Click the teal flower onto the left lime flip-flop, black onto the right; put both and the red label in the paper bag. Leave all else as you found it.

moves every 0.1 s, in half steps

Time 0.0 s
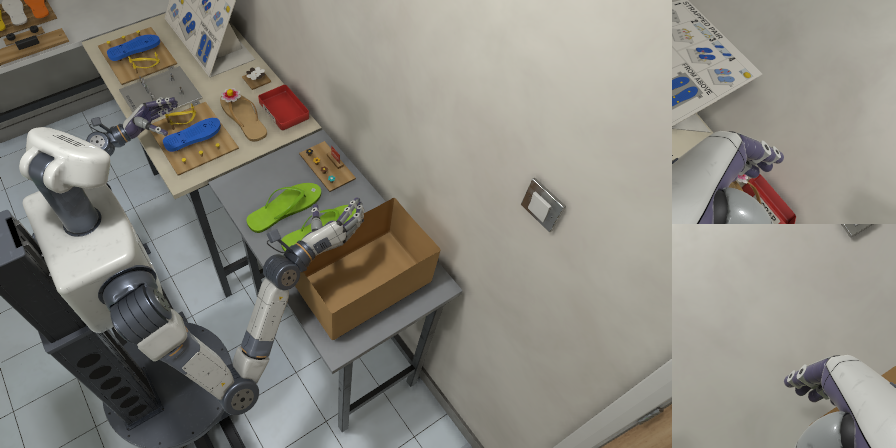C555 R497783470521511597591462484096t515488623i521606624m504606625r487607622l472604602e435842372 L368803571599497490491521403096t515512623i521394624m504394625r487393622l472396602e288840481

hold
Lm500502500
Li498500500m500519499r500511501l500502501
Li496500500m500544485r500542494l502524507
Li495500500m502556462r502564467l506554496
Lm502542456r503552448l507562468
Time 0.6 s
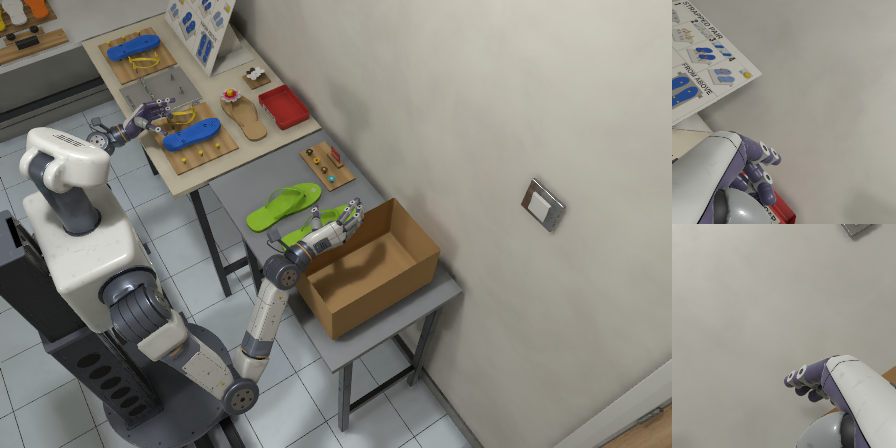C555 R497783470521511597591462484096t515488623i521606624m504606625r487607622l472604602e435842372 L368803571599497490491521403076t515512623i517395624m505447600r488449604l476436606e288840481

Li498500500m502519468r502525456l504539454
Ll502512462
Lm500501494
Lm500500495r500499495l501500494
Rm500498500 Lr500500498l500500498
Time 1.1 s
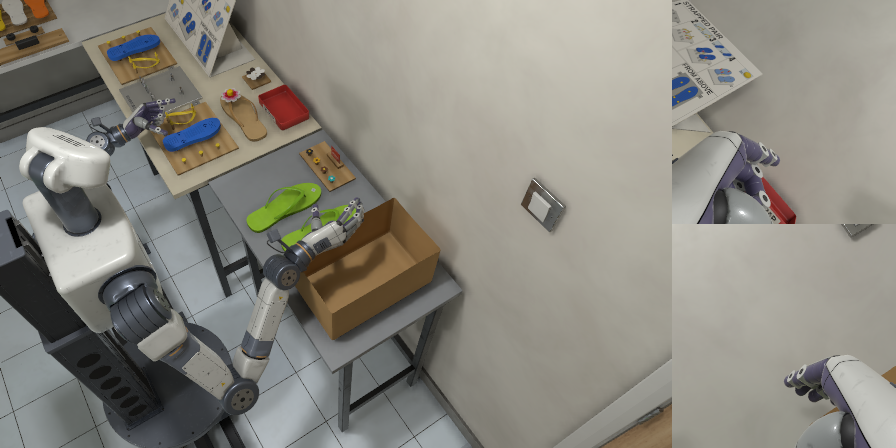C555 R497783470521511597591462484096t515488623i521606624m504606625r487607622l472604602e435842372 L368804571599497490491521403072t515512623i516395624m506457575r490460568l479461560e288840481

Ri498500500m500481499r500489501l500498501 Lr500500498
Ri496500500m500456485r500458494l502476507 Lr500500498
Ri495500500m502444462r502436467l506446496 Lr500500498
Rm502458456r503448447l507438468
Ri498500500m502481468r502475456l504461454 Lr500500499
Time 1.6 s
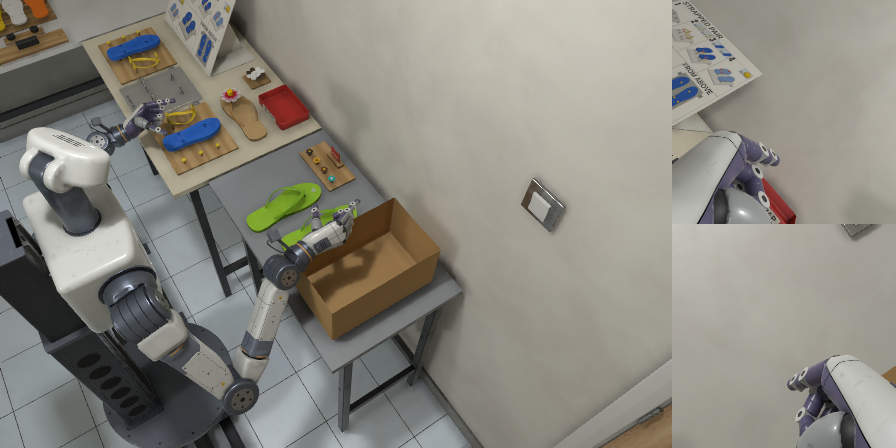C555 R497783470521511597591462484072t515488623i516604624m506546586r490540581l478542588e435842372 L368803571599497490491521403072t515512623i516395624m506456574r490460566l478461560e288840481

Rl502488462
Rm500499493
Rt500501500i499499500m500500495r500501495l501501494 Lt500499500i500501500
R503500495498504503500t500511501i499489501l500500498 L514502496501502505500t500488501i499511501
R510498487497512510500t500512501 L535502490505504512500
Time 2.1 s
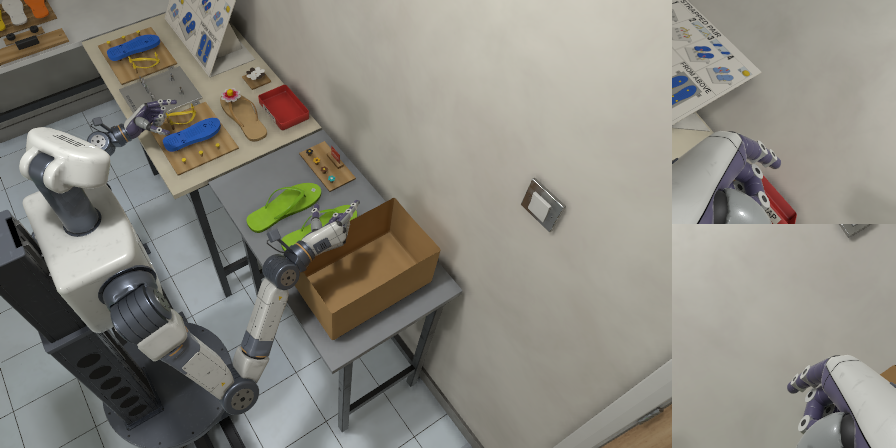C555 R498783469523512597591463483062t515494624i515598625m506544574r490540567l479539560e434842372 L370804570599500489490521403062t515506624i515401625m506456574r490460566l478461560e288840481

R516498479493520517500t500514499i500485496 L561504486509506521500t500487500i500515496
R521498475491526520500t500512494i500487489 L582506482512508528500t500489494i500514489
R520498472490528522500t500513486i501486483 L593508477513510533500t500487486i501515483e476472578
R522498473490528522500t500511485i501489487 L598506473512510535500t501488484i501511487e504488583
R523498472490528522500t501511488i502490493 L597506475512510535500t501490488i502509493e537508581
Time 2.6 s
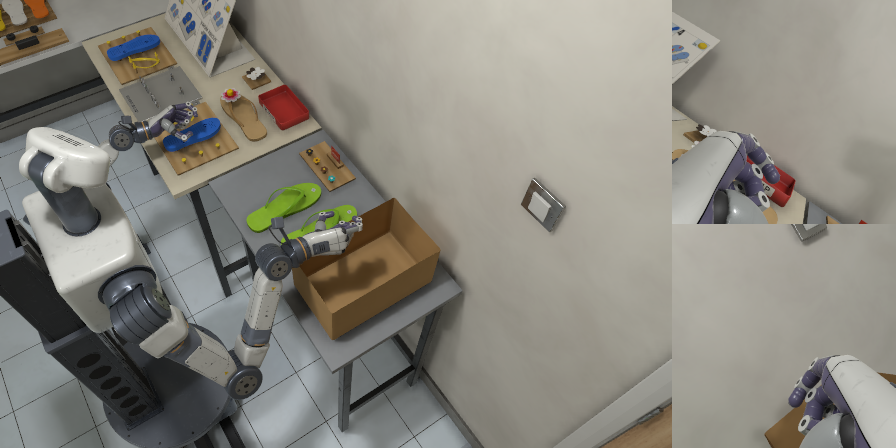C555 R503783462541525588591478464031t516514610i516577608m506544574r490540567l478539560e436842381 L392806564595527483475527407031t516486610i516424608m506456574r490460566l478461560e283835498

R523498472490528522500t501512494i501491498 L598508478514508536500i500503498
R523496472489528524500t500505498i500498499m500500499r500500499l501500499 L598508478514508536500i501504500
R522498473489528524500t500504499i500496500m501500500l501500500 L596506477513508533500t500498499i500501500
R522498473489528524500 L596506477515510534500t500495499i501504499m500500499r500499499l501500499
R524498474490528522500t501501500m500500501e536470541 L599508476514510536500t500496500i500501500m501500500r500499500l501500500
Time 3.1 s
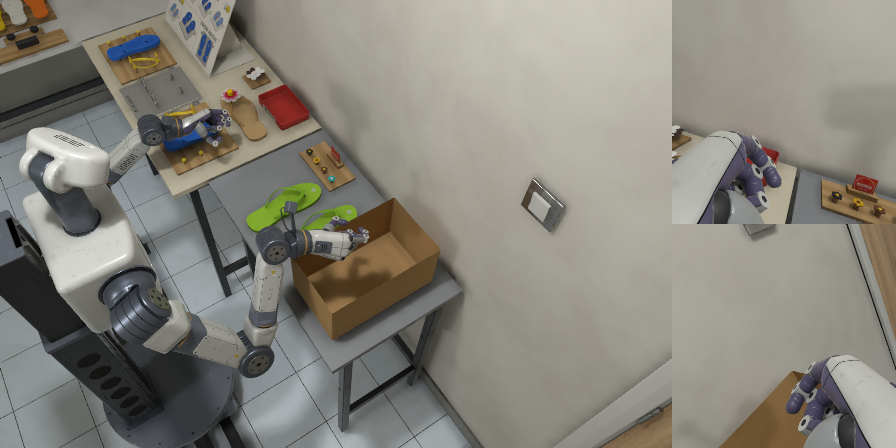C555 R510783454554542573582491444018t516523606i517569608m507544574r490540566l479539559e443838394 L417810558580556481459528413022t516479606i517429607m506456574r490460566l479461559e302838519

R525496473490528522500t501502500i500499500e538466538 L599508476514510536500t500496499i500506499m500500499r500499499l500500499
R525496473490528522500t501503499i501496498m499500499l500500499e537464537 L602508475514510536500t500501500i499500500m500500501r500500501l500500501
R521498475491526520500t501508497i502491496m500500497r500500497l500500498e531466534 L599508476514510536500t501500500i500499500
R517498482493522517500t500501499i500498499m500500499r500501500l499500500e526470527 L600508474512510535500
R511498488496514511500t500499501i499504502m500500501r500500501l500500501 L600508474513510533500
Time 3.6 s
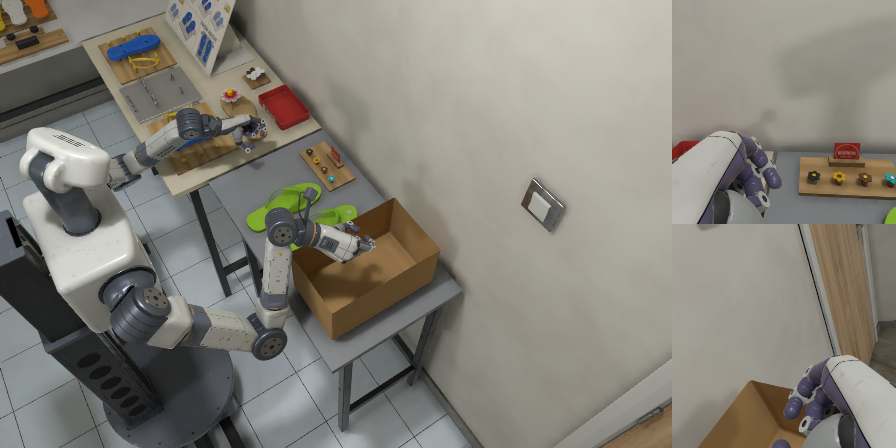C555 R515783448560556557569500427010t517528605i518564606m506544573r490540565l478539558e451830402 L442813552558580483444523420020t517478606i517429607m506456575r490460566l479461560e330832538

L603508473515510534500
L603508473515510534500
L601508472513510533500
L601514472513510533500
L604520472513510533500
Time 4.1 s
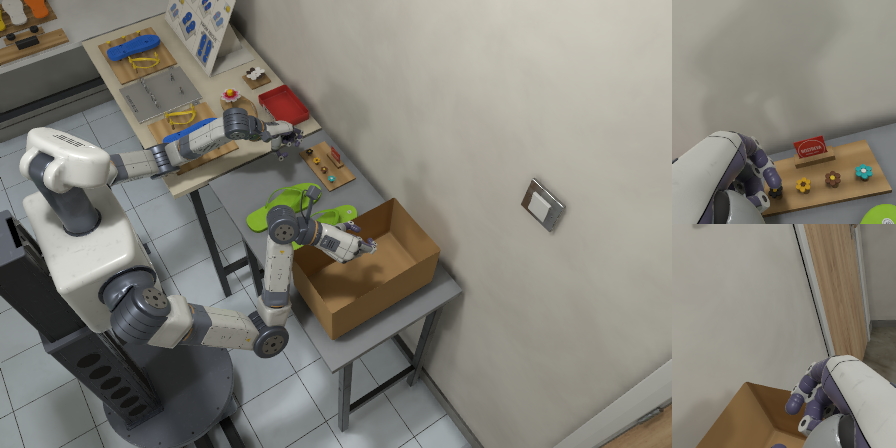C555 R516783447560557556568500426015t517526606i517569608m506544574r490540566l479539560e452829403 L467817545529595490431513428020t517477606i517429607m506456575r490460566l479461560e363821541

L604530472513510533500
L598538473513508530500
L589546477511508525500
L582550478509506521500
L567548483506504517500
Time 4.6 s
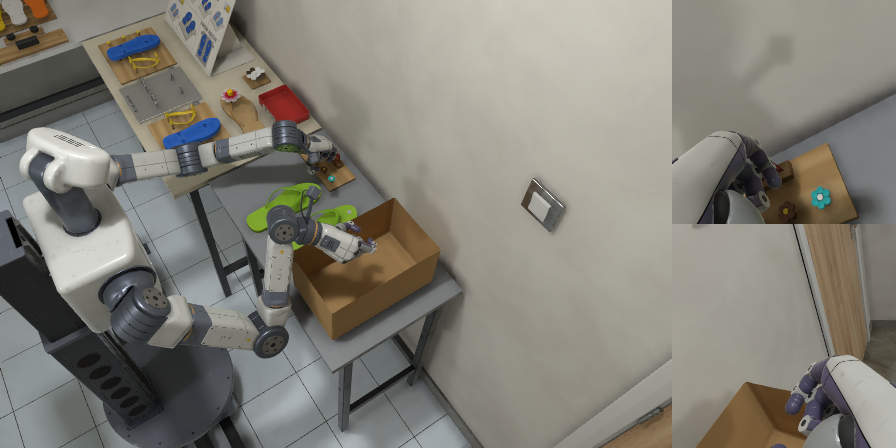C555 R516783447560557556568500426015t517526606i517569608m506544574r490540566l479539560e452829403 L489827539504600498425502434020t517477606i517429607m506456575r490460566l479461560e389810532

L549538487505504512500
L529524494503502506500
L512512495
L503502499501500498500
hold
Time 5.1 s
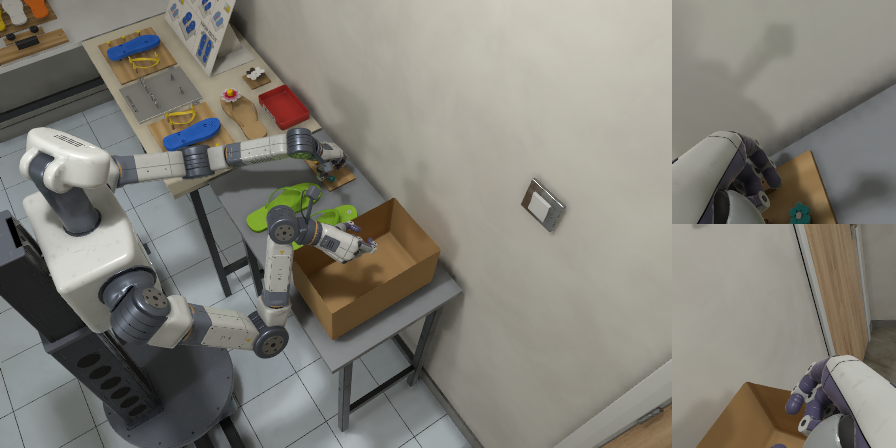C555 R516783447560557556568500426015t517526606i517569608m506544574r490540566l479539560e452829403 L494831538500600500424500435020t517477606i517429607m506456575r490460566l479461560e396806526

hold
L499512502
L497526505
L494534506
L497534505
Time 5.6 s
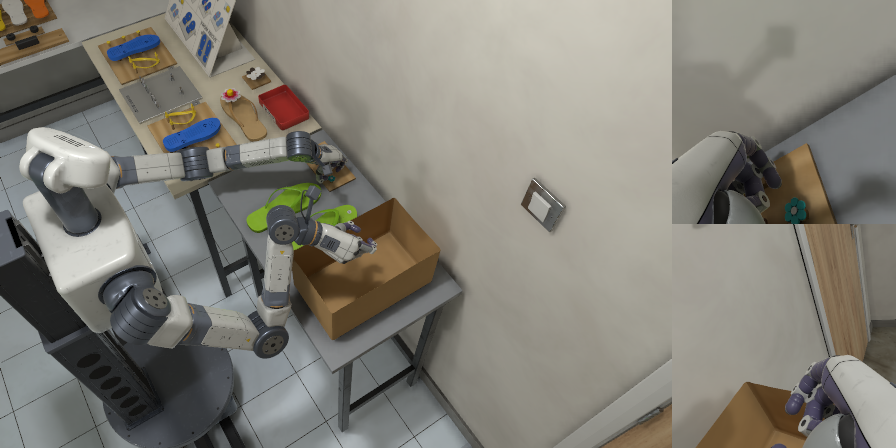C555 R516783447560557556568500426015t517526606i517569608m506544574r490540566l479539560e452829403 L494837539500600500424500435020t517477606i517429607m506456575r490460566l479461560e394808527

L499530502
L500526500
L500518500
hold
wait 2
Lt500495500i500504501
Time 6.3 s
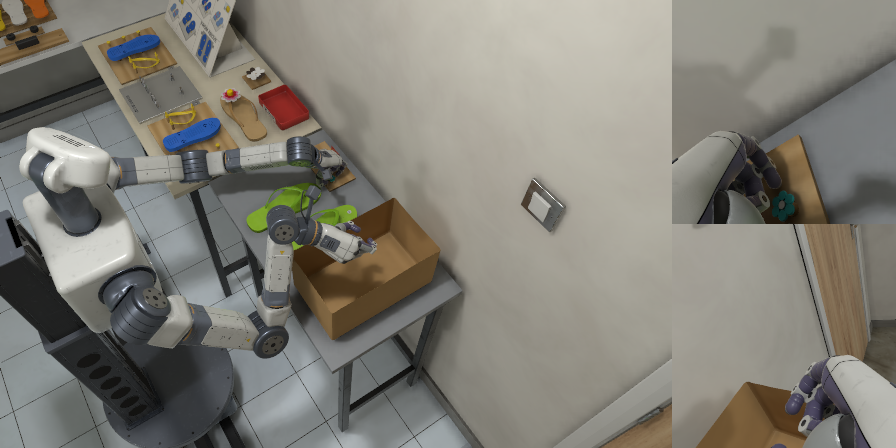C555 R516783447560557556568500426015t517526606i517569608m506544574r490540566l479539560e452829403 L494841539500600500424500435020t517477606i517429607m506456575r490460566l479461560e393810526

hold
Li500505500
Lt500498500i501505500
Li501505500
Lt500498500i500505500
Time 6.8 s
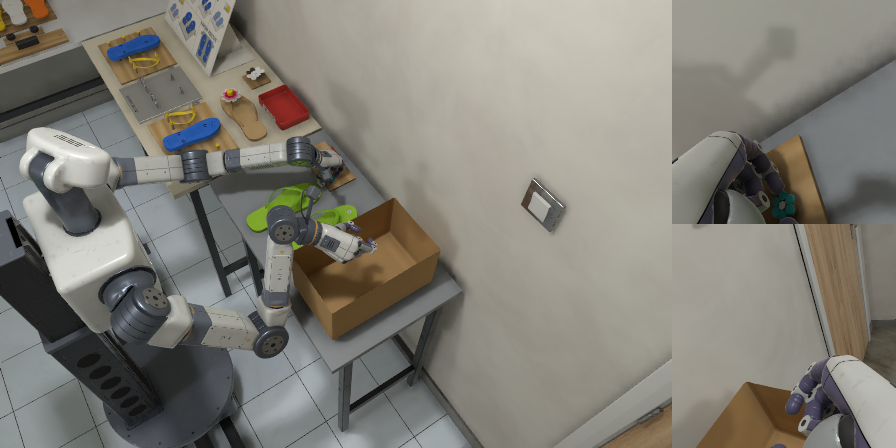C555 R516783447560557556568500426015t517526606i517569608m506544574r490540566l479539560e452829403 L494841539500600500424500435011t517472607i518436608m506456575r490460566l479461560e393810526

Lt500497500i500505500
Lt500498500i500500499
Lt500499499i500503498m500500499r500500499l500500499
Lt500497498i501505497m500500497r500500497l500500497
Lt500495497i501507497l501500497
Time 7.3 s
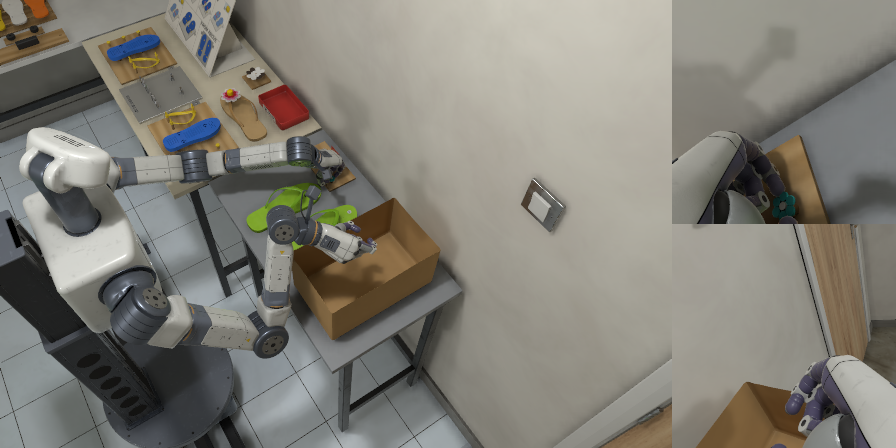C555 R516783447560557556568500426015t517526606i517569608m506544574r490540566l479539560e452829403 L494841539500600500424500435009t517471606i518438608m506456573r490460565l478461559e393810526

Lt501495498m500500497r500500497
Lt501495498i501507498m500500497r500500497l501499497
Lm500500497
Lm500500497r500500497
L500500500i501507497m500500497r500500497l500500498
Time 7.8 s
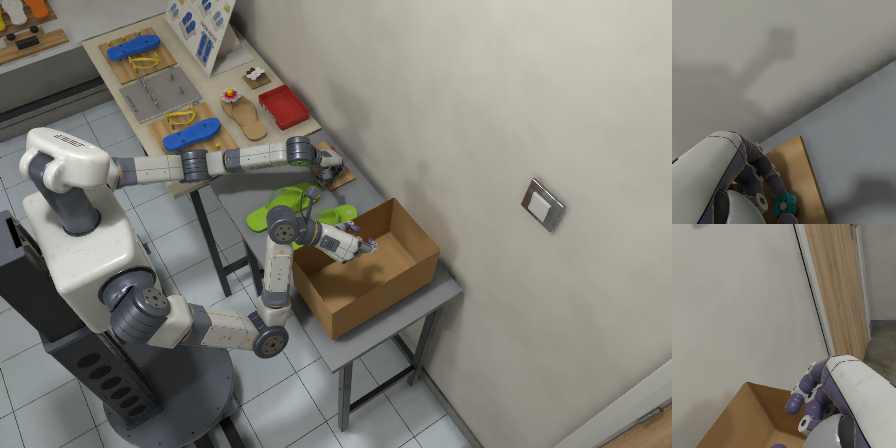C555 R516783447560557556568500426015t517526606i517569608m506544574r490540566l479539560e452829403 L494841539500600500424500435007t518470606i518438608m506456569r490460561l479460555e393810526

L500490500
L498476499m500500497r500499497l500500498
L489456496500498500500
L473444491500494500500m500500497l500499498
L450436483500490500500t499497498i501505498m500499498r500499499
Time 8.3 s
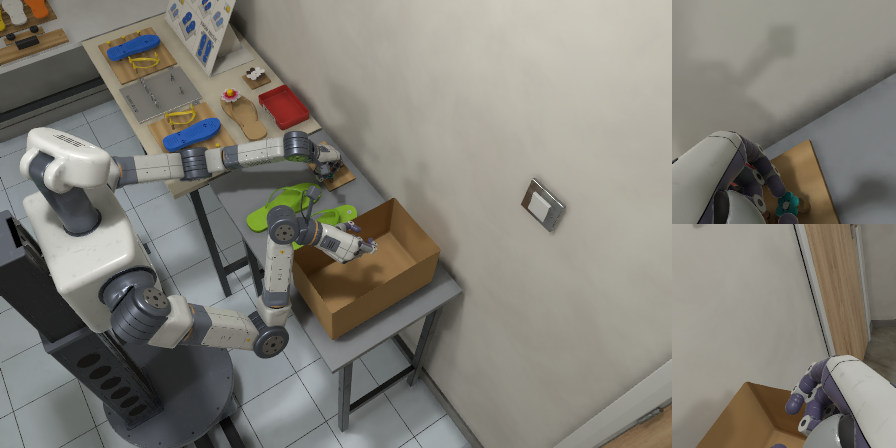C555 R516783447560557556568500426015t517526606i517569608m506544574r490540566l479539560e452829403 L491833538500600500425500434007t518469606i518439608m506456565r490459557l479460552e393809527

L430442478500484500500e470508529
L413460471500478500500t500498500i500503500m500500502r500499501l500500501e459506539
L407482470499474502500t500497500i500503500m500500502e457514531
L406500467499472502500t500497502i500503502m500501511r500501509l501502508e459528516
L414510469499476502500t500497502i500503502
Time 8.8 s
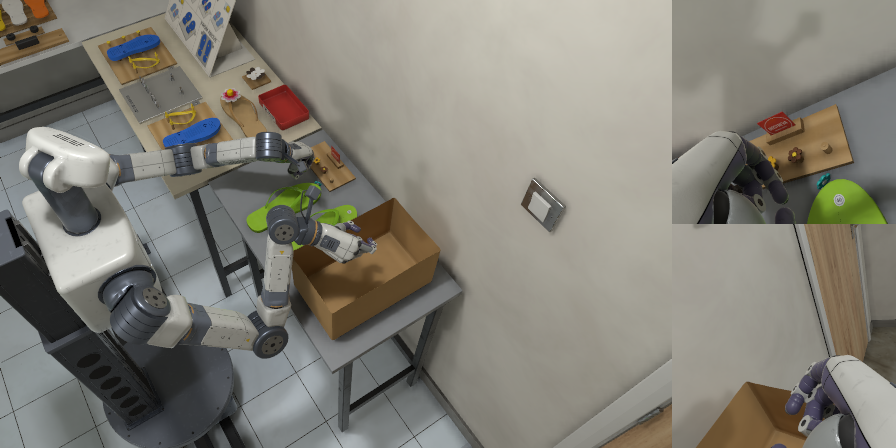C555 R516783447560557556568500427015t517526606i517569608m506544574r490540566l479539560e452828403 L470824531501600500439501421000t518464605i519446607m506456567r490459560l478460554e383813534

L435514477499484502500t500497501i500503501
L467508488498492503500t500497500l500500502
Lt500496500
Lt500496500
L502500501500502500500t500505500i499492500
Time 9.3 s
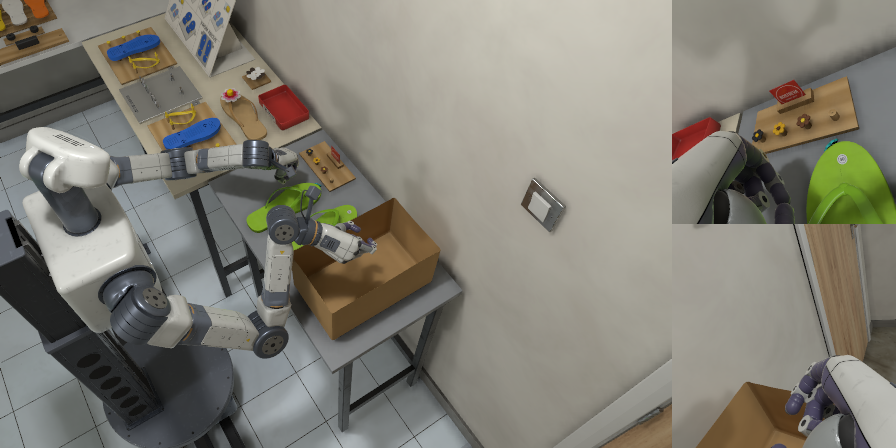C555 R516783447560557556568500426015t517526606i517569608m506544574r490540566l479539560e452829403 L461826528500600500445500416000t517460607i519448608m506457574r490459566l479461560e379817534

L505500503503510499500t499516500i498482500
L511500504507522499500t499515500
L518502505509530500500t500511500
L520500505510536499500
L520502505510538499500
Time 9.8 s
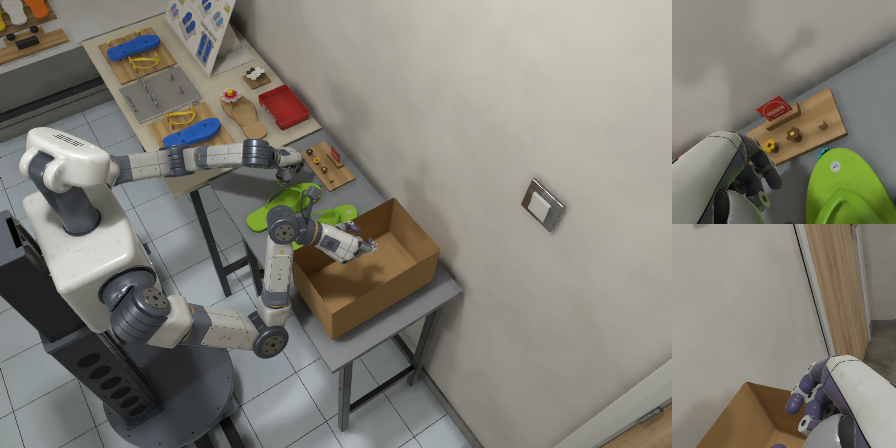C555 R516783447560557556568500426015t517526606i517569608m506544574r490540566l479539560e452829403 L465826529501600505430504429017t517476607i517430608m506457575r490459566l479461560e377816537

L520500505510538499500
L521502507510538499500
L521502507510538499500
L519502506510538499500
L519502506510538499500
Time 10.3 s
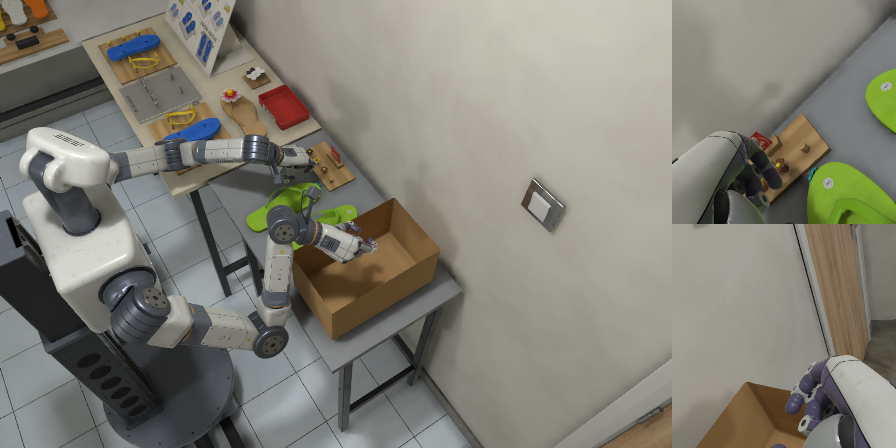C555 R516783447560557556568500426015t517526606i517569608m506544574r490540566l479539560e452829403 L470827531505599514410510457018t517476607i517430608m506457575r490459566l479461560e374814541

L521506507509536500500
L522508506509536500500
L522510506510538499500
L519514506510538499500
L518516508510538499500
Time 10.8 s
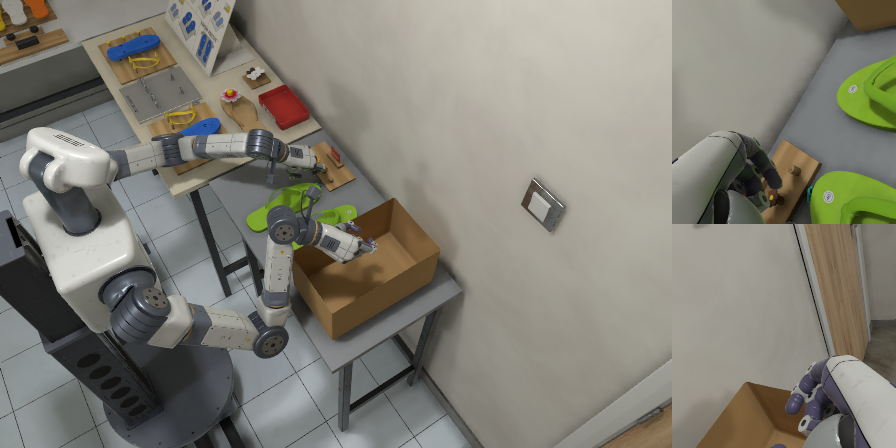C555 R516783447560557556568500426015t517526606i517569608m506544574r490540566l479539560e452829403 L476829533510597520401512490018t517476607i517430608m506457575r490459566l479461560e372811544

L521516507510538499500e492486514
L521516507510538499500
L519514506510538499500
L519516506510538499500
L519516506510536499500
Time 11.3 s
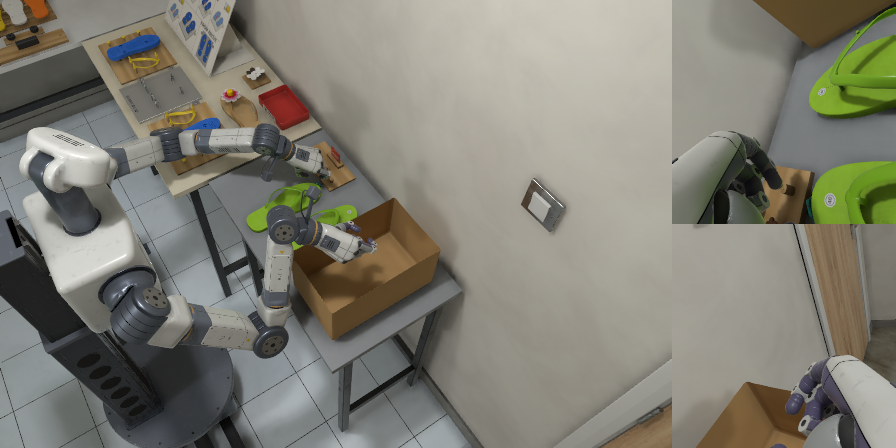C555 R516783447560557556568500426015t517526606i517569608m506544574r490540566l479539560e452829403 L481833535518595525404512525018t517476607i517430608m506457575r490459566l479461560e372808546

L517512507507530499500
L513508505504524500500
L506506501503514499500
L503502499
hold
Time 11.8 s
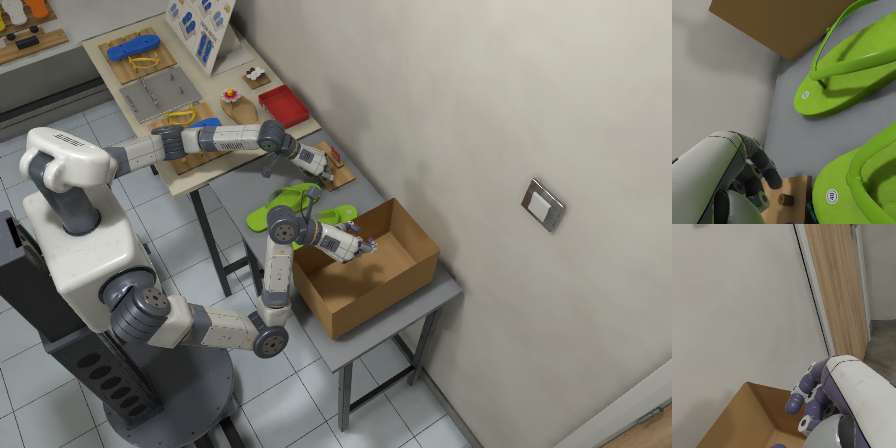C555 R516783447560557556568500426015t517526606i517569608m506544574r490540566l479539560e452829403 L484835536523594525410511542018t517476607i517430608m506457575r490459566l479461560e373807547

hold
L499516502
L499532502502500501500
L497540501
L500532500
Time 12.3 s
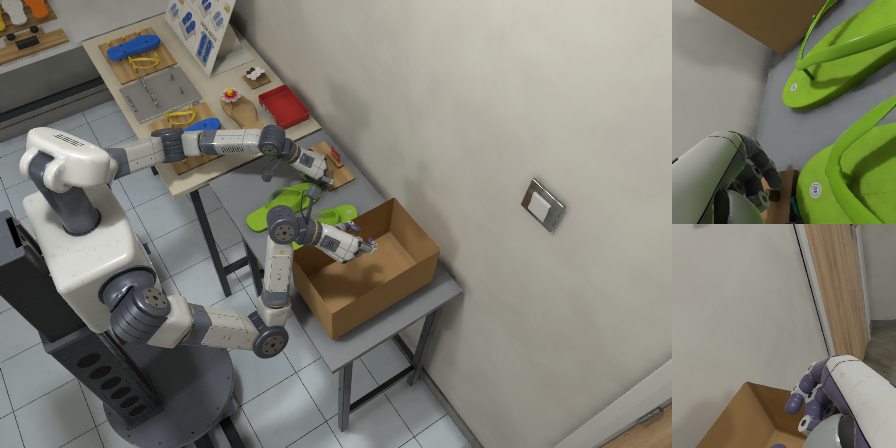C555 R516783447560557556568500426015t517526606i517569608m506544574r490540566l479539560e452829403 L484841536523594526410510542018t517476607i517430608m506457575r490459566l479461560e372809546

L500528500
L501524498
L501516498
L500506500
hold
Lt500500499
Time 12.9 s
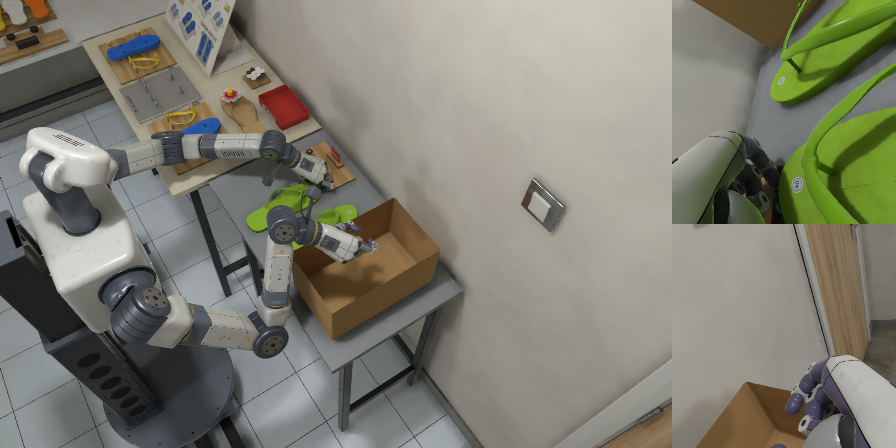C555 R516783447560557556568500426015t517526606i517569608m506544574r490540566l479539560e452829403 L484845536523594526410510543018t517476607i517430608m506457575r490459566l479461560e372811545

Lt500495500i500506500
hold
hold
Li501506500
Li501506500
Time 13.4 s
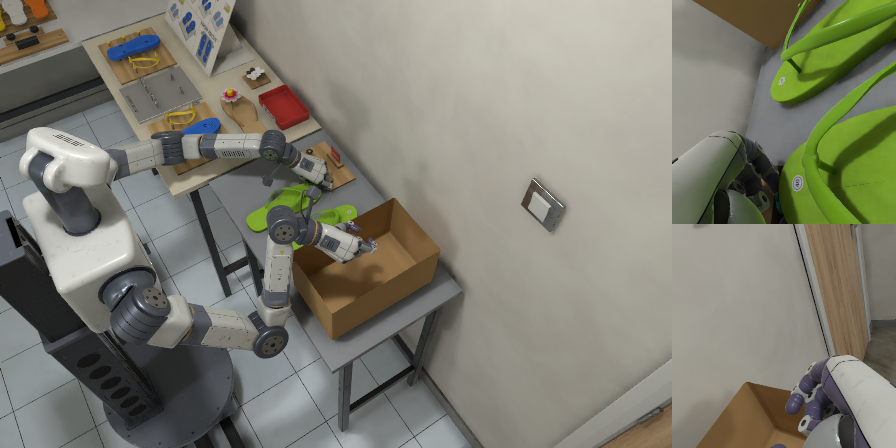C555 R516783447560557556568500426015t517526606i517569608m506544574r490540566l479539560e452829403 L484845536523594526410510542010t517472607i518437609m506457574r490459566l479461560e372811545

Lt500502499i500501499
Lt500499499i500502498m500500499r500500499l500500499
Lt501496498i501503497m500500497r500500497l500500497
Lt501494498i501505498l501500497
Lm500500497r500500497
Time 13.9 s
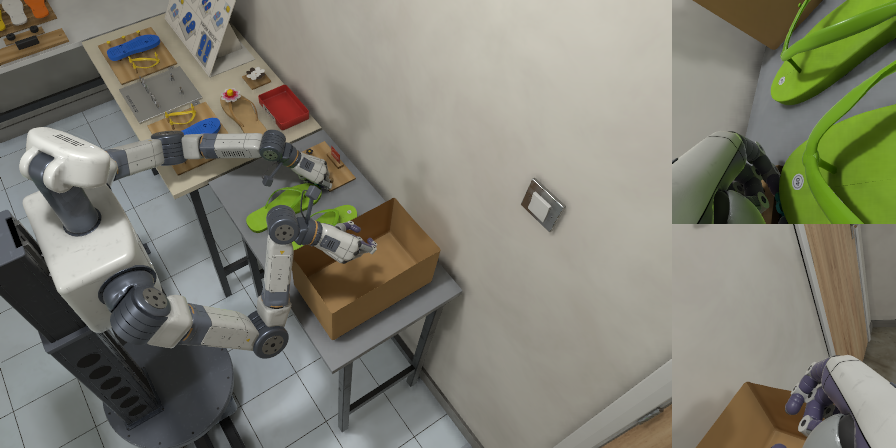C555 R516783447560557556568500426015t517526606i517569608m506544574r490540566l479539560e452829403 L484845536523594526410510542007t517470606i518439607m506457572r490459563l479461557e372811545

Lt501494498i501507498m500500497r500500497l501499497
Lt500498500i500504499m500500497
Lt500500501i500501500m500500497r500500497
Lt500500501i500501501m500500497l500499498
Ll500499499
Lt500502501i500498501m500500501r499500501l500500501
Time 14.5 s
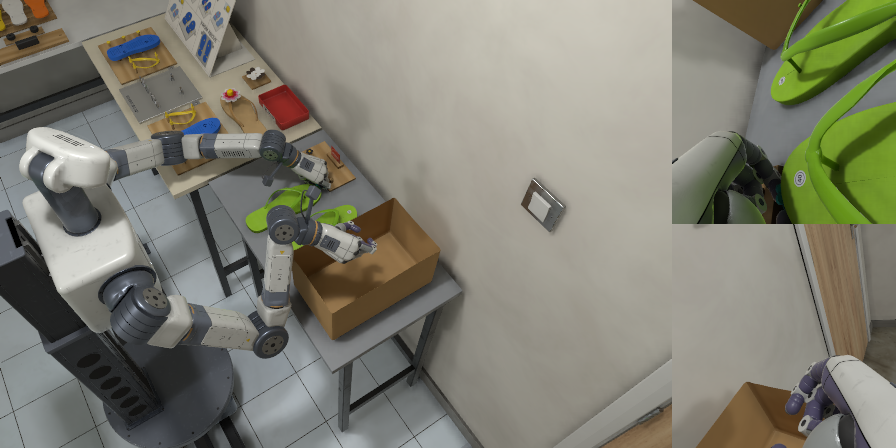C555 R516783447560557556568500426015t517526606i517569608m506544574r490540566l479539560e452829403 L484845536523594526410510542002t518467606i519444607m507457567r491459559l479459553e372811545

Lt500506501i499491501m500500502r499500503l501502503
Lt499509501i498487501m500500507r500500504l500501506
hold
Li499494500m500500505r500500502
Lr500500502l500500501
Lr500500502
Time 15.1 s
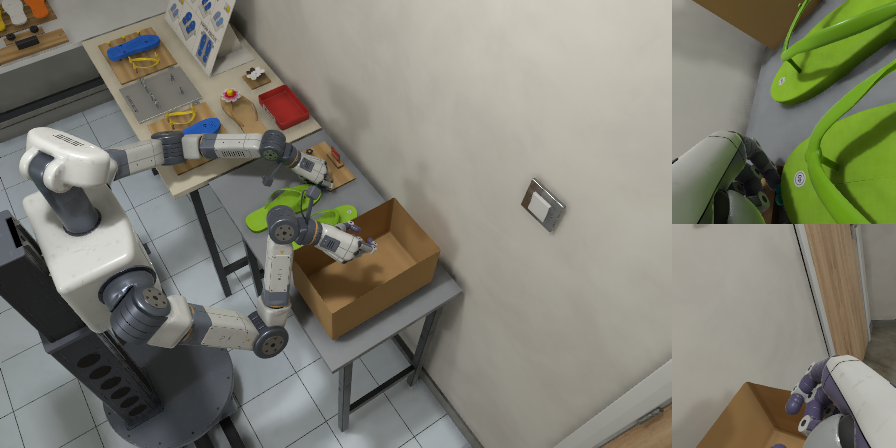C555 R516783447560557556568500426015t517526606i517569608m506544574r490540566l479539560e452829403 L484845536523594526410510542017t517476607i517430608m506457574r490460565l479461560e372811545

Lr500500502
hold
L500498500
L500492500
L500482500
L500478500
L500480500
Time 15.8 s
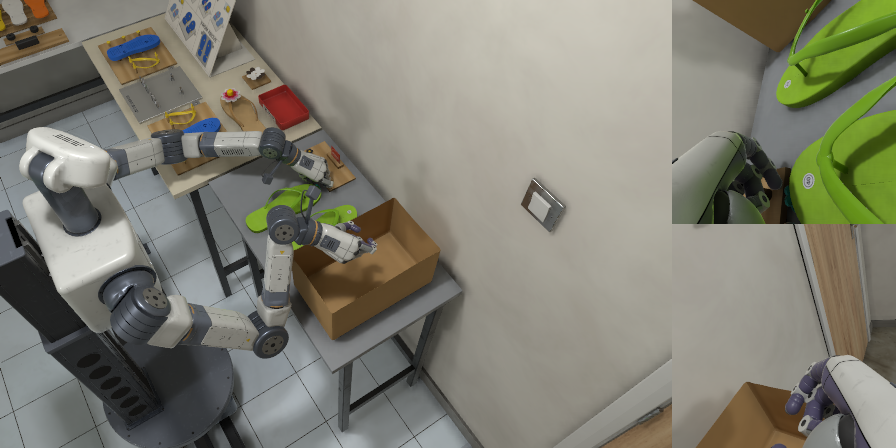C555 R516783447560557556568500426015t517526606i517569608m506544574r490540566l479539560e452829403 L484842536523594526410510542018t517476607i517430608m506457574r490460566l479461560e372809545

hold
L500496500
hold
hold
L503500483t500502500i500499500
L506500469
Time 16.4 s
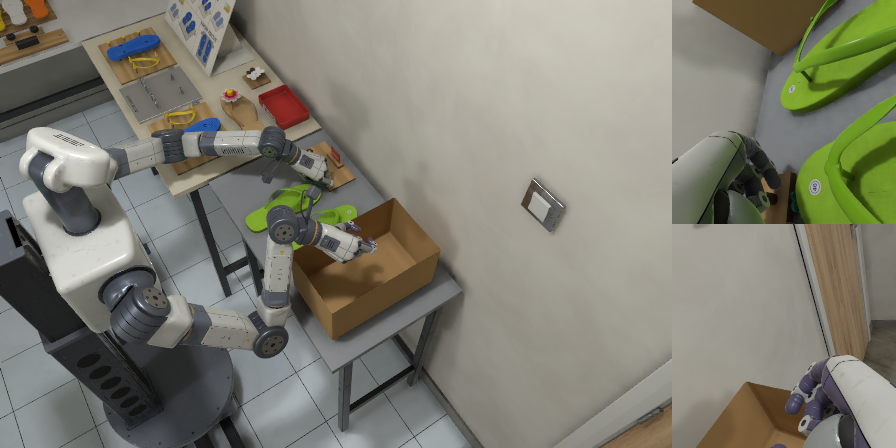C555 R516783448560557556568500426015t517526606i517569608m506544574r490540566l479539560e452829403 L485840534523594526410510543019t517477607i517430608m506457574r490460566l479461560e373809545

L514500464i500499500
L518502473
L518502489
L515500506
L513496517
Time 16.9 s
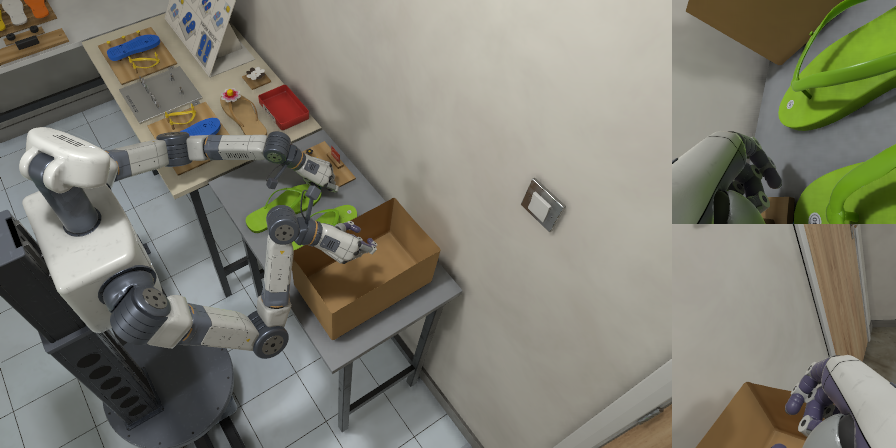C555 R516783447560557556568500426015t517526606i517569608m506544574r490540566l479539560e452828403 L488840531523594526410510542020t517478607i517429608m506457574r490460566l479461560e377809543

L512492519499502502500
L506484517498508503500
L499480513497514505500
L493484512498522508500
L492492509497530510500
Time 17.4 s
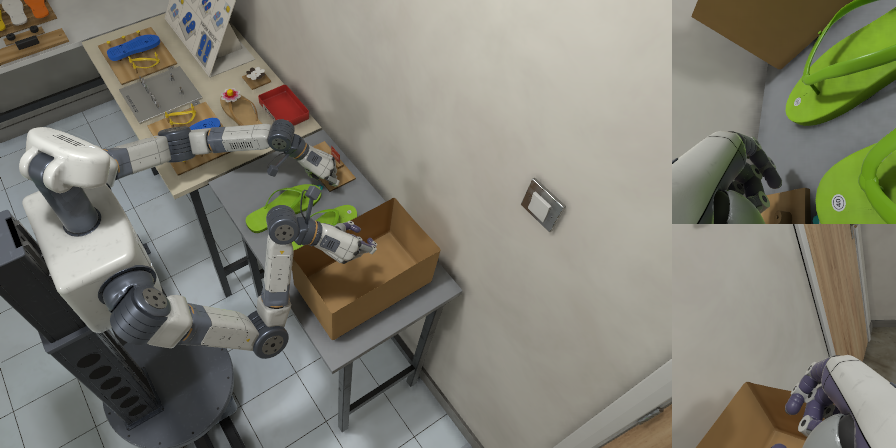C555 R516783447560557556568500426015t517526606i517569608m506544574r490540566l479539560e452829403 L489837534521595522415506553020t517478607i517429608m506457574r490460566l479461560e379805543

L492496507496534511500
L493496505495534513500
L493498505495534513500
L493498505496534511500
L493498505497528510500
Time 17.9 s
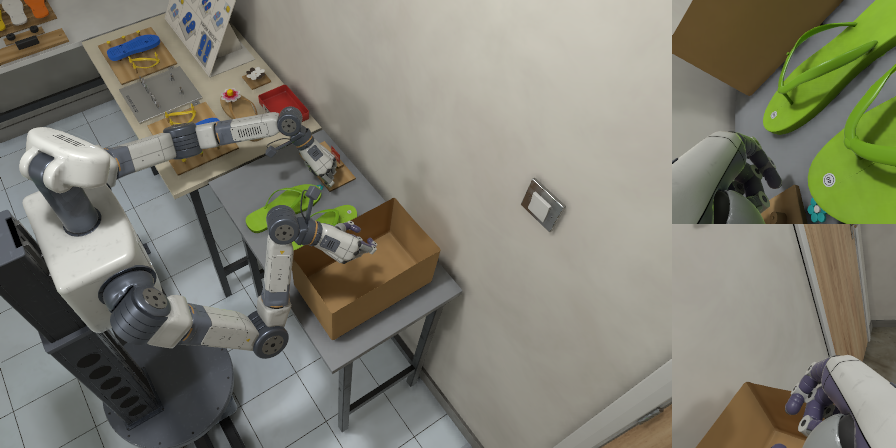C555 R516783447560557556568500426015t517526606i517569608m506544574r490540566l479539560e452829403 L487836535516598512435501576020t517478607i517429608m506457574r490460566l479461560e385800542

L495498504498522508500
L499498502497512505500
hold
L498500499
hold
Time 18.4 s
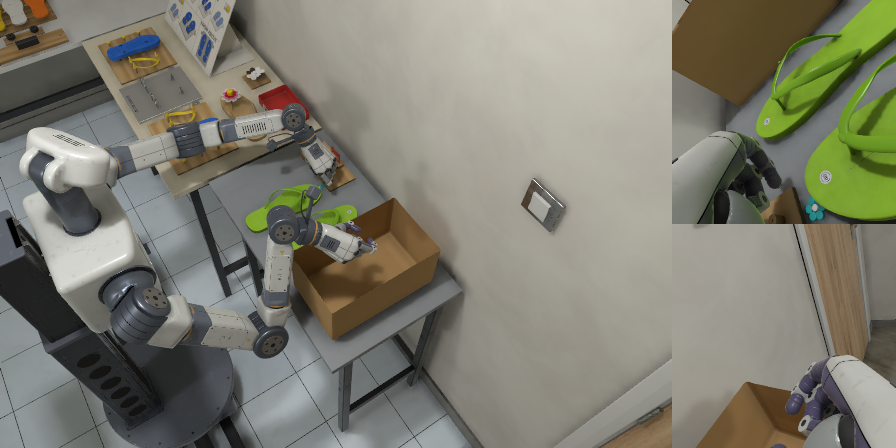C555 R516783447560557556568500426015t517526606i517569608m506544574r490540566l479539560e452829403 L486836535514599509440501580020t517478607i517429608m506457574r490460566l479461560e388797540

hold
L498518499501494503500
L495534497500490504500
L495540497498490503500
L497534498499492502500
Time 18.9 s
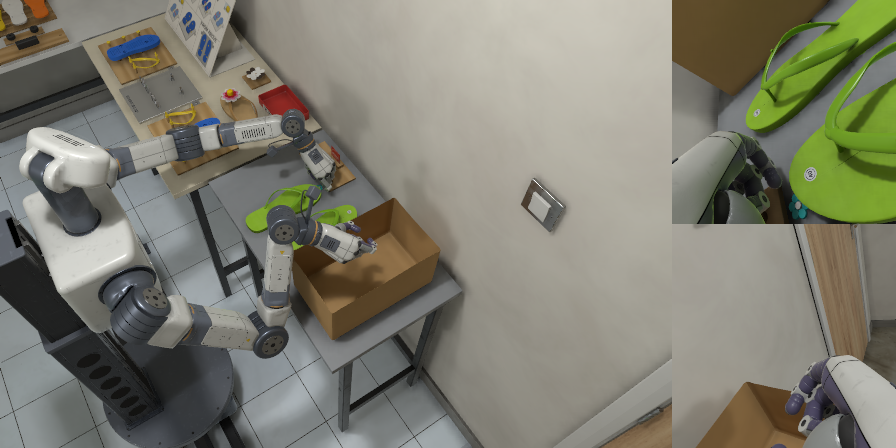C555 R516783447560557556568500426015t517526606i517569608m506544574r490540566l479539560e452829403 L485842535511599510436500577020t517478607i517429608m506457574r490460566l479461560e387800540

L498532499499496502500
L498526499
L500514500
hold
hold
Lt500495500i500505501
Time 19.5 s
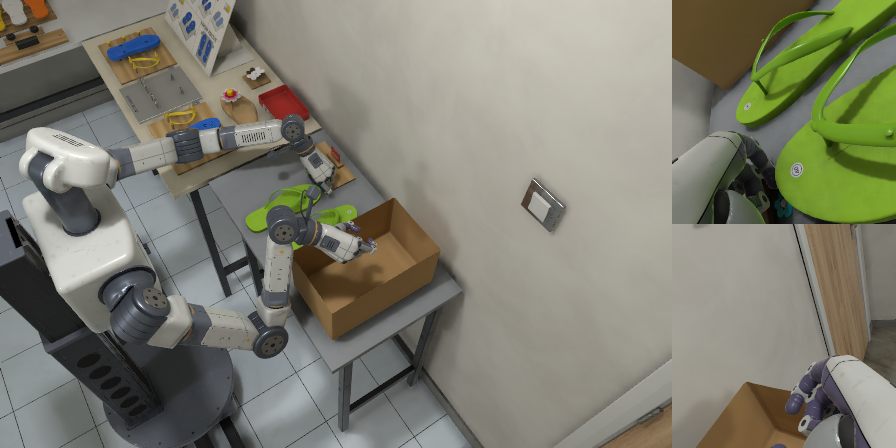C555 R516783447560557556568500426015t517526606i517569608m506544574r490540566l479539560e452829403 L485846535511599509435500576020t517478607i517429607m506457574r490460566l479461560e387802539

hold
hold
Lt501497500i501505500
Li501505500
Lt500503500i501505500
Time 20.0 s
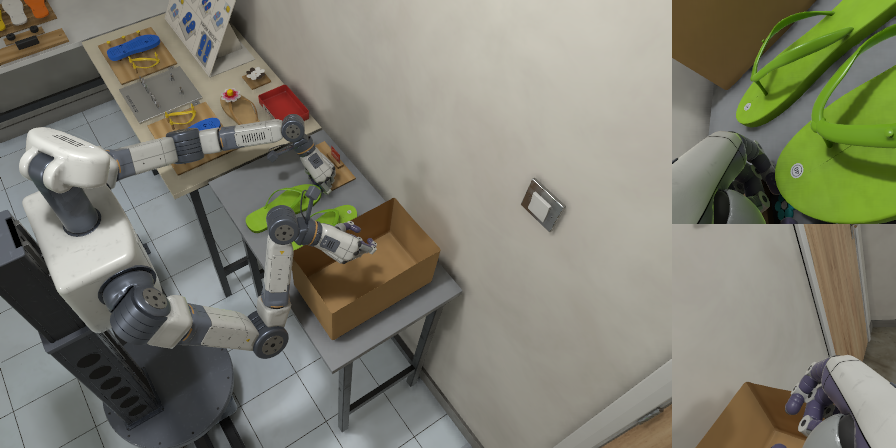C555 R516783447560557556568500426015t517526606i517569608m506544574r490540566l479539560e452829403 L485846535511599509435500576010t518472607i518436607m507457574r490460566l479461560e387802539

Li500504501
Lt500500499i499500500
Lt500496499i500501499m500500499r500500499l500500499
Lt501493498i501503498m500500497r500500497l501500497
Lt500496499i500503499
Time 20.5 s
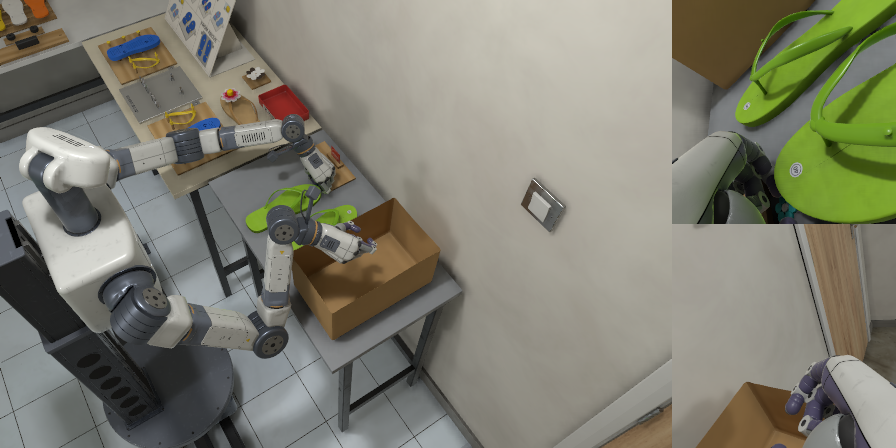C555 R516783447560557556568500426015t517526606i517569608m506544574r490540566l479539560e452829403 L485846535511599509435500576009t518472606i518438607m507457573r490460565l479461559e387802539

Lt500497499m500500497r500500497
Lt500497499i501505499m500500497r500500497l500500498
Li501505498m500500497l500500498
Lm500500497r500500497l500500498
Lm500500497l500499498
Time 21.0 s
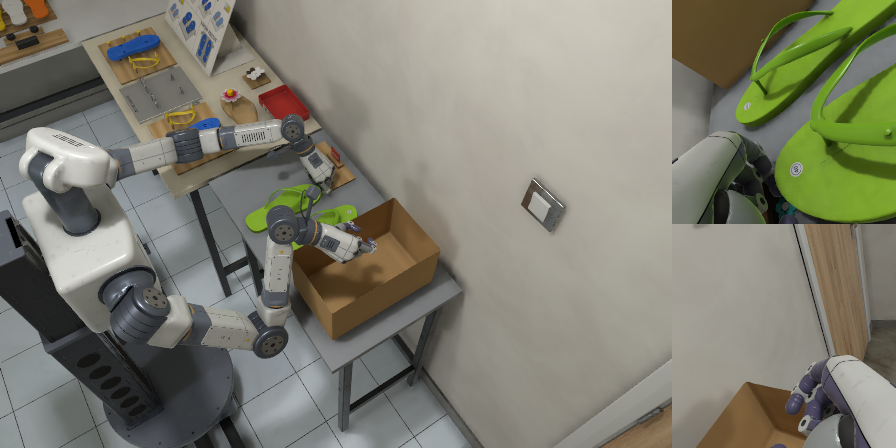C555 R516783447560557556568500426015t517526606i517569608m506544574r490540566l479539560e452829403 L485846535511599509435500576008t518471607i518438607m507457568r490460560l479461555e387802539

hold
L502504501t499497498m500499498r500499498l500499498
L506504506
L508496507
L504482505m500500499r499499499e503484506
L502464501
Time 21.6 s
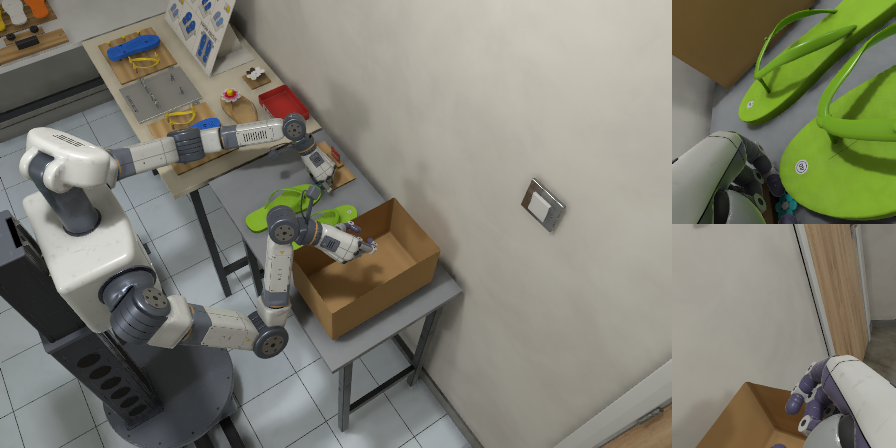C555 R516783447560557556568500426015t517526606i517569608m506544574r490540566l479539560e452829403 L486845536510599509435499576009t518470606i518437608m507456565r490459558l478459552e388800539

L499448502i501507497m500500499r499499499l500499499
L495446497500492500500t499499499i501506498m500499499r500499499
L490450494500480500500t499500499i500504498r500499500
L483460490500470500500i501504498m500500501r500500501l501500501
L478466490500464500500m500501502l501501502
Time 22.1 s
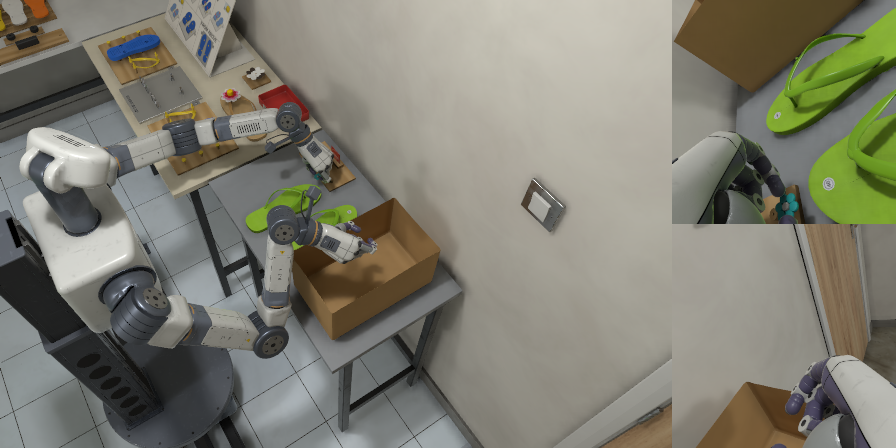C555 R516783447560557556568500427015t517526606i517569608m506544574r490540566l479539560e452829403 L484832535509599511426499568009t517471606i518438608m507455564r490458557l478458552e384798544

L476470489500462500500t500499499i501504498
L476472489498462499500t500498499i501505498
L478476490500460500500t500497499m500500499r500499499l500500499
L480480491499460502500i501506497m500499498r500499498l500499498
L482484492499460502500t500496498i501507496
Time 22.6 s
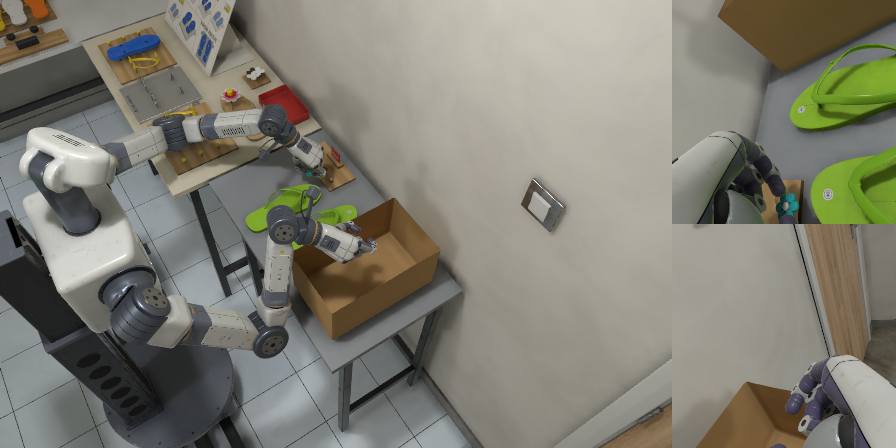C555 R516783447560557556568500427015t517526606i517569608m506544574r490540566l479539560e452829403 L478826532505599513408500538009t518470607i518438608m507456565r490457558l478459552e376798549

L483490493500460500500m500499498
L483496493500462500500
L485498494500462500500r500500499
L487500495500462500500e497500501
L486500492500460500500
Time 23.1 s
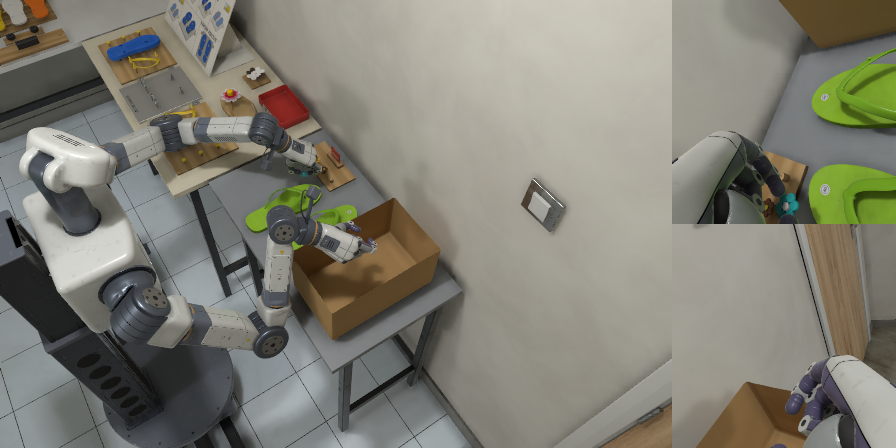C555 R516783447560557556568500426015t517526606i517569608m506544574r490540566l479539560e452828403 L473824531501599514400500504009t518470607i518438608m507455563r490457556l478458551e374800550

L485500494500460500500
L485500494499462502500
L487500495499462502500
L488500493502460501500t499498498i501505497
L487502495502460501500t499500499i501504498m500501501r500500501
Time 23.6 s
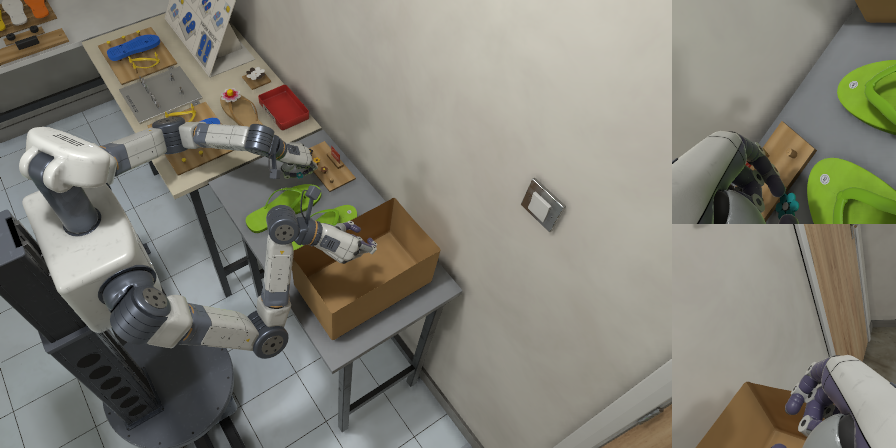C555 R516783447560557556568500426015t517526606i517569608m506544574r490540566l479539560e452828403 L470824529496599513405500469009t518470607i518438608m507455563r490457556l478458551e376801548

L485500494500462500500m500501502l500501501
L485500494500462500500r500500502
L487500495500460500500m500500502r500501502l501501502
L487500495502462501500
L487500495501462503500
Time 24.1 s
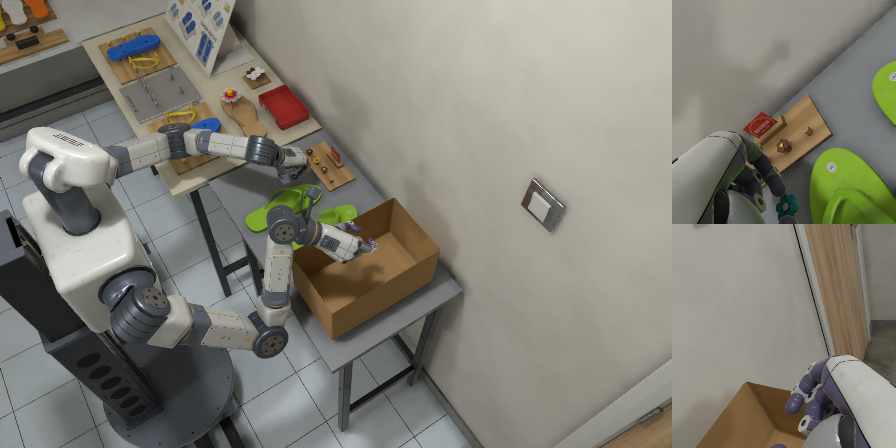C555 R516783447560557556568500426015t517526606i517569608m506544574r490540566l479539560e452828403 L466824528492599511421500438009t517471606i518438608m507456566r490458559l479460553e380803544

L485502494499462502500e521500484
L482504495500460500500
L481508494502460501500
L480512491502462501500e515496490
L480512491500466500500t500498499i501505497m500500499r500499499l500499499e512462511
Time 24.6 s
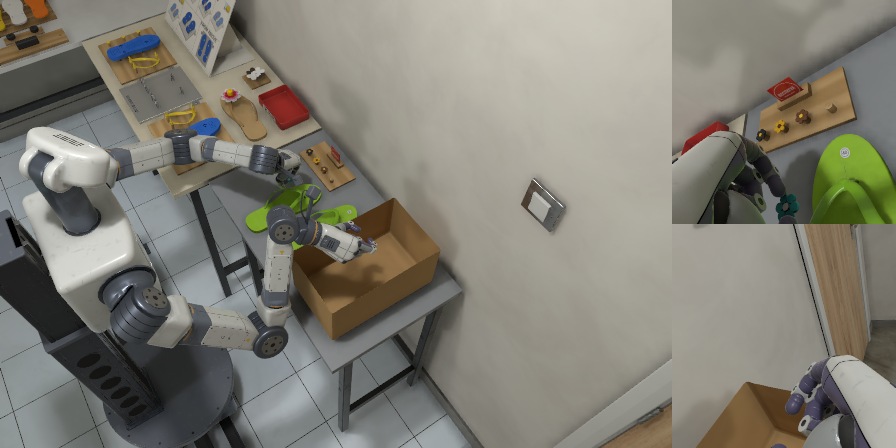C555 R516783447560557556568500426015t517526606i517569608m506544574r490540566l479539560e452828403 L461826526488599507447500415009t517471606i518438608m507456566r490458559l479460553e384804540

L482508495500470500500r500499498e509440524
L487506499499480502500t500497499i501506497m500500498e507448520
L495504501499490502500t499496498l500499499e504476509
Lt499497498m500499498r500499499
L501498498t499499499i501504498m500500499r500500499
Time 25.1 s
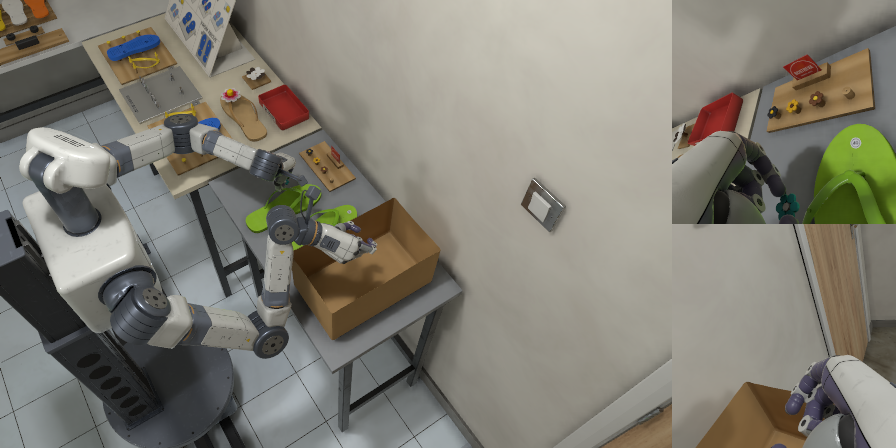C555 R516783447560557556568500426015t517526606i517569608m506544574r490540566l479539560e452829403 L458827525487599506461500408009t518470607i518438608m507455564r490457557l478458552e386794544

Lt499500499m500500501r500500501l500501501
L502502497500502496500m500501502r500501502
L505510491501502487500i500504498m500501503l501501502e490494510
L507516488501502482500e489492512
L505514487502500480500e488500509
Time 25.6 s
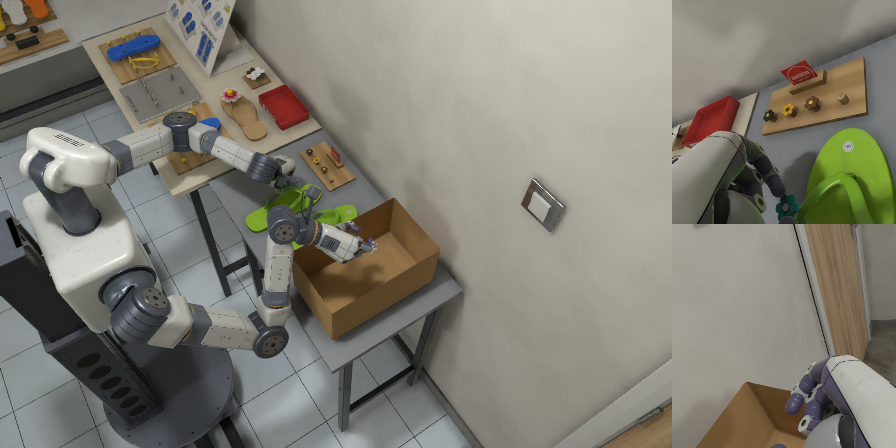C555 R516783448560557556568500426015t517526606i517569608m506544574r490540566l479539560e452828403 L459829524495600506460503408009t517471607i518439608m507456566r490458559l479459553e384793545

L503512490502500485500
L503506495
L501504498
L498504503
L496508507
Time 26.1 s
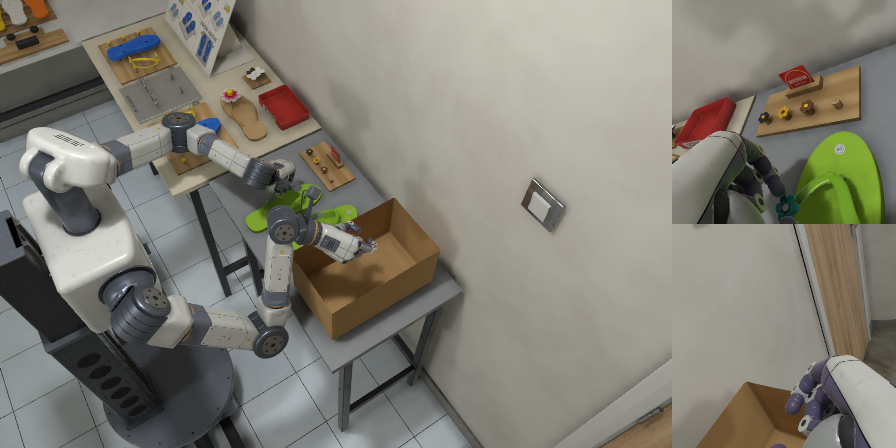C555 R516783447560557556568500426015t517526606i517569608m506544574r490540566l479539560e452829403 L460831522501600507460507408009t517471607i518439608m507456566r490458559l479459554e383795546

L496508507
L496508507
L496508507
L497508505
L499508502
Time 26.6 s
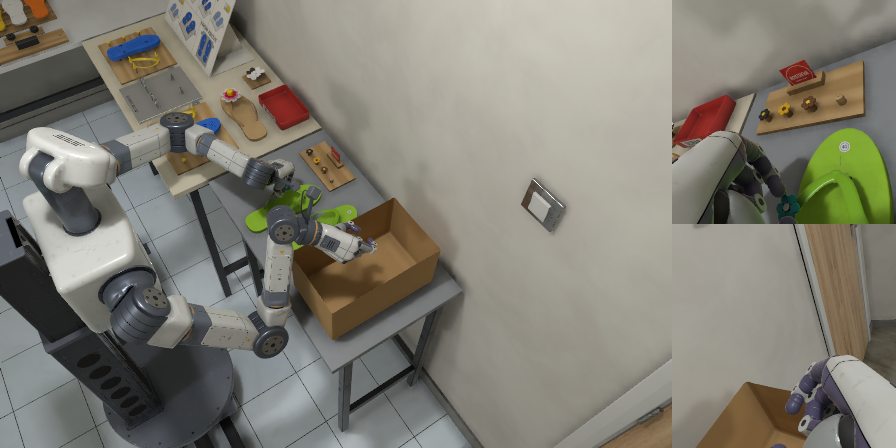C555 R516783447560557556568500426015t517526606i517569608m506544574r490540566l479539560e452829403 L459832524501600507460507408009t517471607i518439607m507456566r490458559l479459554e381796546

Lt500498499
L499506502
Lt500497499i501504498m500499499r500500499l500500499
Li501505498m500499498r499499498
Lt500496498i501506497l500499498
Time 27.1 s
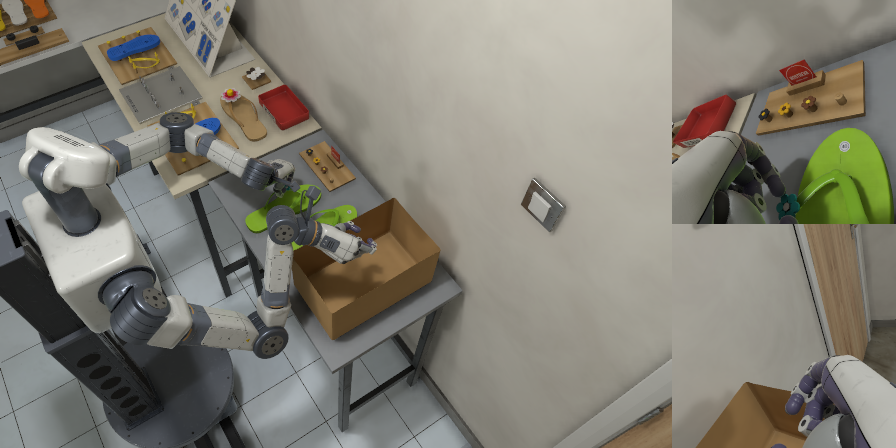C555 R516783447560557556568500426015t517526606i517569608m506544574r490540566l479539560e452829403 L459833524502600507460507408009t518471607i518438607m507455565r490458558l479459553e381796547

Lt500498499i501503499l500500499
L499504502t500501500i500501500m500501501r501501501l500500501
L499500502t500503500i500498500
L502498501t499505501i499496500
L502494501m500500501
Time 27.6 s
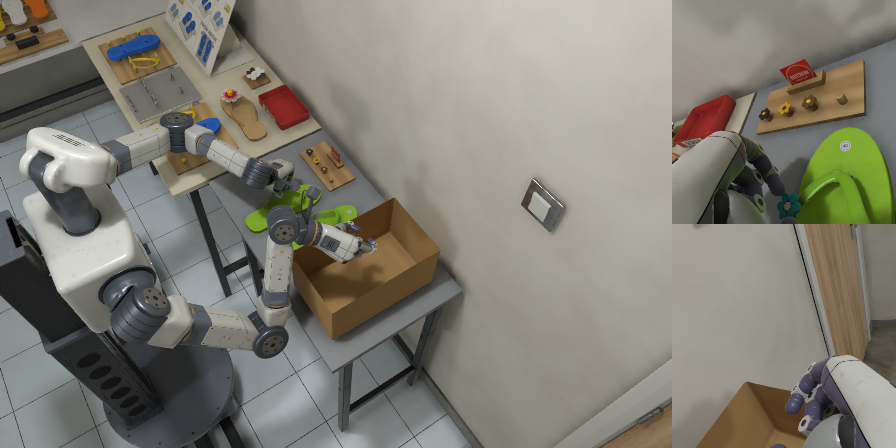C555 R516783447560557556568500426015t517526606i517569608m506544574r490540566l479539560e452829403 L459832524501600507460507408012t518473607i518437607m507456566r491458558l478459553e381796547

L501488498497500501500t499501500i499497500m500500502r500500502l501500501
L500486496493500501500t500499499i500498500m500500505r499500503l501502503
L501490494490500501500m500500506r499500504l500501504
L501496494490500501500m500500505r499500503l500501504
Lm500500504r500500502l500500503
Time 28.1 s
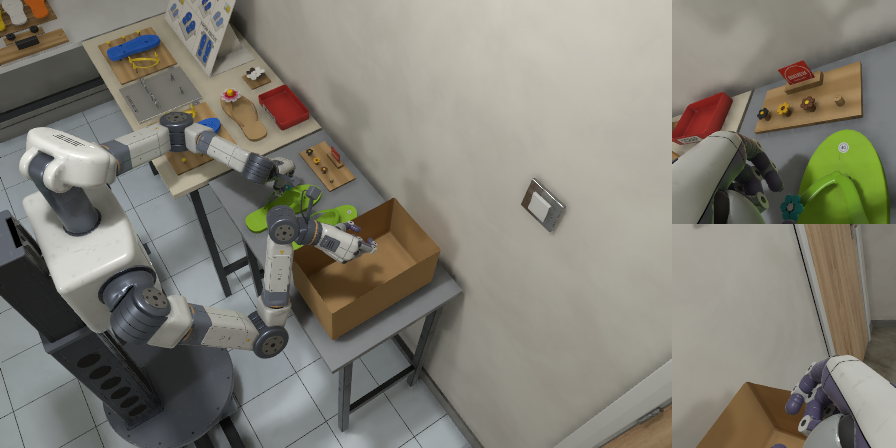C555 R516783447560557556568500426015t517526606i517569608m506544574r490540566l479539560e452828403 L459830523500600501460501408014t517474607i518433607m507456572r490458562l478460557e381795547

L501500498497500501500r500500502
hold
Ll500500501
Lt500489500i501510501r500501502
Lt500496498i500503499r500501501
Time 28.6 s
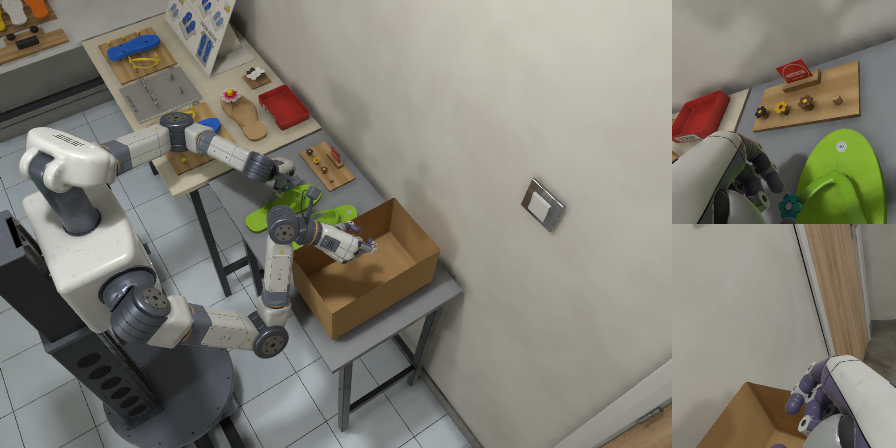C555 R516783447560557556568500426015t517526606i517569608m506544574r490540566l479539560e452829403 L459830523500600500460500408008t517470607i518437608m507456574r490459565l478461559e382795547

L500502500t500497499i500503500r500501501
Lt501500500i500504500
Lt500499501i500504501
Lt500498500i500505500
L500504500t500496500i500502500
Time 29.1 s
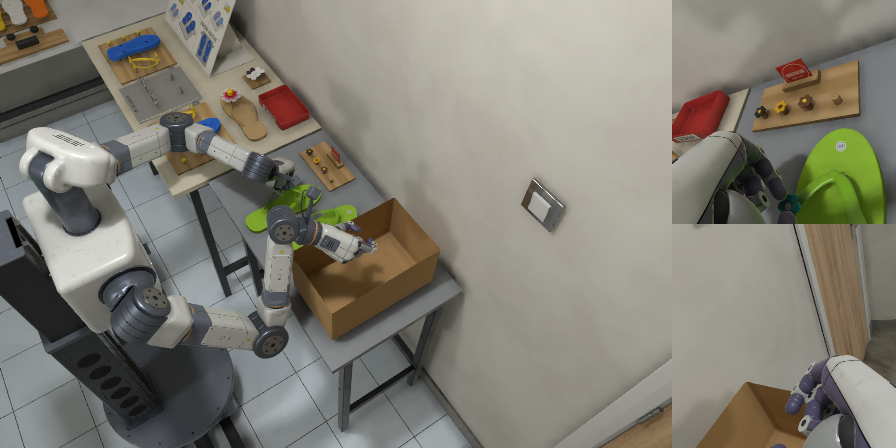C555 R516783447560557556568500426015t517526606i517569608m506544574r490540566l479539560e452829403 L459830523500600500460500408003t517467606i518442608m507456574r490459566l478461559e381796546

L500512500t500496500
L500518500t500499500i500501500
L500520500t500496497i501506497m500500498r500500499l501500499
L500524500t501492495i502510495m500500497r500500497l501500497
L500530500t501491495i502510495m500500497
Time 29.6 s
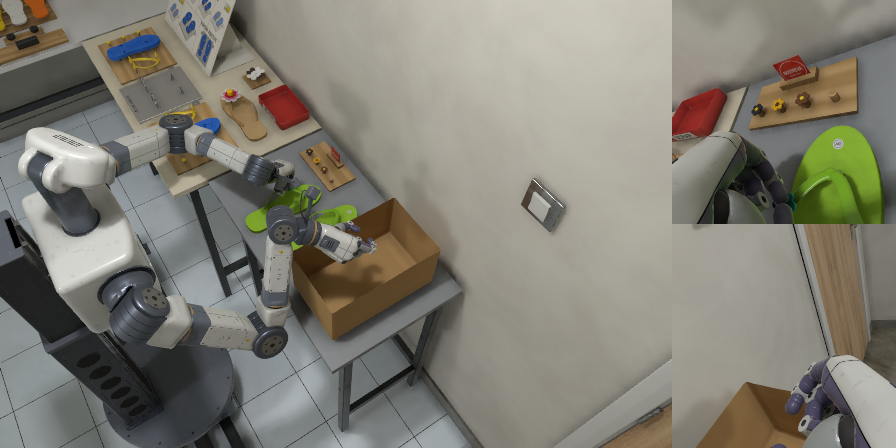C555 R515783447560557556568500426015t517526606i517569608m506544574r490540566l479539560e452828403 L460833523501600500460501408000t518461603i520449604m507456572r490459564l479460558e381797546

L500530500t501494498i501506498m500500497r500500497
Lt501496500i500502501m500500497r500500497l501500498
Lt501498501i500501502m500500497l501499498
Lt501499502i500500502m500500497r500500497l500500498
Lt500500502i499499502m500500497l500500498
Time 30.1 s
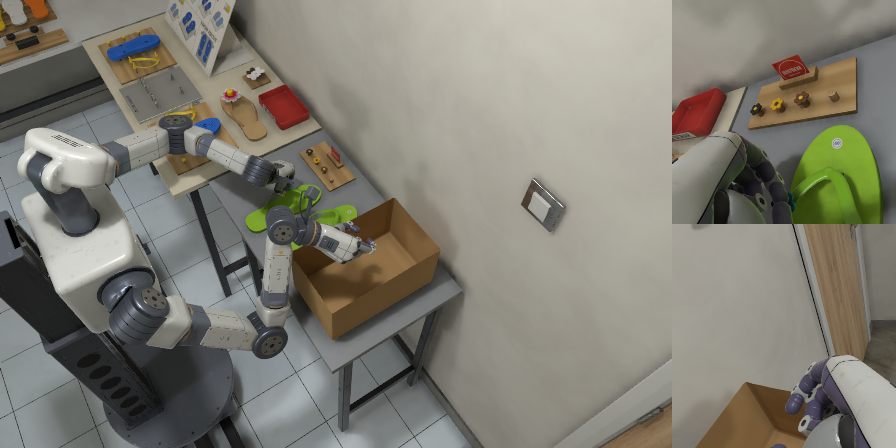C555 R515783447560557556568500426015t517526606i517569608m506544574r490540566l479539560e452829403 L460833523501600500460501408000t518460602i520449603m507456567r490460560l479460554e381798546

Lt500501503i499498503m500500497r500499497l500500498
Lm500500497l500499498
L499520502t500503503i499497503m500500499l500500499
L499506502t500507504i498491504m500500502r500500502l500500502
L499494502t500512504i498485505m499500505r500501506l500501503
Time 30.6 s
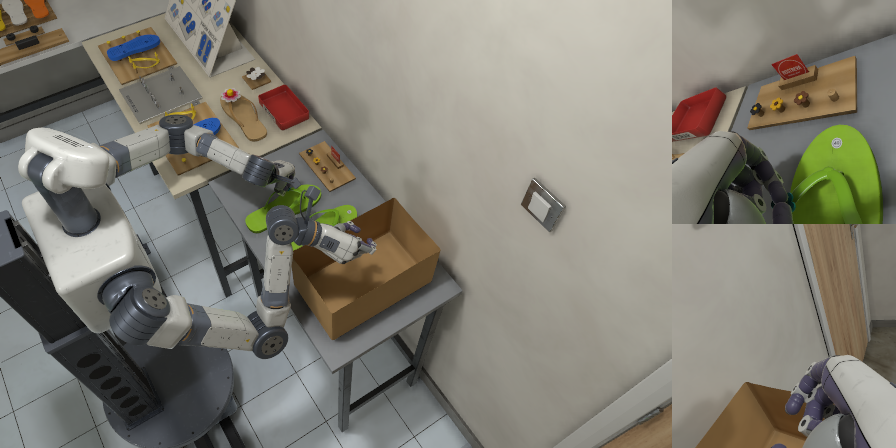C555 R516783447560557556568500426015t517526606i517569608m506544574r490540566l479539560e452829403 L460833523501600500460500408000t518462603i519445605m507456566r490459559l478460554e381797546

L499484502t499514504i497484504m500502506l500501503
L498482499t499512503i498486502m500502505l501502503e501484505
Lt500506501i499494500m500500505r500500502l501501503e502486504
L500498500t500502500i500499500r500500502
L502508501r500500502
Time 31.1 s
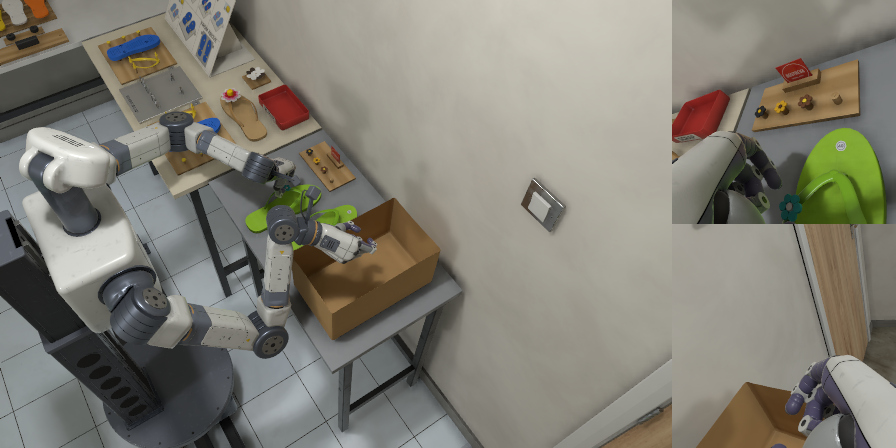C555 R516783447560557556568500426015t517526606i517569608m506544574r490540566l479539560e452828403 L459831523500600500460500408017t517476607i517430608m506457574r490460565l479462558e381795547

L502514501m500499501l500500501
L500516500r500500501
L498512499l500499501
hold
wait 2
Lt501495500i501505500
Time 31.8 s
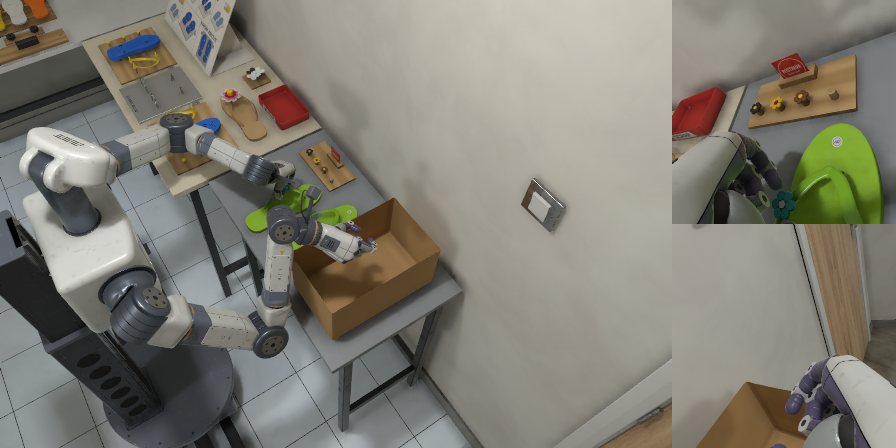C555 R516783447560557556568500426015t517526606i517569608m506544574r490540566l479539560e452828403 L459833523500600500460500408017t517475607i517431608m506456574r490460566l479461559e381797546

hold
Li500505500
Lt500498500
Li500499500
Lt499502500i500501500
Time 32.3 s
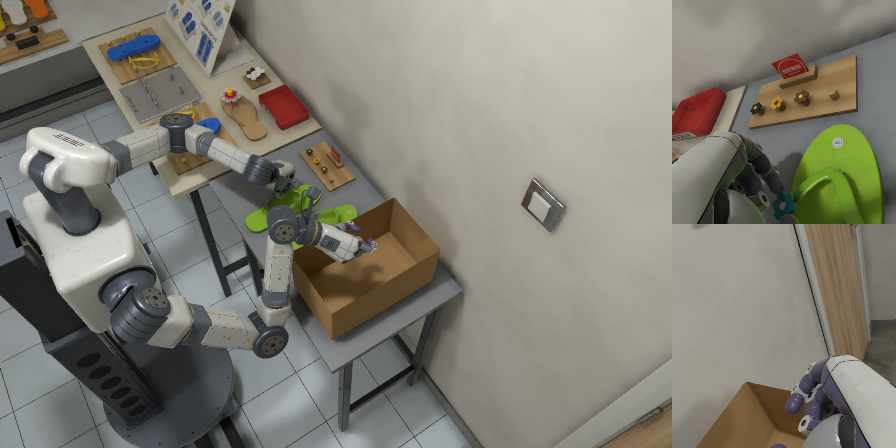C555 R516783447560557556568500426015t517526606i517569608m506544574r490540566l479539560e452828403 L459833523500600500460500408009t518470607i517435608m506456574r490460566l479461559e381796546

Lt500501499i501503499m500500499r500500499
Lt500497498i501507497m500500497r500500497l500500498
Lt500495498i501508497l501500497
Li501506498m500500497r500500497
L500494500t501494498m500500497r500500497l501499498
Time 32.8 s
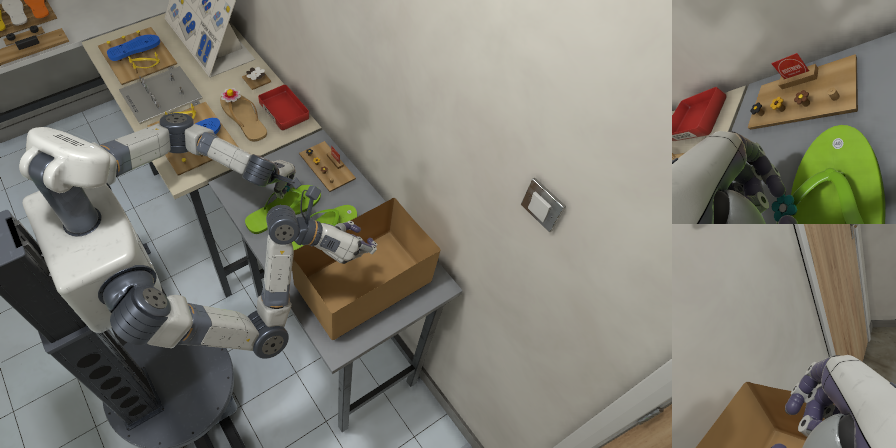C555 R516783447560557556568500426015t517526606i517569608m506544574r490540566l479539560e452828403 L459833523500600500460500408008t517471606i518439607m507456571r490460563l479461557e381796546

L500484500i501506498m500500497r500500497l500500498
L500484500t501494497m500500497r500500497l500500498
L500490500m500500497r500500497l500500498
hold
Li501506498m500500497r500499498l500499498
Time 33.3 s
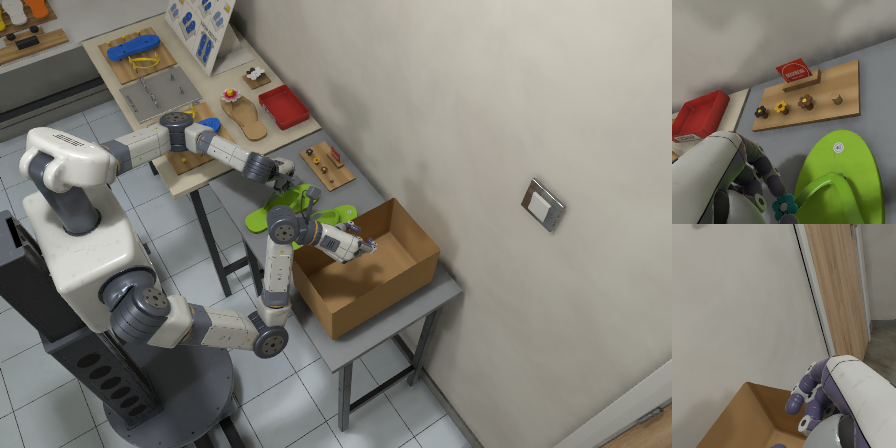C555 R516783447560557556568500426015t517526606i517569608m506544574r490540566l479539560e452828403 L459831523500600500460500408007t518470607i518439607m507456567r491460559l479460554e381795547

hold
L499496502497500501500
L496488507491500500500t499494496m500499498r499499498l500499498
L493484512483500497500
L489488519474500497500
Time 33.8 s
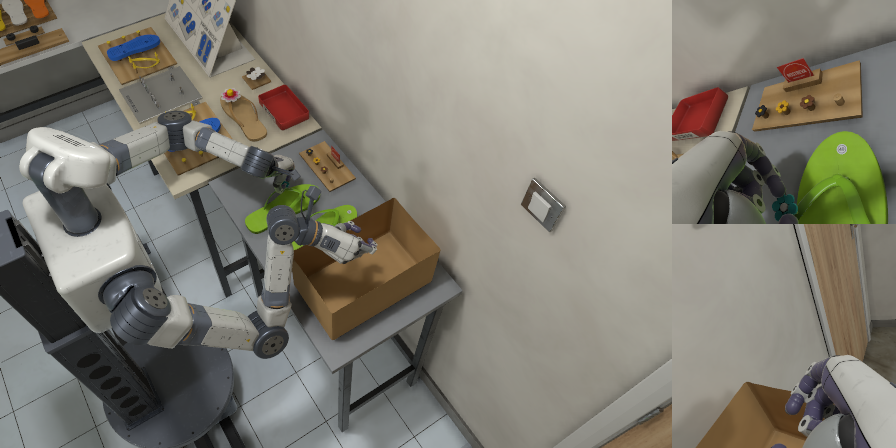C555 R516783447560557556568500426015t517526606i517569608m506544574r490540566l479539560e452828403 L459829524501600494460495408008t518470607i518439607m507455563r490459556l478459551e379795548

L488492521474500497500t500494496r500498499
L490492517478500499500
L494494510485500498500
hold
hold
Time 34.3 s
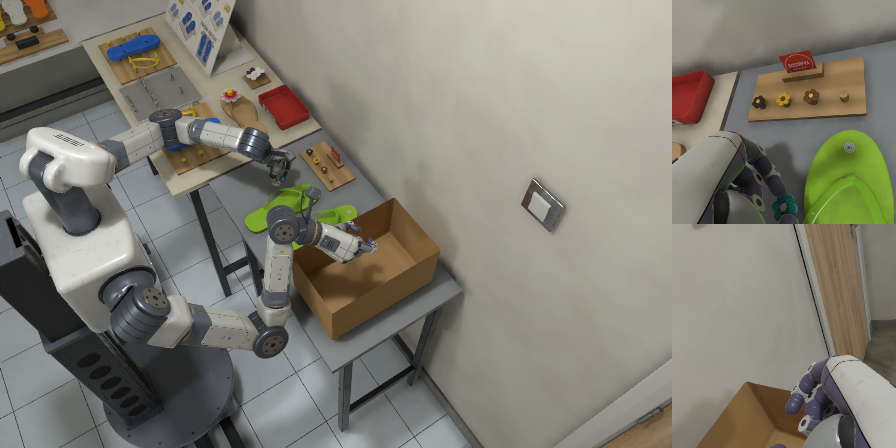C555 R516783447560557556568500427015t517526606i517569608m506544574r490540566l479539560e452829403 L457827527502597478460480410008t518470607i518439607m507455563r490457556l478458551e373796551

hold
L506508490
L511514481
L514516476
L514514480
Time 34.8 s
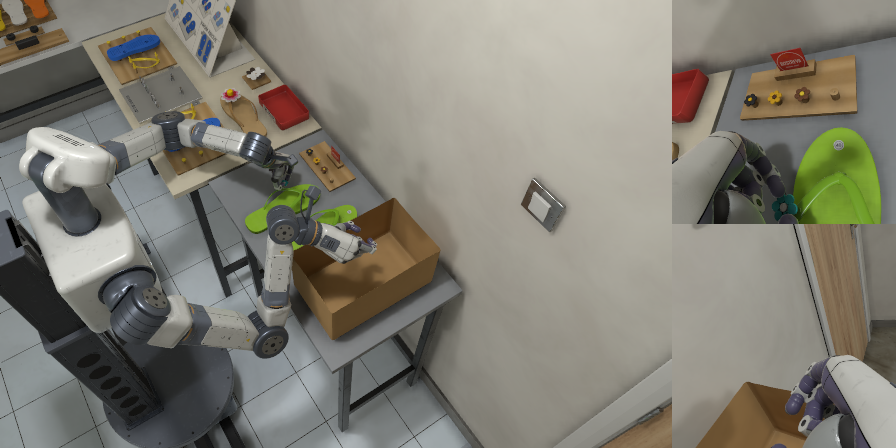C555 R516783447560557556568500426015t517526606i517569608m506544574r490540566l479539560e452828403 L459829524502597478460481410008t518470607i518439607m507455563r490457556l478458551e376798550

L508510486
hold
L499506502
L498510503
L497512505
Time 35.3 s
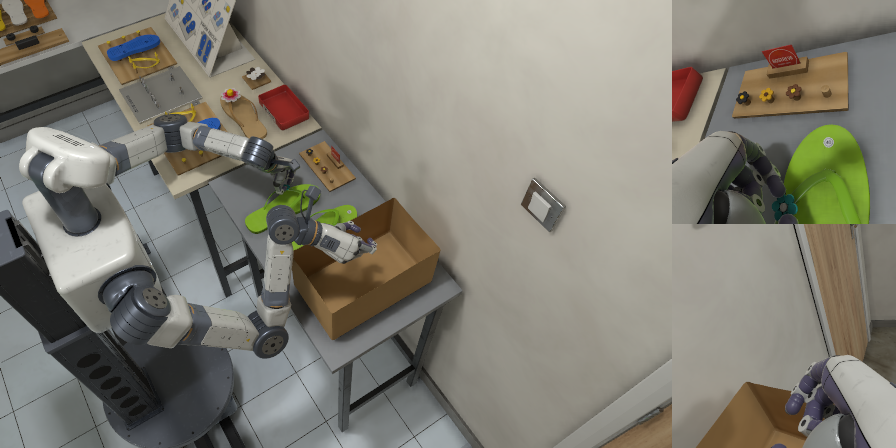C555 R516783447560557556568500426015t517526606i517569608m506544574r490540566l479539560e452828403 L459831522502597478460481410008t518470607i518439607m507455563r490457556l478458551e376799549

L497512505
L498510503
L499506502
L499506502
hold
hold
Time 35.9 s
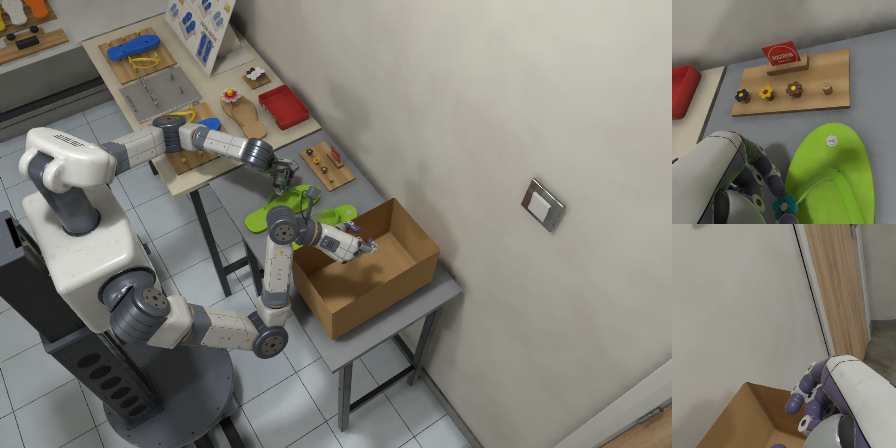C555 R516783447560557556568500426015t517526606i517569608m506544574r490540566l479539560e452828403 L459833523503597478460481410008t518470607i518439607m507455563r490457556l478458551e375800549

L499502502t500497498i501503499
L499500502t499500500i500501500
L500492500503500502500t500502500i500498500
L500486500508500502500t499505501i499496500
L499486497518500501500t500505501i500495500e518482497
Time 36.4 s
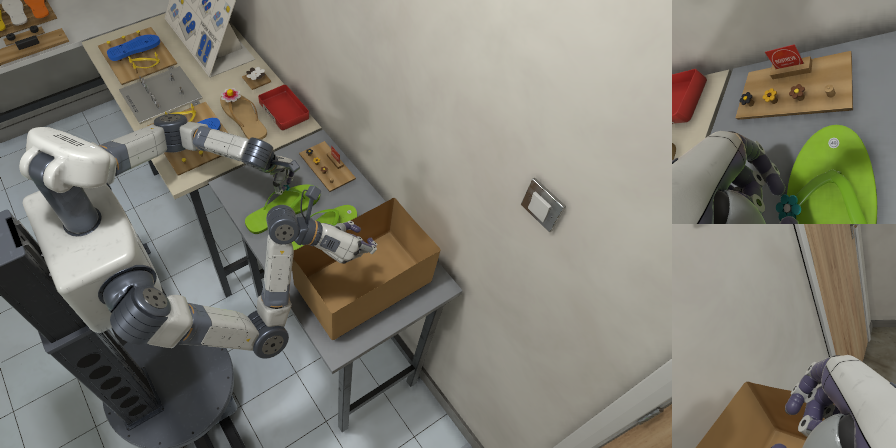C555 R516783448560557556568500426015t517526606i517569608m506544574r490540566l479539560e452829403 L459831523502598481460484410012t517473608i518436608m507455563r490457556l478458551e376799549

L498492496527500501500t499503500i499496500m500501503r500501502l500501501e522480494
L500496496529500502500t500500499m500500506r500504503l500502505
L499498497523500504500m500500506r500502506l500501504
Lt500499499m500500506r500501504l501502504
L500500500504500500500m500501505r500500503l501501504
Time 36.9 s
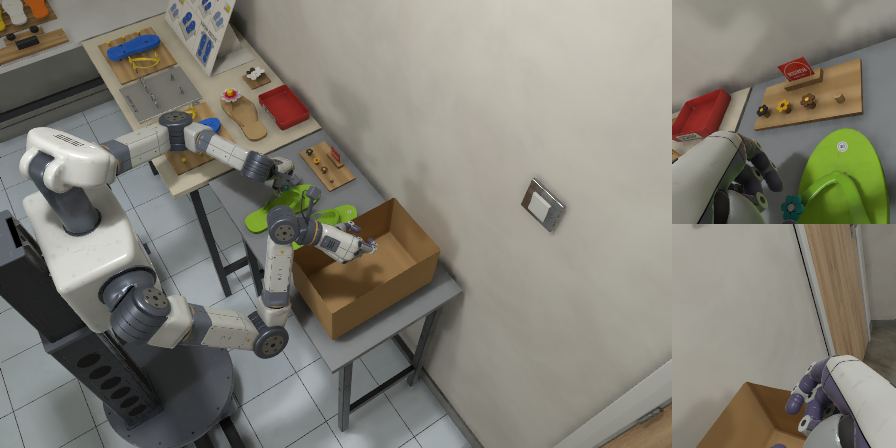C555 R516783447560557556568500426015t517526606i517569608m506544574r490540566l479539560e452828403 L459830523500600500461500408015t517474607i517433608m507456570r490460561l478461556e381795547

Lm500501504r500499504l501501504
Ll500499503
Lt501494500i501506500m500500502r500500504l500500502
L501502498t500495500i500501500m500500501r500501502l500500501
Lt500494498i501505498m500500499r500501499l500500499
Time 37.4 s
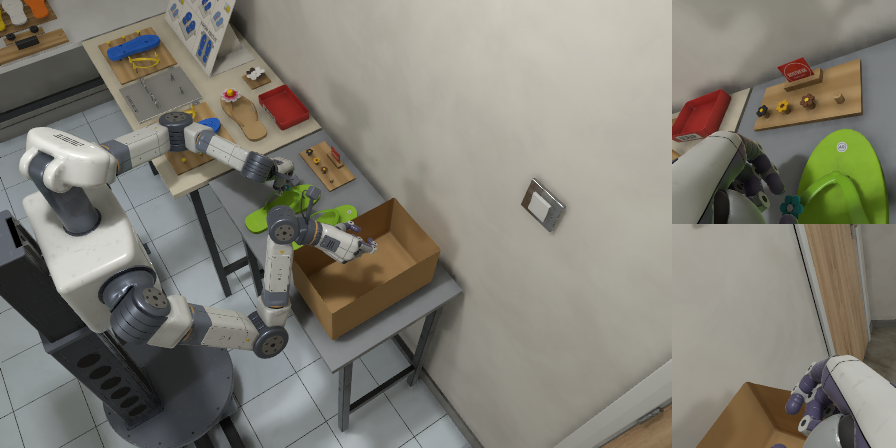C555 R516783447560557556568500426015t517526606i517569608m506544574r490540566l479539560e452828403 L459830523500600500461500408008t518469607i518436608m507457574r490460566l478461560e381795547

Lt500495500i501505500m499500500r500500501l501500500
L500502500t500499500i500504500
Lt500500501i500504501m500500501r500500501l500500501
L500502500t500499500i500503500
L500508500t500497500
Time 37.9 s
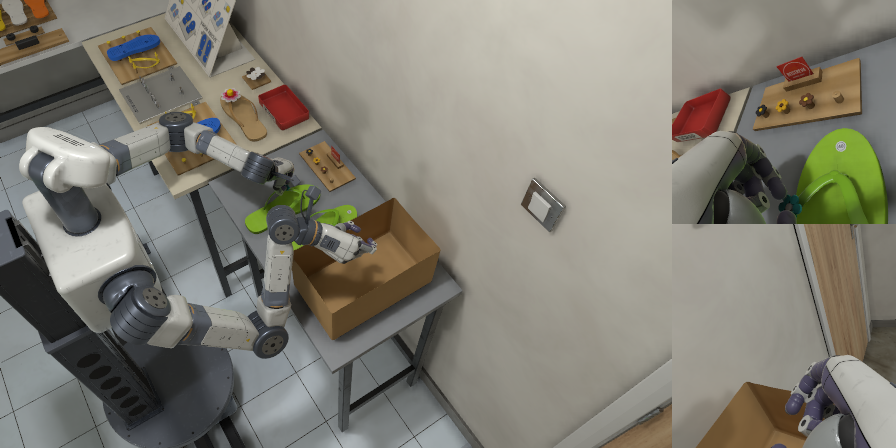C555 R516783447560557556568500426015t517526606i517569608m506544574r490540566l479539560e452828403 L459831523500600500461500408002t517466606i518442608m506457574r490460566l478461560e381796547

L500518500t500496500i500502500
L500522500t501496498i501505498m500499499r500500499l501500499
L498526499t501492495i502509495m500500497r500500497l501500497
L500534500t502489494i503512494
L500538500m500500497r500500497l501500497
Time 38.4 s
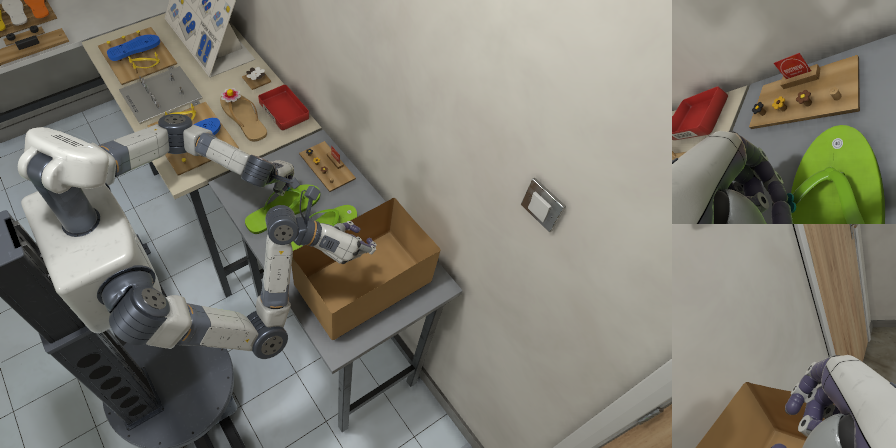C555 R515782447560557556568500426015t517526606i517569608m506544574r490540566l479539560e452828403 L459833523502600500461501408000t518460602i520448603m507457571r490460563l479461557e380797547

L497534501t501494499i501506500m500500497r500500497l501500497
Li501505500m500500497r500500497
Lt501495500i500504501m500500497r500500497l500500498
L500534500t501496500i500503501m500500497r500500497l500500498
Lt500497501i499502502m500500497l500500498
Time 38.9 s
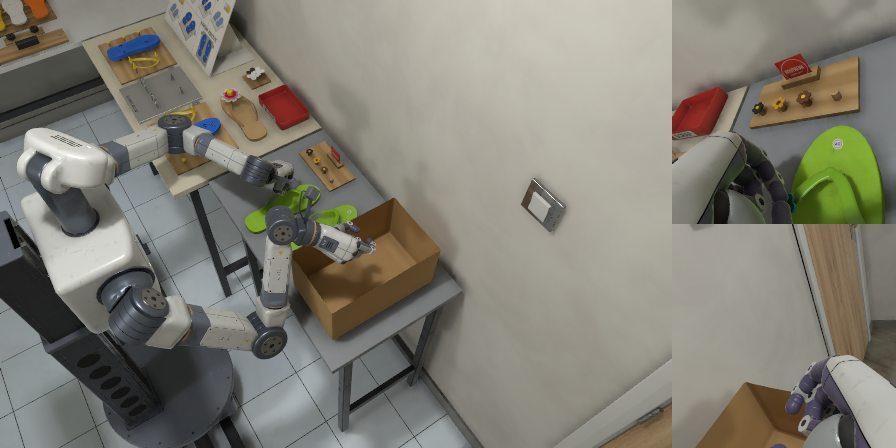C555 R515782447561557556568500426015t517526606i517569608m506544574r490540566l479539560e452829403 L459833523502600501461501408000t518460602i520448603m507457567r491460559l479461553e380798547

Lt501498501m500500497r500499498l500499498
L500532500t501499502i500501503
L498518499t500502503i499497503m500500501r499500501l500500501
L498504499t500509505i498489505m500500502r499500504l501502503
L500492500t499514505i497484505m500500506l500500504
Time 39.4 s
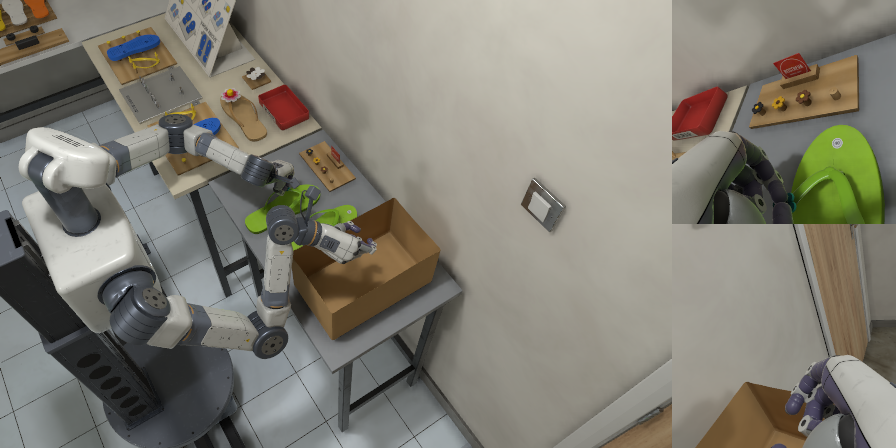C555 R516783447560557556568500426015t517526606i517569608m506544574r490540566l479539560e452829403 L459833523501600500460500408000t518463604i519444604m507457566r490460560l479461554e380797547

L499482502t499514505i497482505m500500506r500500507l500500504
L500482500t500513503i498486502m500500506r500499504
Lt500505500i499495500m500500505
L500498500t500501499i500501500r500500501l500500502
hold
hold
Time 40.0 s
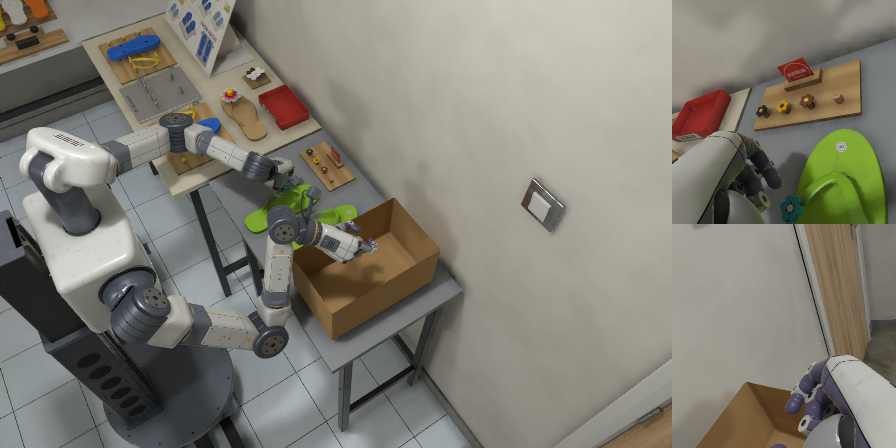C555 R516783447560557556568500426015t517526606i517569608m506544574r490540566l479539560e452828403 L459830523500600500461500408017t517476607i517431608m507457575r490460566l478461559e381796547

hold
L500506500
L500512500
L500516500e499500502
L499516502
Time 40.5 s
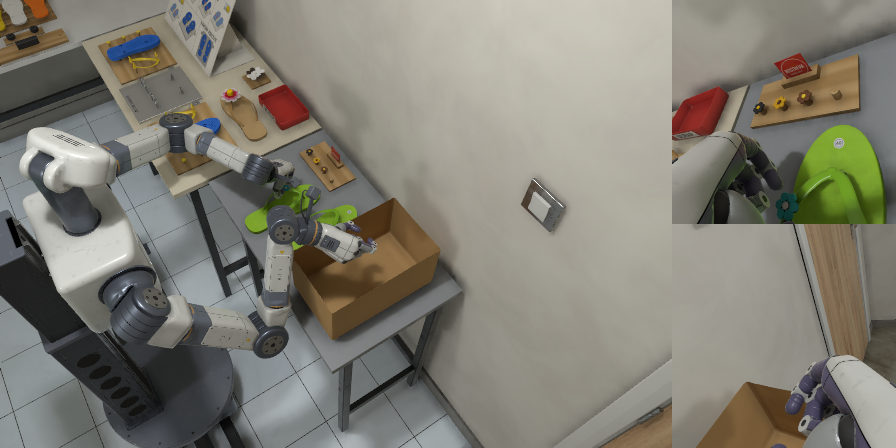C555 R516783447560557556568500426015t517526606i517569608m506544574r490540566l479539560e452829403 L459833523500600500461500408016t517475606i517431608m507457575r490460566l478461559e381797547

hold
L500504500
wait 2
Lt501495500i501505500
hold
Li501505500
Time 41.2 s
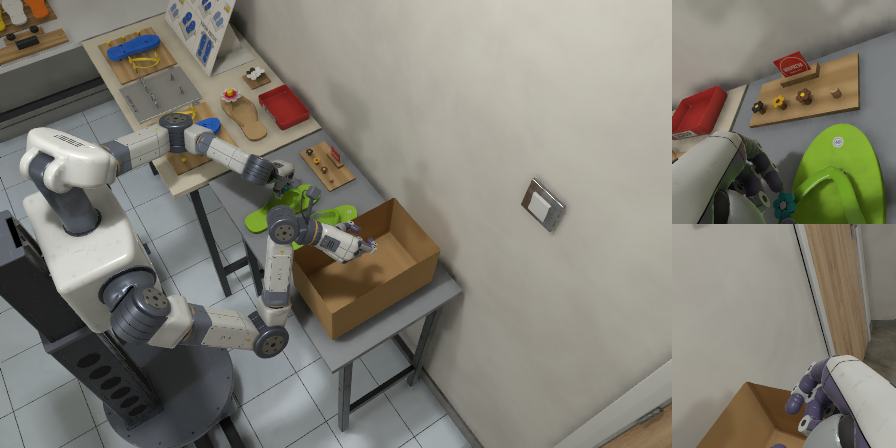C555 R516783447560557556568500426015t517526606i517569608m506544574r490540566l479539560e452829403 L459833523500600500461500408012t518472607i518435608m507457575r490460566l478461559e380797547

Lt500498500i501505500
Li500501500
Lt500501499i500502499m500500499
Lt500499498i500504497m500500497r500500498l501500499
Lt500496498i501506497r500500497l501500497
L500494500m500500497
L500484500t500495498i501506498m500500497r500500497
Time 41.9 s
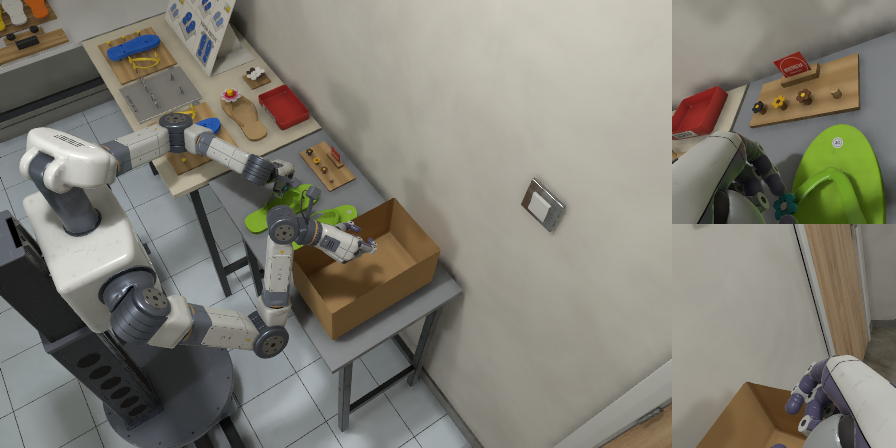C555 R516783447560557556568500426015t517526606i517569608m506544574r490540566l479539560e452829403 L459833523500600500461500408008t518471606i518438607m507457571r490460563l479461556e380797547

L500482500t500497499i500504499m500500497r500500497l500500498
L500490500m500500497l500500498
L500496500m500500497r500499498l500499498
hold
hold
hold
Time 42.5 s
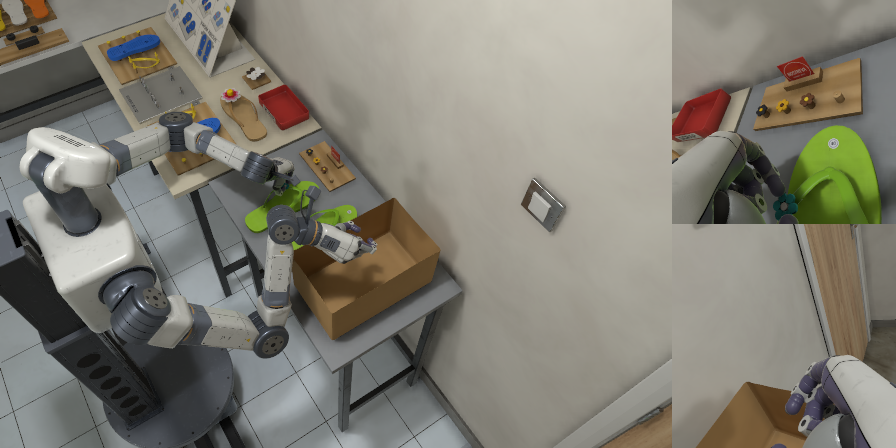C555 R516783447560557556568500426015t517526606i517569608m506544574r490540566l479539560e452829403 L459831523500600500461500408008t518470607i518438608m507457567r490459560l479460554e381796547

L500510500t500499499i500502499
L500520500t500501500i500501500
L500518500t500502500i500498500
L500504500t500505501i500496500
L500484500t499509501i499491499m500500502r500500502l500500501
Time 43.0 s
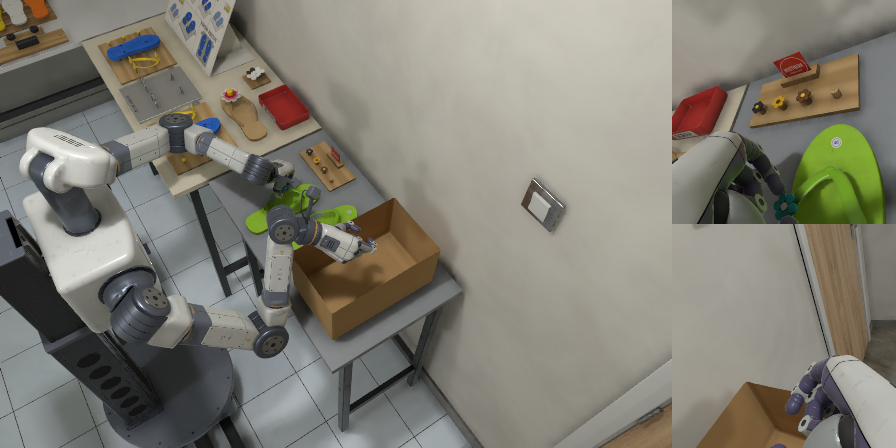C555 R516783447560557556568500426015t517526606i517569608m506544574r490540566l479539560e452829403 L459833523500600500461500408011t518472607i518436608m507457567r490459560l479460554e380797547

L502466504500502500500t499507501m500500505r500501503l500501503
L509458521500512500500t499503499i499495500m500500506l500501504
L514464540500522500500r500501503l500501504
L520476558500530500500m499500503l500500502
L523486564500534500500r500500502l500500502e464474530
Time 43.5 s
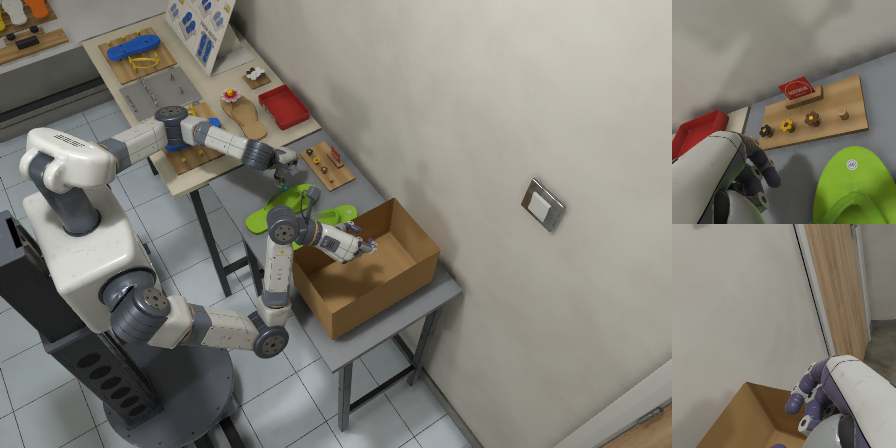C555 R516783447560557556568500427015t517526606i517569608m506544574r490540566l479539560e452829403 L461825530500600500449500414021t517478607i517428608m507457573r490461564l478461558e378792551

L524490567500536500500
L523490564500536500500r500499501
L524496567498536499500r500499501l501500500
L525502569499534497500
L525510574501534498500
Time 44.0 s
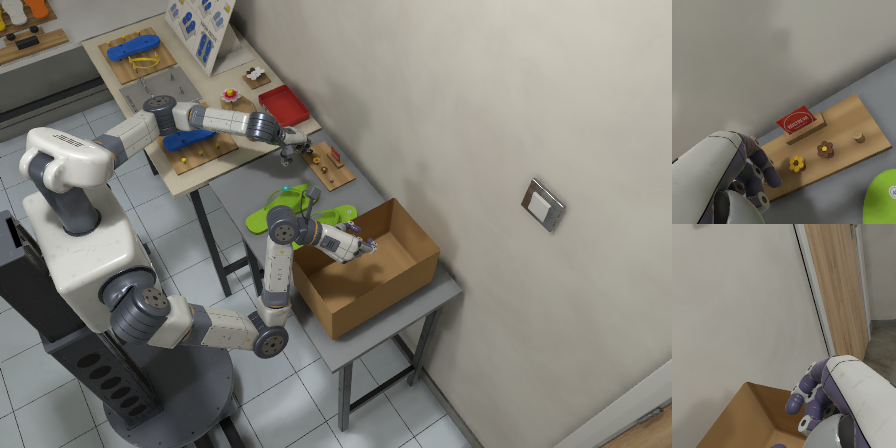C555 R516783447560557556568500427015t517526606i517569608m506544574r490540566l479539560e452829403 L468824547499600500424499435021t517478607i517428608m506457574r490460566l479461559e370788556

L526518575501536498500
L528526576499534497500
L526530572498530499500
L520528558500522500500
L516520537501516498500
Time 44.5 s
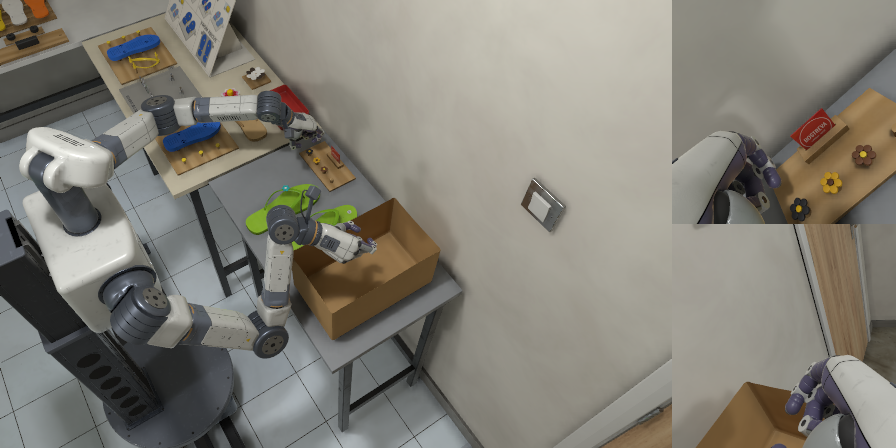C555 R516783448560557556568500426015t517526606i517569608m506544574r490540566l479539560e452829403 L474829565499600500409499458021t517478607i517428608m506457574r490460566l479461559e370788556

L508512518
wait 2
L500500500500500500500
hold
L500500500
L500502500
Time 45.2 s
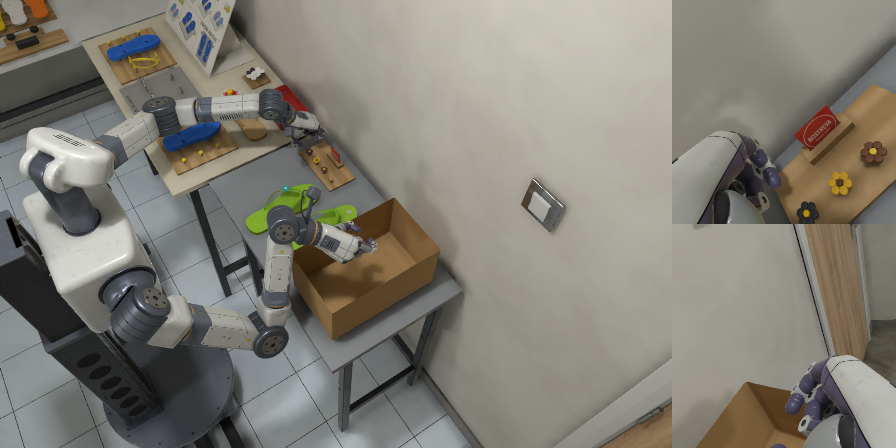C555 R516783447560557556568500426015t517526606i517569608m506544574r490540566l479539560e452829403 L475831568500600500408500461021t517478607i517428608m506457574r490460566l479461559e370789556

L500516500
L501532498
L501538498e499510497
L501536498
L500530500
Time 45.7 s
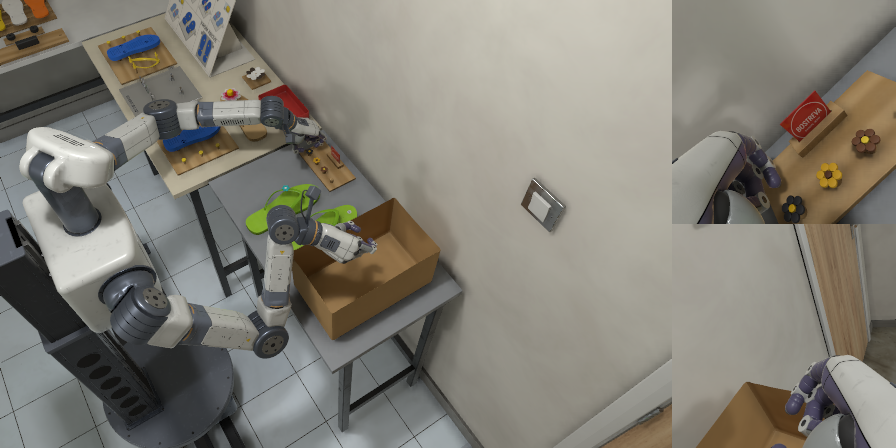C555 R516783447560557556568500426015t517526606i517569608m506544574r490540566l479539560e452828403 L475838567500600500408500461021t517478607i517428608m506457574r490460566l479461559e370791555

L500526500
L500514500
hold
hold
hold
Lt501495500i501505500
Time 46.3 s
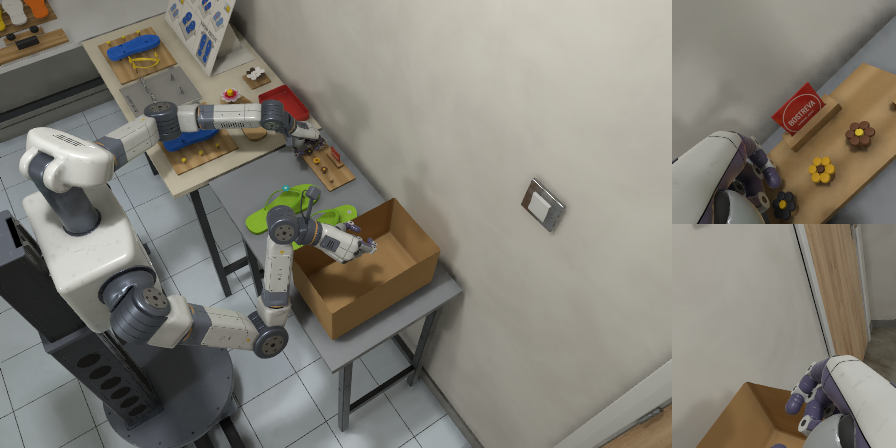C555 R516783447560557556568500426015t517526606i517569608m506544574r490540566l479539560e452829403 L475841567500600500408500461021t517478607i517428608m506457574r490460566l479461559e370793555

hold
Li501505500
Lt500498500i500505500
Li500505500
Lt500498500i500505500
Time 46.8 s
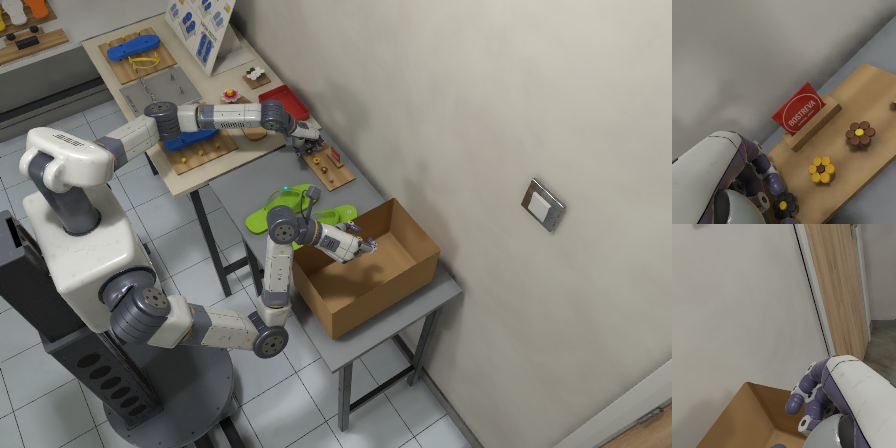C555 R516783447560557556568500426015t517526606i517569608m506544574r490540566l479539560e452829403 L475841567500600500408500461011t517473607i518436608m506457574r490460566l479461559e370793555

Lt500497500i501505500
Lt500496500i500500499
Lt500499500i500501499
Lt500499499i500504498
Lt500497498i501507498m501500497r500500497l500500498
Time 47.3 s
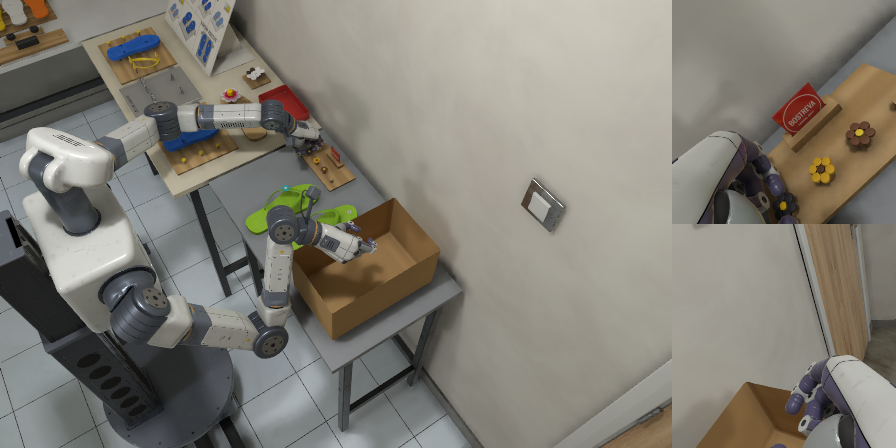C555 R516783447560557556568500426015t517526606i517569608m506544574r490540566l479539560e452829403 L475841567500600500408500461009t517471607i518437608m506457574r490460566l479461559e370793555

Lt500495497i501507497
Lm500500497l501500497
Lt501494498i501507498m500500497r500500497
Lm500500497l501500498
Lm500500497r500500497l500500498
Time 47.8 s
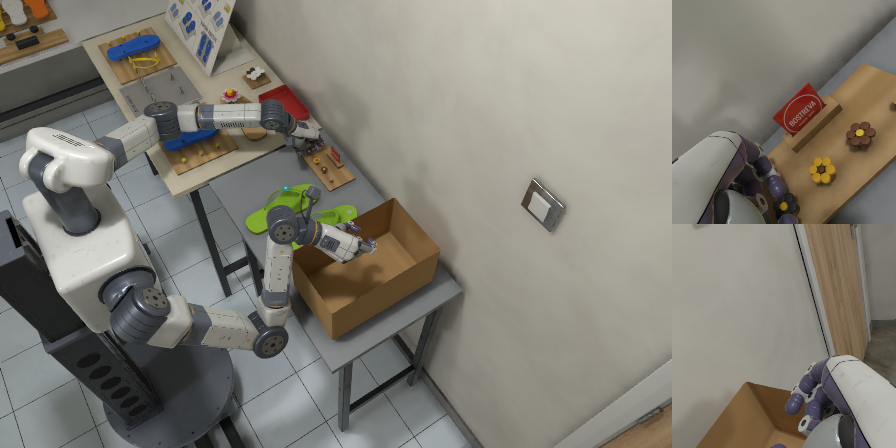C555 R516783447560557556568500426015t517526606i517569608m506544574r490540566l479539560e452829403 L475841567500600500408500461007t518470607i518438608m506457568r491460561l480461556e370793555

Li501507497m500500497r499500497l500500498
L500496500
L500486500m500500497r500499497l500499498
L502470492500502500500
L507456479500504500500
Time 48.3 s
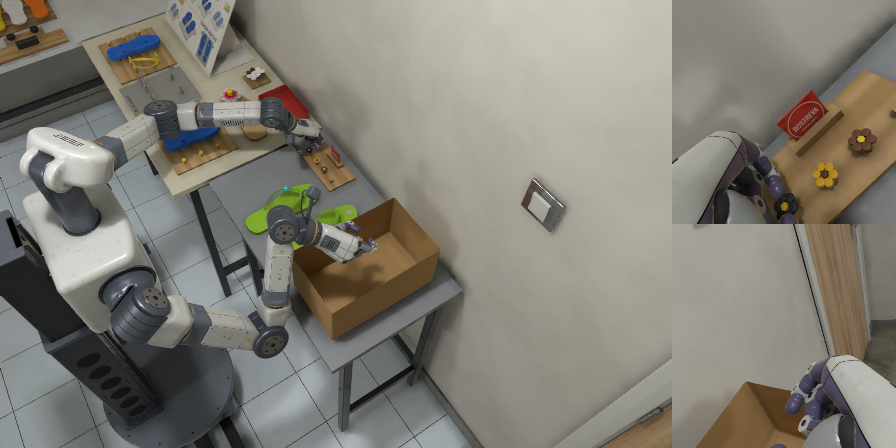C555 R516783448560557556568500426015t517526606i517569608m506544574r490540566l479539560e452829403 L476837566500600500408500462007t518470607i518439608m506457564r490459557l479460553e370792555

L514450455500508500500m500499498r499499499l500499498
L522454430500510500500
L527460412500512500500
L529464404500514500500m500499499r500499499l500499499e533484487
L530472402500516500500e538484482
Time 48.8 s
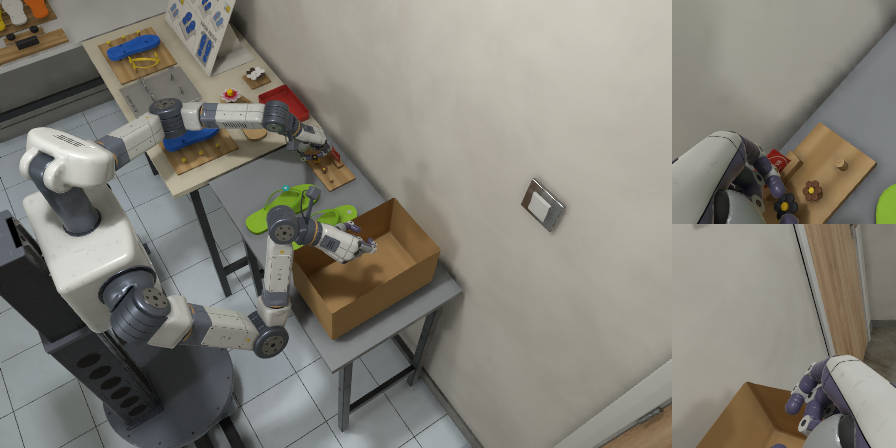C555 R516783447560557556568500426015t517526606i517569608m506544574r490540566l479539560e452829403 L482826547500600500404500471008t518470607i518439608m506456562r490458556l478458551e376788553

L530480402500518500500
L530490399499520502500
L530496399499522502500
L531500400500522500500
L530502402500520500500
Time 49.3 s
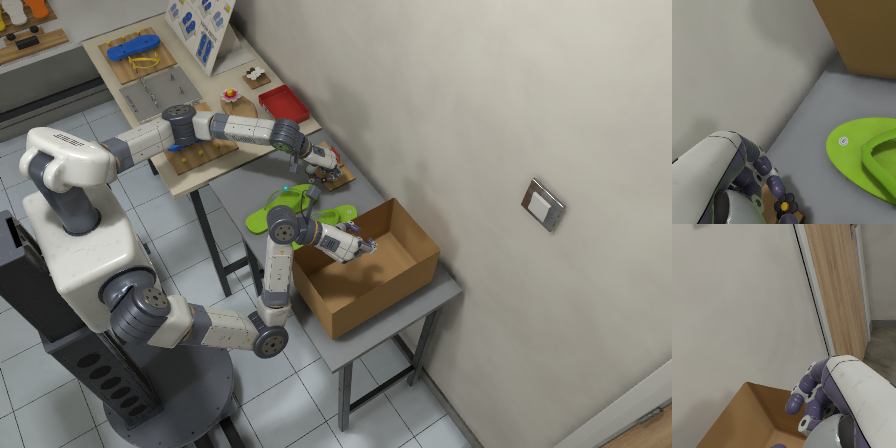C555 R516783447560557556568500426015t517526606i517569608m506544574r490540566l479539560e452828403 L489824521500600500401500489008t518470607i518439608m506455562r490458556l478458551e386787546

L529502401498520499500e541500464
L527504407498518499500e540500463
L526508414500514500500e538498462
L525512420500512500500
L520510433501510498500
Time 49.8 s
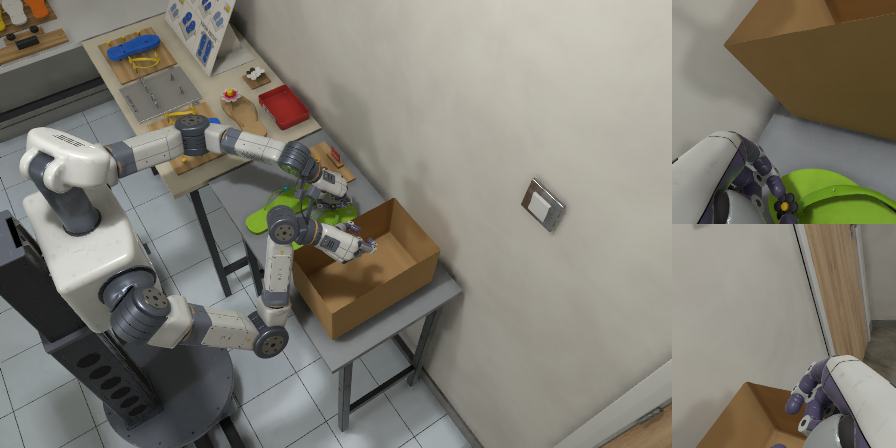C555 R516783447560557556568500426015t517526606i517569608m506544574r490540566l479539560e452829403 L496826498500600500400500503008t518470607i518439608m506455562r490458556l478458551e397787536

L515510446500508500500
L510508466
Lt499494496r500499500
hold
hold
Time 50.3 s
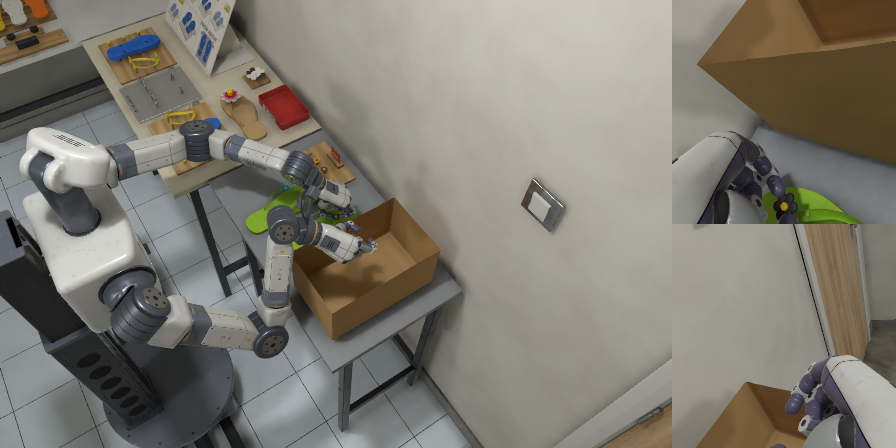C555 R516783447560557556568500426015t517526606i517569608m506544574r490540566l479539560e452829403 L498827492500600500400500505008t518470607i518438608m506455562r490457556l478458551e400788531

hold
L494504494
L488512489
L486514485
L488512489
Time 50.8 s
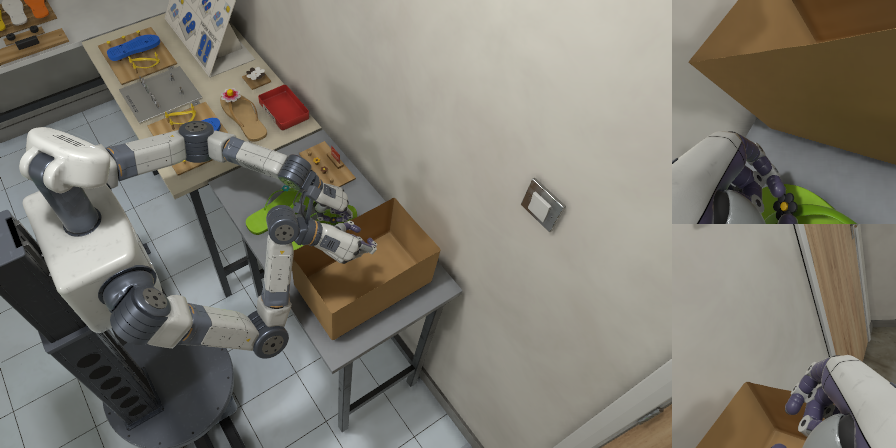C555 R516783447560557556568500426015t517526606i517569608m506544574r490540566l479539560e452829403 L496829490500600500400500505008t517470607i518438608m506455562r490457556l478458551e399790532

L492508493
hold
L502504501
L504506505
L505508503
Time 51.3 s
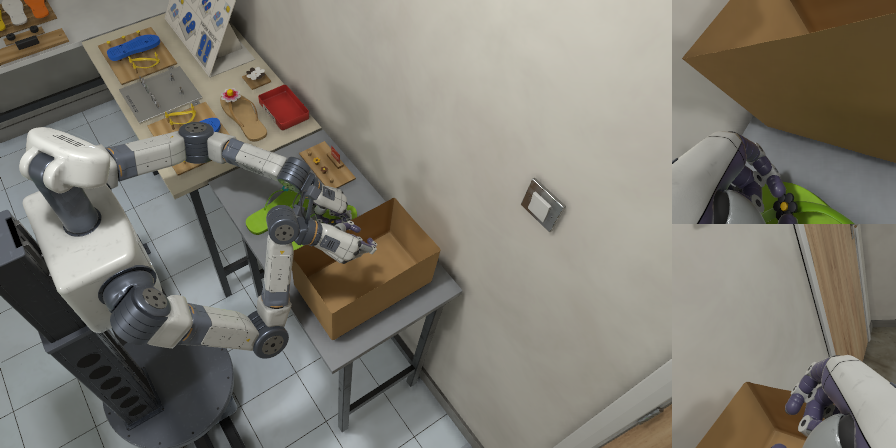C555 R516783447560557556568500426015t517526606i517569608m506544574r490540566l479539560e452829403 L495831490500600500400500505008t517470607i518438608m506455562r490457556l478458551e399791532

L505508503
L505508503
L504508505
L502508504
L502506501
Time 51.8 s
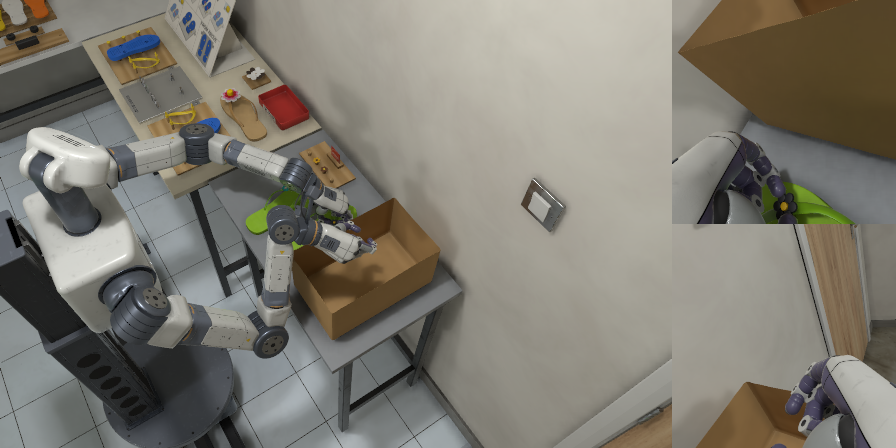C555 R516783447560557556568500426015t517526606i517569608m506544574r490540566l479539560e452829403 L496833491500600500400500505008t517470607i518438608m506455562r490457556l478458551e399792531

hold
hold
L500500500t500497498i500503499
L500498500t500500501i500501500
L500488500t500502500i500498500
L500480500501500498500t500505500i500496499
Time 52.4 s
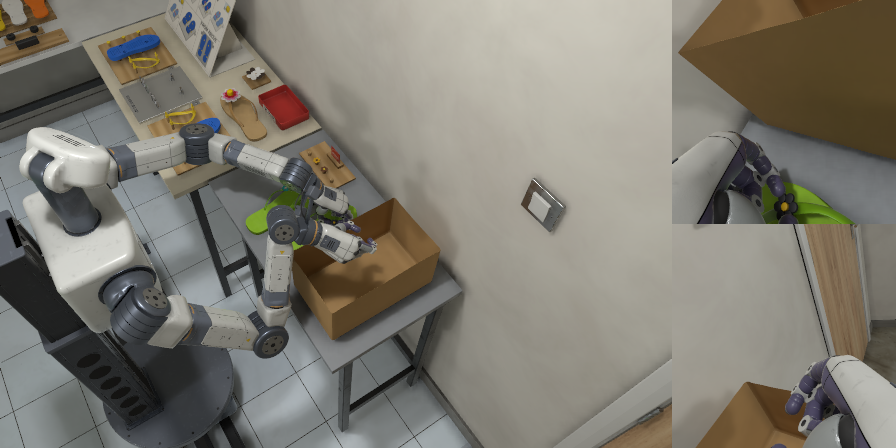C555 R516783447560557556568500426015t517526606i517569608m506544574r490540566l479539560e452829403 L496832491500600500400500505009t517470608i518437609m506455562r490457556l478458551e399791531

L500484500t500505501
Lt500503500i500496500m500501503r500501502l500501501
Lt500500499m500502507r500500504l501503503
Lm500501509r500501505l500501504
Lt500493499i500506500m500500509r500502508l501502508
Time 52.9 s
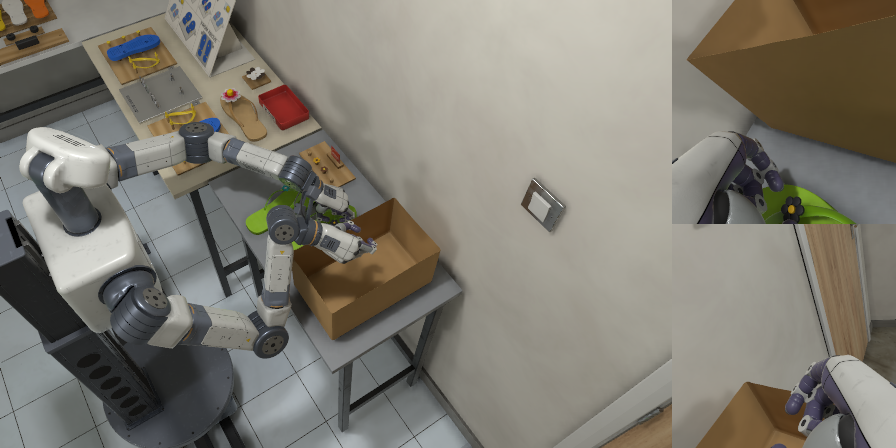C555 R516783447560557556568500426015t517526606i517569608m506544574r490540566l479539560e452829403 L496830491500600500400500505014t518474607i518433608m506457568r490457560l478460553e399791531

L498500499t500495499i500502499
L498502499t500494498i500506497m500500501r500501503l501500503
Lt500493500i501505500m500500501r500500502l500500501
Lt500496501i500504501r500500501
Lt500500501i500503501
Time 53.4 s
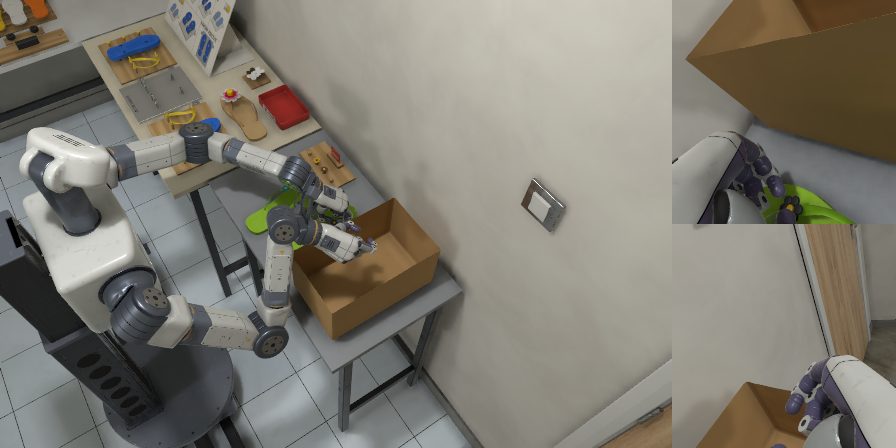C555 R516783447560557556568500426015t517526606i517569608m506544574r490540566l479539560e452829403 L496830491500600500400500505002t518465606i518440607m506457574r490459566l479461559e399791531

Lt500500501i500503500
L500508500t500499500
L500518500t500500499
L500524500t501495496i501506497m500500498r500500498l500499499
L500524500t500499500i500500501m500499500r500501500l501500500
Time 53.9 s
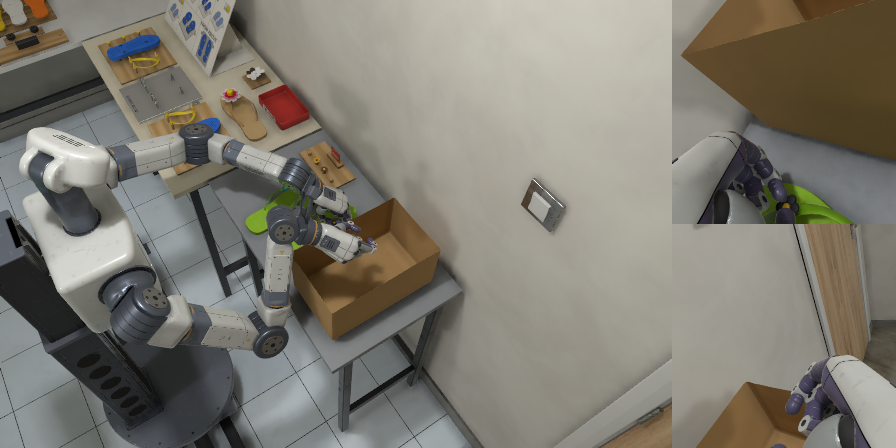C555 R516783447560557556568500426015t517526606i517569608m506544574r490540566l479539560e452829403 L496832491501600500400501505000t518465605i519443606m506457574r490459566l478461559e399792531

L497530501t500497499i500503499m500500499r500500499
L497536501t501494498i501505498m500500497r500500497l500500498
Lt501491497i501508497l501500497
L497534501t501493498m500500497
Li501506500m500500497r500500497l501499498
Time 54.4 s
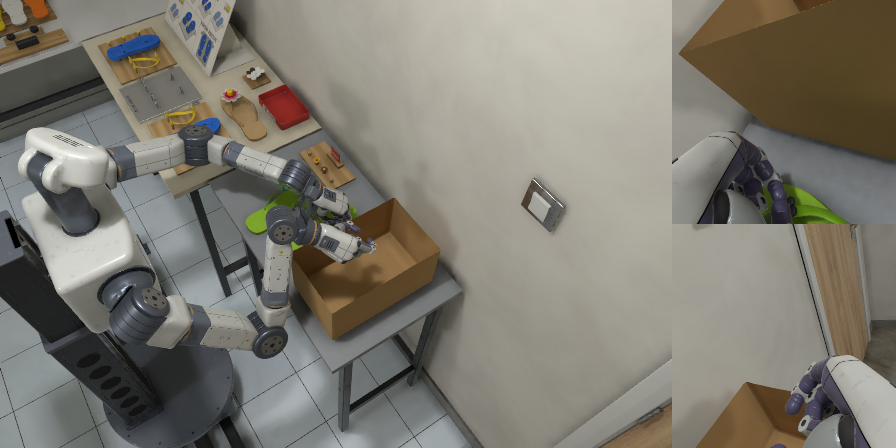C555 R515783447560557556568500426015t517526606i517569608m506544574r490540566l479539560e452829403 L497833491502600500400502505000t518458602i520447603m507457570r490460562l479461557e399793531

Lm500500497l500500498
Lt501497500m500500497r500500497l500500498
Li500505501m500500497r500500497l500500498
L495530501t501498501i500504501
L495518501t500503503i499499503m500500501r499500500l501500500
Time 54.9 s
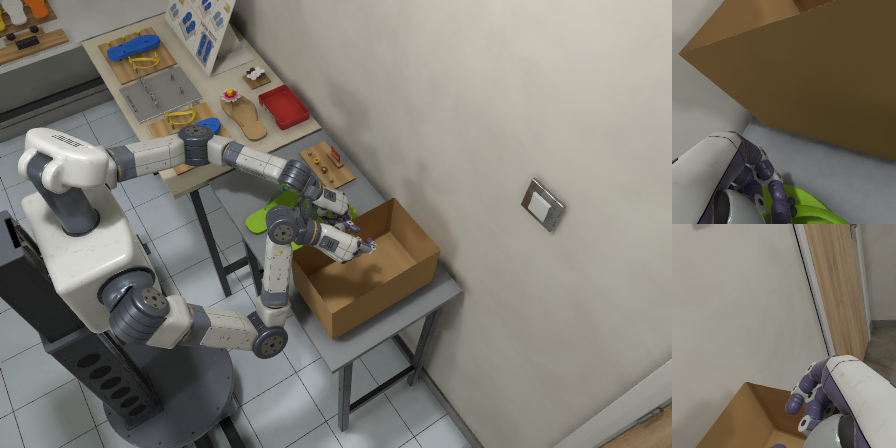C555 R515783447560557556568500426015t517526606i517569608m506544574r490540566l479539560e452829403 L497833491502600500400502505000t517458602i520447603m507456566r490460559l479460553e399793531

L495504501t500508502i498491504m500499504r500500502l500500504
L496490502t500515504i498485504m500500504r500500506l500501503e501484505
L496480502t499516504i497484504
L499482502t500511504i498488502m500500502r500500504l500500502
Lt500505501i499496501m499500505l500500502
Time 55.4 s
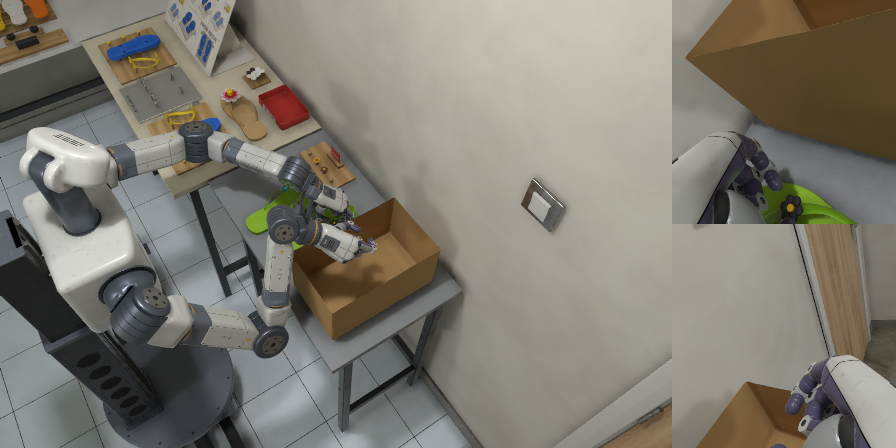C555 R516783448560557556568500426015t517526606i517569608m506544574r490540566l479539560e452829403 L496830491500600500400500505016t517474607i517431608m507456570r490460564l479461557e399790532

L501504498t500501500i500501500r500500502
L501512498t500500499i500502500l500500502
L500516500m500500501
L499514502
L500508500
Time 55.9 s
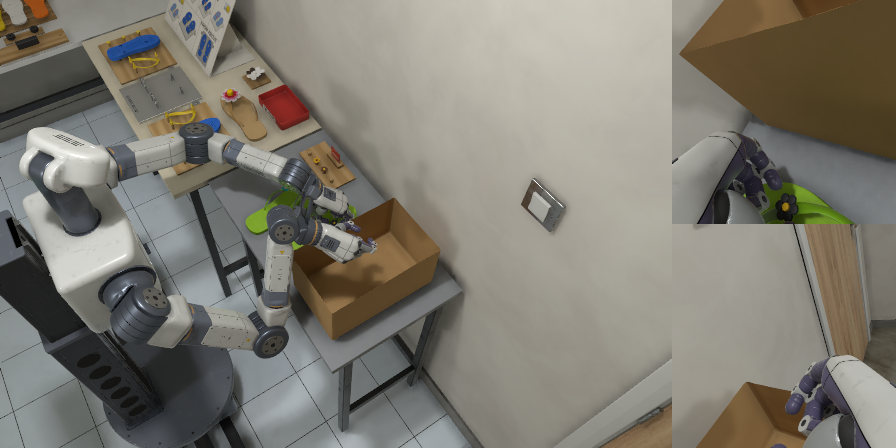C555 R516783447560557556568500426015t517526606i517569608m506544574r490540566l479539560e452828403 L496833491500600500400500505017t517475606i517431608m506457574r490460566l478461560e399791532

L500504500
hold
hold
Lt500495500i500505500
hold
Li500505500
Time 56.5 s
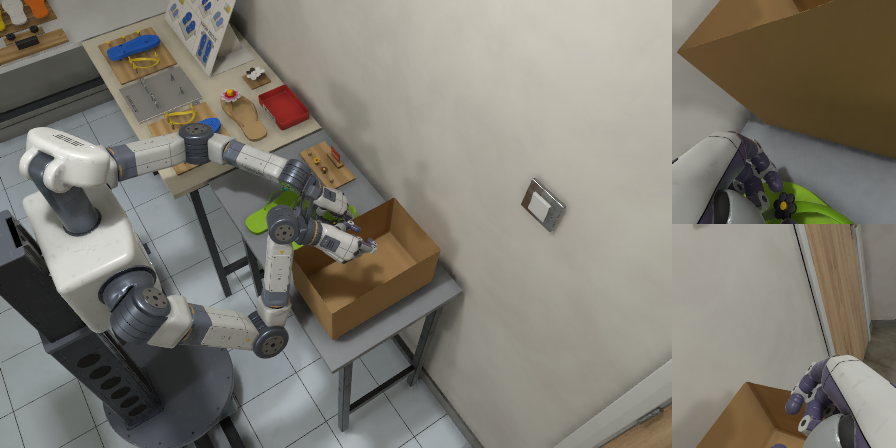C555 R516783447560557556568500426015t517526606i517569608m506544574r490540566l479539560e452828403 L496833491500600500400500505012t517472606i517434608m506457574r490460566l478461560e399792531

Li501505500
Lt500499500i501506500
Lt500502500i500501499
Lt500500499i500502498m500500499r500500499l501500499
Lt501496498i501504497m500500497r500500497l501500497
L500498500i501505497
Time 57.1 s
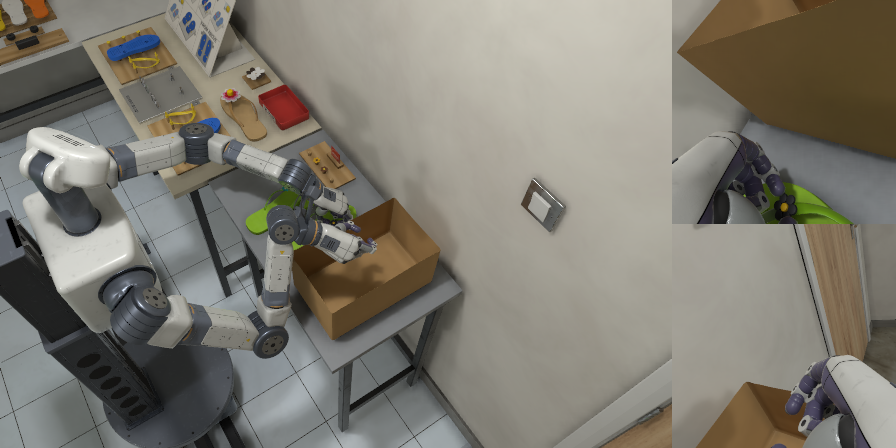C555 R516783447560557556568500426015t517526606i517569608m506544574r490540566l479539560e452829403 L496833491500600500400500505009t517471606i518437607m506456573r490460565l479461559e399792531

L500490500i501506498m500500497r500500497
L500482500t500496498m500500497r500500497l501500497
L500484500t500498499i501505499m500500497
L500492500i500504499m500500497r500500497
Lm500500497r499499498l500499499
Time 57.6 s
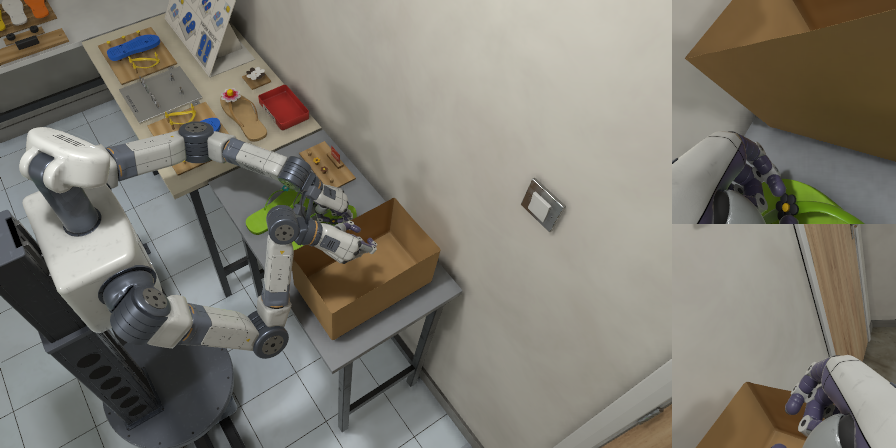C555 R516783447560557556568500426015t517526606i517569608m506544574r490540566l479539560e452829403 L496831491500600500400500505009t518471607i518438608m506456568r491460561l480461555e399790532

hold
hold
L500500500r500499500l500499500
L500510500t500499499i501502499
L500520500t500501500i500499500r500501500l500501500
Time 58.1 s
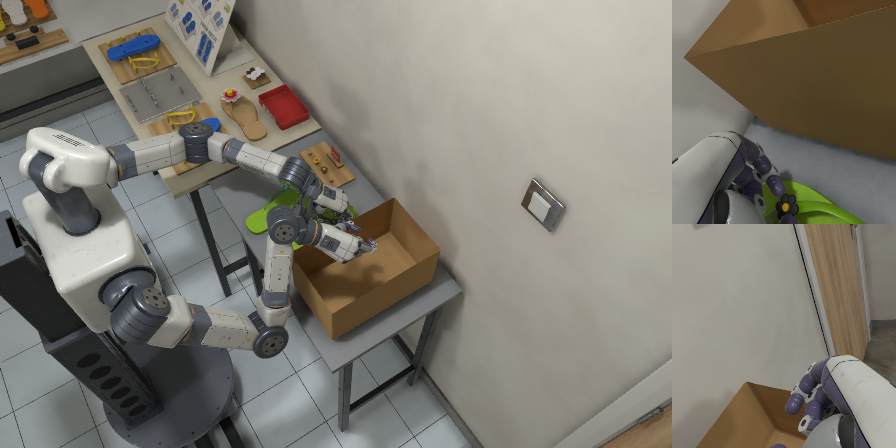C555 R516783447560557556568500426015t517526606i517569608m506544574r490540566l479539560e452828403 L496832491500600500400500505009t518471607i518437609m506456566r490459560l479459554e399791532

L500518500t500503500i500498500r500501500l500501500
L500504500t499505501i499495500
L500482500t499506502i499495500
L497462501498498499500t499502500i499495500m500500502r500500501l501500501
L487452511494488494500t500500499m500500505r500499503l501501502
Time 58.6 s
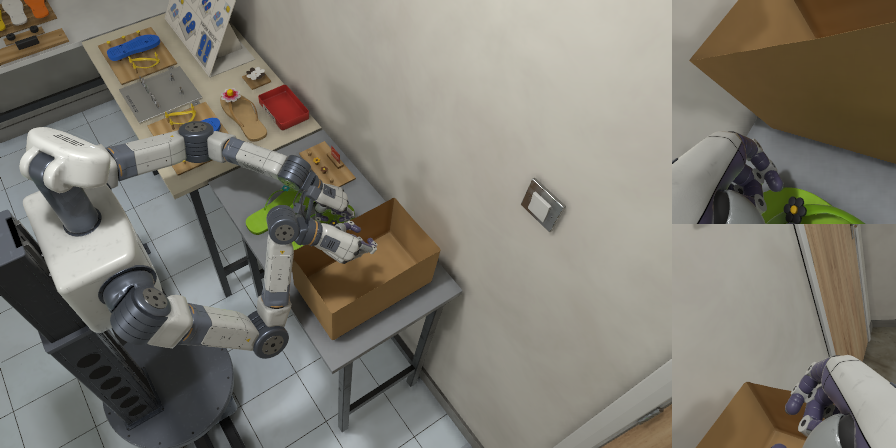C555 R516783447560557556568500426015t517526606i517569608m506544574r490540566l479539560e452829403 L496828491501600500400501504017t517476608i517431608m506457567r490460560l479460554e399790532

L475458520488478489500i500499499m500500506l501501503
L466468527485472487500t500499499m500500505r500499503
L464474528483470486500m500500503r500500502l500500502
L463478525483468486500m500500502r500500502l500500502
L463478525482468487500r500500502e456516533
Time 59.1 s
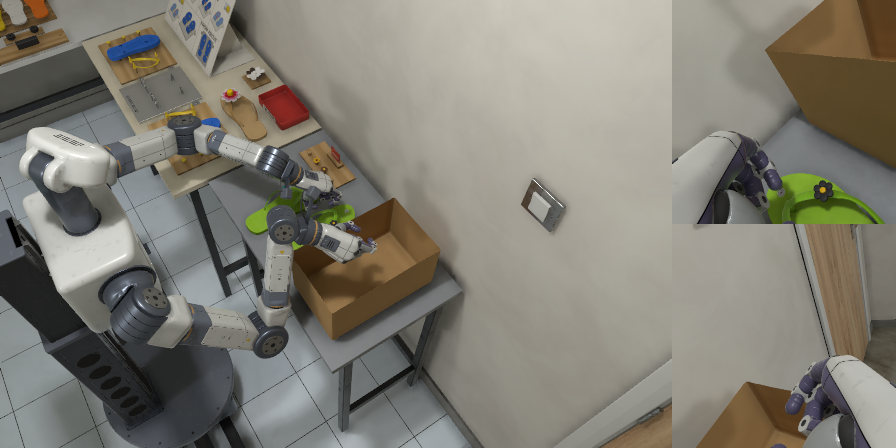C555 R516783447560557556568500427015t517526606i517569608m506544574r490540566l479539560e452829403 L488820497515598488403512477016t517475606i517431607m506457574r490460564l479461558e389793541

L463478525482468487500l500500502e458514529
L465478526483468486500r500500501e460516526
L463480525485468487500
L463480525485468487500
L463482525483468486500
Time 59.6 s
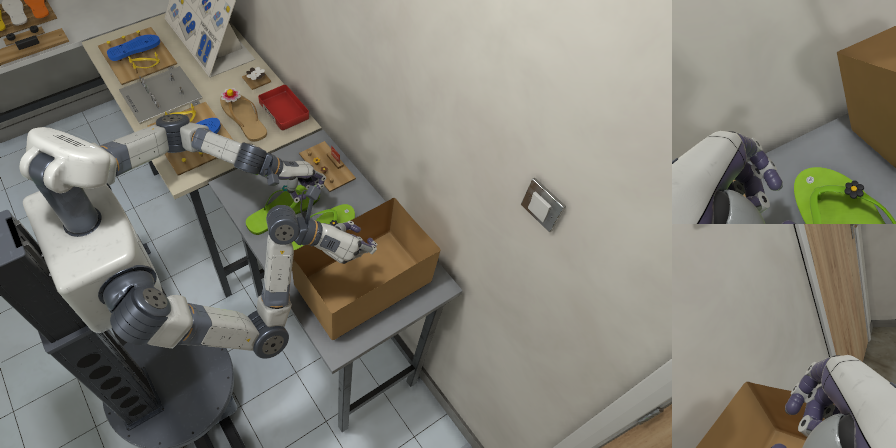C555 R516783447560557556568500427015t517526606i517569608m506544574r490540566l479539560e452829403 L479814503532593480416518449016t517475606i517431607m506457574r490459566l479461560e378798548

R498500503 L463488525483468486500
R485502519497498498500 L463492525483468486500
R469504538492494493500 L464496523485468487500
R453508558488490489500 L464502523485468487500
R441510575485488487500e486508517 L463504525483468486500
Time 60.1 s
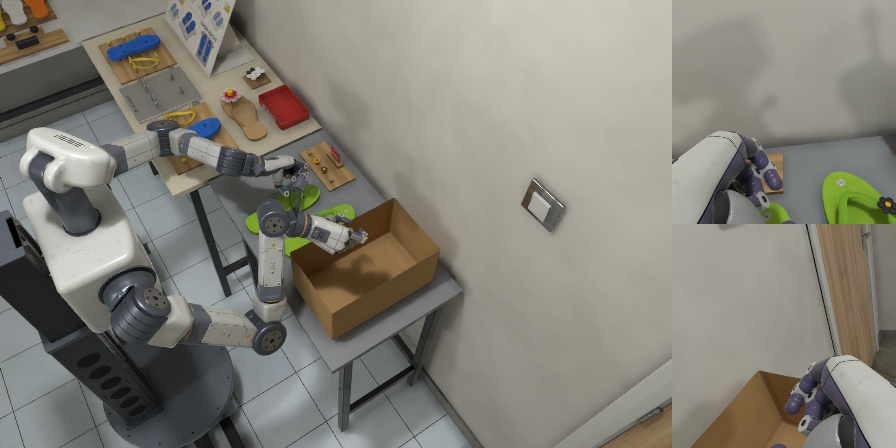C555 R508784456561557555571492430015t517526606i517569608m506544574r490540566l479539560e450830405 L470813510550584479437518424016t517475606i517431607m506457574r490459566l479461560e369805550

R435510582483486486500e488504521 L463512525483470486500
R434512584483486486500e488502525 L464516523483470486500
R434516584483486486500e485504526 L465522521485468487500
R437524582483486486500e482506524 L465522521485468487500
R447548573485486487500e475516507 L464524523483468486500
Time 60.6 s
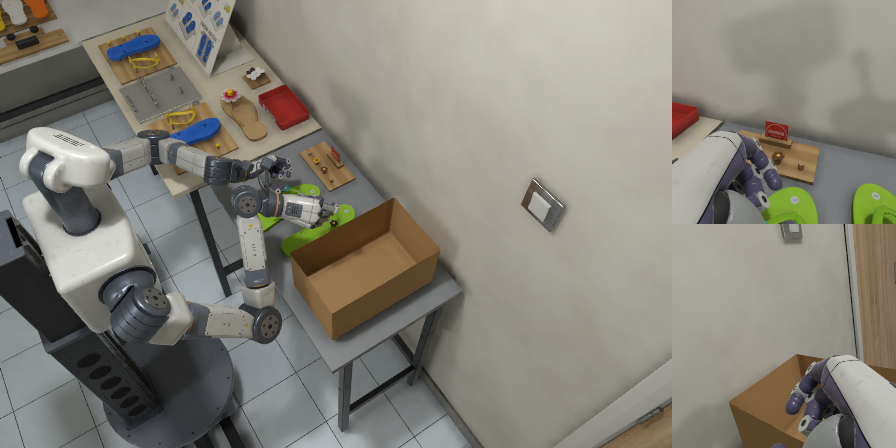C555 R492789478562558553576472442015t517526606i517569608m506544574r490540566l479539560e447830411 L461817516566573483463512408016t517475606i517431607m506457574r490459566l479461560e359814549

R464572560487488490500e471528486 L464524523483468486500
R486592536492492493500e471534465 L465524521485468487500
R504602516e473536450 L466524520485468487500
R515604502e474532444 L471520518486474488500
R518596497500498500500e477526448 L479516513490480490500
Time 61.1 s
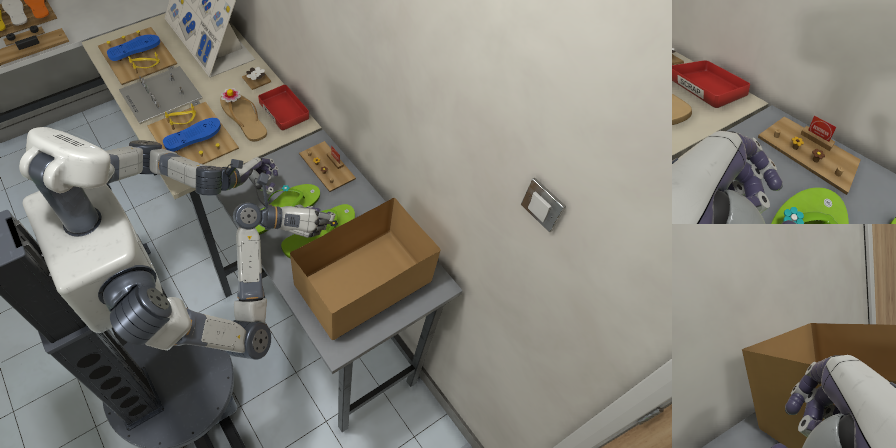C555 R491813484562558553578466447015t517526606i517569608m506544574r490540566l479539560e440838403 L453822522578563492489501401016t517475606i517431607m506457574r490459566l479461560e350822545

R515576495e483518461 L487508506494488494500
R511556497e490512473 L496504502
R505528499
R503510499
hold
R500500500
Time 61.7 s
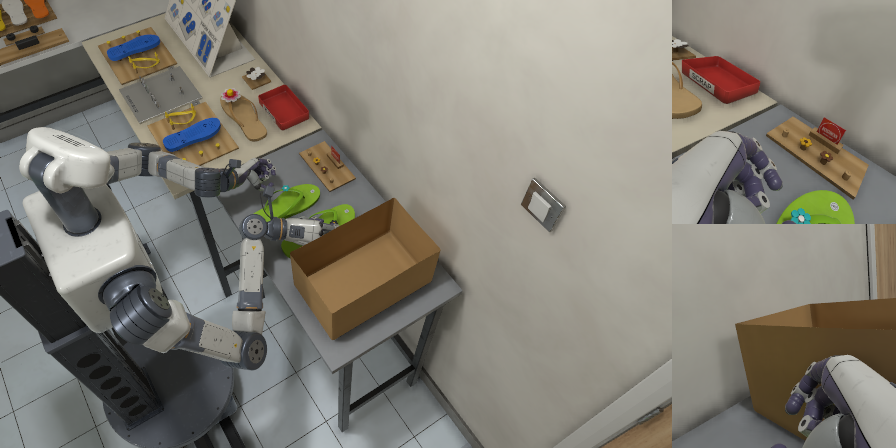C555 R493823484562558554578466447015t517526606i517569608m506544574r490540566l479539560e437841397 L452823522579561494493500400016t517475606i517431607m506457574r490459566l479461560e349823545

R500504500 L501504498
R504520505500496500500 L506520497500498500500
R509538508500490500500 L511538497501496503500e503510490
R510548506500488500500 L512548495e501512489
R509548505500490500500 L511548497500496500500e497512489
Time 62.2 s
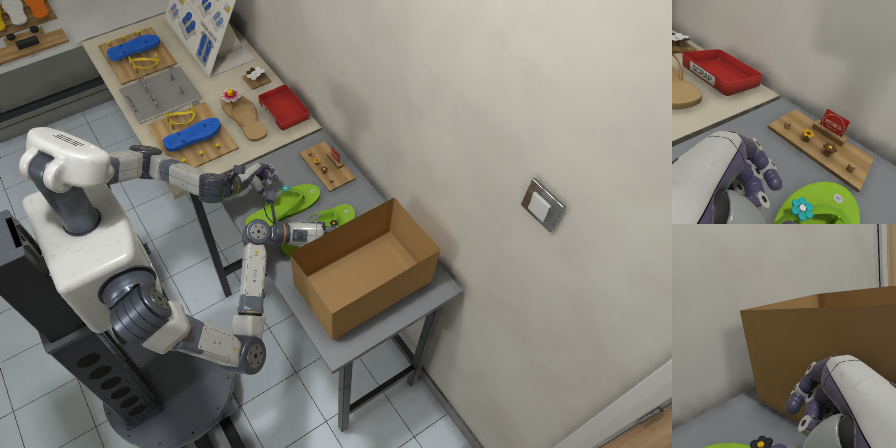C555 R494829485559558557581466452015t517526606i517569608m506544574r490540566l479539560e437842393 L454829522578562496494500400016t517475606i517431607m506457574r490459566l479461560e350825543

R504542505 L505542499
R501532503 L503534499
R500518500 L500520500
hold
hold
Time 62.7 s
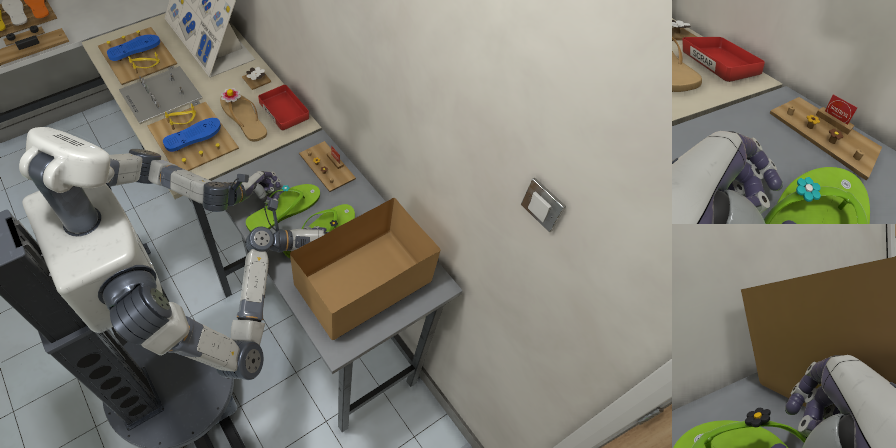C555 R494836486557558558582466453015t517526606i517569608m506544574r490540566l479539560e435843391 L455836521579562496496500400016t517475606i517431607m506457574r490459566l479461560e348827541

hold
Rt500505500i500495500 Lt500495500i500505500
hold
Ri500495500
Ri501495500 Li500505500
Ri501495500 Li500505500
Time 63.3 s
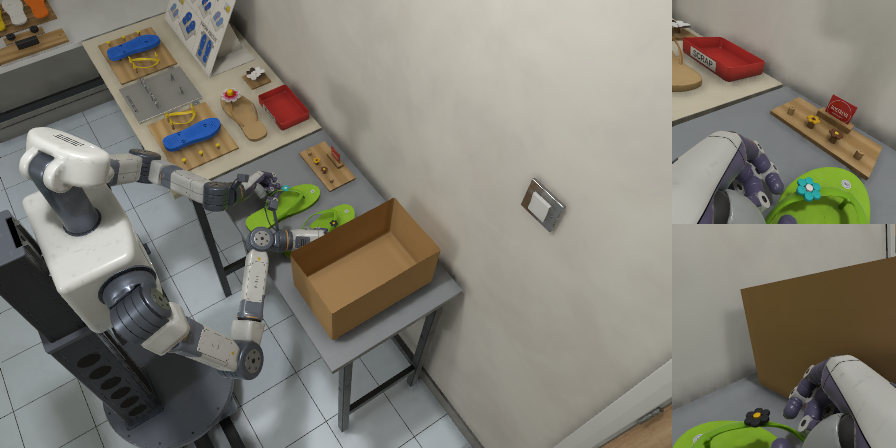C555 R494836486557558558582466453008t517531606i518564608m506543574r490540566l479539560e435843391 L455836522579562496496500400009t517470607i518436608m506457574r490459566l479461560e348827541

Rt500501500i501495500 Lt500499500
Rt500502500i500495500 Lt501497500i501505500
Rt500503500i500495500 Lt501496500i501505500
Rt500504500i500494500 Lt500496500i500505500
Rt500504500i501494499 Lt500497500i500501500
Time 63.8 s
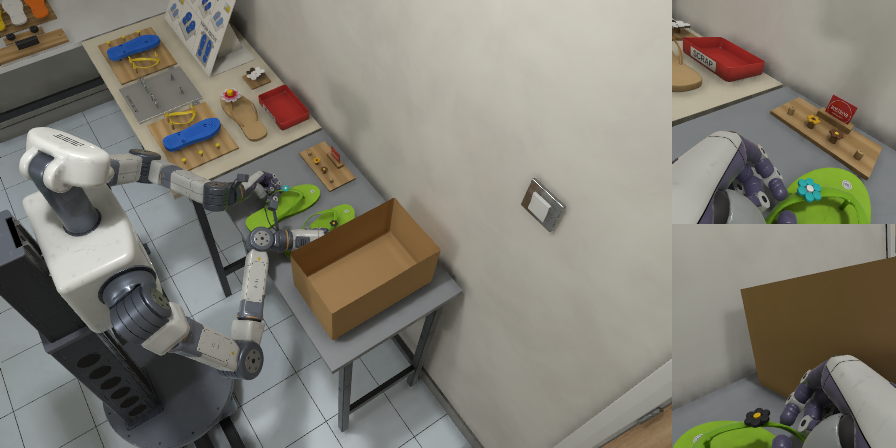C555 R494836486557558558582466453001t517534607i518556609m506543574r490540566l479539560e435843391 L455836522579562496496500400002t518467607i518442609m506457574r490459566l479461560e348827541

Ri500497499 Lt500500498i500502498
Rt500503500i500500499 L500502500t500498497i501504497m500500498r500500498l500499498
Rt500499499i500498499 Lt500496497i501507496m500500497r500500497l501500497
Rt501501498i501496498m500500499r500500499l500500499 Lm500500497l501499497
Rt501503497i501493497m500500497r500500497l501500497 Lt500495498m500500497r500500497l501499497
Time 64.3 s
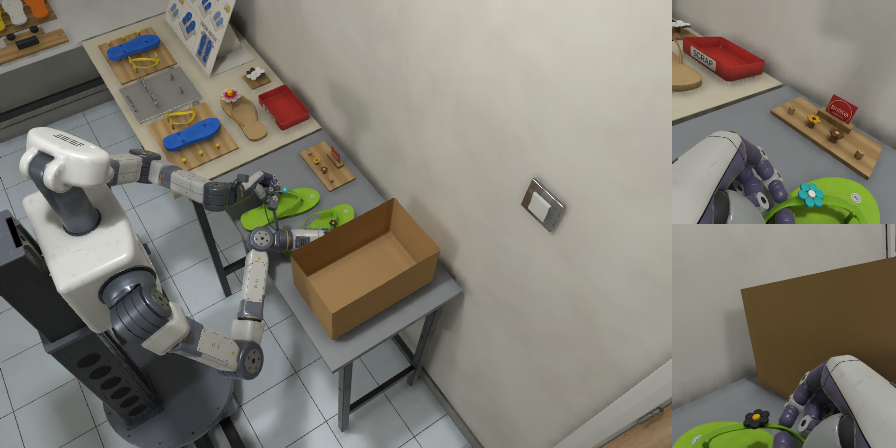C555 R494836486557558558582466453000t517536606i519554608m506543574r490540566l478539559e435843391 L455836522579562496496500400000t517465605i519445606m506457571r490460563l479461557e348827541

Rt501505497 Lt501495499i501504499m500500497r500500497
Rt500506498i501494497m500500497r500500497 Lm500500497l500500498
Rm500500497r500500497l501501498 Lt501495498i501505498m500500497r500500497l500500498
Rt501505498i501495498m500500497l501500498 Lt501494498m500500497l500500498
Rt501503499i501497499m500500497r500500497l500500498 Lm500500497r500499497l500499498
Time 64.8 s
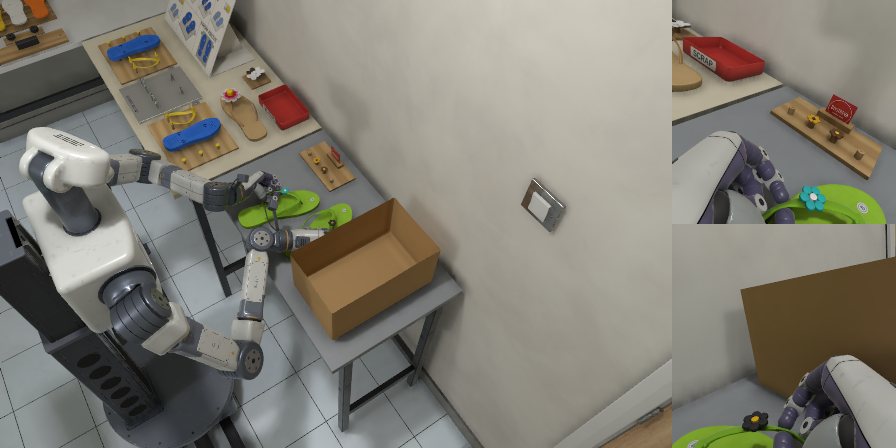C555 R494836486557558558582466453000t517536606i519552608m506544569r490540561l479540555e435843391 L455836522579562496496500400000t517464606i519446607m506457567r491459559l479460554e348827541

Rt501502499m500500497l500500498 Li501506498m500500497l500499498
R500498500m500501498r500501498 L500496500
R499482502l500501499 L500480500m500499498r499499498l500499499
R497460505r500502500 L500456500
R496432507e520486525 L501428498t502493497i501506496m500498499r499499499e528480511
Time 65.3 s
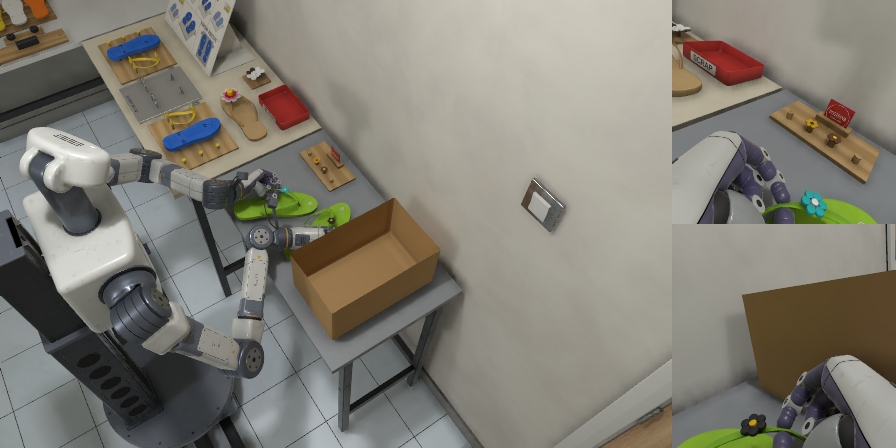C555 R494832486557558558582466453000t517536606i520552608m506544566r490541559l479540553e436842392 L454832522579562496496500400000t517464606i520447608m506456563r490458556l478458551e349827541

R495412509e527480534 L500406500e539472516
R495400509m500500501e529476542 L500396500e548466516
R493396508t501504499i500497498r500500499e530474549 L500392500e553464512
R494392506t501505498i500496497m500500499e529468554 L501390498e559460510
R496392507m500500498r499501498l500501499e529464558 L501388498e562454508
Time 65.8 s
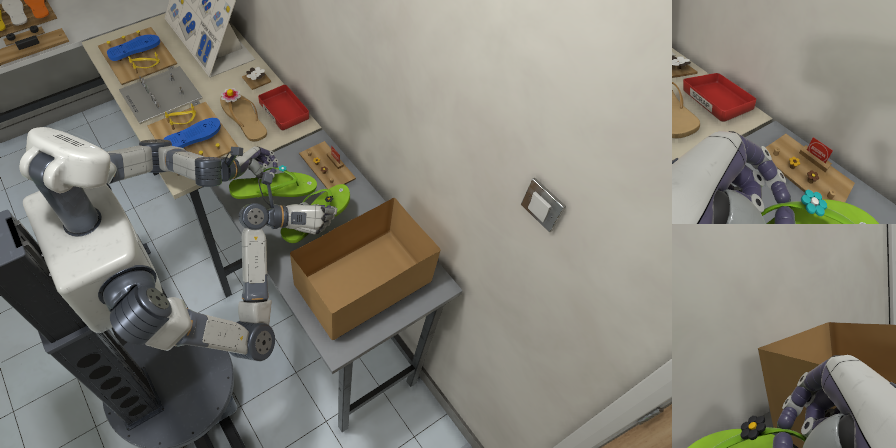C555 R493808488557558558582466453000t517536606i519552608m506544566r490542559l479540553e443836403 L454806521579562496496500400000t517463606i520446608m506454563r490458556l478458551e361818545

R497390505t502506497i501495497m500500497r499501498l500501498e531458559 L500390500e561450507
R500396500r500501498e533454556 L500400500e555450504
R514406480500504500500r500501498e535456536 L500418500
R532426456500508500500t502507497i501494496m500501499e534464510 L500442500
R550458432500512500500e529480477 L501470498
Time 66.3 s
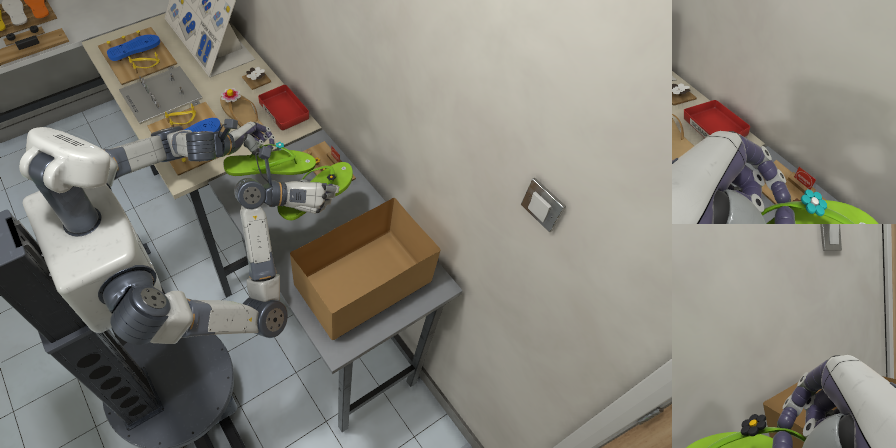C555 R495783485559558557580466451000t517536606i519552608m506545563r490543556l478541551e451826413 L454783521579562496496500400000t517463606i520447608m506454563r490458556l478458551e374807546

R558486418500512500500e522496450
R561504413500514500500e517506438
R560506415500514500500e512506438
R560506415500514500500e511506437
R560506415500514500500e508504438 Lt502494498i500507496r500499499
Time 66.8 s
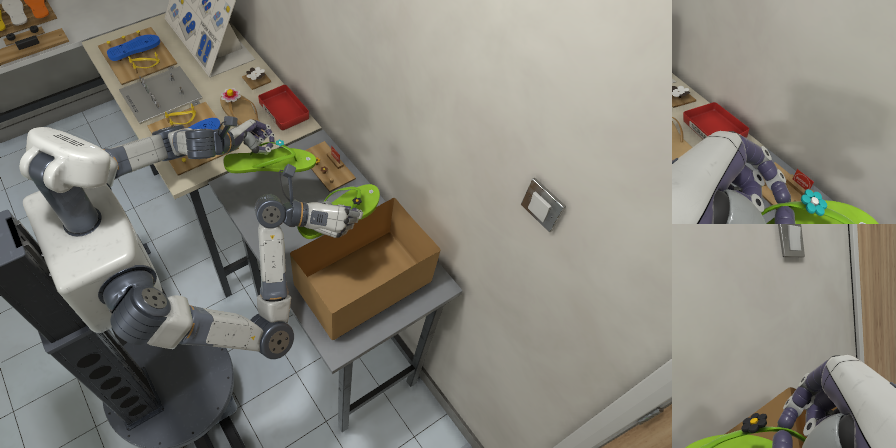C555 R511782463565558549574466443000t518536606i519552608m506545563r490543556l478541551e456826399 L455782521579562496496500400000t517463606i520447608m506454563r490458556l478458551e375806546

R556506417500512500500e506502441
R553506422500512500500e504500445
R542504439500510500500
R531502458500508500500
R515500478
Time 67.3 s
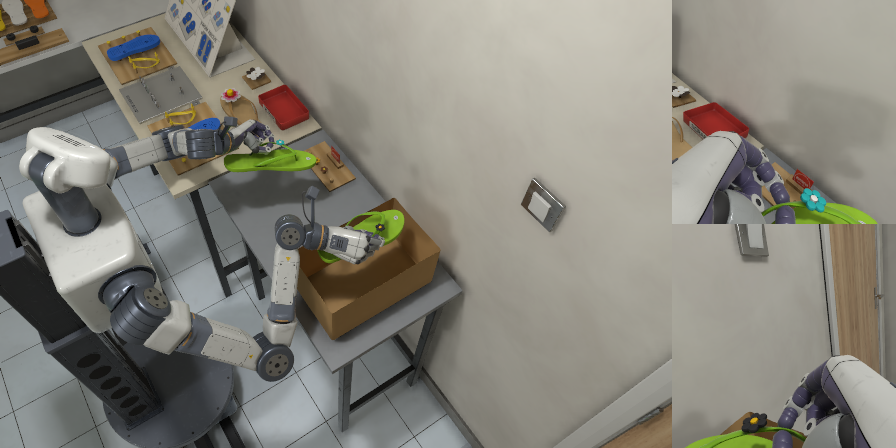C555 R523783445569558543569466436000t518536606i519552608m506545563r490543556l478541551e457826387 L455782521579562496496500400000t518463606i519447608m506454563r490457556l478458551e375806546

R505500491
hold
hold
Re512486484
Re529464457
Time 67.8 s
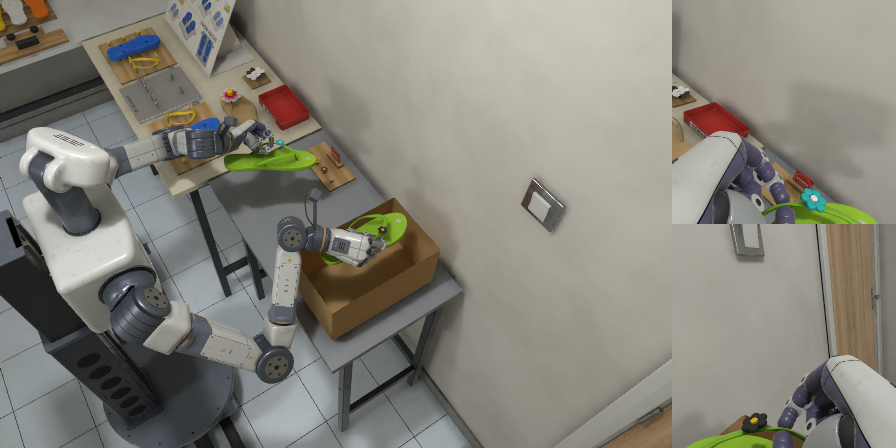C555 R524783444569558543568466436000t518537606i519552608m506545563r490543556l478541551e457825385 L455782521579562496496500400000t518463606i519447608m506454563r490457556l478458551e375806546

R500498500e542444439 L500498500
Re543434437
Re538430441
Re533428445
Re529426452
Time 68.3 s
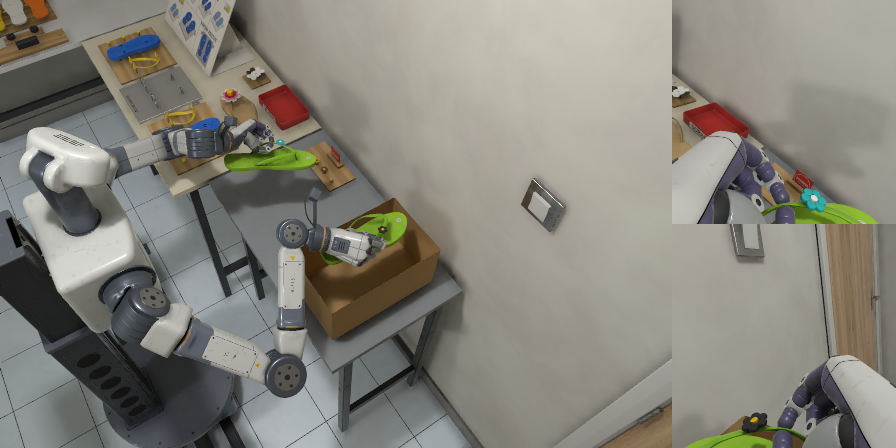C555 R524783444570558543568466435000t518537606i519552608m506545563r490543556l478541551e467809370 L455782521579562496496500400000t518463606i519447608m506454563r490457556l478458551e375806546

Re526426459
Re523428465
Re520428470
Re516428472
Re512430479
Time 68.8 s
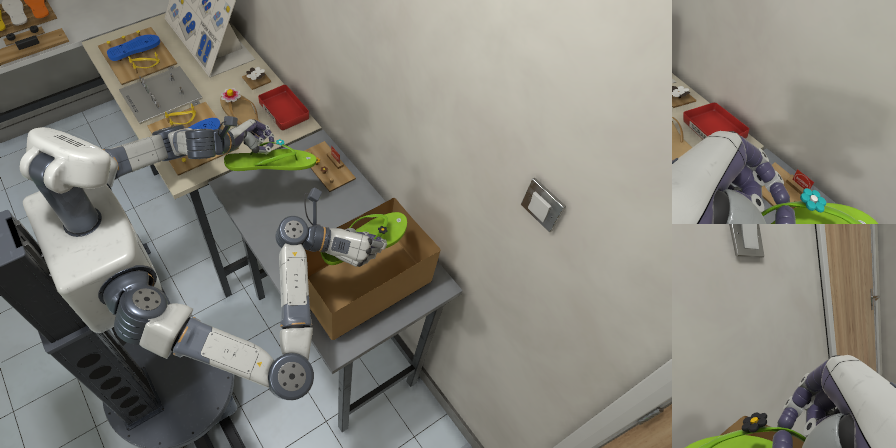C555 R524783444570558543568466435000t518537606i519552608m506545563r490543556l478541551e473791361 L455782521579562496496500400000t518463606i519447608m506454563r490457556l478458551e375806546

Re510430483
Re508434486
Re505436487
Re503440490
Re502456497
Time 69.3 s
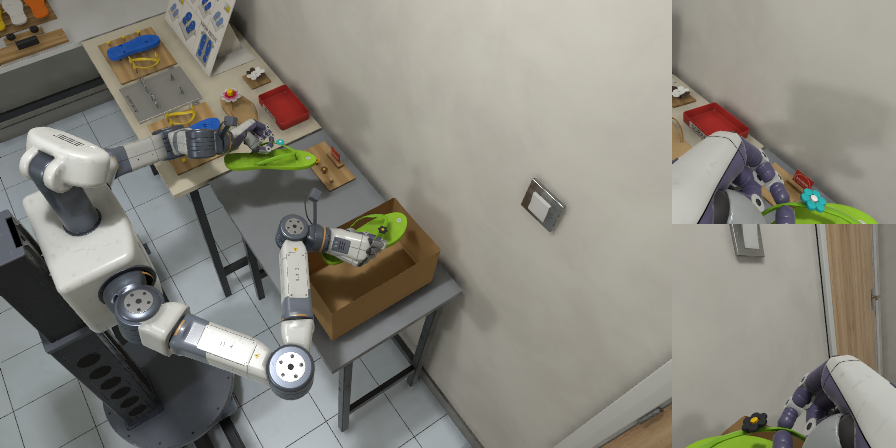C555 R524783444570558543568466435000t518537606i519552608m506545563r490543556l478541551e474774358 L455782521579562496496500400000t518463606i519447608m506454563r490457556l478458551e375806546

hold
hold
hold
hold
R503514502496500511500
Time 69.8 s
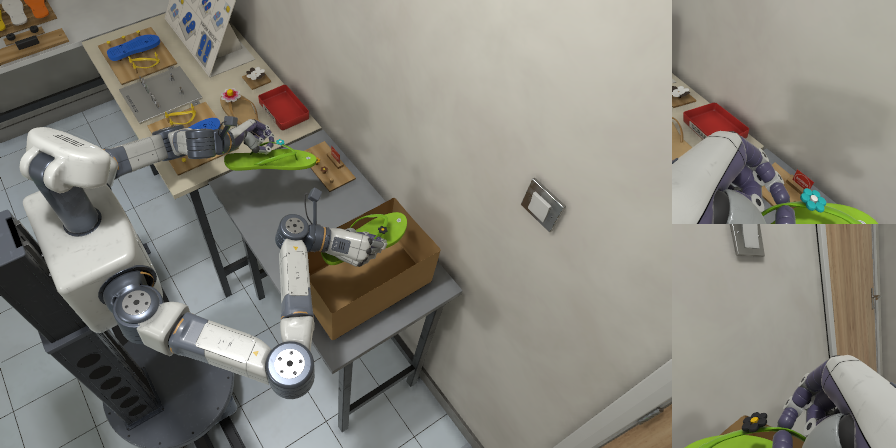C555 R524783444569558543568466435000t518537606i519552608m506545563r490543556l478541551e474771358 L455782521579562496496500400000t518463606i519447608m506454563r490457556l478458551e375806546

R509528505490500522500
R513542510488500530500
R516546512485502535500
R517548510484502537500 Lt502495498
R516550512484502537500e510496535
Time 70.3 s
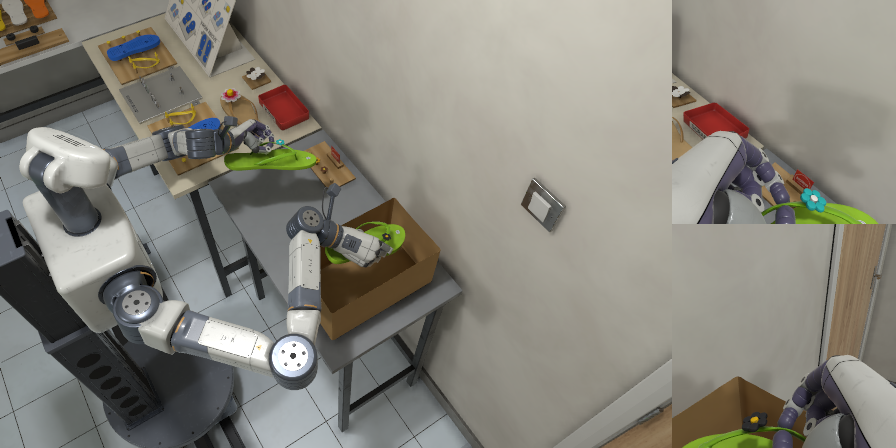C555 R527794446552578534575478438000t518537606i519552608m506545563r490543556l478541551e476772363 L455782521579562496496500400000t518463606i519447608m506454563r490457556l478458551e375806546

R517556510484502537500e509498533
R519560511484504537500e509502540
R522564515482504536500
R523564516483504534500
R520568514484506532500
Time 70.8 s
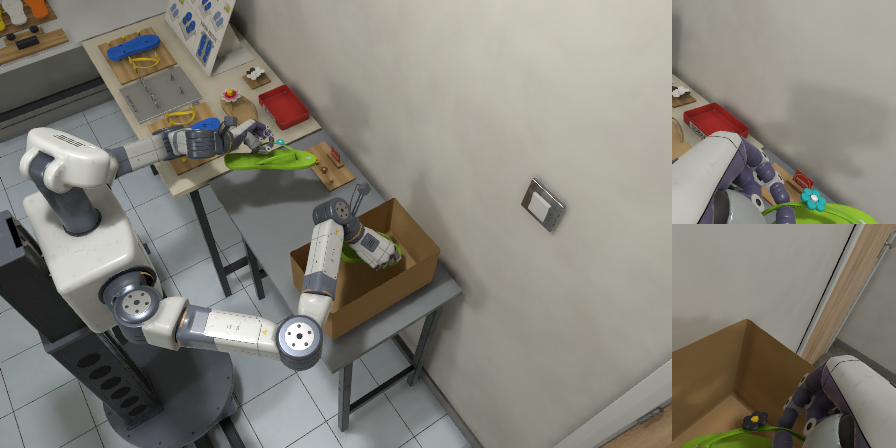C555 R531811449524595520578493438000t518537606i519552608m506545563r490543556l478541551e479773374 L455782521579562496496500400000t518463606i519447608m506454563r490457556l478458551e375806546

R512564507486506529500
R493554496492504518500
R477540484498502508500
R467532477499500502500e496506470
R465528476e496504470
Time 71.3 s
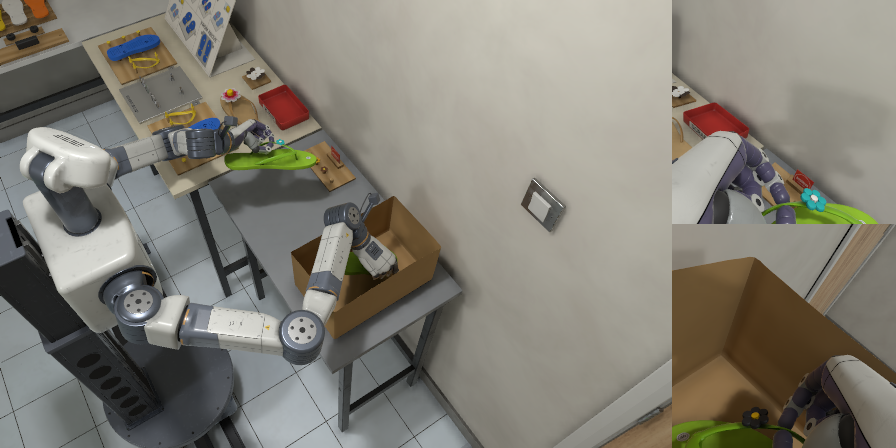C555 R528824447511598513577500436000t518537606i519552608m506545563r490543556l478541551e479777377 L455782521579562496496500400000t518463606i519447608m506454563r490457556l478458551e375806546

R468530479
R472532484
R477534484
R478534485
R480534486
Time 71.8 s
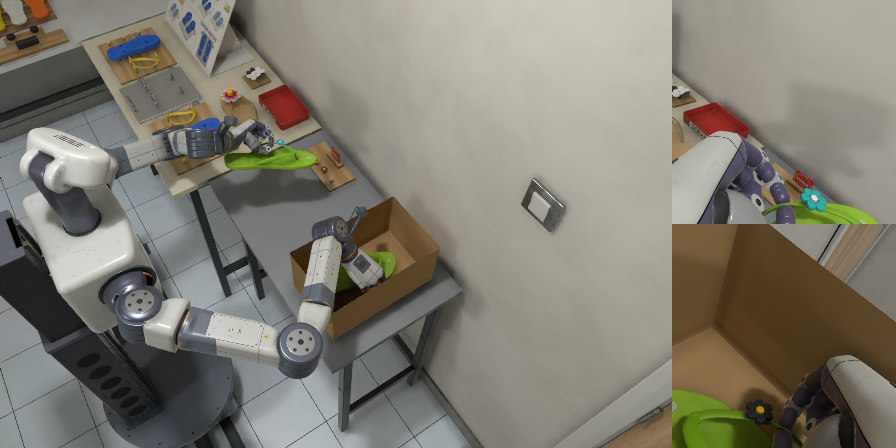C555 R521832442511598513577500436000t518537606i519551607m506545563r490543556l478541551e477781372 L455782521579562496496500400000t518463606i519447608m506454563r490457556l478458551e375806546

R484530488
R490520494
hold
R500502500
hold
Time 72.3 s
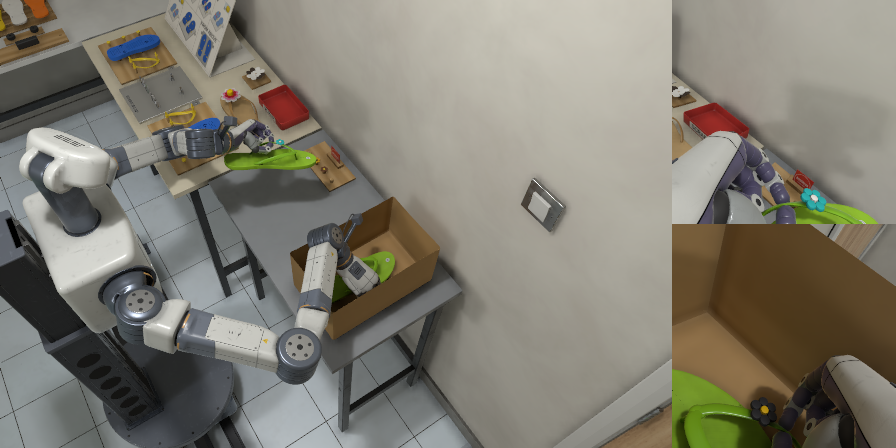C555 R519836441511598513577500436000t518536606i519551606m506545563r490543556l478541551e477783370 L455782521579562496496500400000t518463606i519447608m506454563r490457556l478458551e375806546

Rt501505497i501496499
Rt500502499i500499500
Rt500499500i500501500
Rt500497500i499503500
Rt500496500i499505500
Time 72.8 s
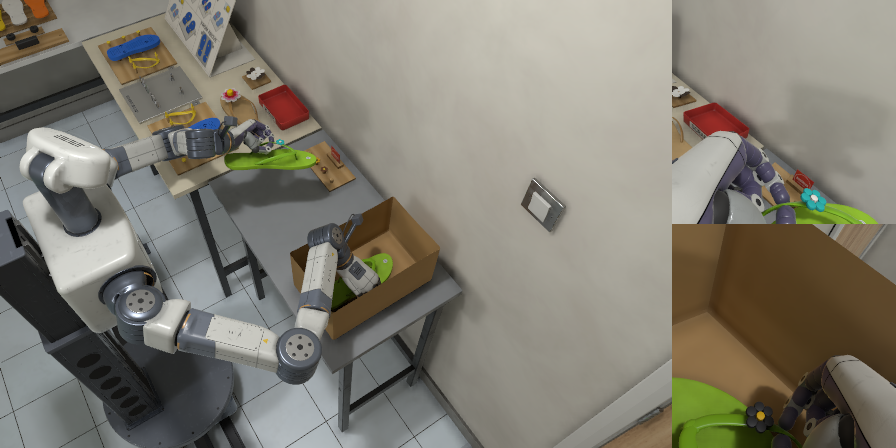C555 R519836441511599513577500436000t517534607i519552607m506545563r490543556l478541551e477783370 L455782521579562496496500400000t518463606i519447608m506454563r490457556l478458551e375806546

Rt500490499i498517500m500498503r500498503l500499502
Rt500489500i498516500m500499504r500499503l501498505
Rt500495500i499511501m500500507r500498506l500499504
Rt500501500i499502501m500500506r500499503
Ri500499501m500500506r500500502l500500502
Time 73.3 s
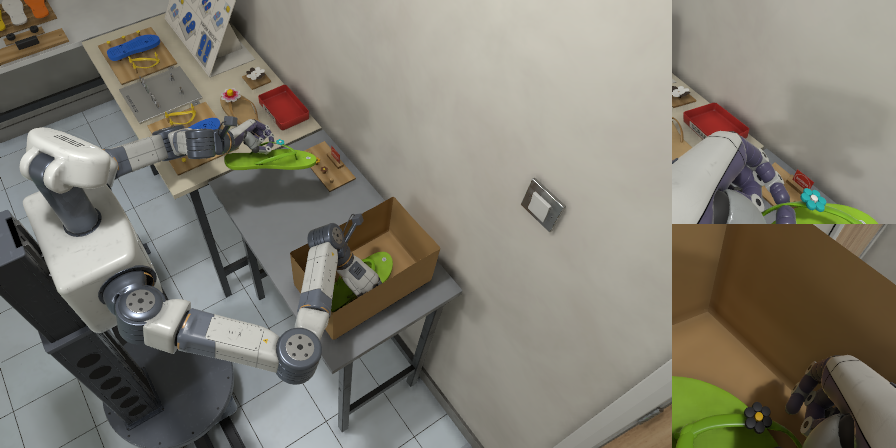C555 R519836441511599513577500436017t517524607i517569608m506544570r490541561l478540555e477783370 L455782521579562496496500400000t518463606i519447608m506454563r490457556l478458551e375806546

R500496500m500499504r500500502
R500476500
R500452500m500500502r500500502l500500502
R501424503r500500502
R502406504501500498500r500500502e506458506
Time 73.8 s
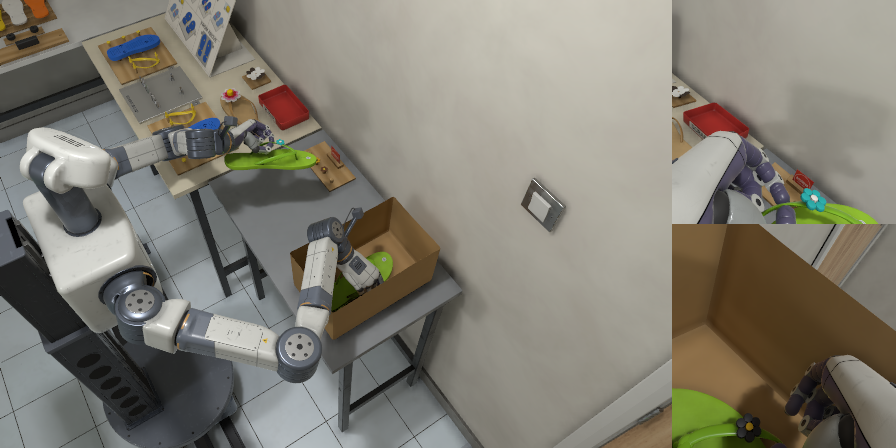C555 R519828441511599513577500436014t517526607i517568608m506544574r490541564l478540558e477780370 L455782521579562496496500400000t518463606i519447608m506454563r490457556l478458551e375806546

R503394506505500496500l501500501e504456500
R503388506509500492500r500499501e502454492
R502392504517500487500r500499501
R502398501523500483500l500499501
R500416500522500482500
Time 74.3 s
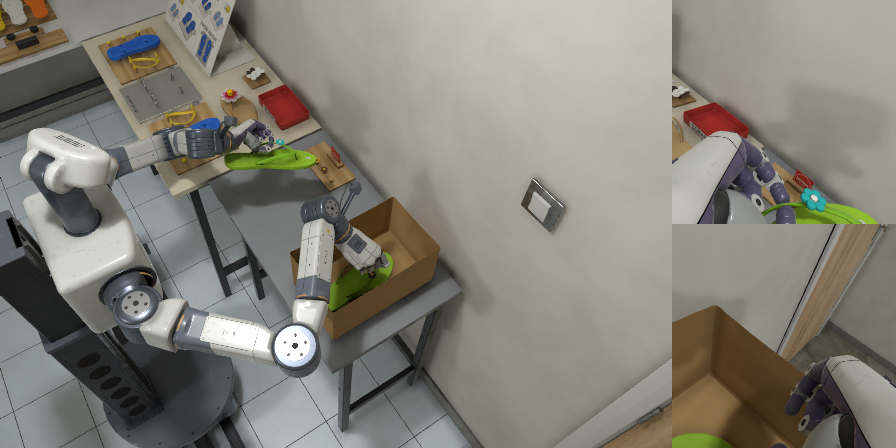C555 R520800443520595524577500436014t517526607i517568608m506544574r490540566l479539559e477770367 L455782521579562496496500400000t518463606i519447608m506454563r490457556l478458551e375806546

R500440500517500487500
R501472503508500493500 Lt502496499i502507495
hold
hold
hold
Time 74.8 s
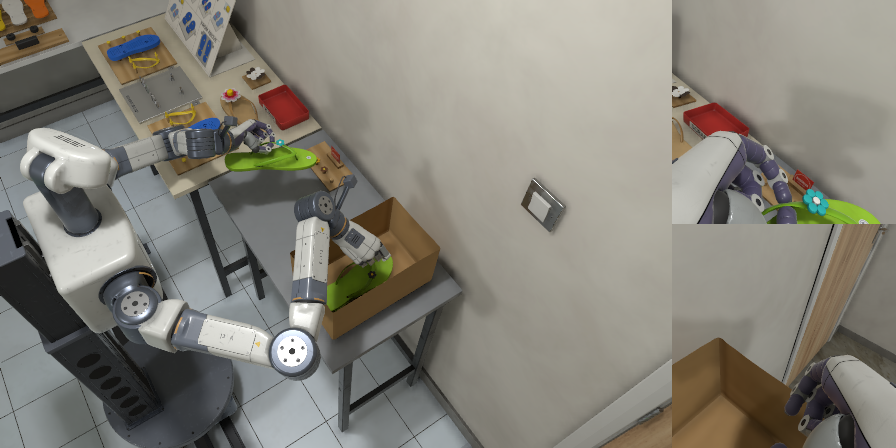C555 R520792443526592531577500436014t517526607i517568608m506544574r490540566l478539560e477768365 L455782521579562496496500400000t519463607i521447608m506454563r490457556l478458551e375806546

B500500499
B500498491
B500494477
B500490461
B500486446
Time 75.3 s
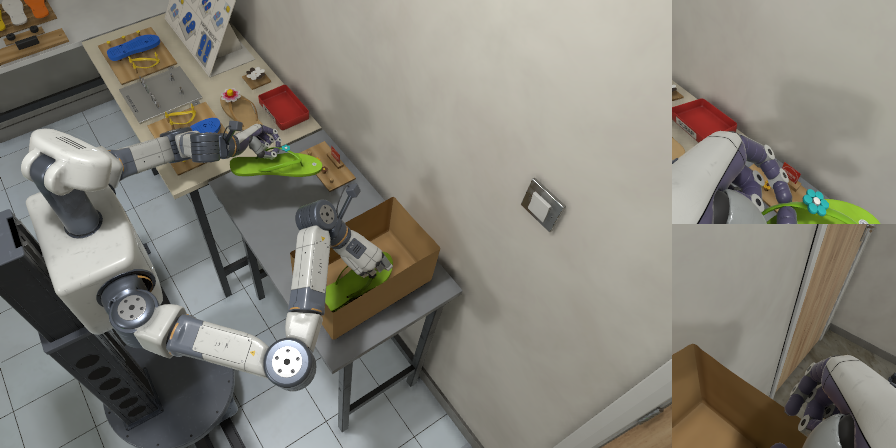C555 R522792432528592529573500432014t517526607i517568608m506544574r490540566l478539560e474768356 L461782514578562492490499401000t519463607i521447608m506454563r490457556l478458551e383806542

L501500494502500501500 B501483435
B502482428
B503482427
L499498502 B503483429
B504485438
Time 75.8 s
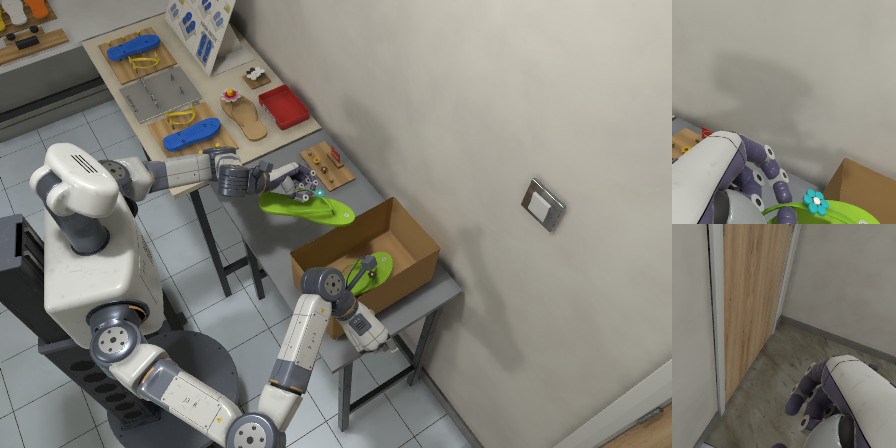C555 R524792381534591522554500416014t517526607i517568608m506544574r490540566l478539560e458768320 L485782476574562473466500406000t519464607i521447608m506454563r490457556l478458551e416806523

B504489449
B503492463
Lt501494497 B501496479
hold
hold
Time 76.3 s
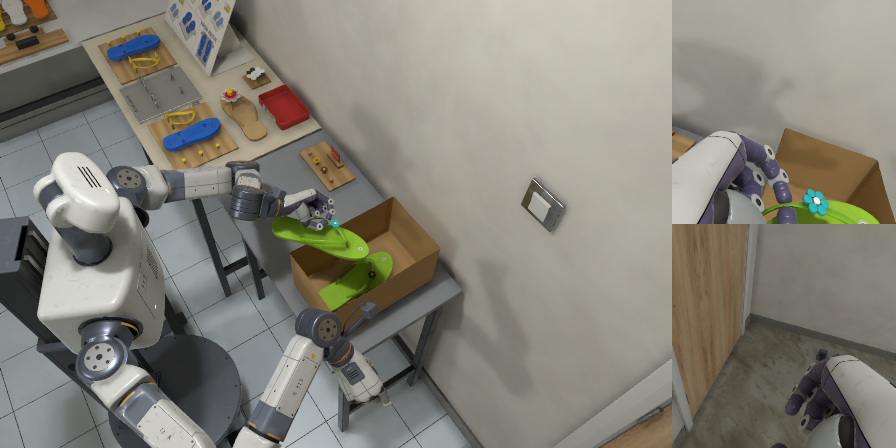C555 R521792358536591518544500410014t517526607i517568608m506544574r490540566l478539560e449768305 L493782456570562465455500411000t519463607i521447608m506454563r490457556l478458551e431806512

hold
hold
hold
hold
hold
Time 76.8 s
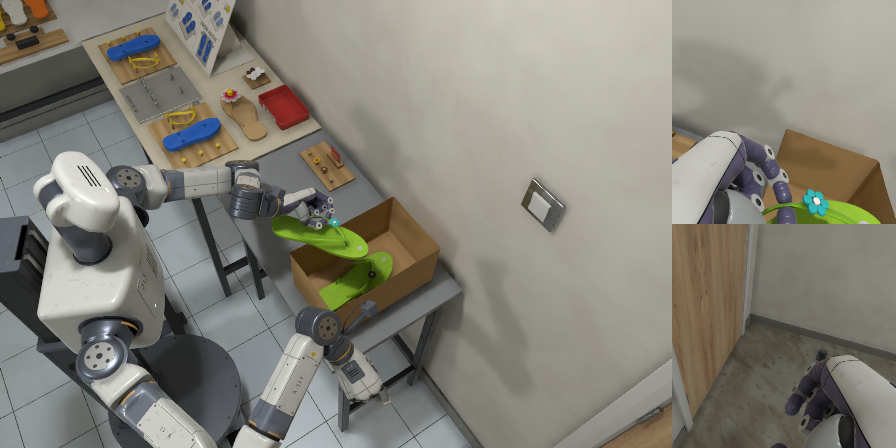C555 R521792359536592518544500410014t517526607i517568608m506544574r490540566l478539560e449768305 L493782457570562465455500411000t518463607i521447608m506454562r490457556l478458551e430806512

hold
L516500500500490500500e512470507
L535502499500478500500e526424519
L550502501500468500500e535380523
L558502503500464500500e537362512
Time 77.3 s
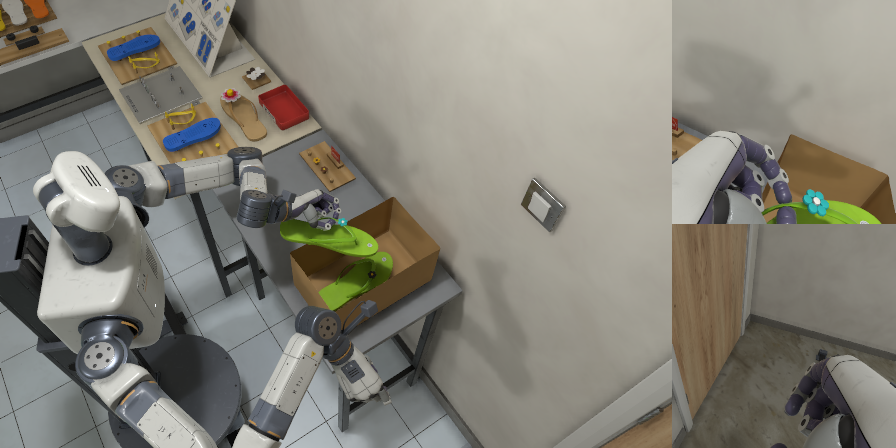C555 R521792359536592518544500410014t517526607i517568608m506544574r490540566l478539560e449768305 L499783457574562474467500406000t518463607i521447608m506454562r490457556l478458551e435793515

L562502505499462502500e536370489
L562502505497462501500e534392464
Re501502498 L560502504499462502500e535414451
Re501506498 L560506504499462502500e530434443
L552524506497470514500e525474448
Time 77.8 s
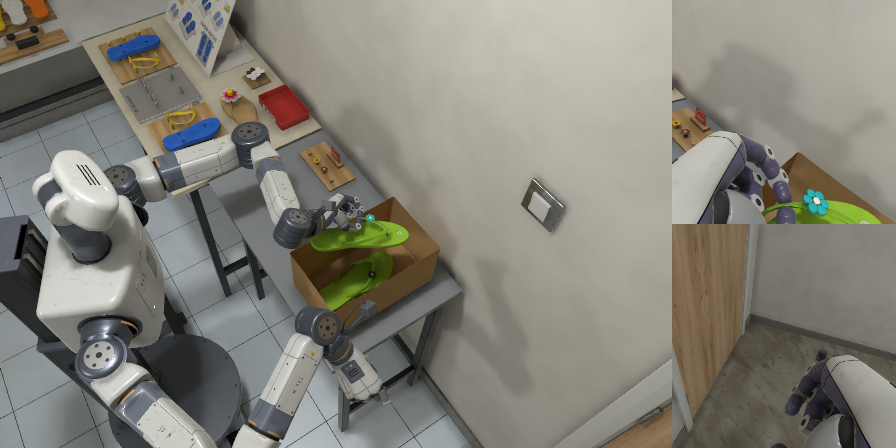C555 R520792359536592518544500410014t517526607i517568608m506544574r490540566l478539560e449768305 L515784460578562501501500400000t518463607i521447608m506454562r490457556l478458551e444767506

Re500498500 L542538508493482524500e517498459
L527554509488492533500e509514475
L517560510487500534500e507520488
L517560510486502536500
L515568511488504537500
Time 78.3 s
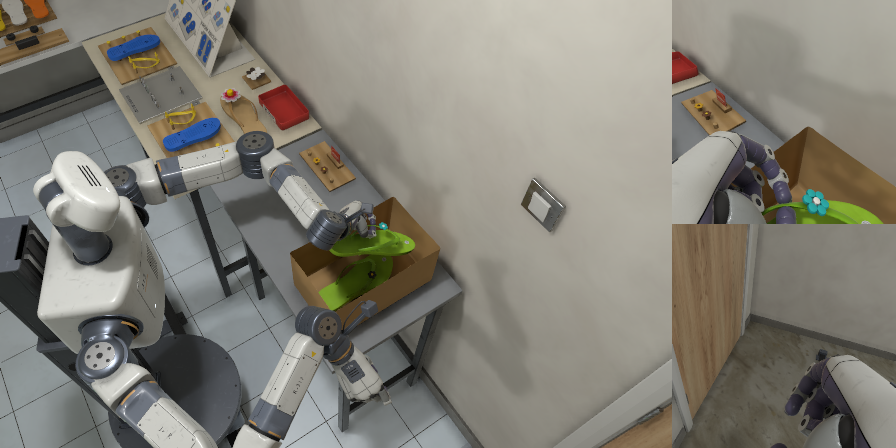C555 R521792359536592518544500410014t517526607i517568608m506544574r490540566l478539560e449768305 L522798462559581501510493401000t518463607i521447608m506454562r490457556l478458551e446769500

L516570509487504534500
L516572509488504533500
L515570511490502529500
L509564508491502525500
L491548495493502517500e502514492
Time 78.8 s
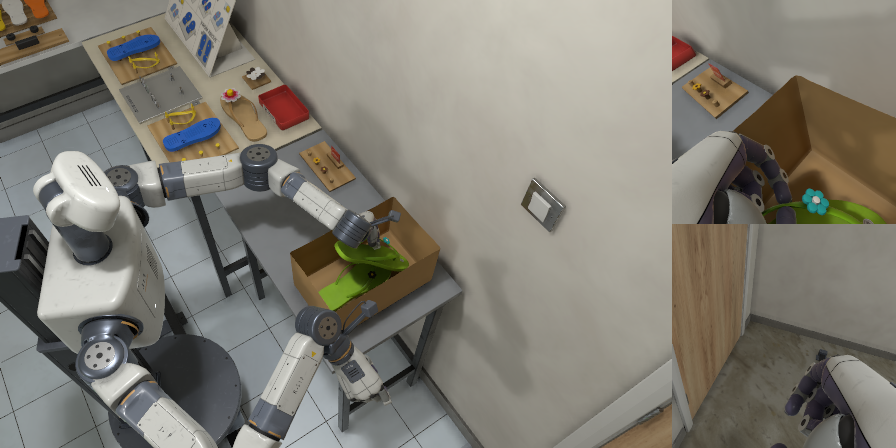C555 R521792359536592518544500410014t517526607i517568608m506544574r490540566l478539560e449768305 L525816464534594491511487401000t518463607i521447608m506454562r490457556l478458551e448776495

L473530482498500508500
L463516476
L465516477t502494497i499506497
L468516479
L473514482t502495497i499505497
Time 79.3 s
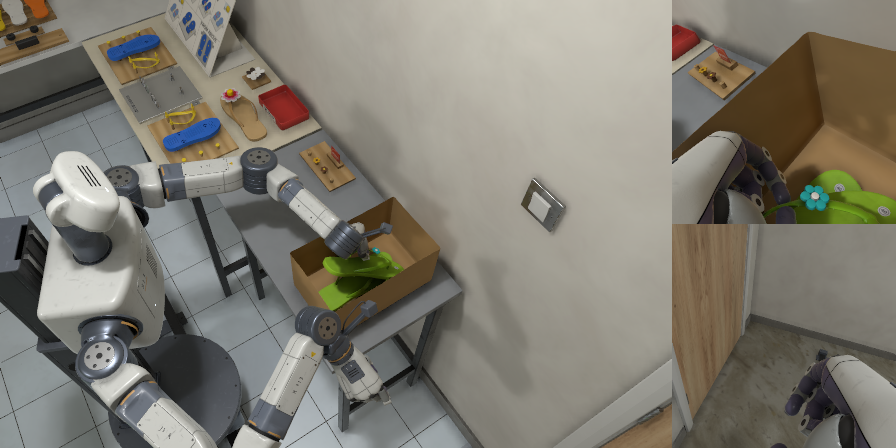C555 R521792359536592518544500410014t517526607i517568608m506544574r490540566l478539560e449768305 L517822459531595490511486402000t518463606i520448608m506454562r490457556l478458551e447780496

L483508490i500503498
L493504496t501495498
hold
Lt500495497
hold
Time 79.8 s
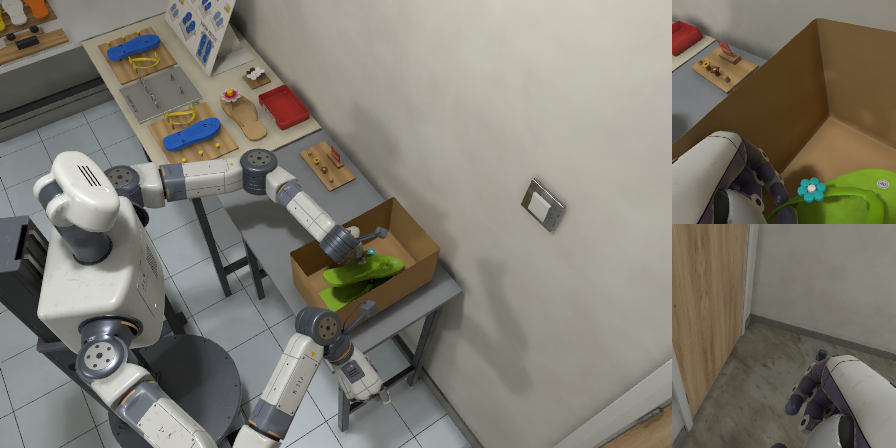C555 R521792359536592518544500410014t517526607i517568608m506544574r490540566l478539560e449768305 L515824457531595490511486402000t519463607i519447607m506454562r490457556l478458551e447781496

hold
hold
Lt500496498
Lt500499499i500501499
Lt500501500i500499500
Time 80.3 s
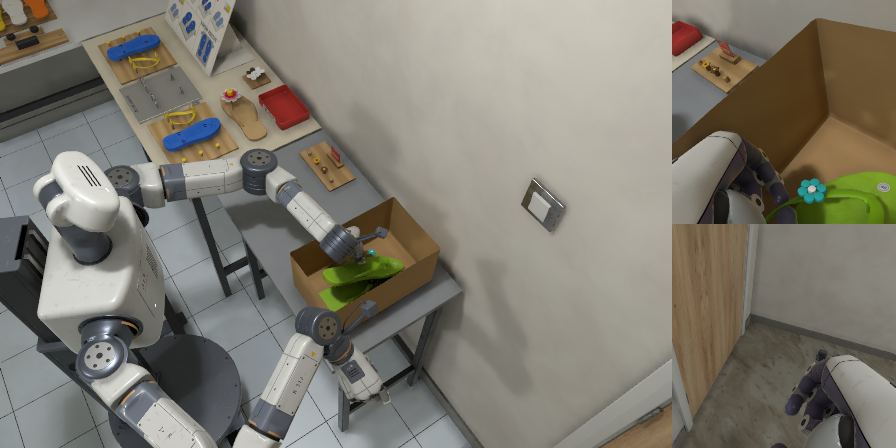C555 R521792359536592518544500410014t517526607i517568608m506544574r490540566l478539560e449768305 L515824457531595490511486402000t519464607i519447607m506454562r490457556l478458551e447781496

Lt500503500i499497500
Lt500505501i499495500
Lt499511499i498485500m500502504r500502504l501502503
Lt499510499m500502507r500501504l500501502
Lt499505499i499491500m500501508r500502507l501502505
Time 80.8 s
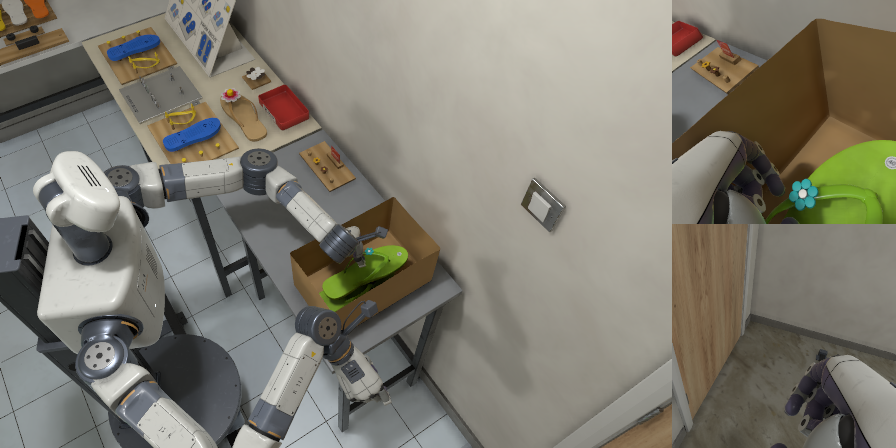C555 R521792359536592518544500410014t517526607i517568608m506544574r490540566l478539560e449768305 L515823457531595490511486402014t518475607i517434607m506456566r490459559l478460553e447781496

Lt500499500m500500506l500501503
Lt500498500m500500505r500500504
L500496500i500501501r500500502l500500502
L500480500r500500502
L502458501m500500501r500500502e502464504
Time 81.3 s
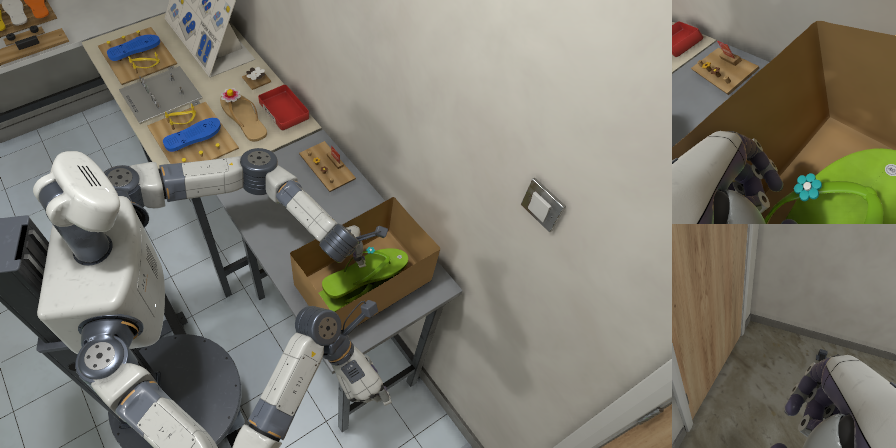C555 R521792359536592518544500410014t517526607i517568608m506544574r490540566l478539560e449768305 L515822457531595490511486402015t518474606i517432608m506457574r490459564l478460557e447780496

L504434500r500500502l500500502e506432501
Re501502498 L506418501501500498500e504416500
L507414499505500491500e502416497
L505420499513500482500l501500501e499418495
L504432498517498475500e493426496
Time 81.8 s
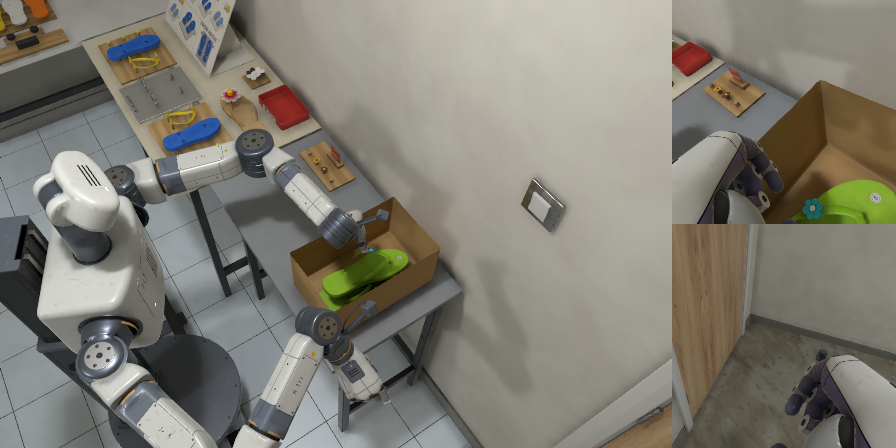C555 R521792359536592518544500410014t517526607i517568608m506544574r490540566l478539560e449768305 L517803458537593494510490401014t517474606i517433608m506457574r490459566l478461559e447761496

L501444498518498473500e492446498
L503456499516498477500
L503468499513498482500
L503482499507498488500
L500494500
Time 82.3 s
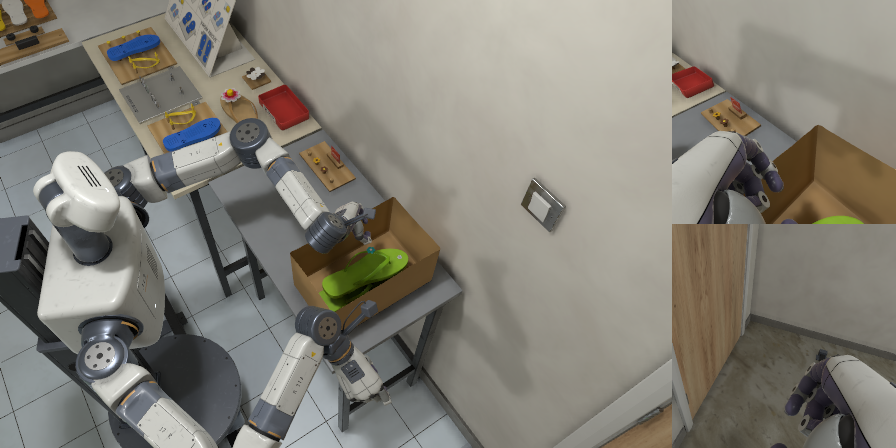C555 R521792359536592518544500410014t517526607i517568608m506544574r490540566l478539560e449769305 L518792458554584505511499401014t517474606i517433608m506457574r490459566l479461560e446753495

hold
hold
hold
hold
hold
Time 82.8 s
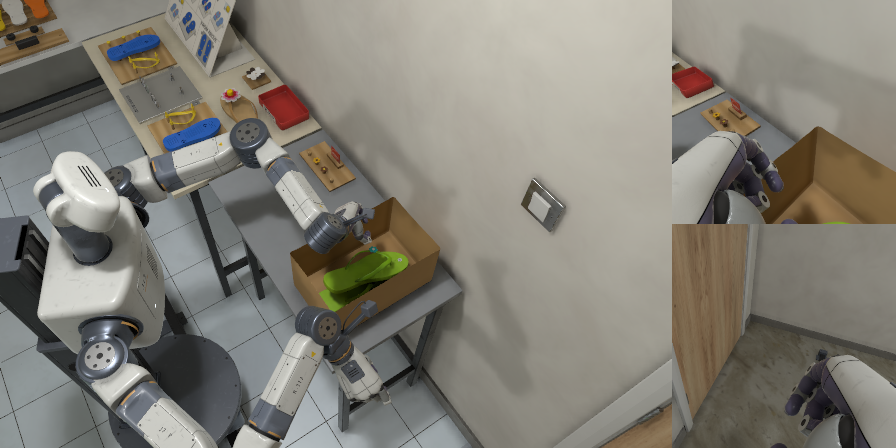C555 R521792359536592518544500410014t517526607i517568608m506544574r490540566l478539560e449769305 L518792458554584506511500401014t517474606i517433608m506457574r490459566l479461560e446753495

hold
hold
hold
hold
hold
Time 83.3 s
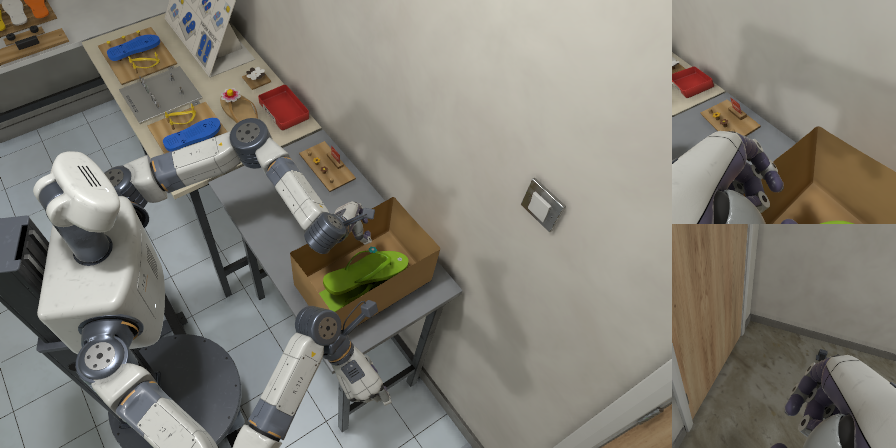C555 R521792359536592518544500410014t517526607i517568608m506544574r490540566l478539560e449769305 L518792458554584506511499401014t517474606i517433608m506457574r490459566l479461560e446753495

hold
hold
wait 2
Lt500501502i500499502
Lt500506509i498491510
Lt500519517i497477517
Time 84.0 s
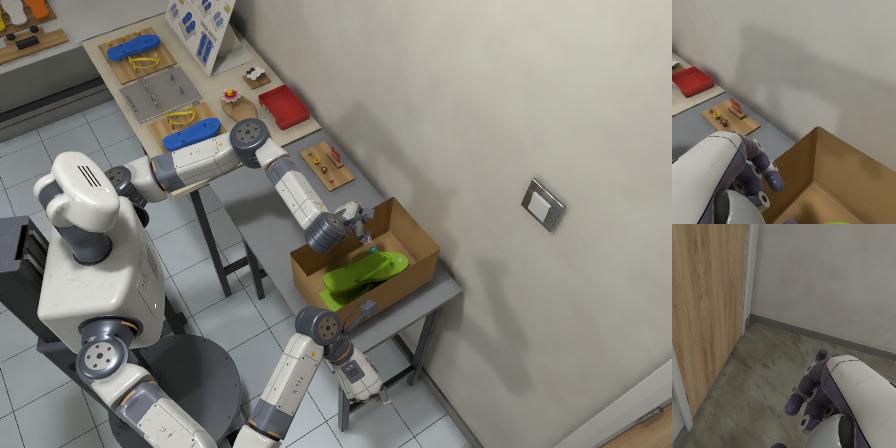C555 R521792359536592518544500410014t517526607i517568608m506544574r490540566l478539560e449769305 L518792458554584506511499401017t517475609i517430612m506457574r490459566l479461560e446753495

Lt499530515i498469513
Lt498531508i500475506
Lt499520501i501486500
Lt499509499i501493499
Lt499503499
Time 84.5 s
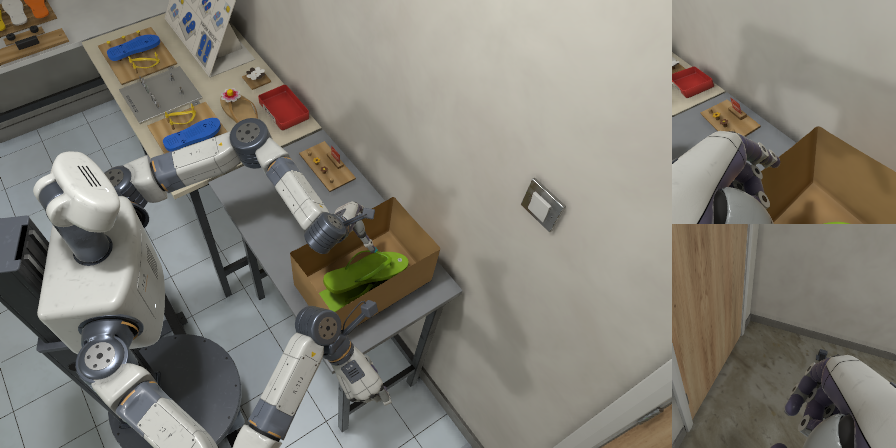C555 R521792359536592518544500410014t517526607i517568608m506544574r490540566l478539560e449769305 L518792458554584506511499401070t516511623i515395624m506457574r490459566l479461560e446753495

hold
L493500512500506500500t499489501i499511501
L485498535500516500500t500484501i500517501
L474496561498526499500t500485501i500516501
L467496578498534496500t500489500i500513500e442492614
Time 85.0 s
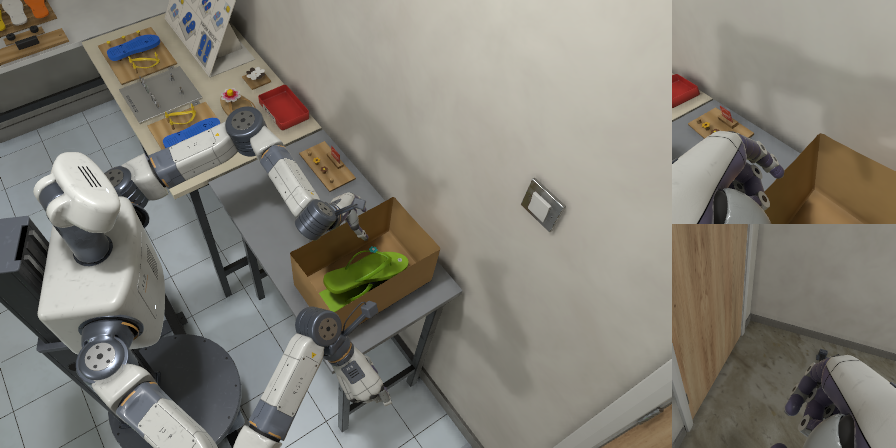C555 R521792359536592518544500410014t517526607i517568608m506544574r490540566l478539560e449769305 L514792466555584498498499400047t515496624i515411625m506457574r490459566l479461560e442752505

L461496588498538496500t500488500i500513500
L461498593499540497500t500487500i500513500
L461500597499540497500t500489500i500512500
L462502607498540499500t500490500i500505500e379518615
L461504613498538499500t500492500i500504500e368520602
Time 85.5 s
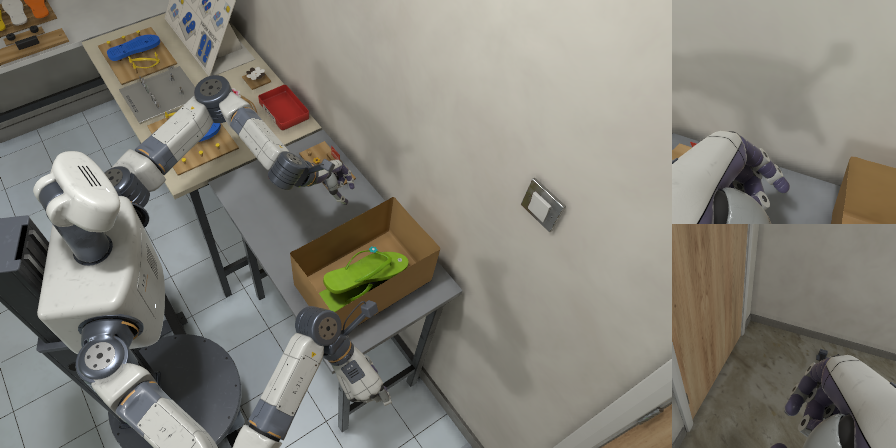C555 R521792359536592518544500410014t517526607i517568608m506544574r490540566l478539560e449769305 L504791491552582478463498407023t515480625i515428625m506457574r490459566l479461560e418755537

L461506621499536497500t500499500i500504500e364526586
L463510622499532497500t501491498i502514498m500500498r500500498l500500498
L465512625499530497500t500496499i500504499m499500500r500501500l500501500
L465512625499528497500t501485497i501511497m500500498r500500498l500500498
L466512624498528499500t500502501i499494501m500500501r500500501l500500501
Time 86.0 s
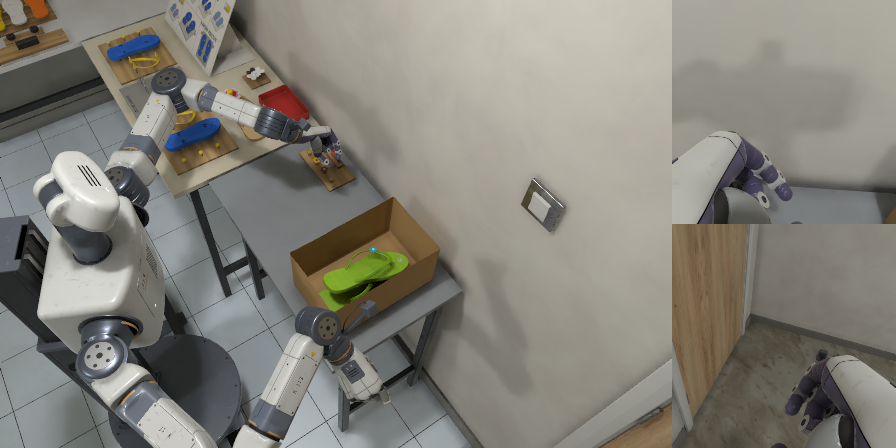C555 R521792359536592518544500410014t517526607i517568608m506544574r490540566l478539560e449769305 L495794521546581464439499420006t516469623i516438623m506457573r490460565l479461558e385763553

L466512624498528499500
L468512625499528497500i499492502
L469514623499528497500
L471518624499528497500
L480530613501526498500
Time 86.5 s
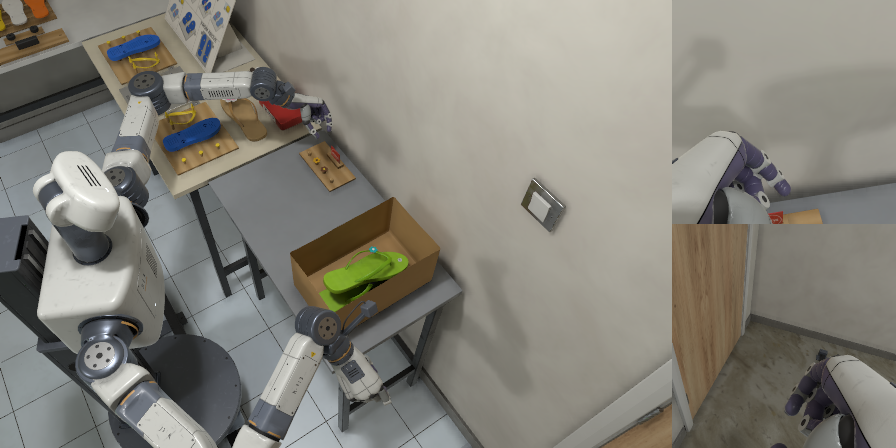C555 R521792359536592518544500410014t517526607i517568608m506544574r490540566l478539560e449769305 L487798553537580452422499438017t515475624i515431625m506457574r490460566l479461560e367767556

L494548596501520498500
L510564568501516498500
L525576542e538504498
Re501496498 L529572519e540504498
L526558508e533506498
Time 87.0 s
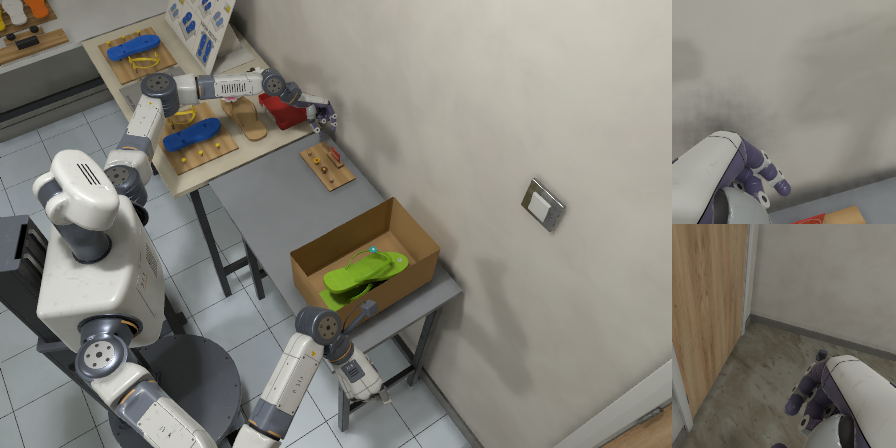C555 R521792359536592518544500410014t517526607i517568608m506544574r490540566l478539560e449768305 L491814566532580449416499445017t515475624i515431625m506457574r490460566l479461560e374768555

L516538504e522510498
L509516500e509502500
hold
hold
L498502499
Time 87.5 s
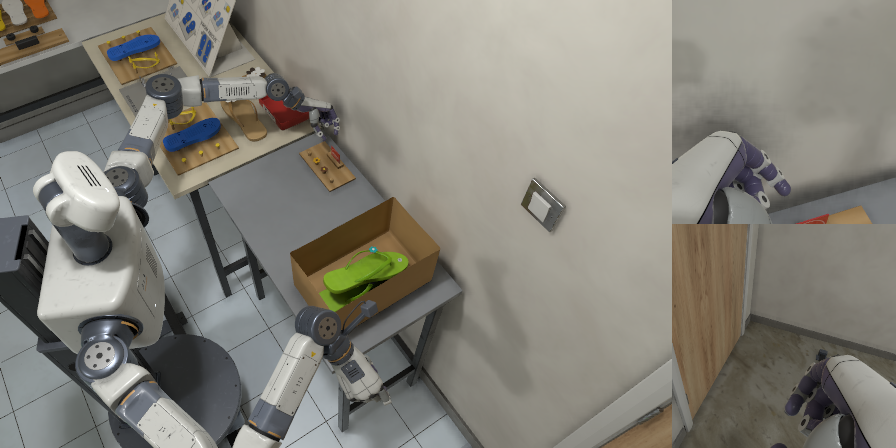C555 R521792359536592518544500410014t517526607i517568608m506544574r490540566l478539560e449769305 L492818566533580450416500445017t515475624i515431625m506457574r490460566l479461560e377769555

L502510497500502500500
L507526492
L511538488500502500500
L513544489
L512542491
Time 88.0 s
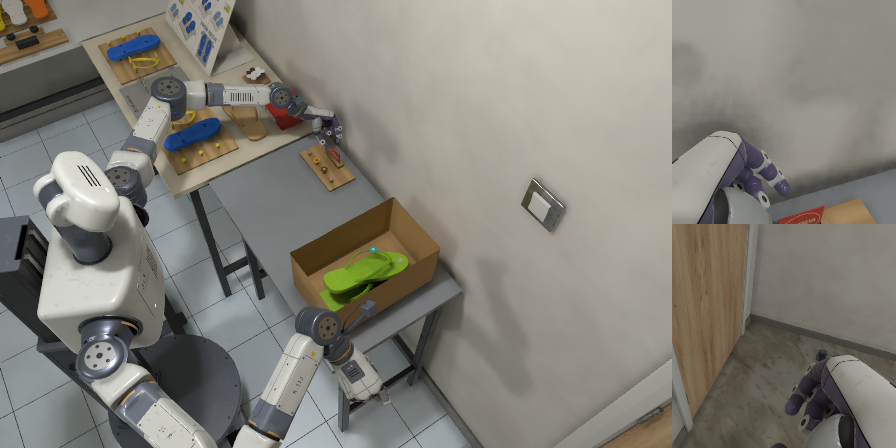C555 R521792359536592518544500410014t517526607i517568608m506544574r490540566l478539560e449769305 L494826564532580449416500446017t515475624i515431625m506457574r490460566l479461560e380771555

L508536493
L504532493
L504528493
L503522495
hold
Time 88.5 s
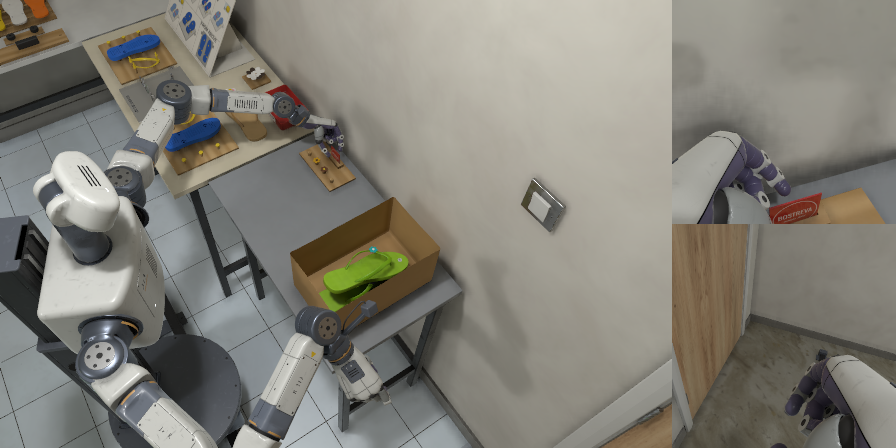C555 R521792359536592518544500410014t517526607i517568608m506544574r490540566l478539560e449769305 L496833562532580449416500446017t515475624i515431625m506457574r490460566l479461560e382773554

hold
hold
Lt500494500i500505500
hold
Lt500494500i500505500
Lt499495500i500505500
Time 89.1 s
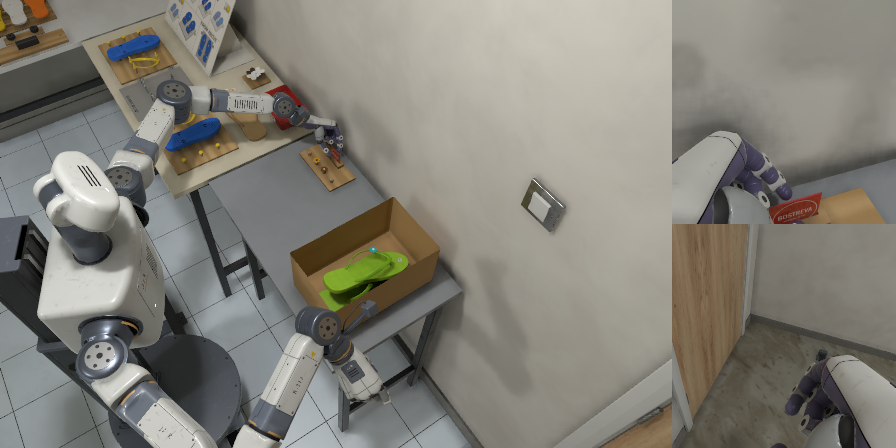C555 R521792359536592518544500410014t517526607i517568608m506544574r490540566l478539560e449769305 L496833562532580449416500446008t516469625i516436626m506457574r490460566l479461560e382774554

Lt499496500i500505500
Lt499496500i500505500
Lt500495500i500506500
Lt500495500i500506500
Lt501495500i501506500
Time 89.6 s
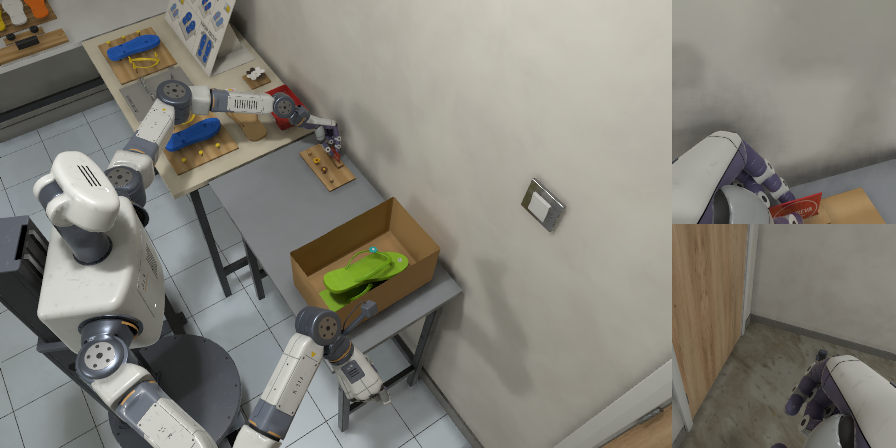C555 R521792359536592518544500410014t517526607i517568608m506544574r490540566l478539560e449769305 L496833562532580449416500446000t515463625i516444626m506457574r490460566l479461560e382774554

Lt500495500i501506500
Lt500495500
Lt500496498i501505498r500500499
Lt501492497i502509497m500500498r500500497l500500498
Lt501489495i502512495m500500497l501500497
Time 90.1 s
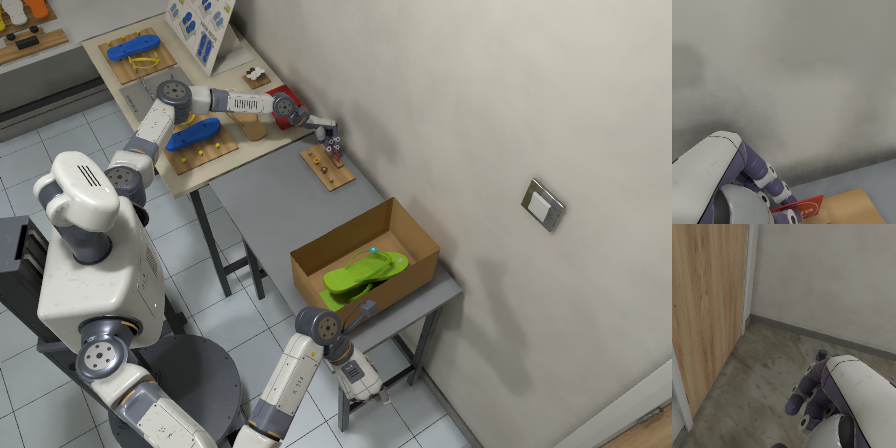C555 R521792359536592518544500410014t517526607i517568608m506544574r490540566l478539560e449769305 L496833562532580449416500446000t515460624i517447626m506457573r490460565l478461559e382774554

Lm500500497r500500497
L500498500t501489496m500500497r500500497l501499497
L500482500m500500497r500500497
L499464497m500500497r500500497l500500498
L497444489m500500497r500500497l500500498
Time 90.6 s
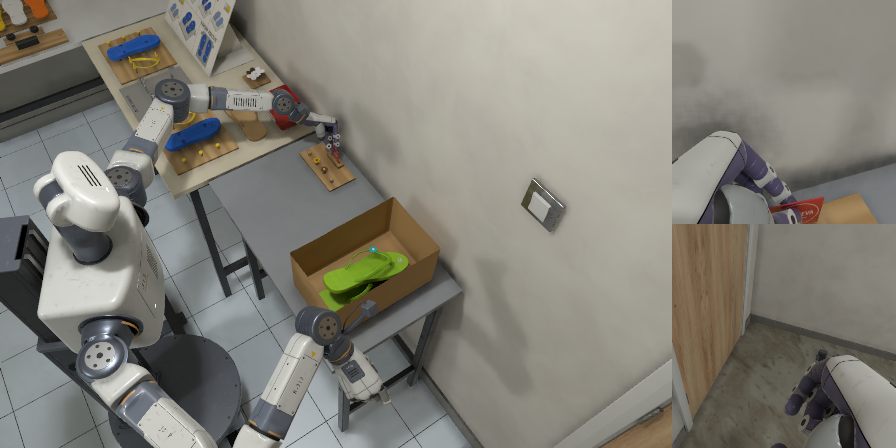C555 R521792359536592518544500410014t517526607i517568608m506544574r490540566l478539560e449769305 L496828562532580449416500446000t515459624i517448625m506456568r490460560l479460555e381773554

L495428476500502500500
L493416459m500500497r500499497l500499498
L492412440
Re501500498 L495416419501500498500m500500497l500499498e476476502
L503426403500502496500e487480499
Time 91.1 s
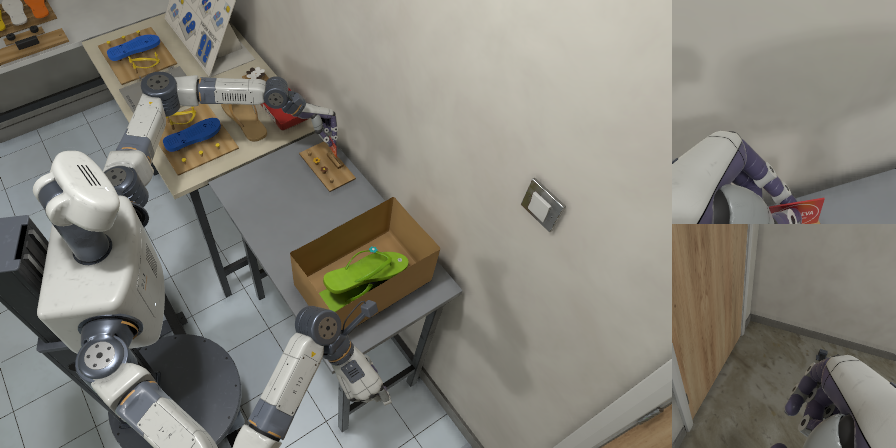C555 R521792359536592518544500410014t517526607i517568608m506544574r490540566l478539560e449769305 L494807547533580450415501447000t515459624i517448625m506456564r490459557l478459552e375767555

L511438389501502494500m500499498r500499499l500499499e498482499
L515446382501502494500
L517450376501504494500
L517452376501504494500t502489496r499499499
L516456375501502494500
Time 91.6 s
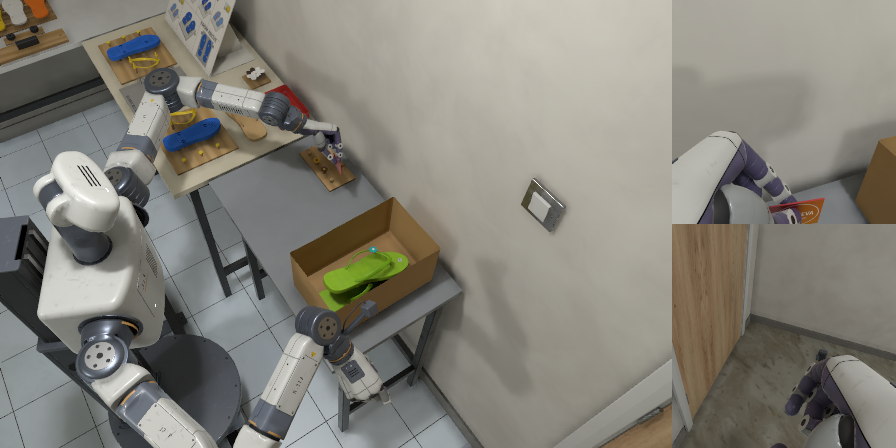C555 R521792359536592518544500410014t517526607i517568608m506544574r490540566l478539560e449769305 L498793517536579450414507449000t515459624i517448625m506455563r490458556l478458551e379763555

L517462374499502493500
L518470372499502493500e562480485
L519478370501504494500e573474477
L520484369501504494500e581476470
L519492370501502494500e583484467
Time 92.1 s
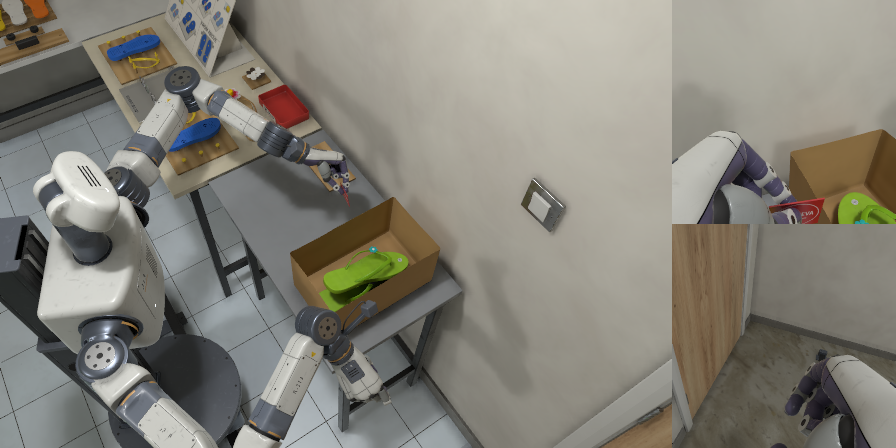C555 R521792359536592518544500410014t517526607i517568608m506544574r490540566l478539560e449769306 L502787484540577450414513451000t515459624i517448625m506455563r490457556l478458551e396758550

L519494370501502494500e592486456
L519496370501502494500e594486448
L518498379501502494500e591490441
L515498389501502494500e583494439
L512500415e560492451
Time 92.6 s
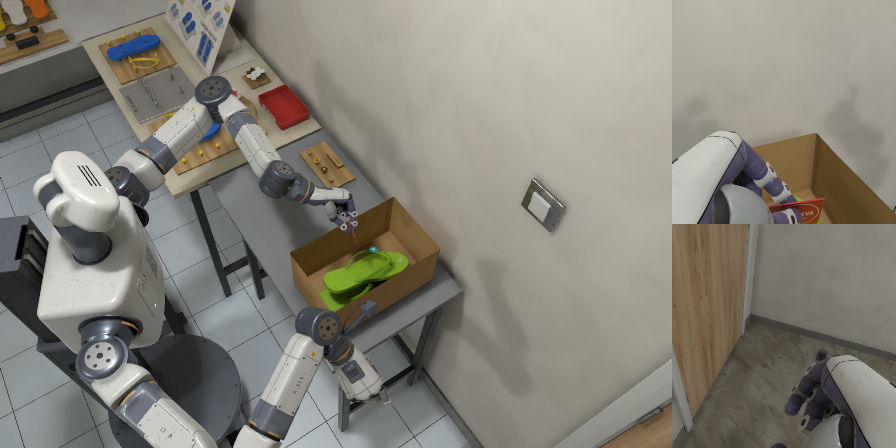C555 R521792359536592518544500410014t517526607i517568608m506544574r490540566l478539560e449769305 L507786452543576451414518452000t515459624i517448625m506455563r490457556l478458551e418755537

Re500496500 L509500440500500496500
L504498472
hold
hold
hold
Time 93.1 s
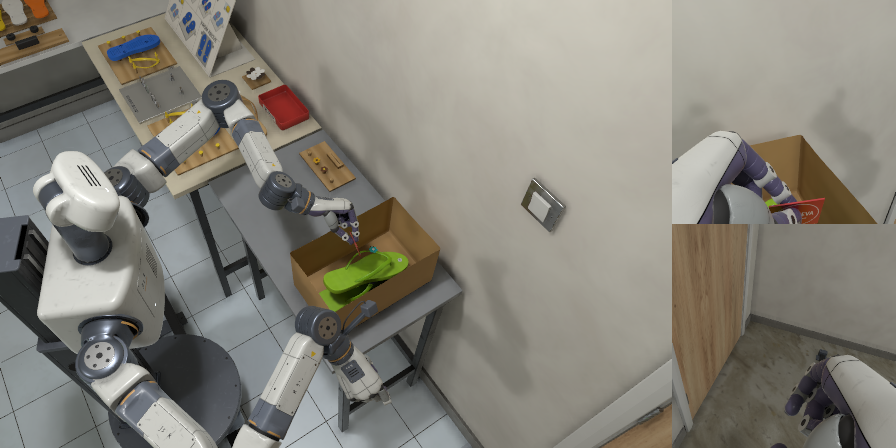C555 R521792359536592518544500410014t517526607i517568608m506544574r490540566l478539560e449768305 L508786447544575451414519452000t515459624i517448625m506455563r490457556l478458551e424754531

L499516495509500500500
L496532486519498499500
L491546479528496500500
L490552478533494498500
L490556478533494498500
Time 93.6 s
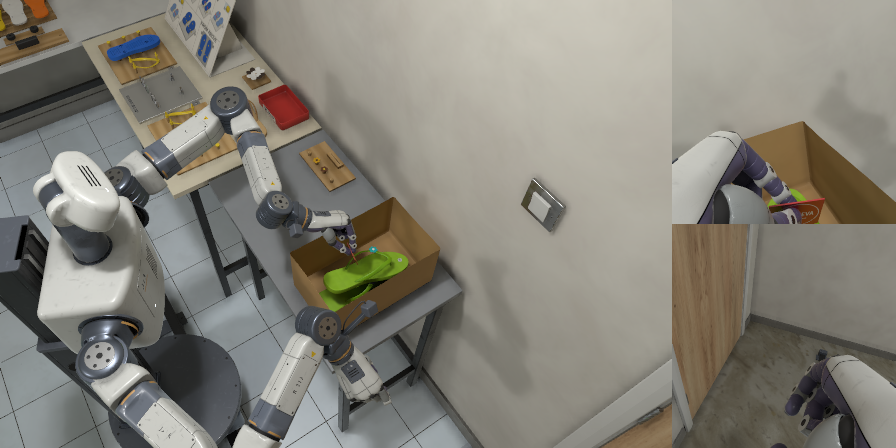C555 R521792359536592518544500410014t517526607i517568608m506544574r490540566l478539560e449768305 L506796444546583469416530455000t515459624i517448625m506455563r490457556l478458551e430754526

L490556478532494497500e539502451
L491554483523494499500e532504461
L493548489514496499500e522512473
L494544494507498499500e515518481
L495538497
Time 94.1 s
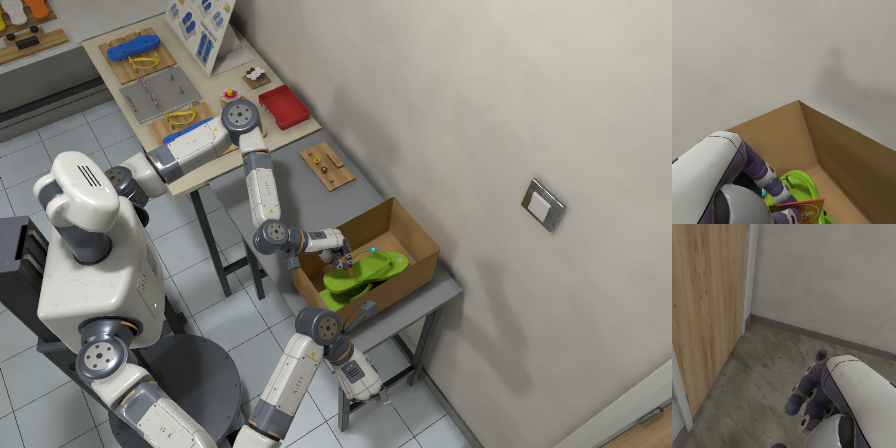C555 R521792359536592518544500410014t517526607i517568608m506544574r490540566l478539560e449768305 L504808441548586483418537457000t515459624i517448625m506455563r490457556l478458551e437757517

L495532497
L495528497t503489496
L498516496
hold
L500500500
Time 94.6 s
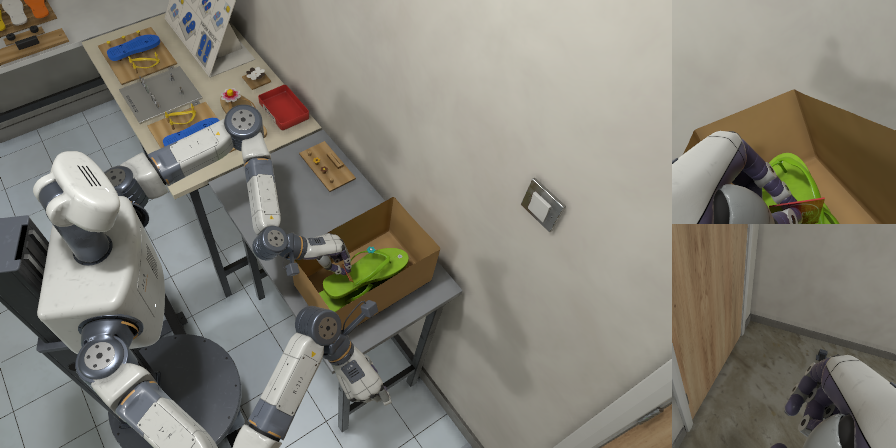C555 R521792359536592518544500410014t517526607i517568608m506544574r490540566l478539560e449768305 L503813441548586483418537457000t516459624i517448625m506455563r490457556l478458551e438761516

hold
hold
hold
hold
hold
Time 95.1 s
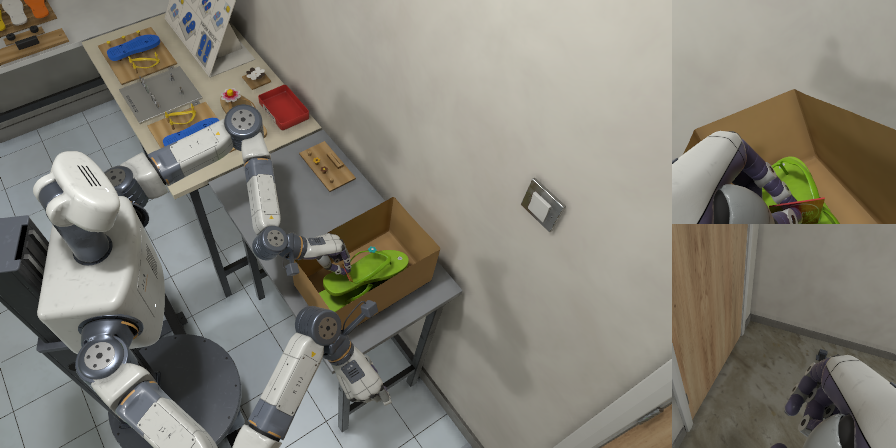C555 R521792359536592518544500410014t517526607i517568608m506544574r490540566l478539560e449768305 L503813441548586483418537457000t516459624i517448625m506455563r490457556l478458551e438761516

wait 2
Lt502494498i501506498
Lt500499500i500501500
Lt500502500i500498500
Lt500504500i500496500
Lt500509500i499490499m500500502r500501502l500501501
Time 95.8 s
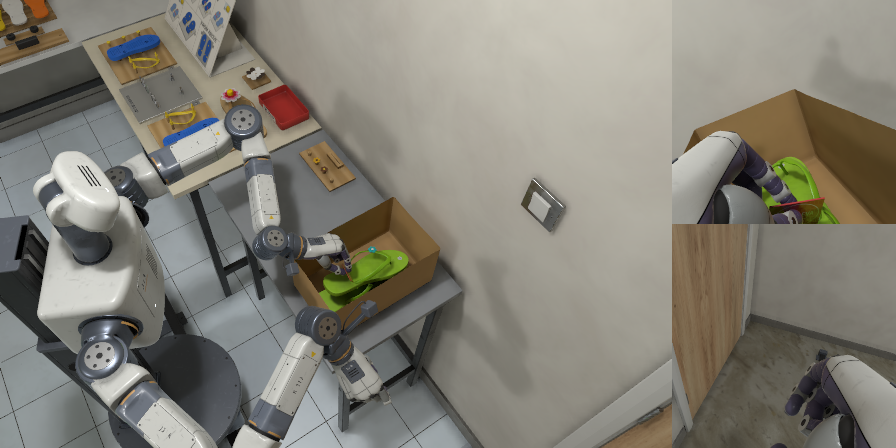C555 R521792359536592518544500410014t517526607i517568608m506544574r490540566l478539560e449768305 L503813441548586483418537457000t515462624i517446625m506455563r490457556l478458551e438761516

Lt500515500i498484499m500501505r500501504l501502503
Lt500511500i499488500m500501504l501502506
Li499493500m500501507r500501506l500500504
Lm500500504l500501502
Lm500499504r500500503l500500502
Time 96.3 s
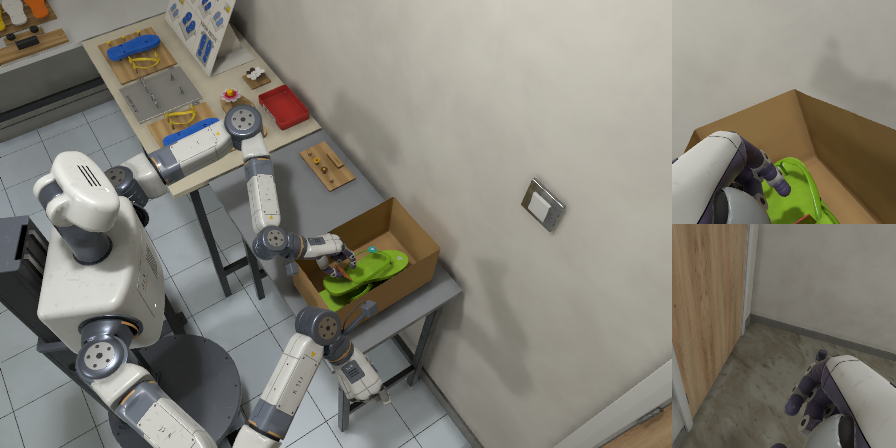C555 R521792359536592518544500410014t517526607i517568608m506544574r490540566l478539560e449768305 L503813441548586483418537457015t515474624i515431625m506457570r490459563l478460556e438761516

L502490501m500500502r500500502
L503468502m500500502r500500502
L506442506m500500502l501500502e491462504
L508420509m500500502r500500502e484450512
L504406516497502501500e474450522
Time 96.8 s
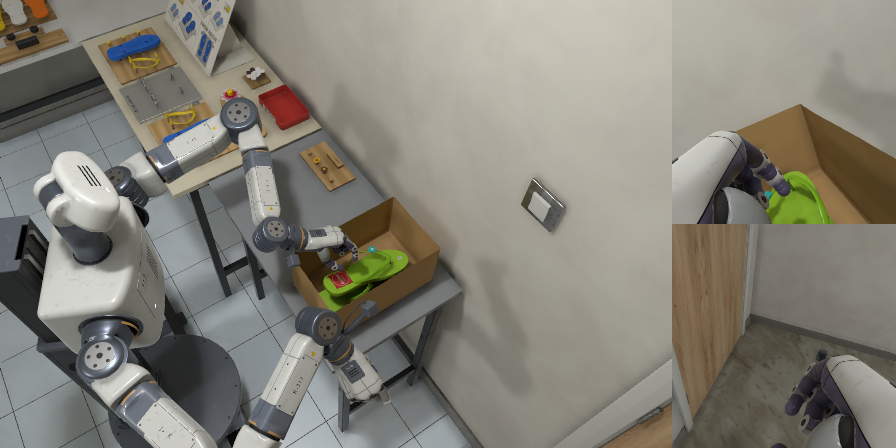C555 R521792359536592518544500410014t517526607i517568608m506544574r490540566l478539560e449768305 L504803442548586483418537457016t515475624i515431625m507457573r490459565l479460559e436754517

L497404526489502503500l500501501e461458540
L483418534478504506500e449472554
L468444539468504507500
L460464542463506509500
L458474541461506508500
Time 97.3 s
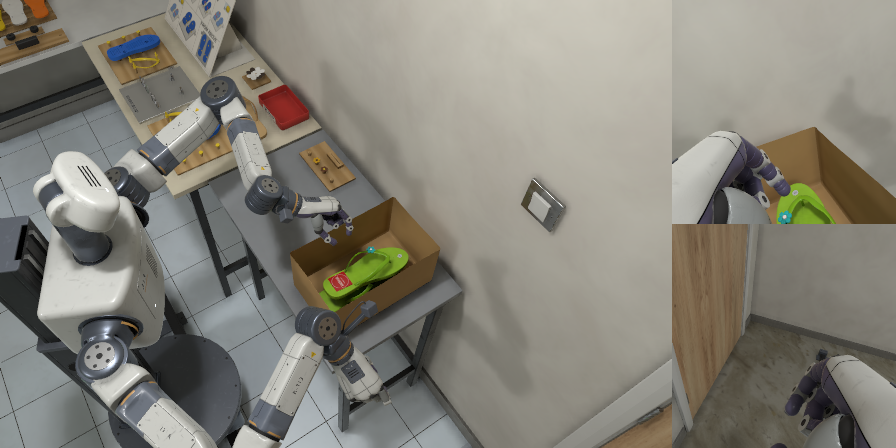C555 R521792359536592518544500410014t517526607i517568608m506544574r490540566l478539560e449768305 L499785449543583464415524453016t515475624i515431625m507457574r490459566l478461560e423750531

L461474540461506508500
L459474539461506508500
L461474536466506508500
L469478531471504506500
L479486520478504506500
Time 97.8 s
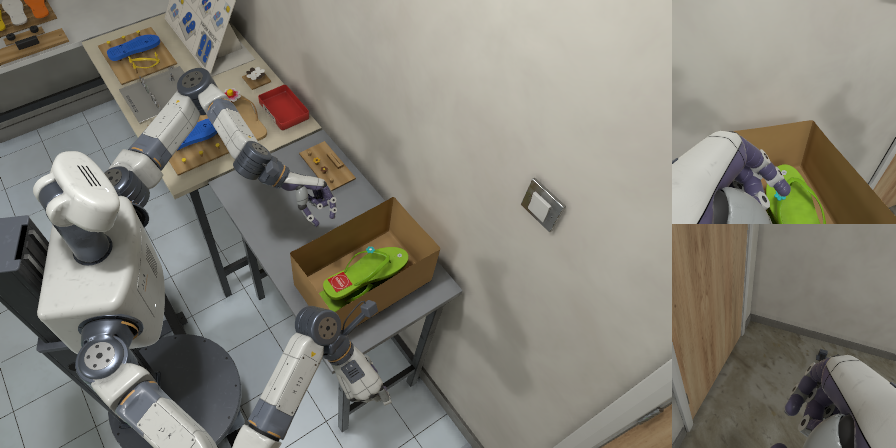C555 R521792359536591518544500410014t517526607i517568608m506544574r490540566l478539560e449768305 L489777458536570438412503453016t515475624i515431625m507457574r490459566l478461560e405756545

L491496508
hold
hold
hold
hold
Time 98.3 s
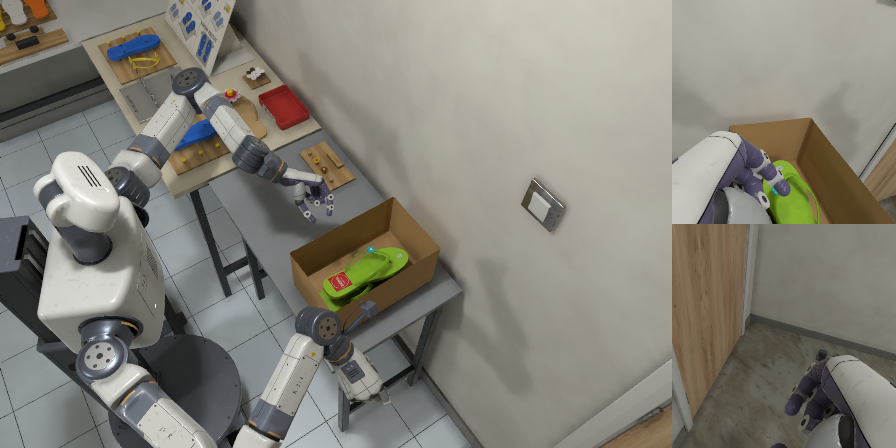C555 R521792359536592518544500410014t517526607i517568608m506544574r490540566l478539560e449768305 L488777459534567434411500454016t515475624i515431625m507457574r490459566l478461560e402757547

hold
hold
hold
hold
hold
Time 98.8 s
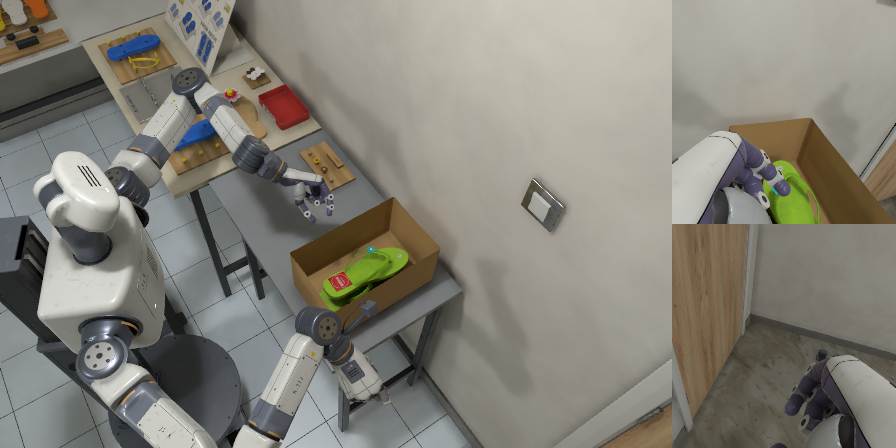C555 R521792359536592518544500410014t517526607i517568608m506544574r490540566l478539560e449768305 L488777459534567434411500454016t515475624i515431625m507457574r490459566l478461560e402757547

hold
hold
hold
hold
hold
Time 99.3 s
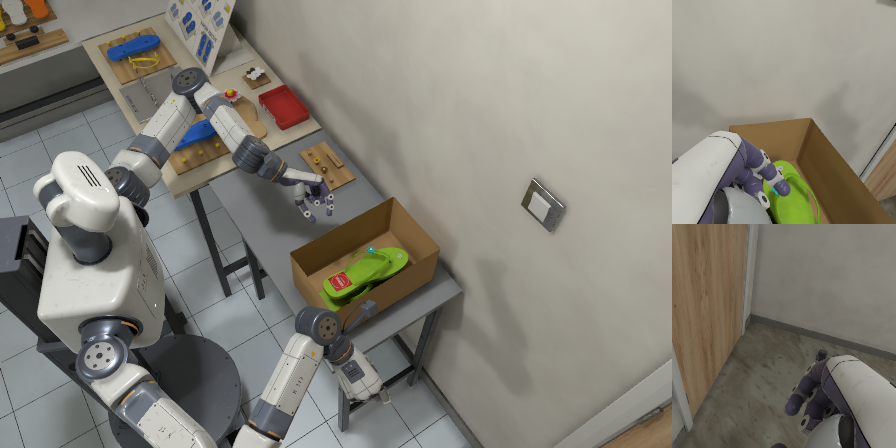C555 R521792359536592518544500410014t517526607i517568608m506544574r490540566l478539560e449768305 L488777459534567434411500454016t515475624i515431625m507457574r490459566l478461560e402757547

done
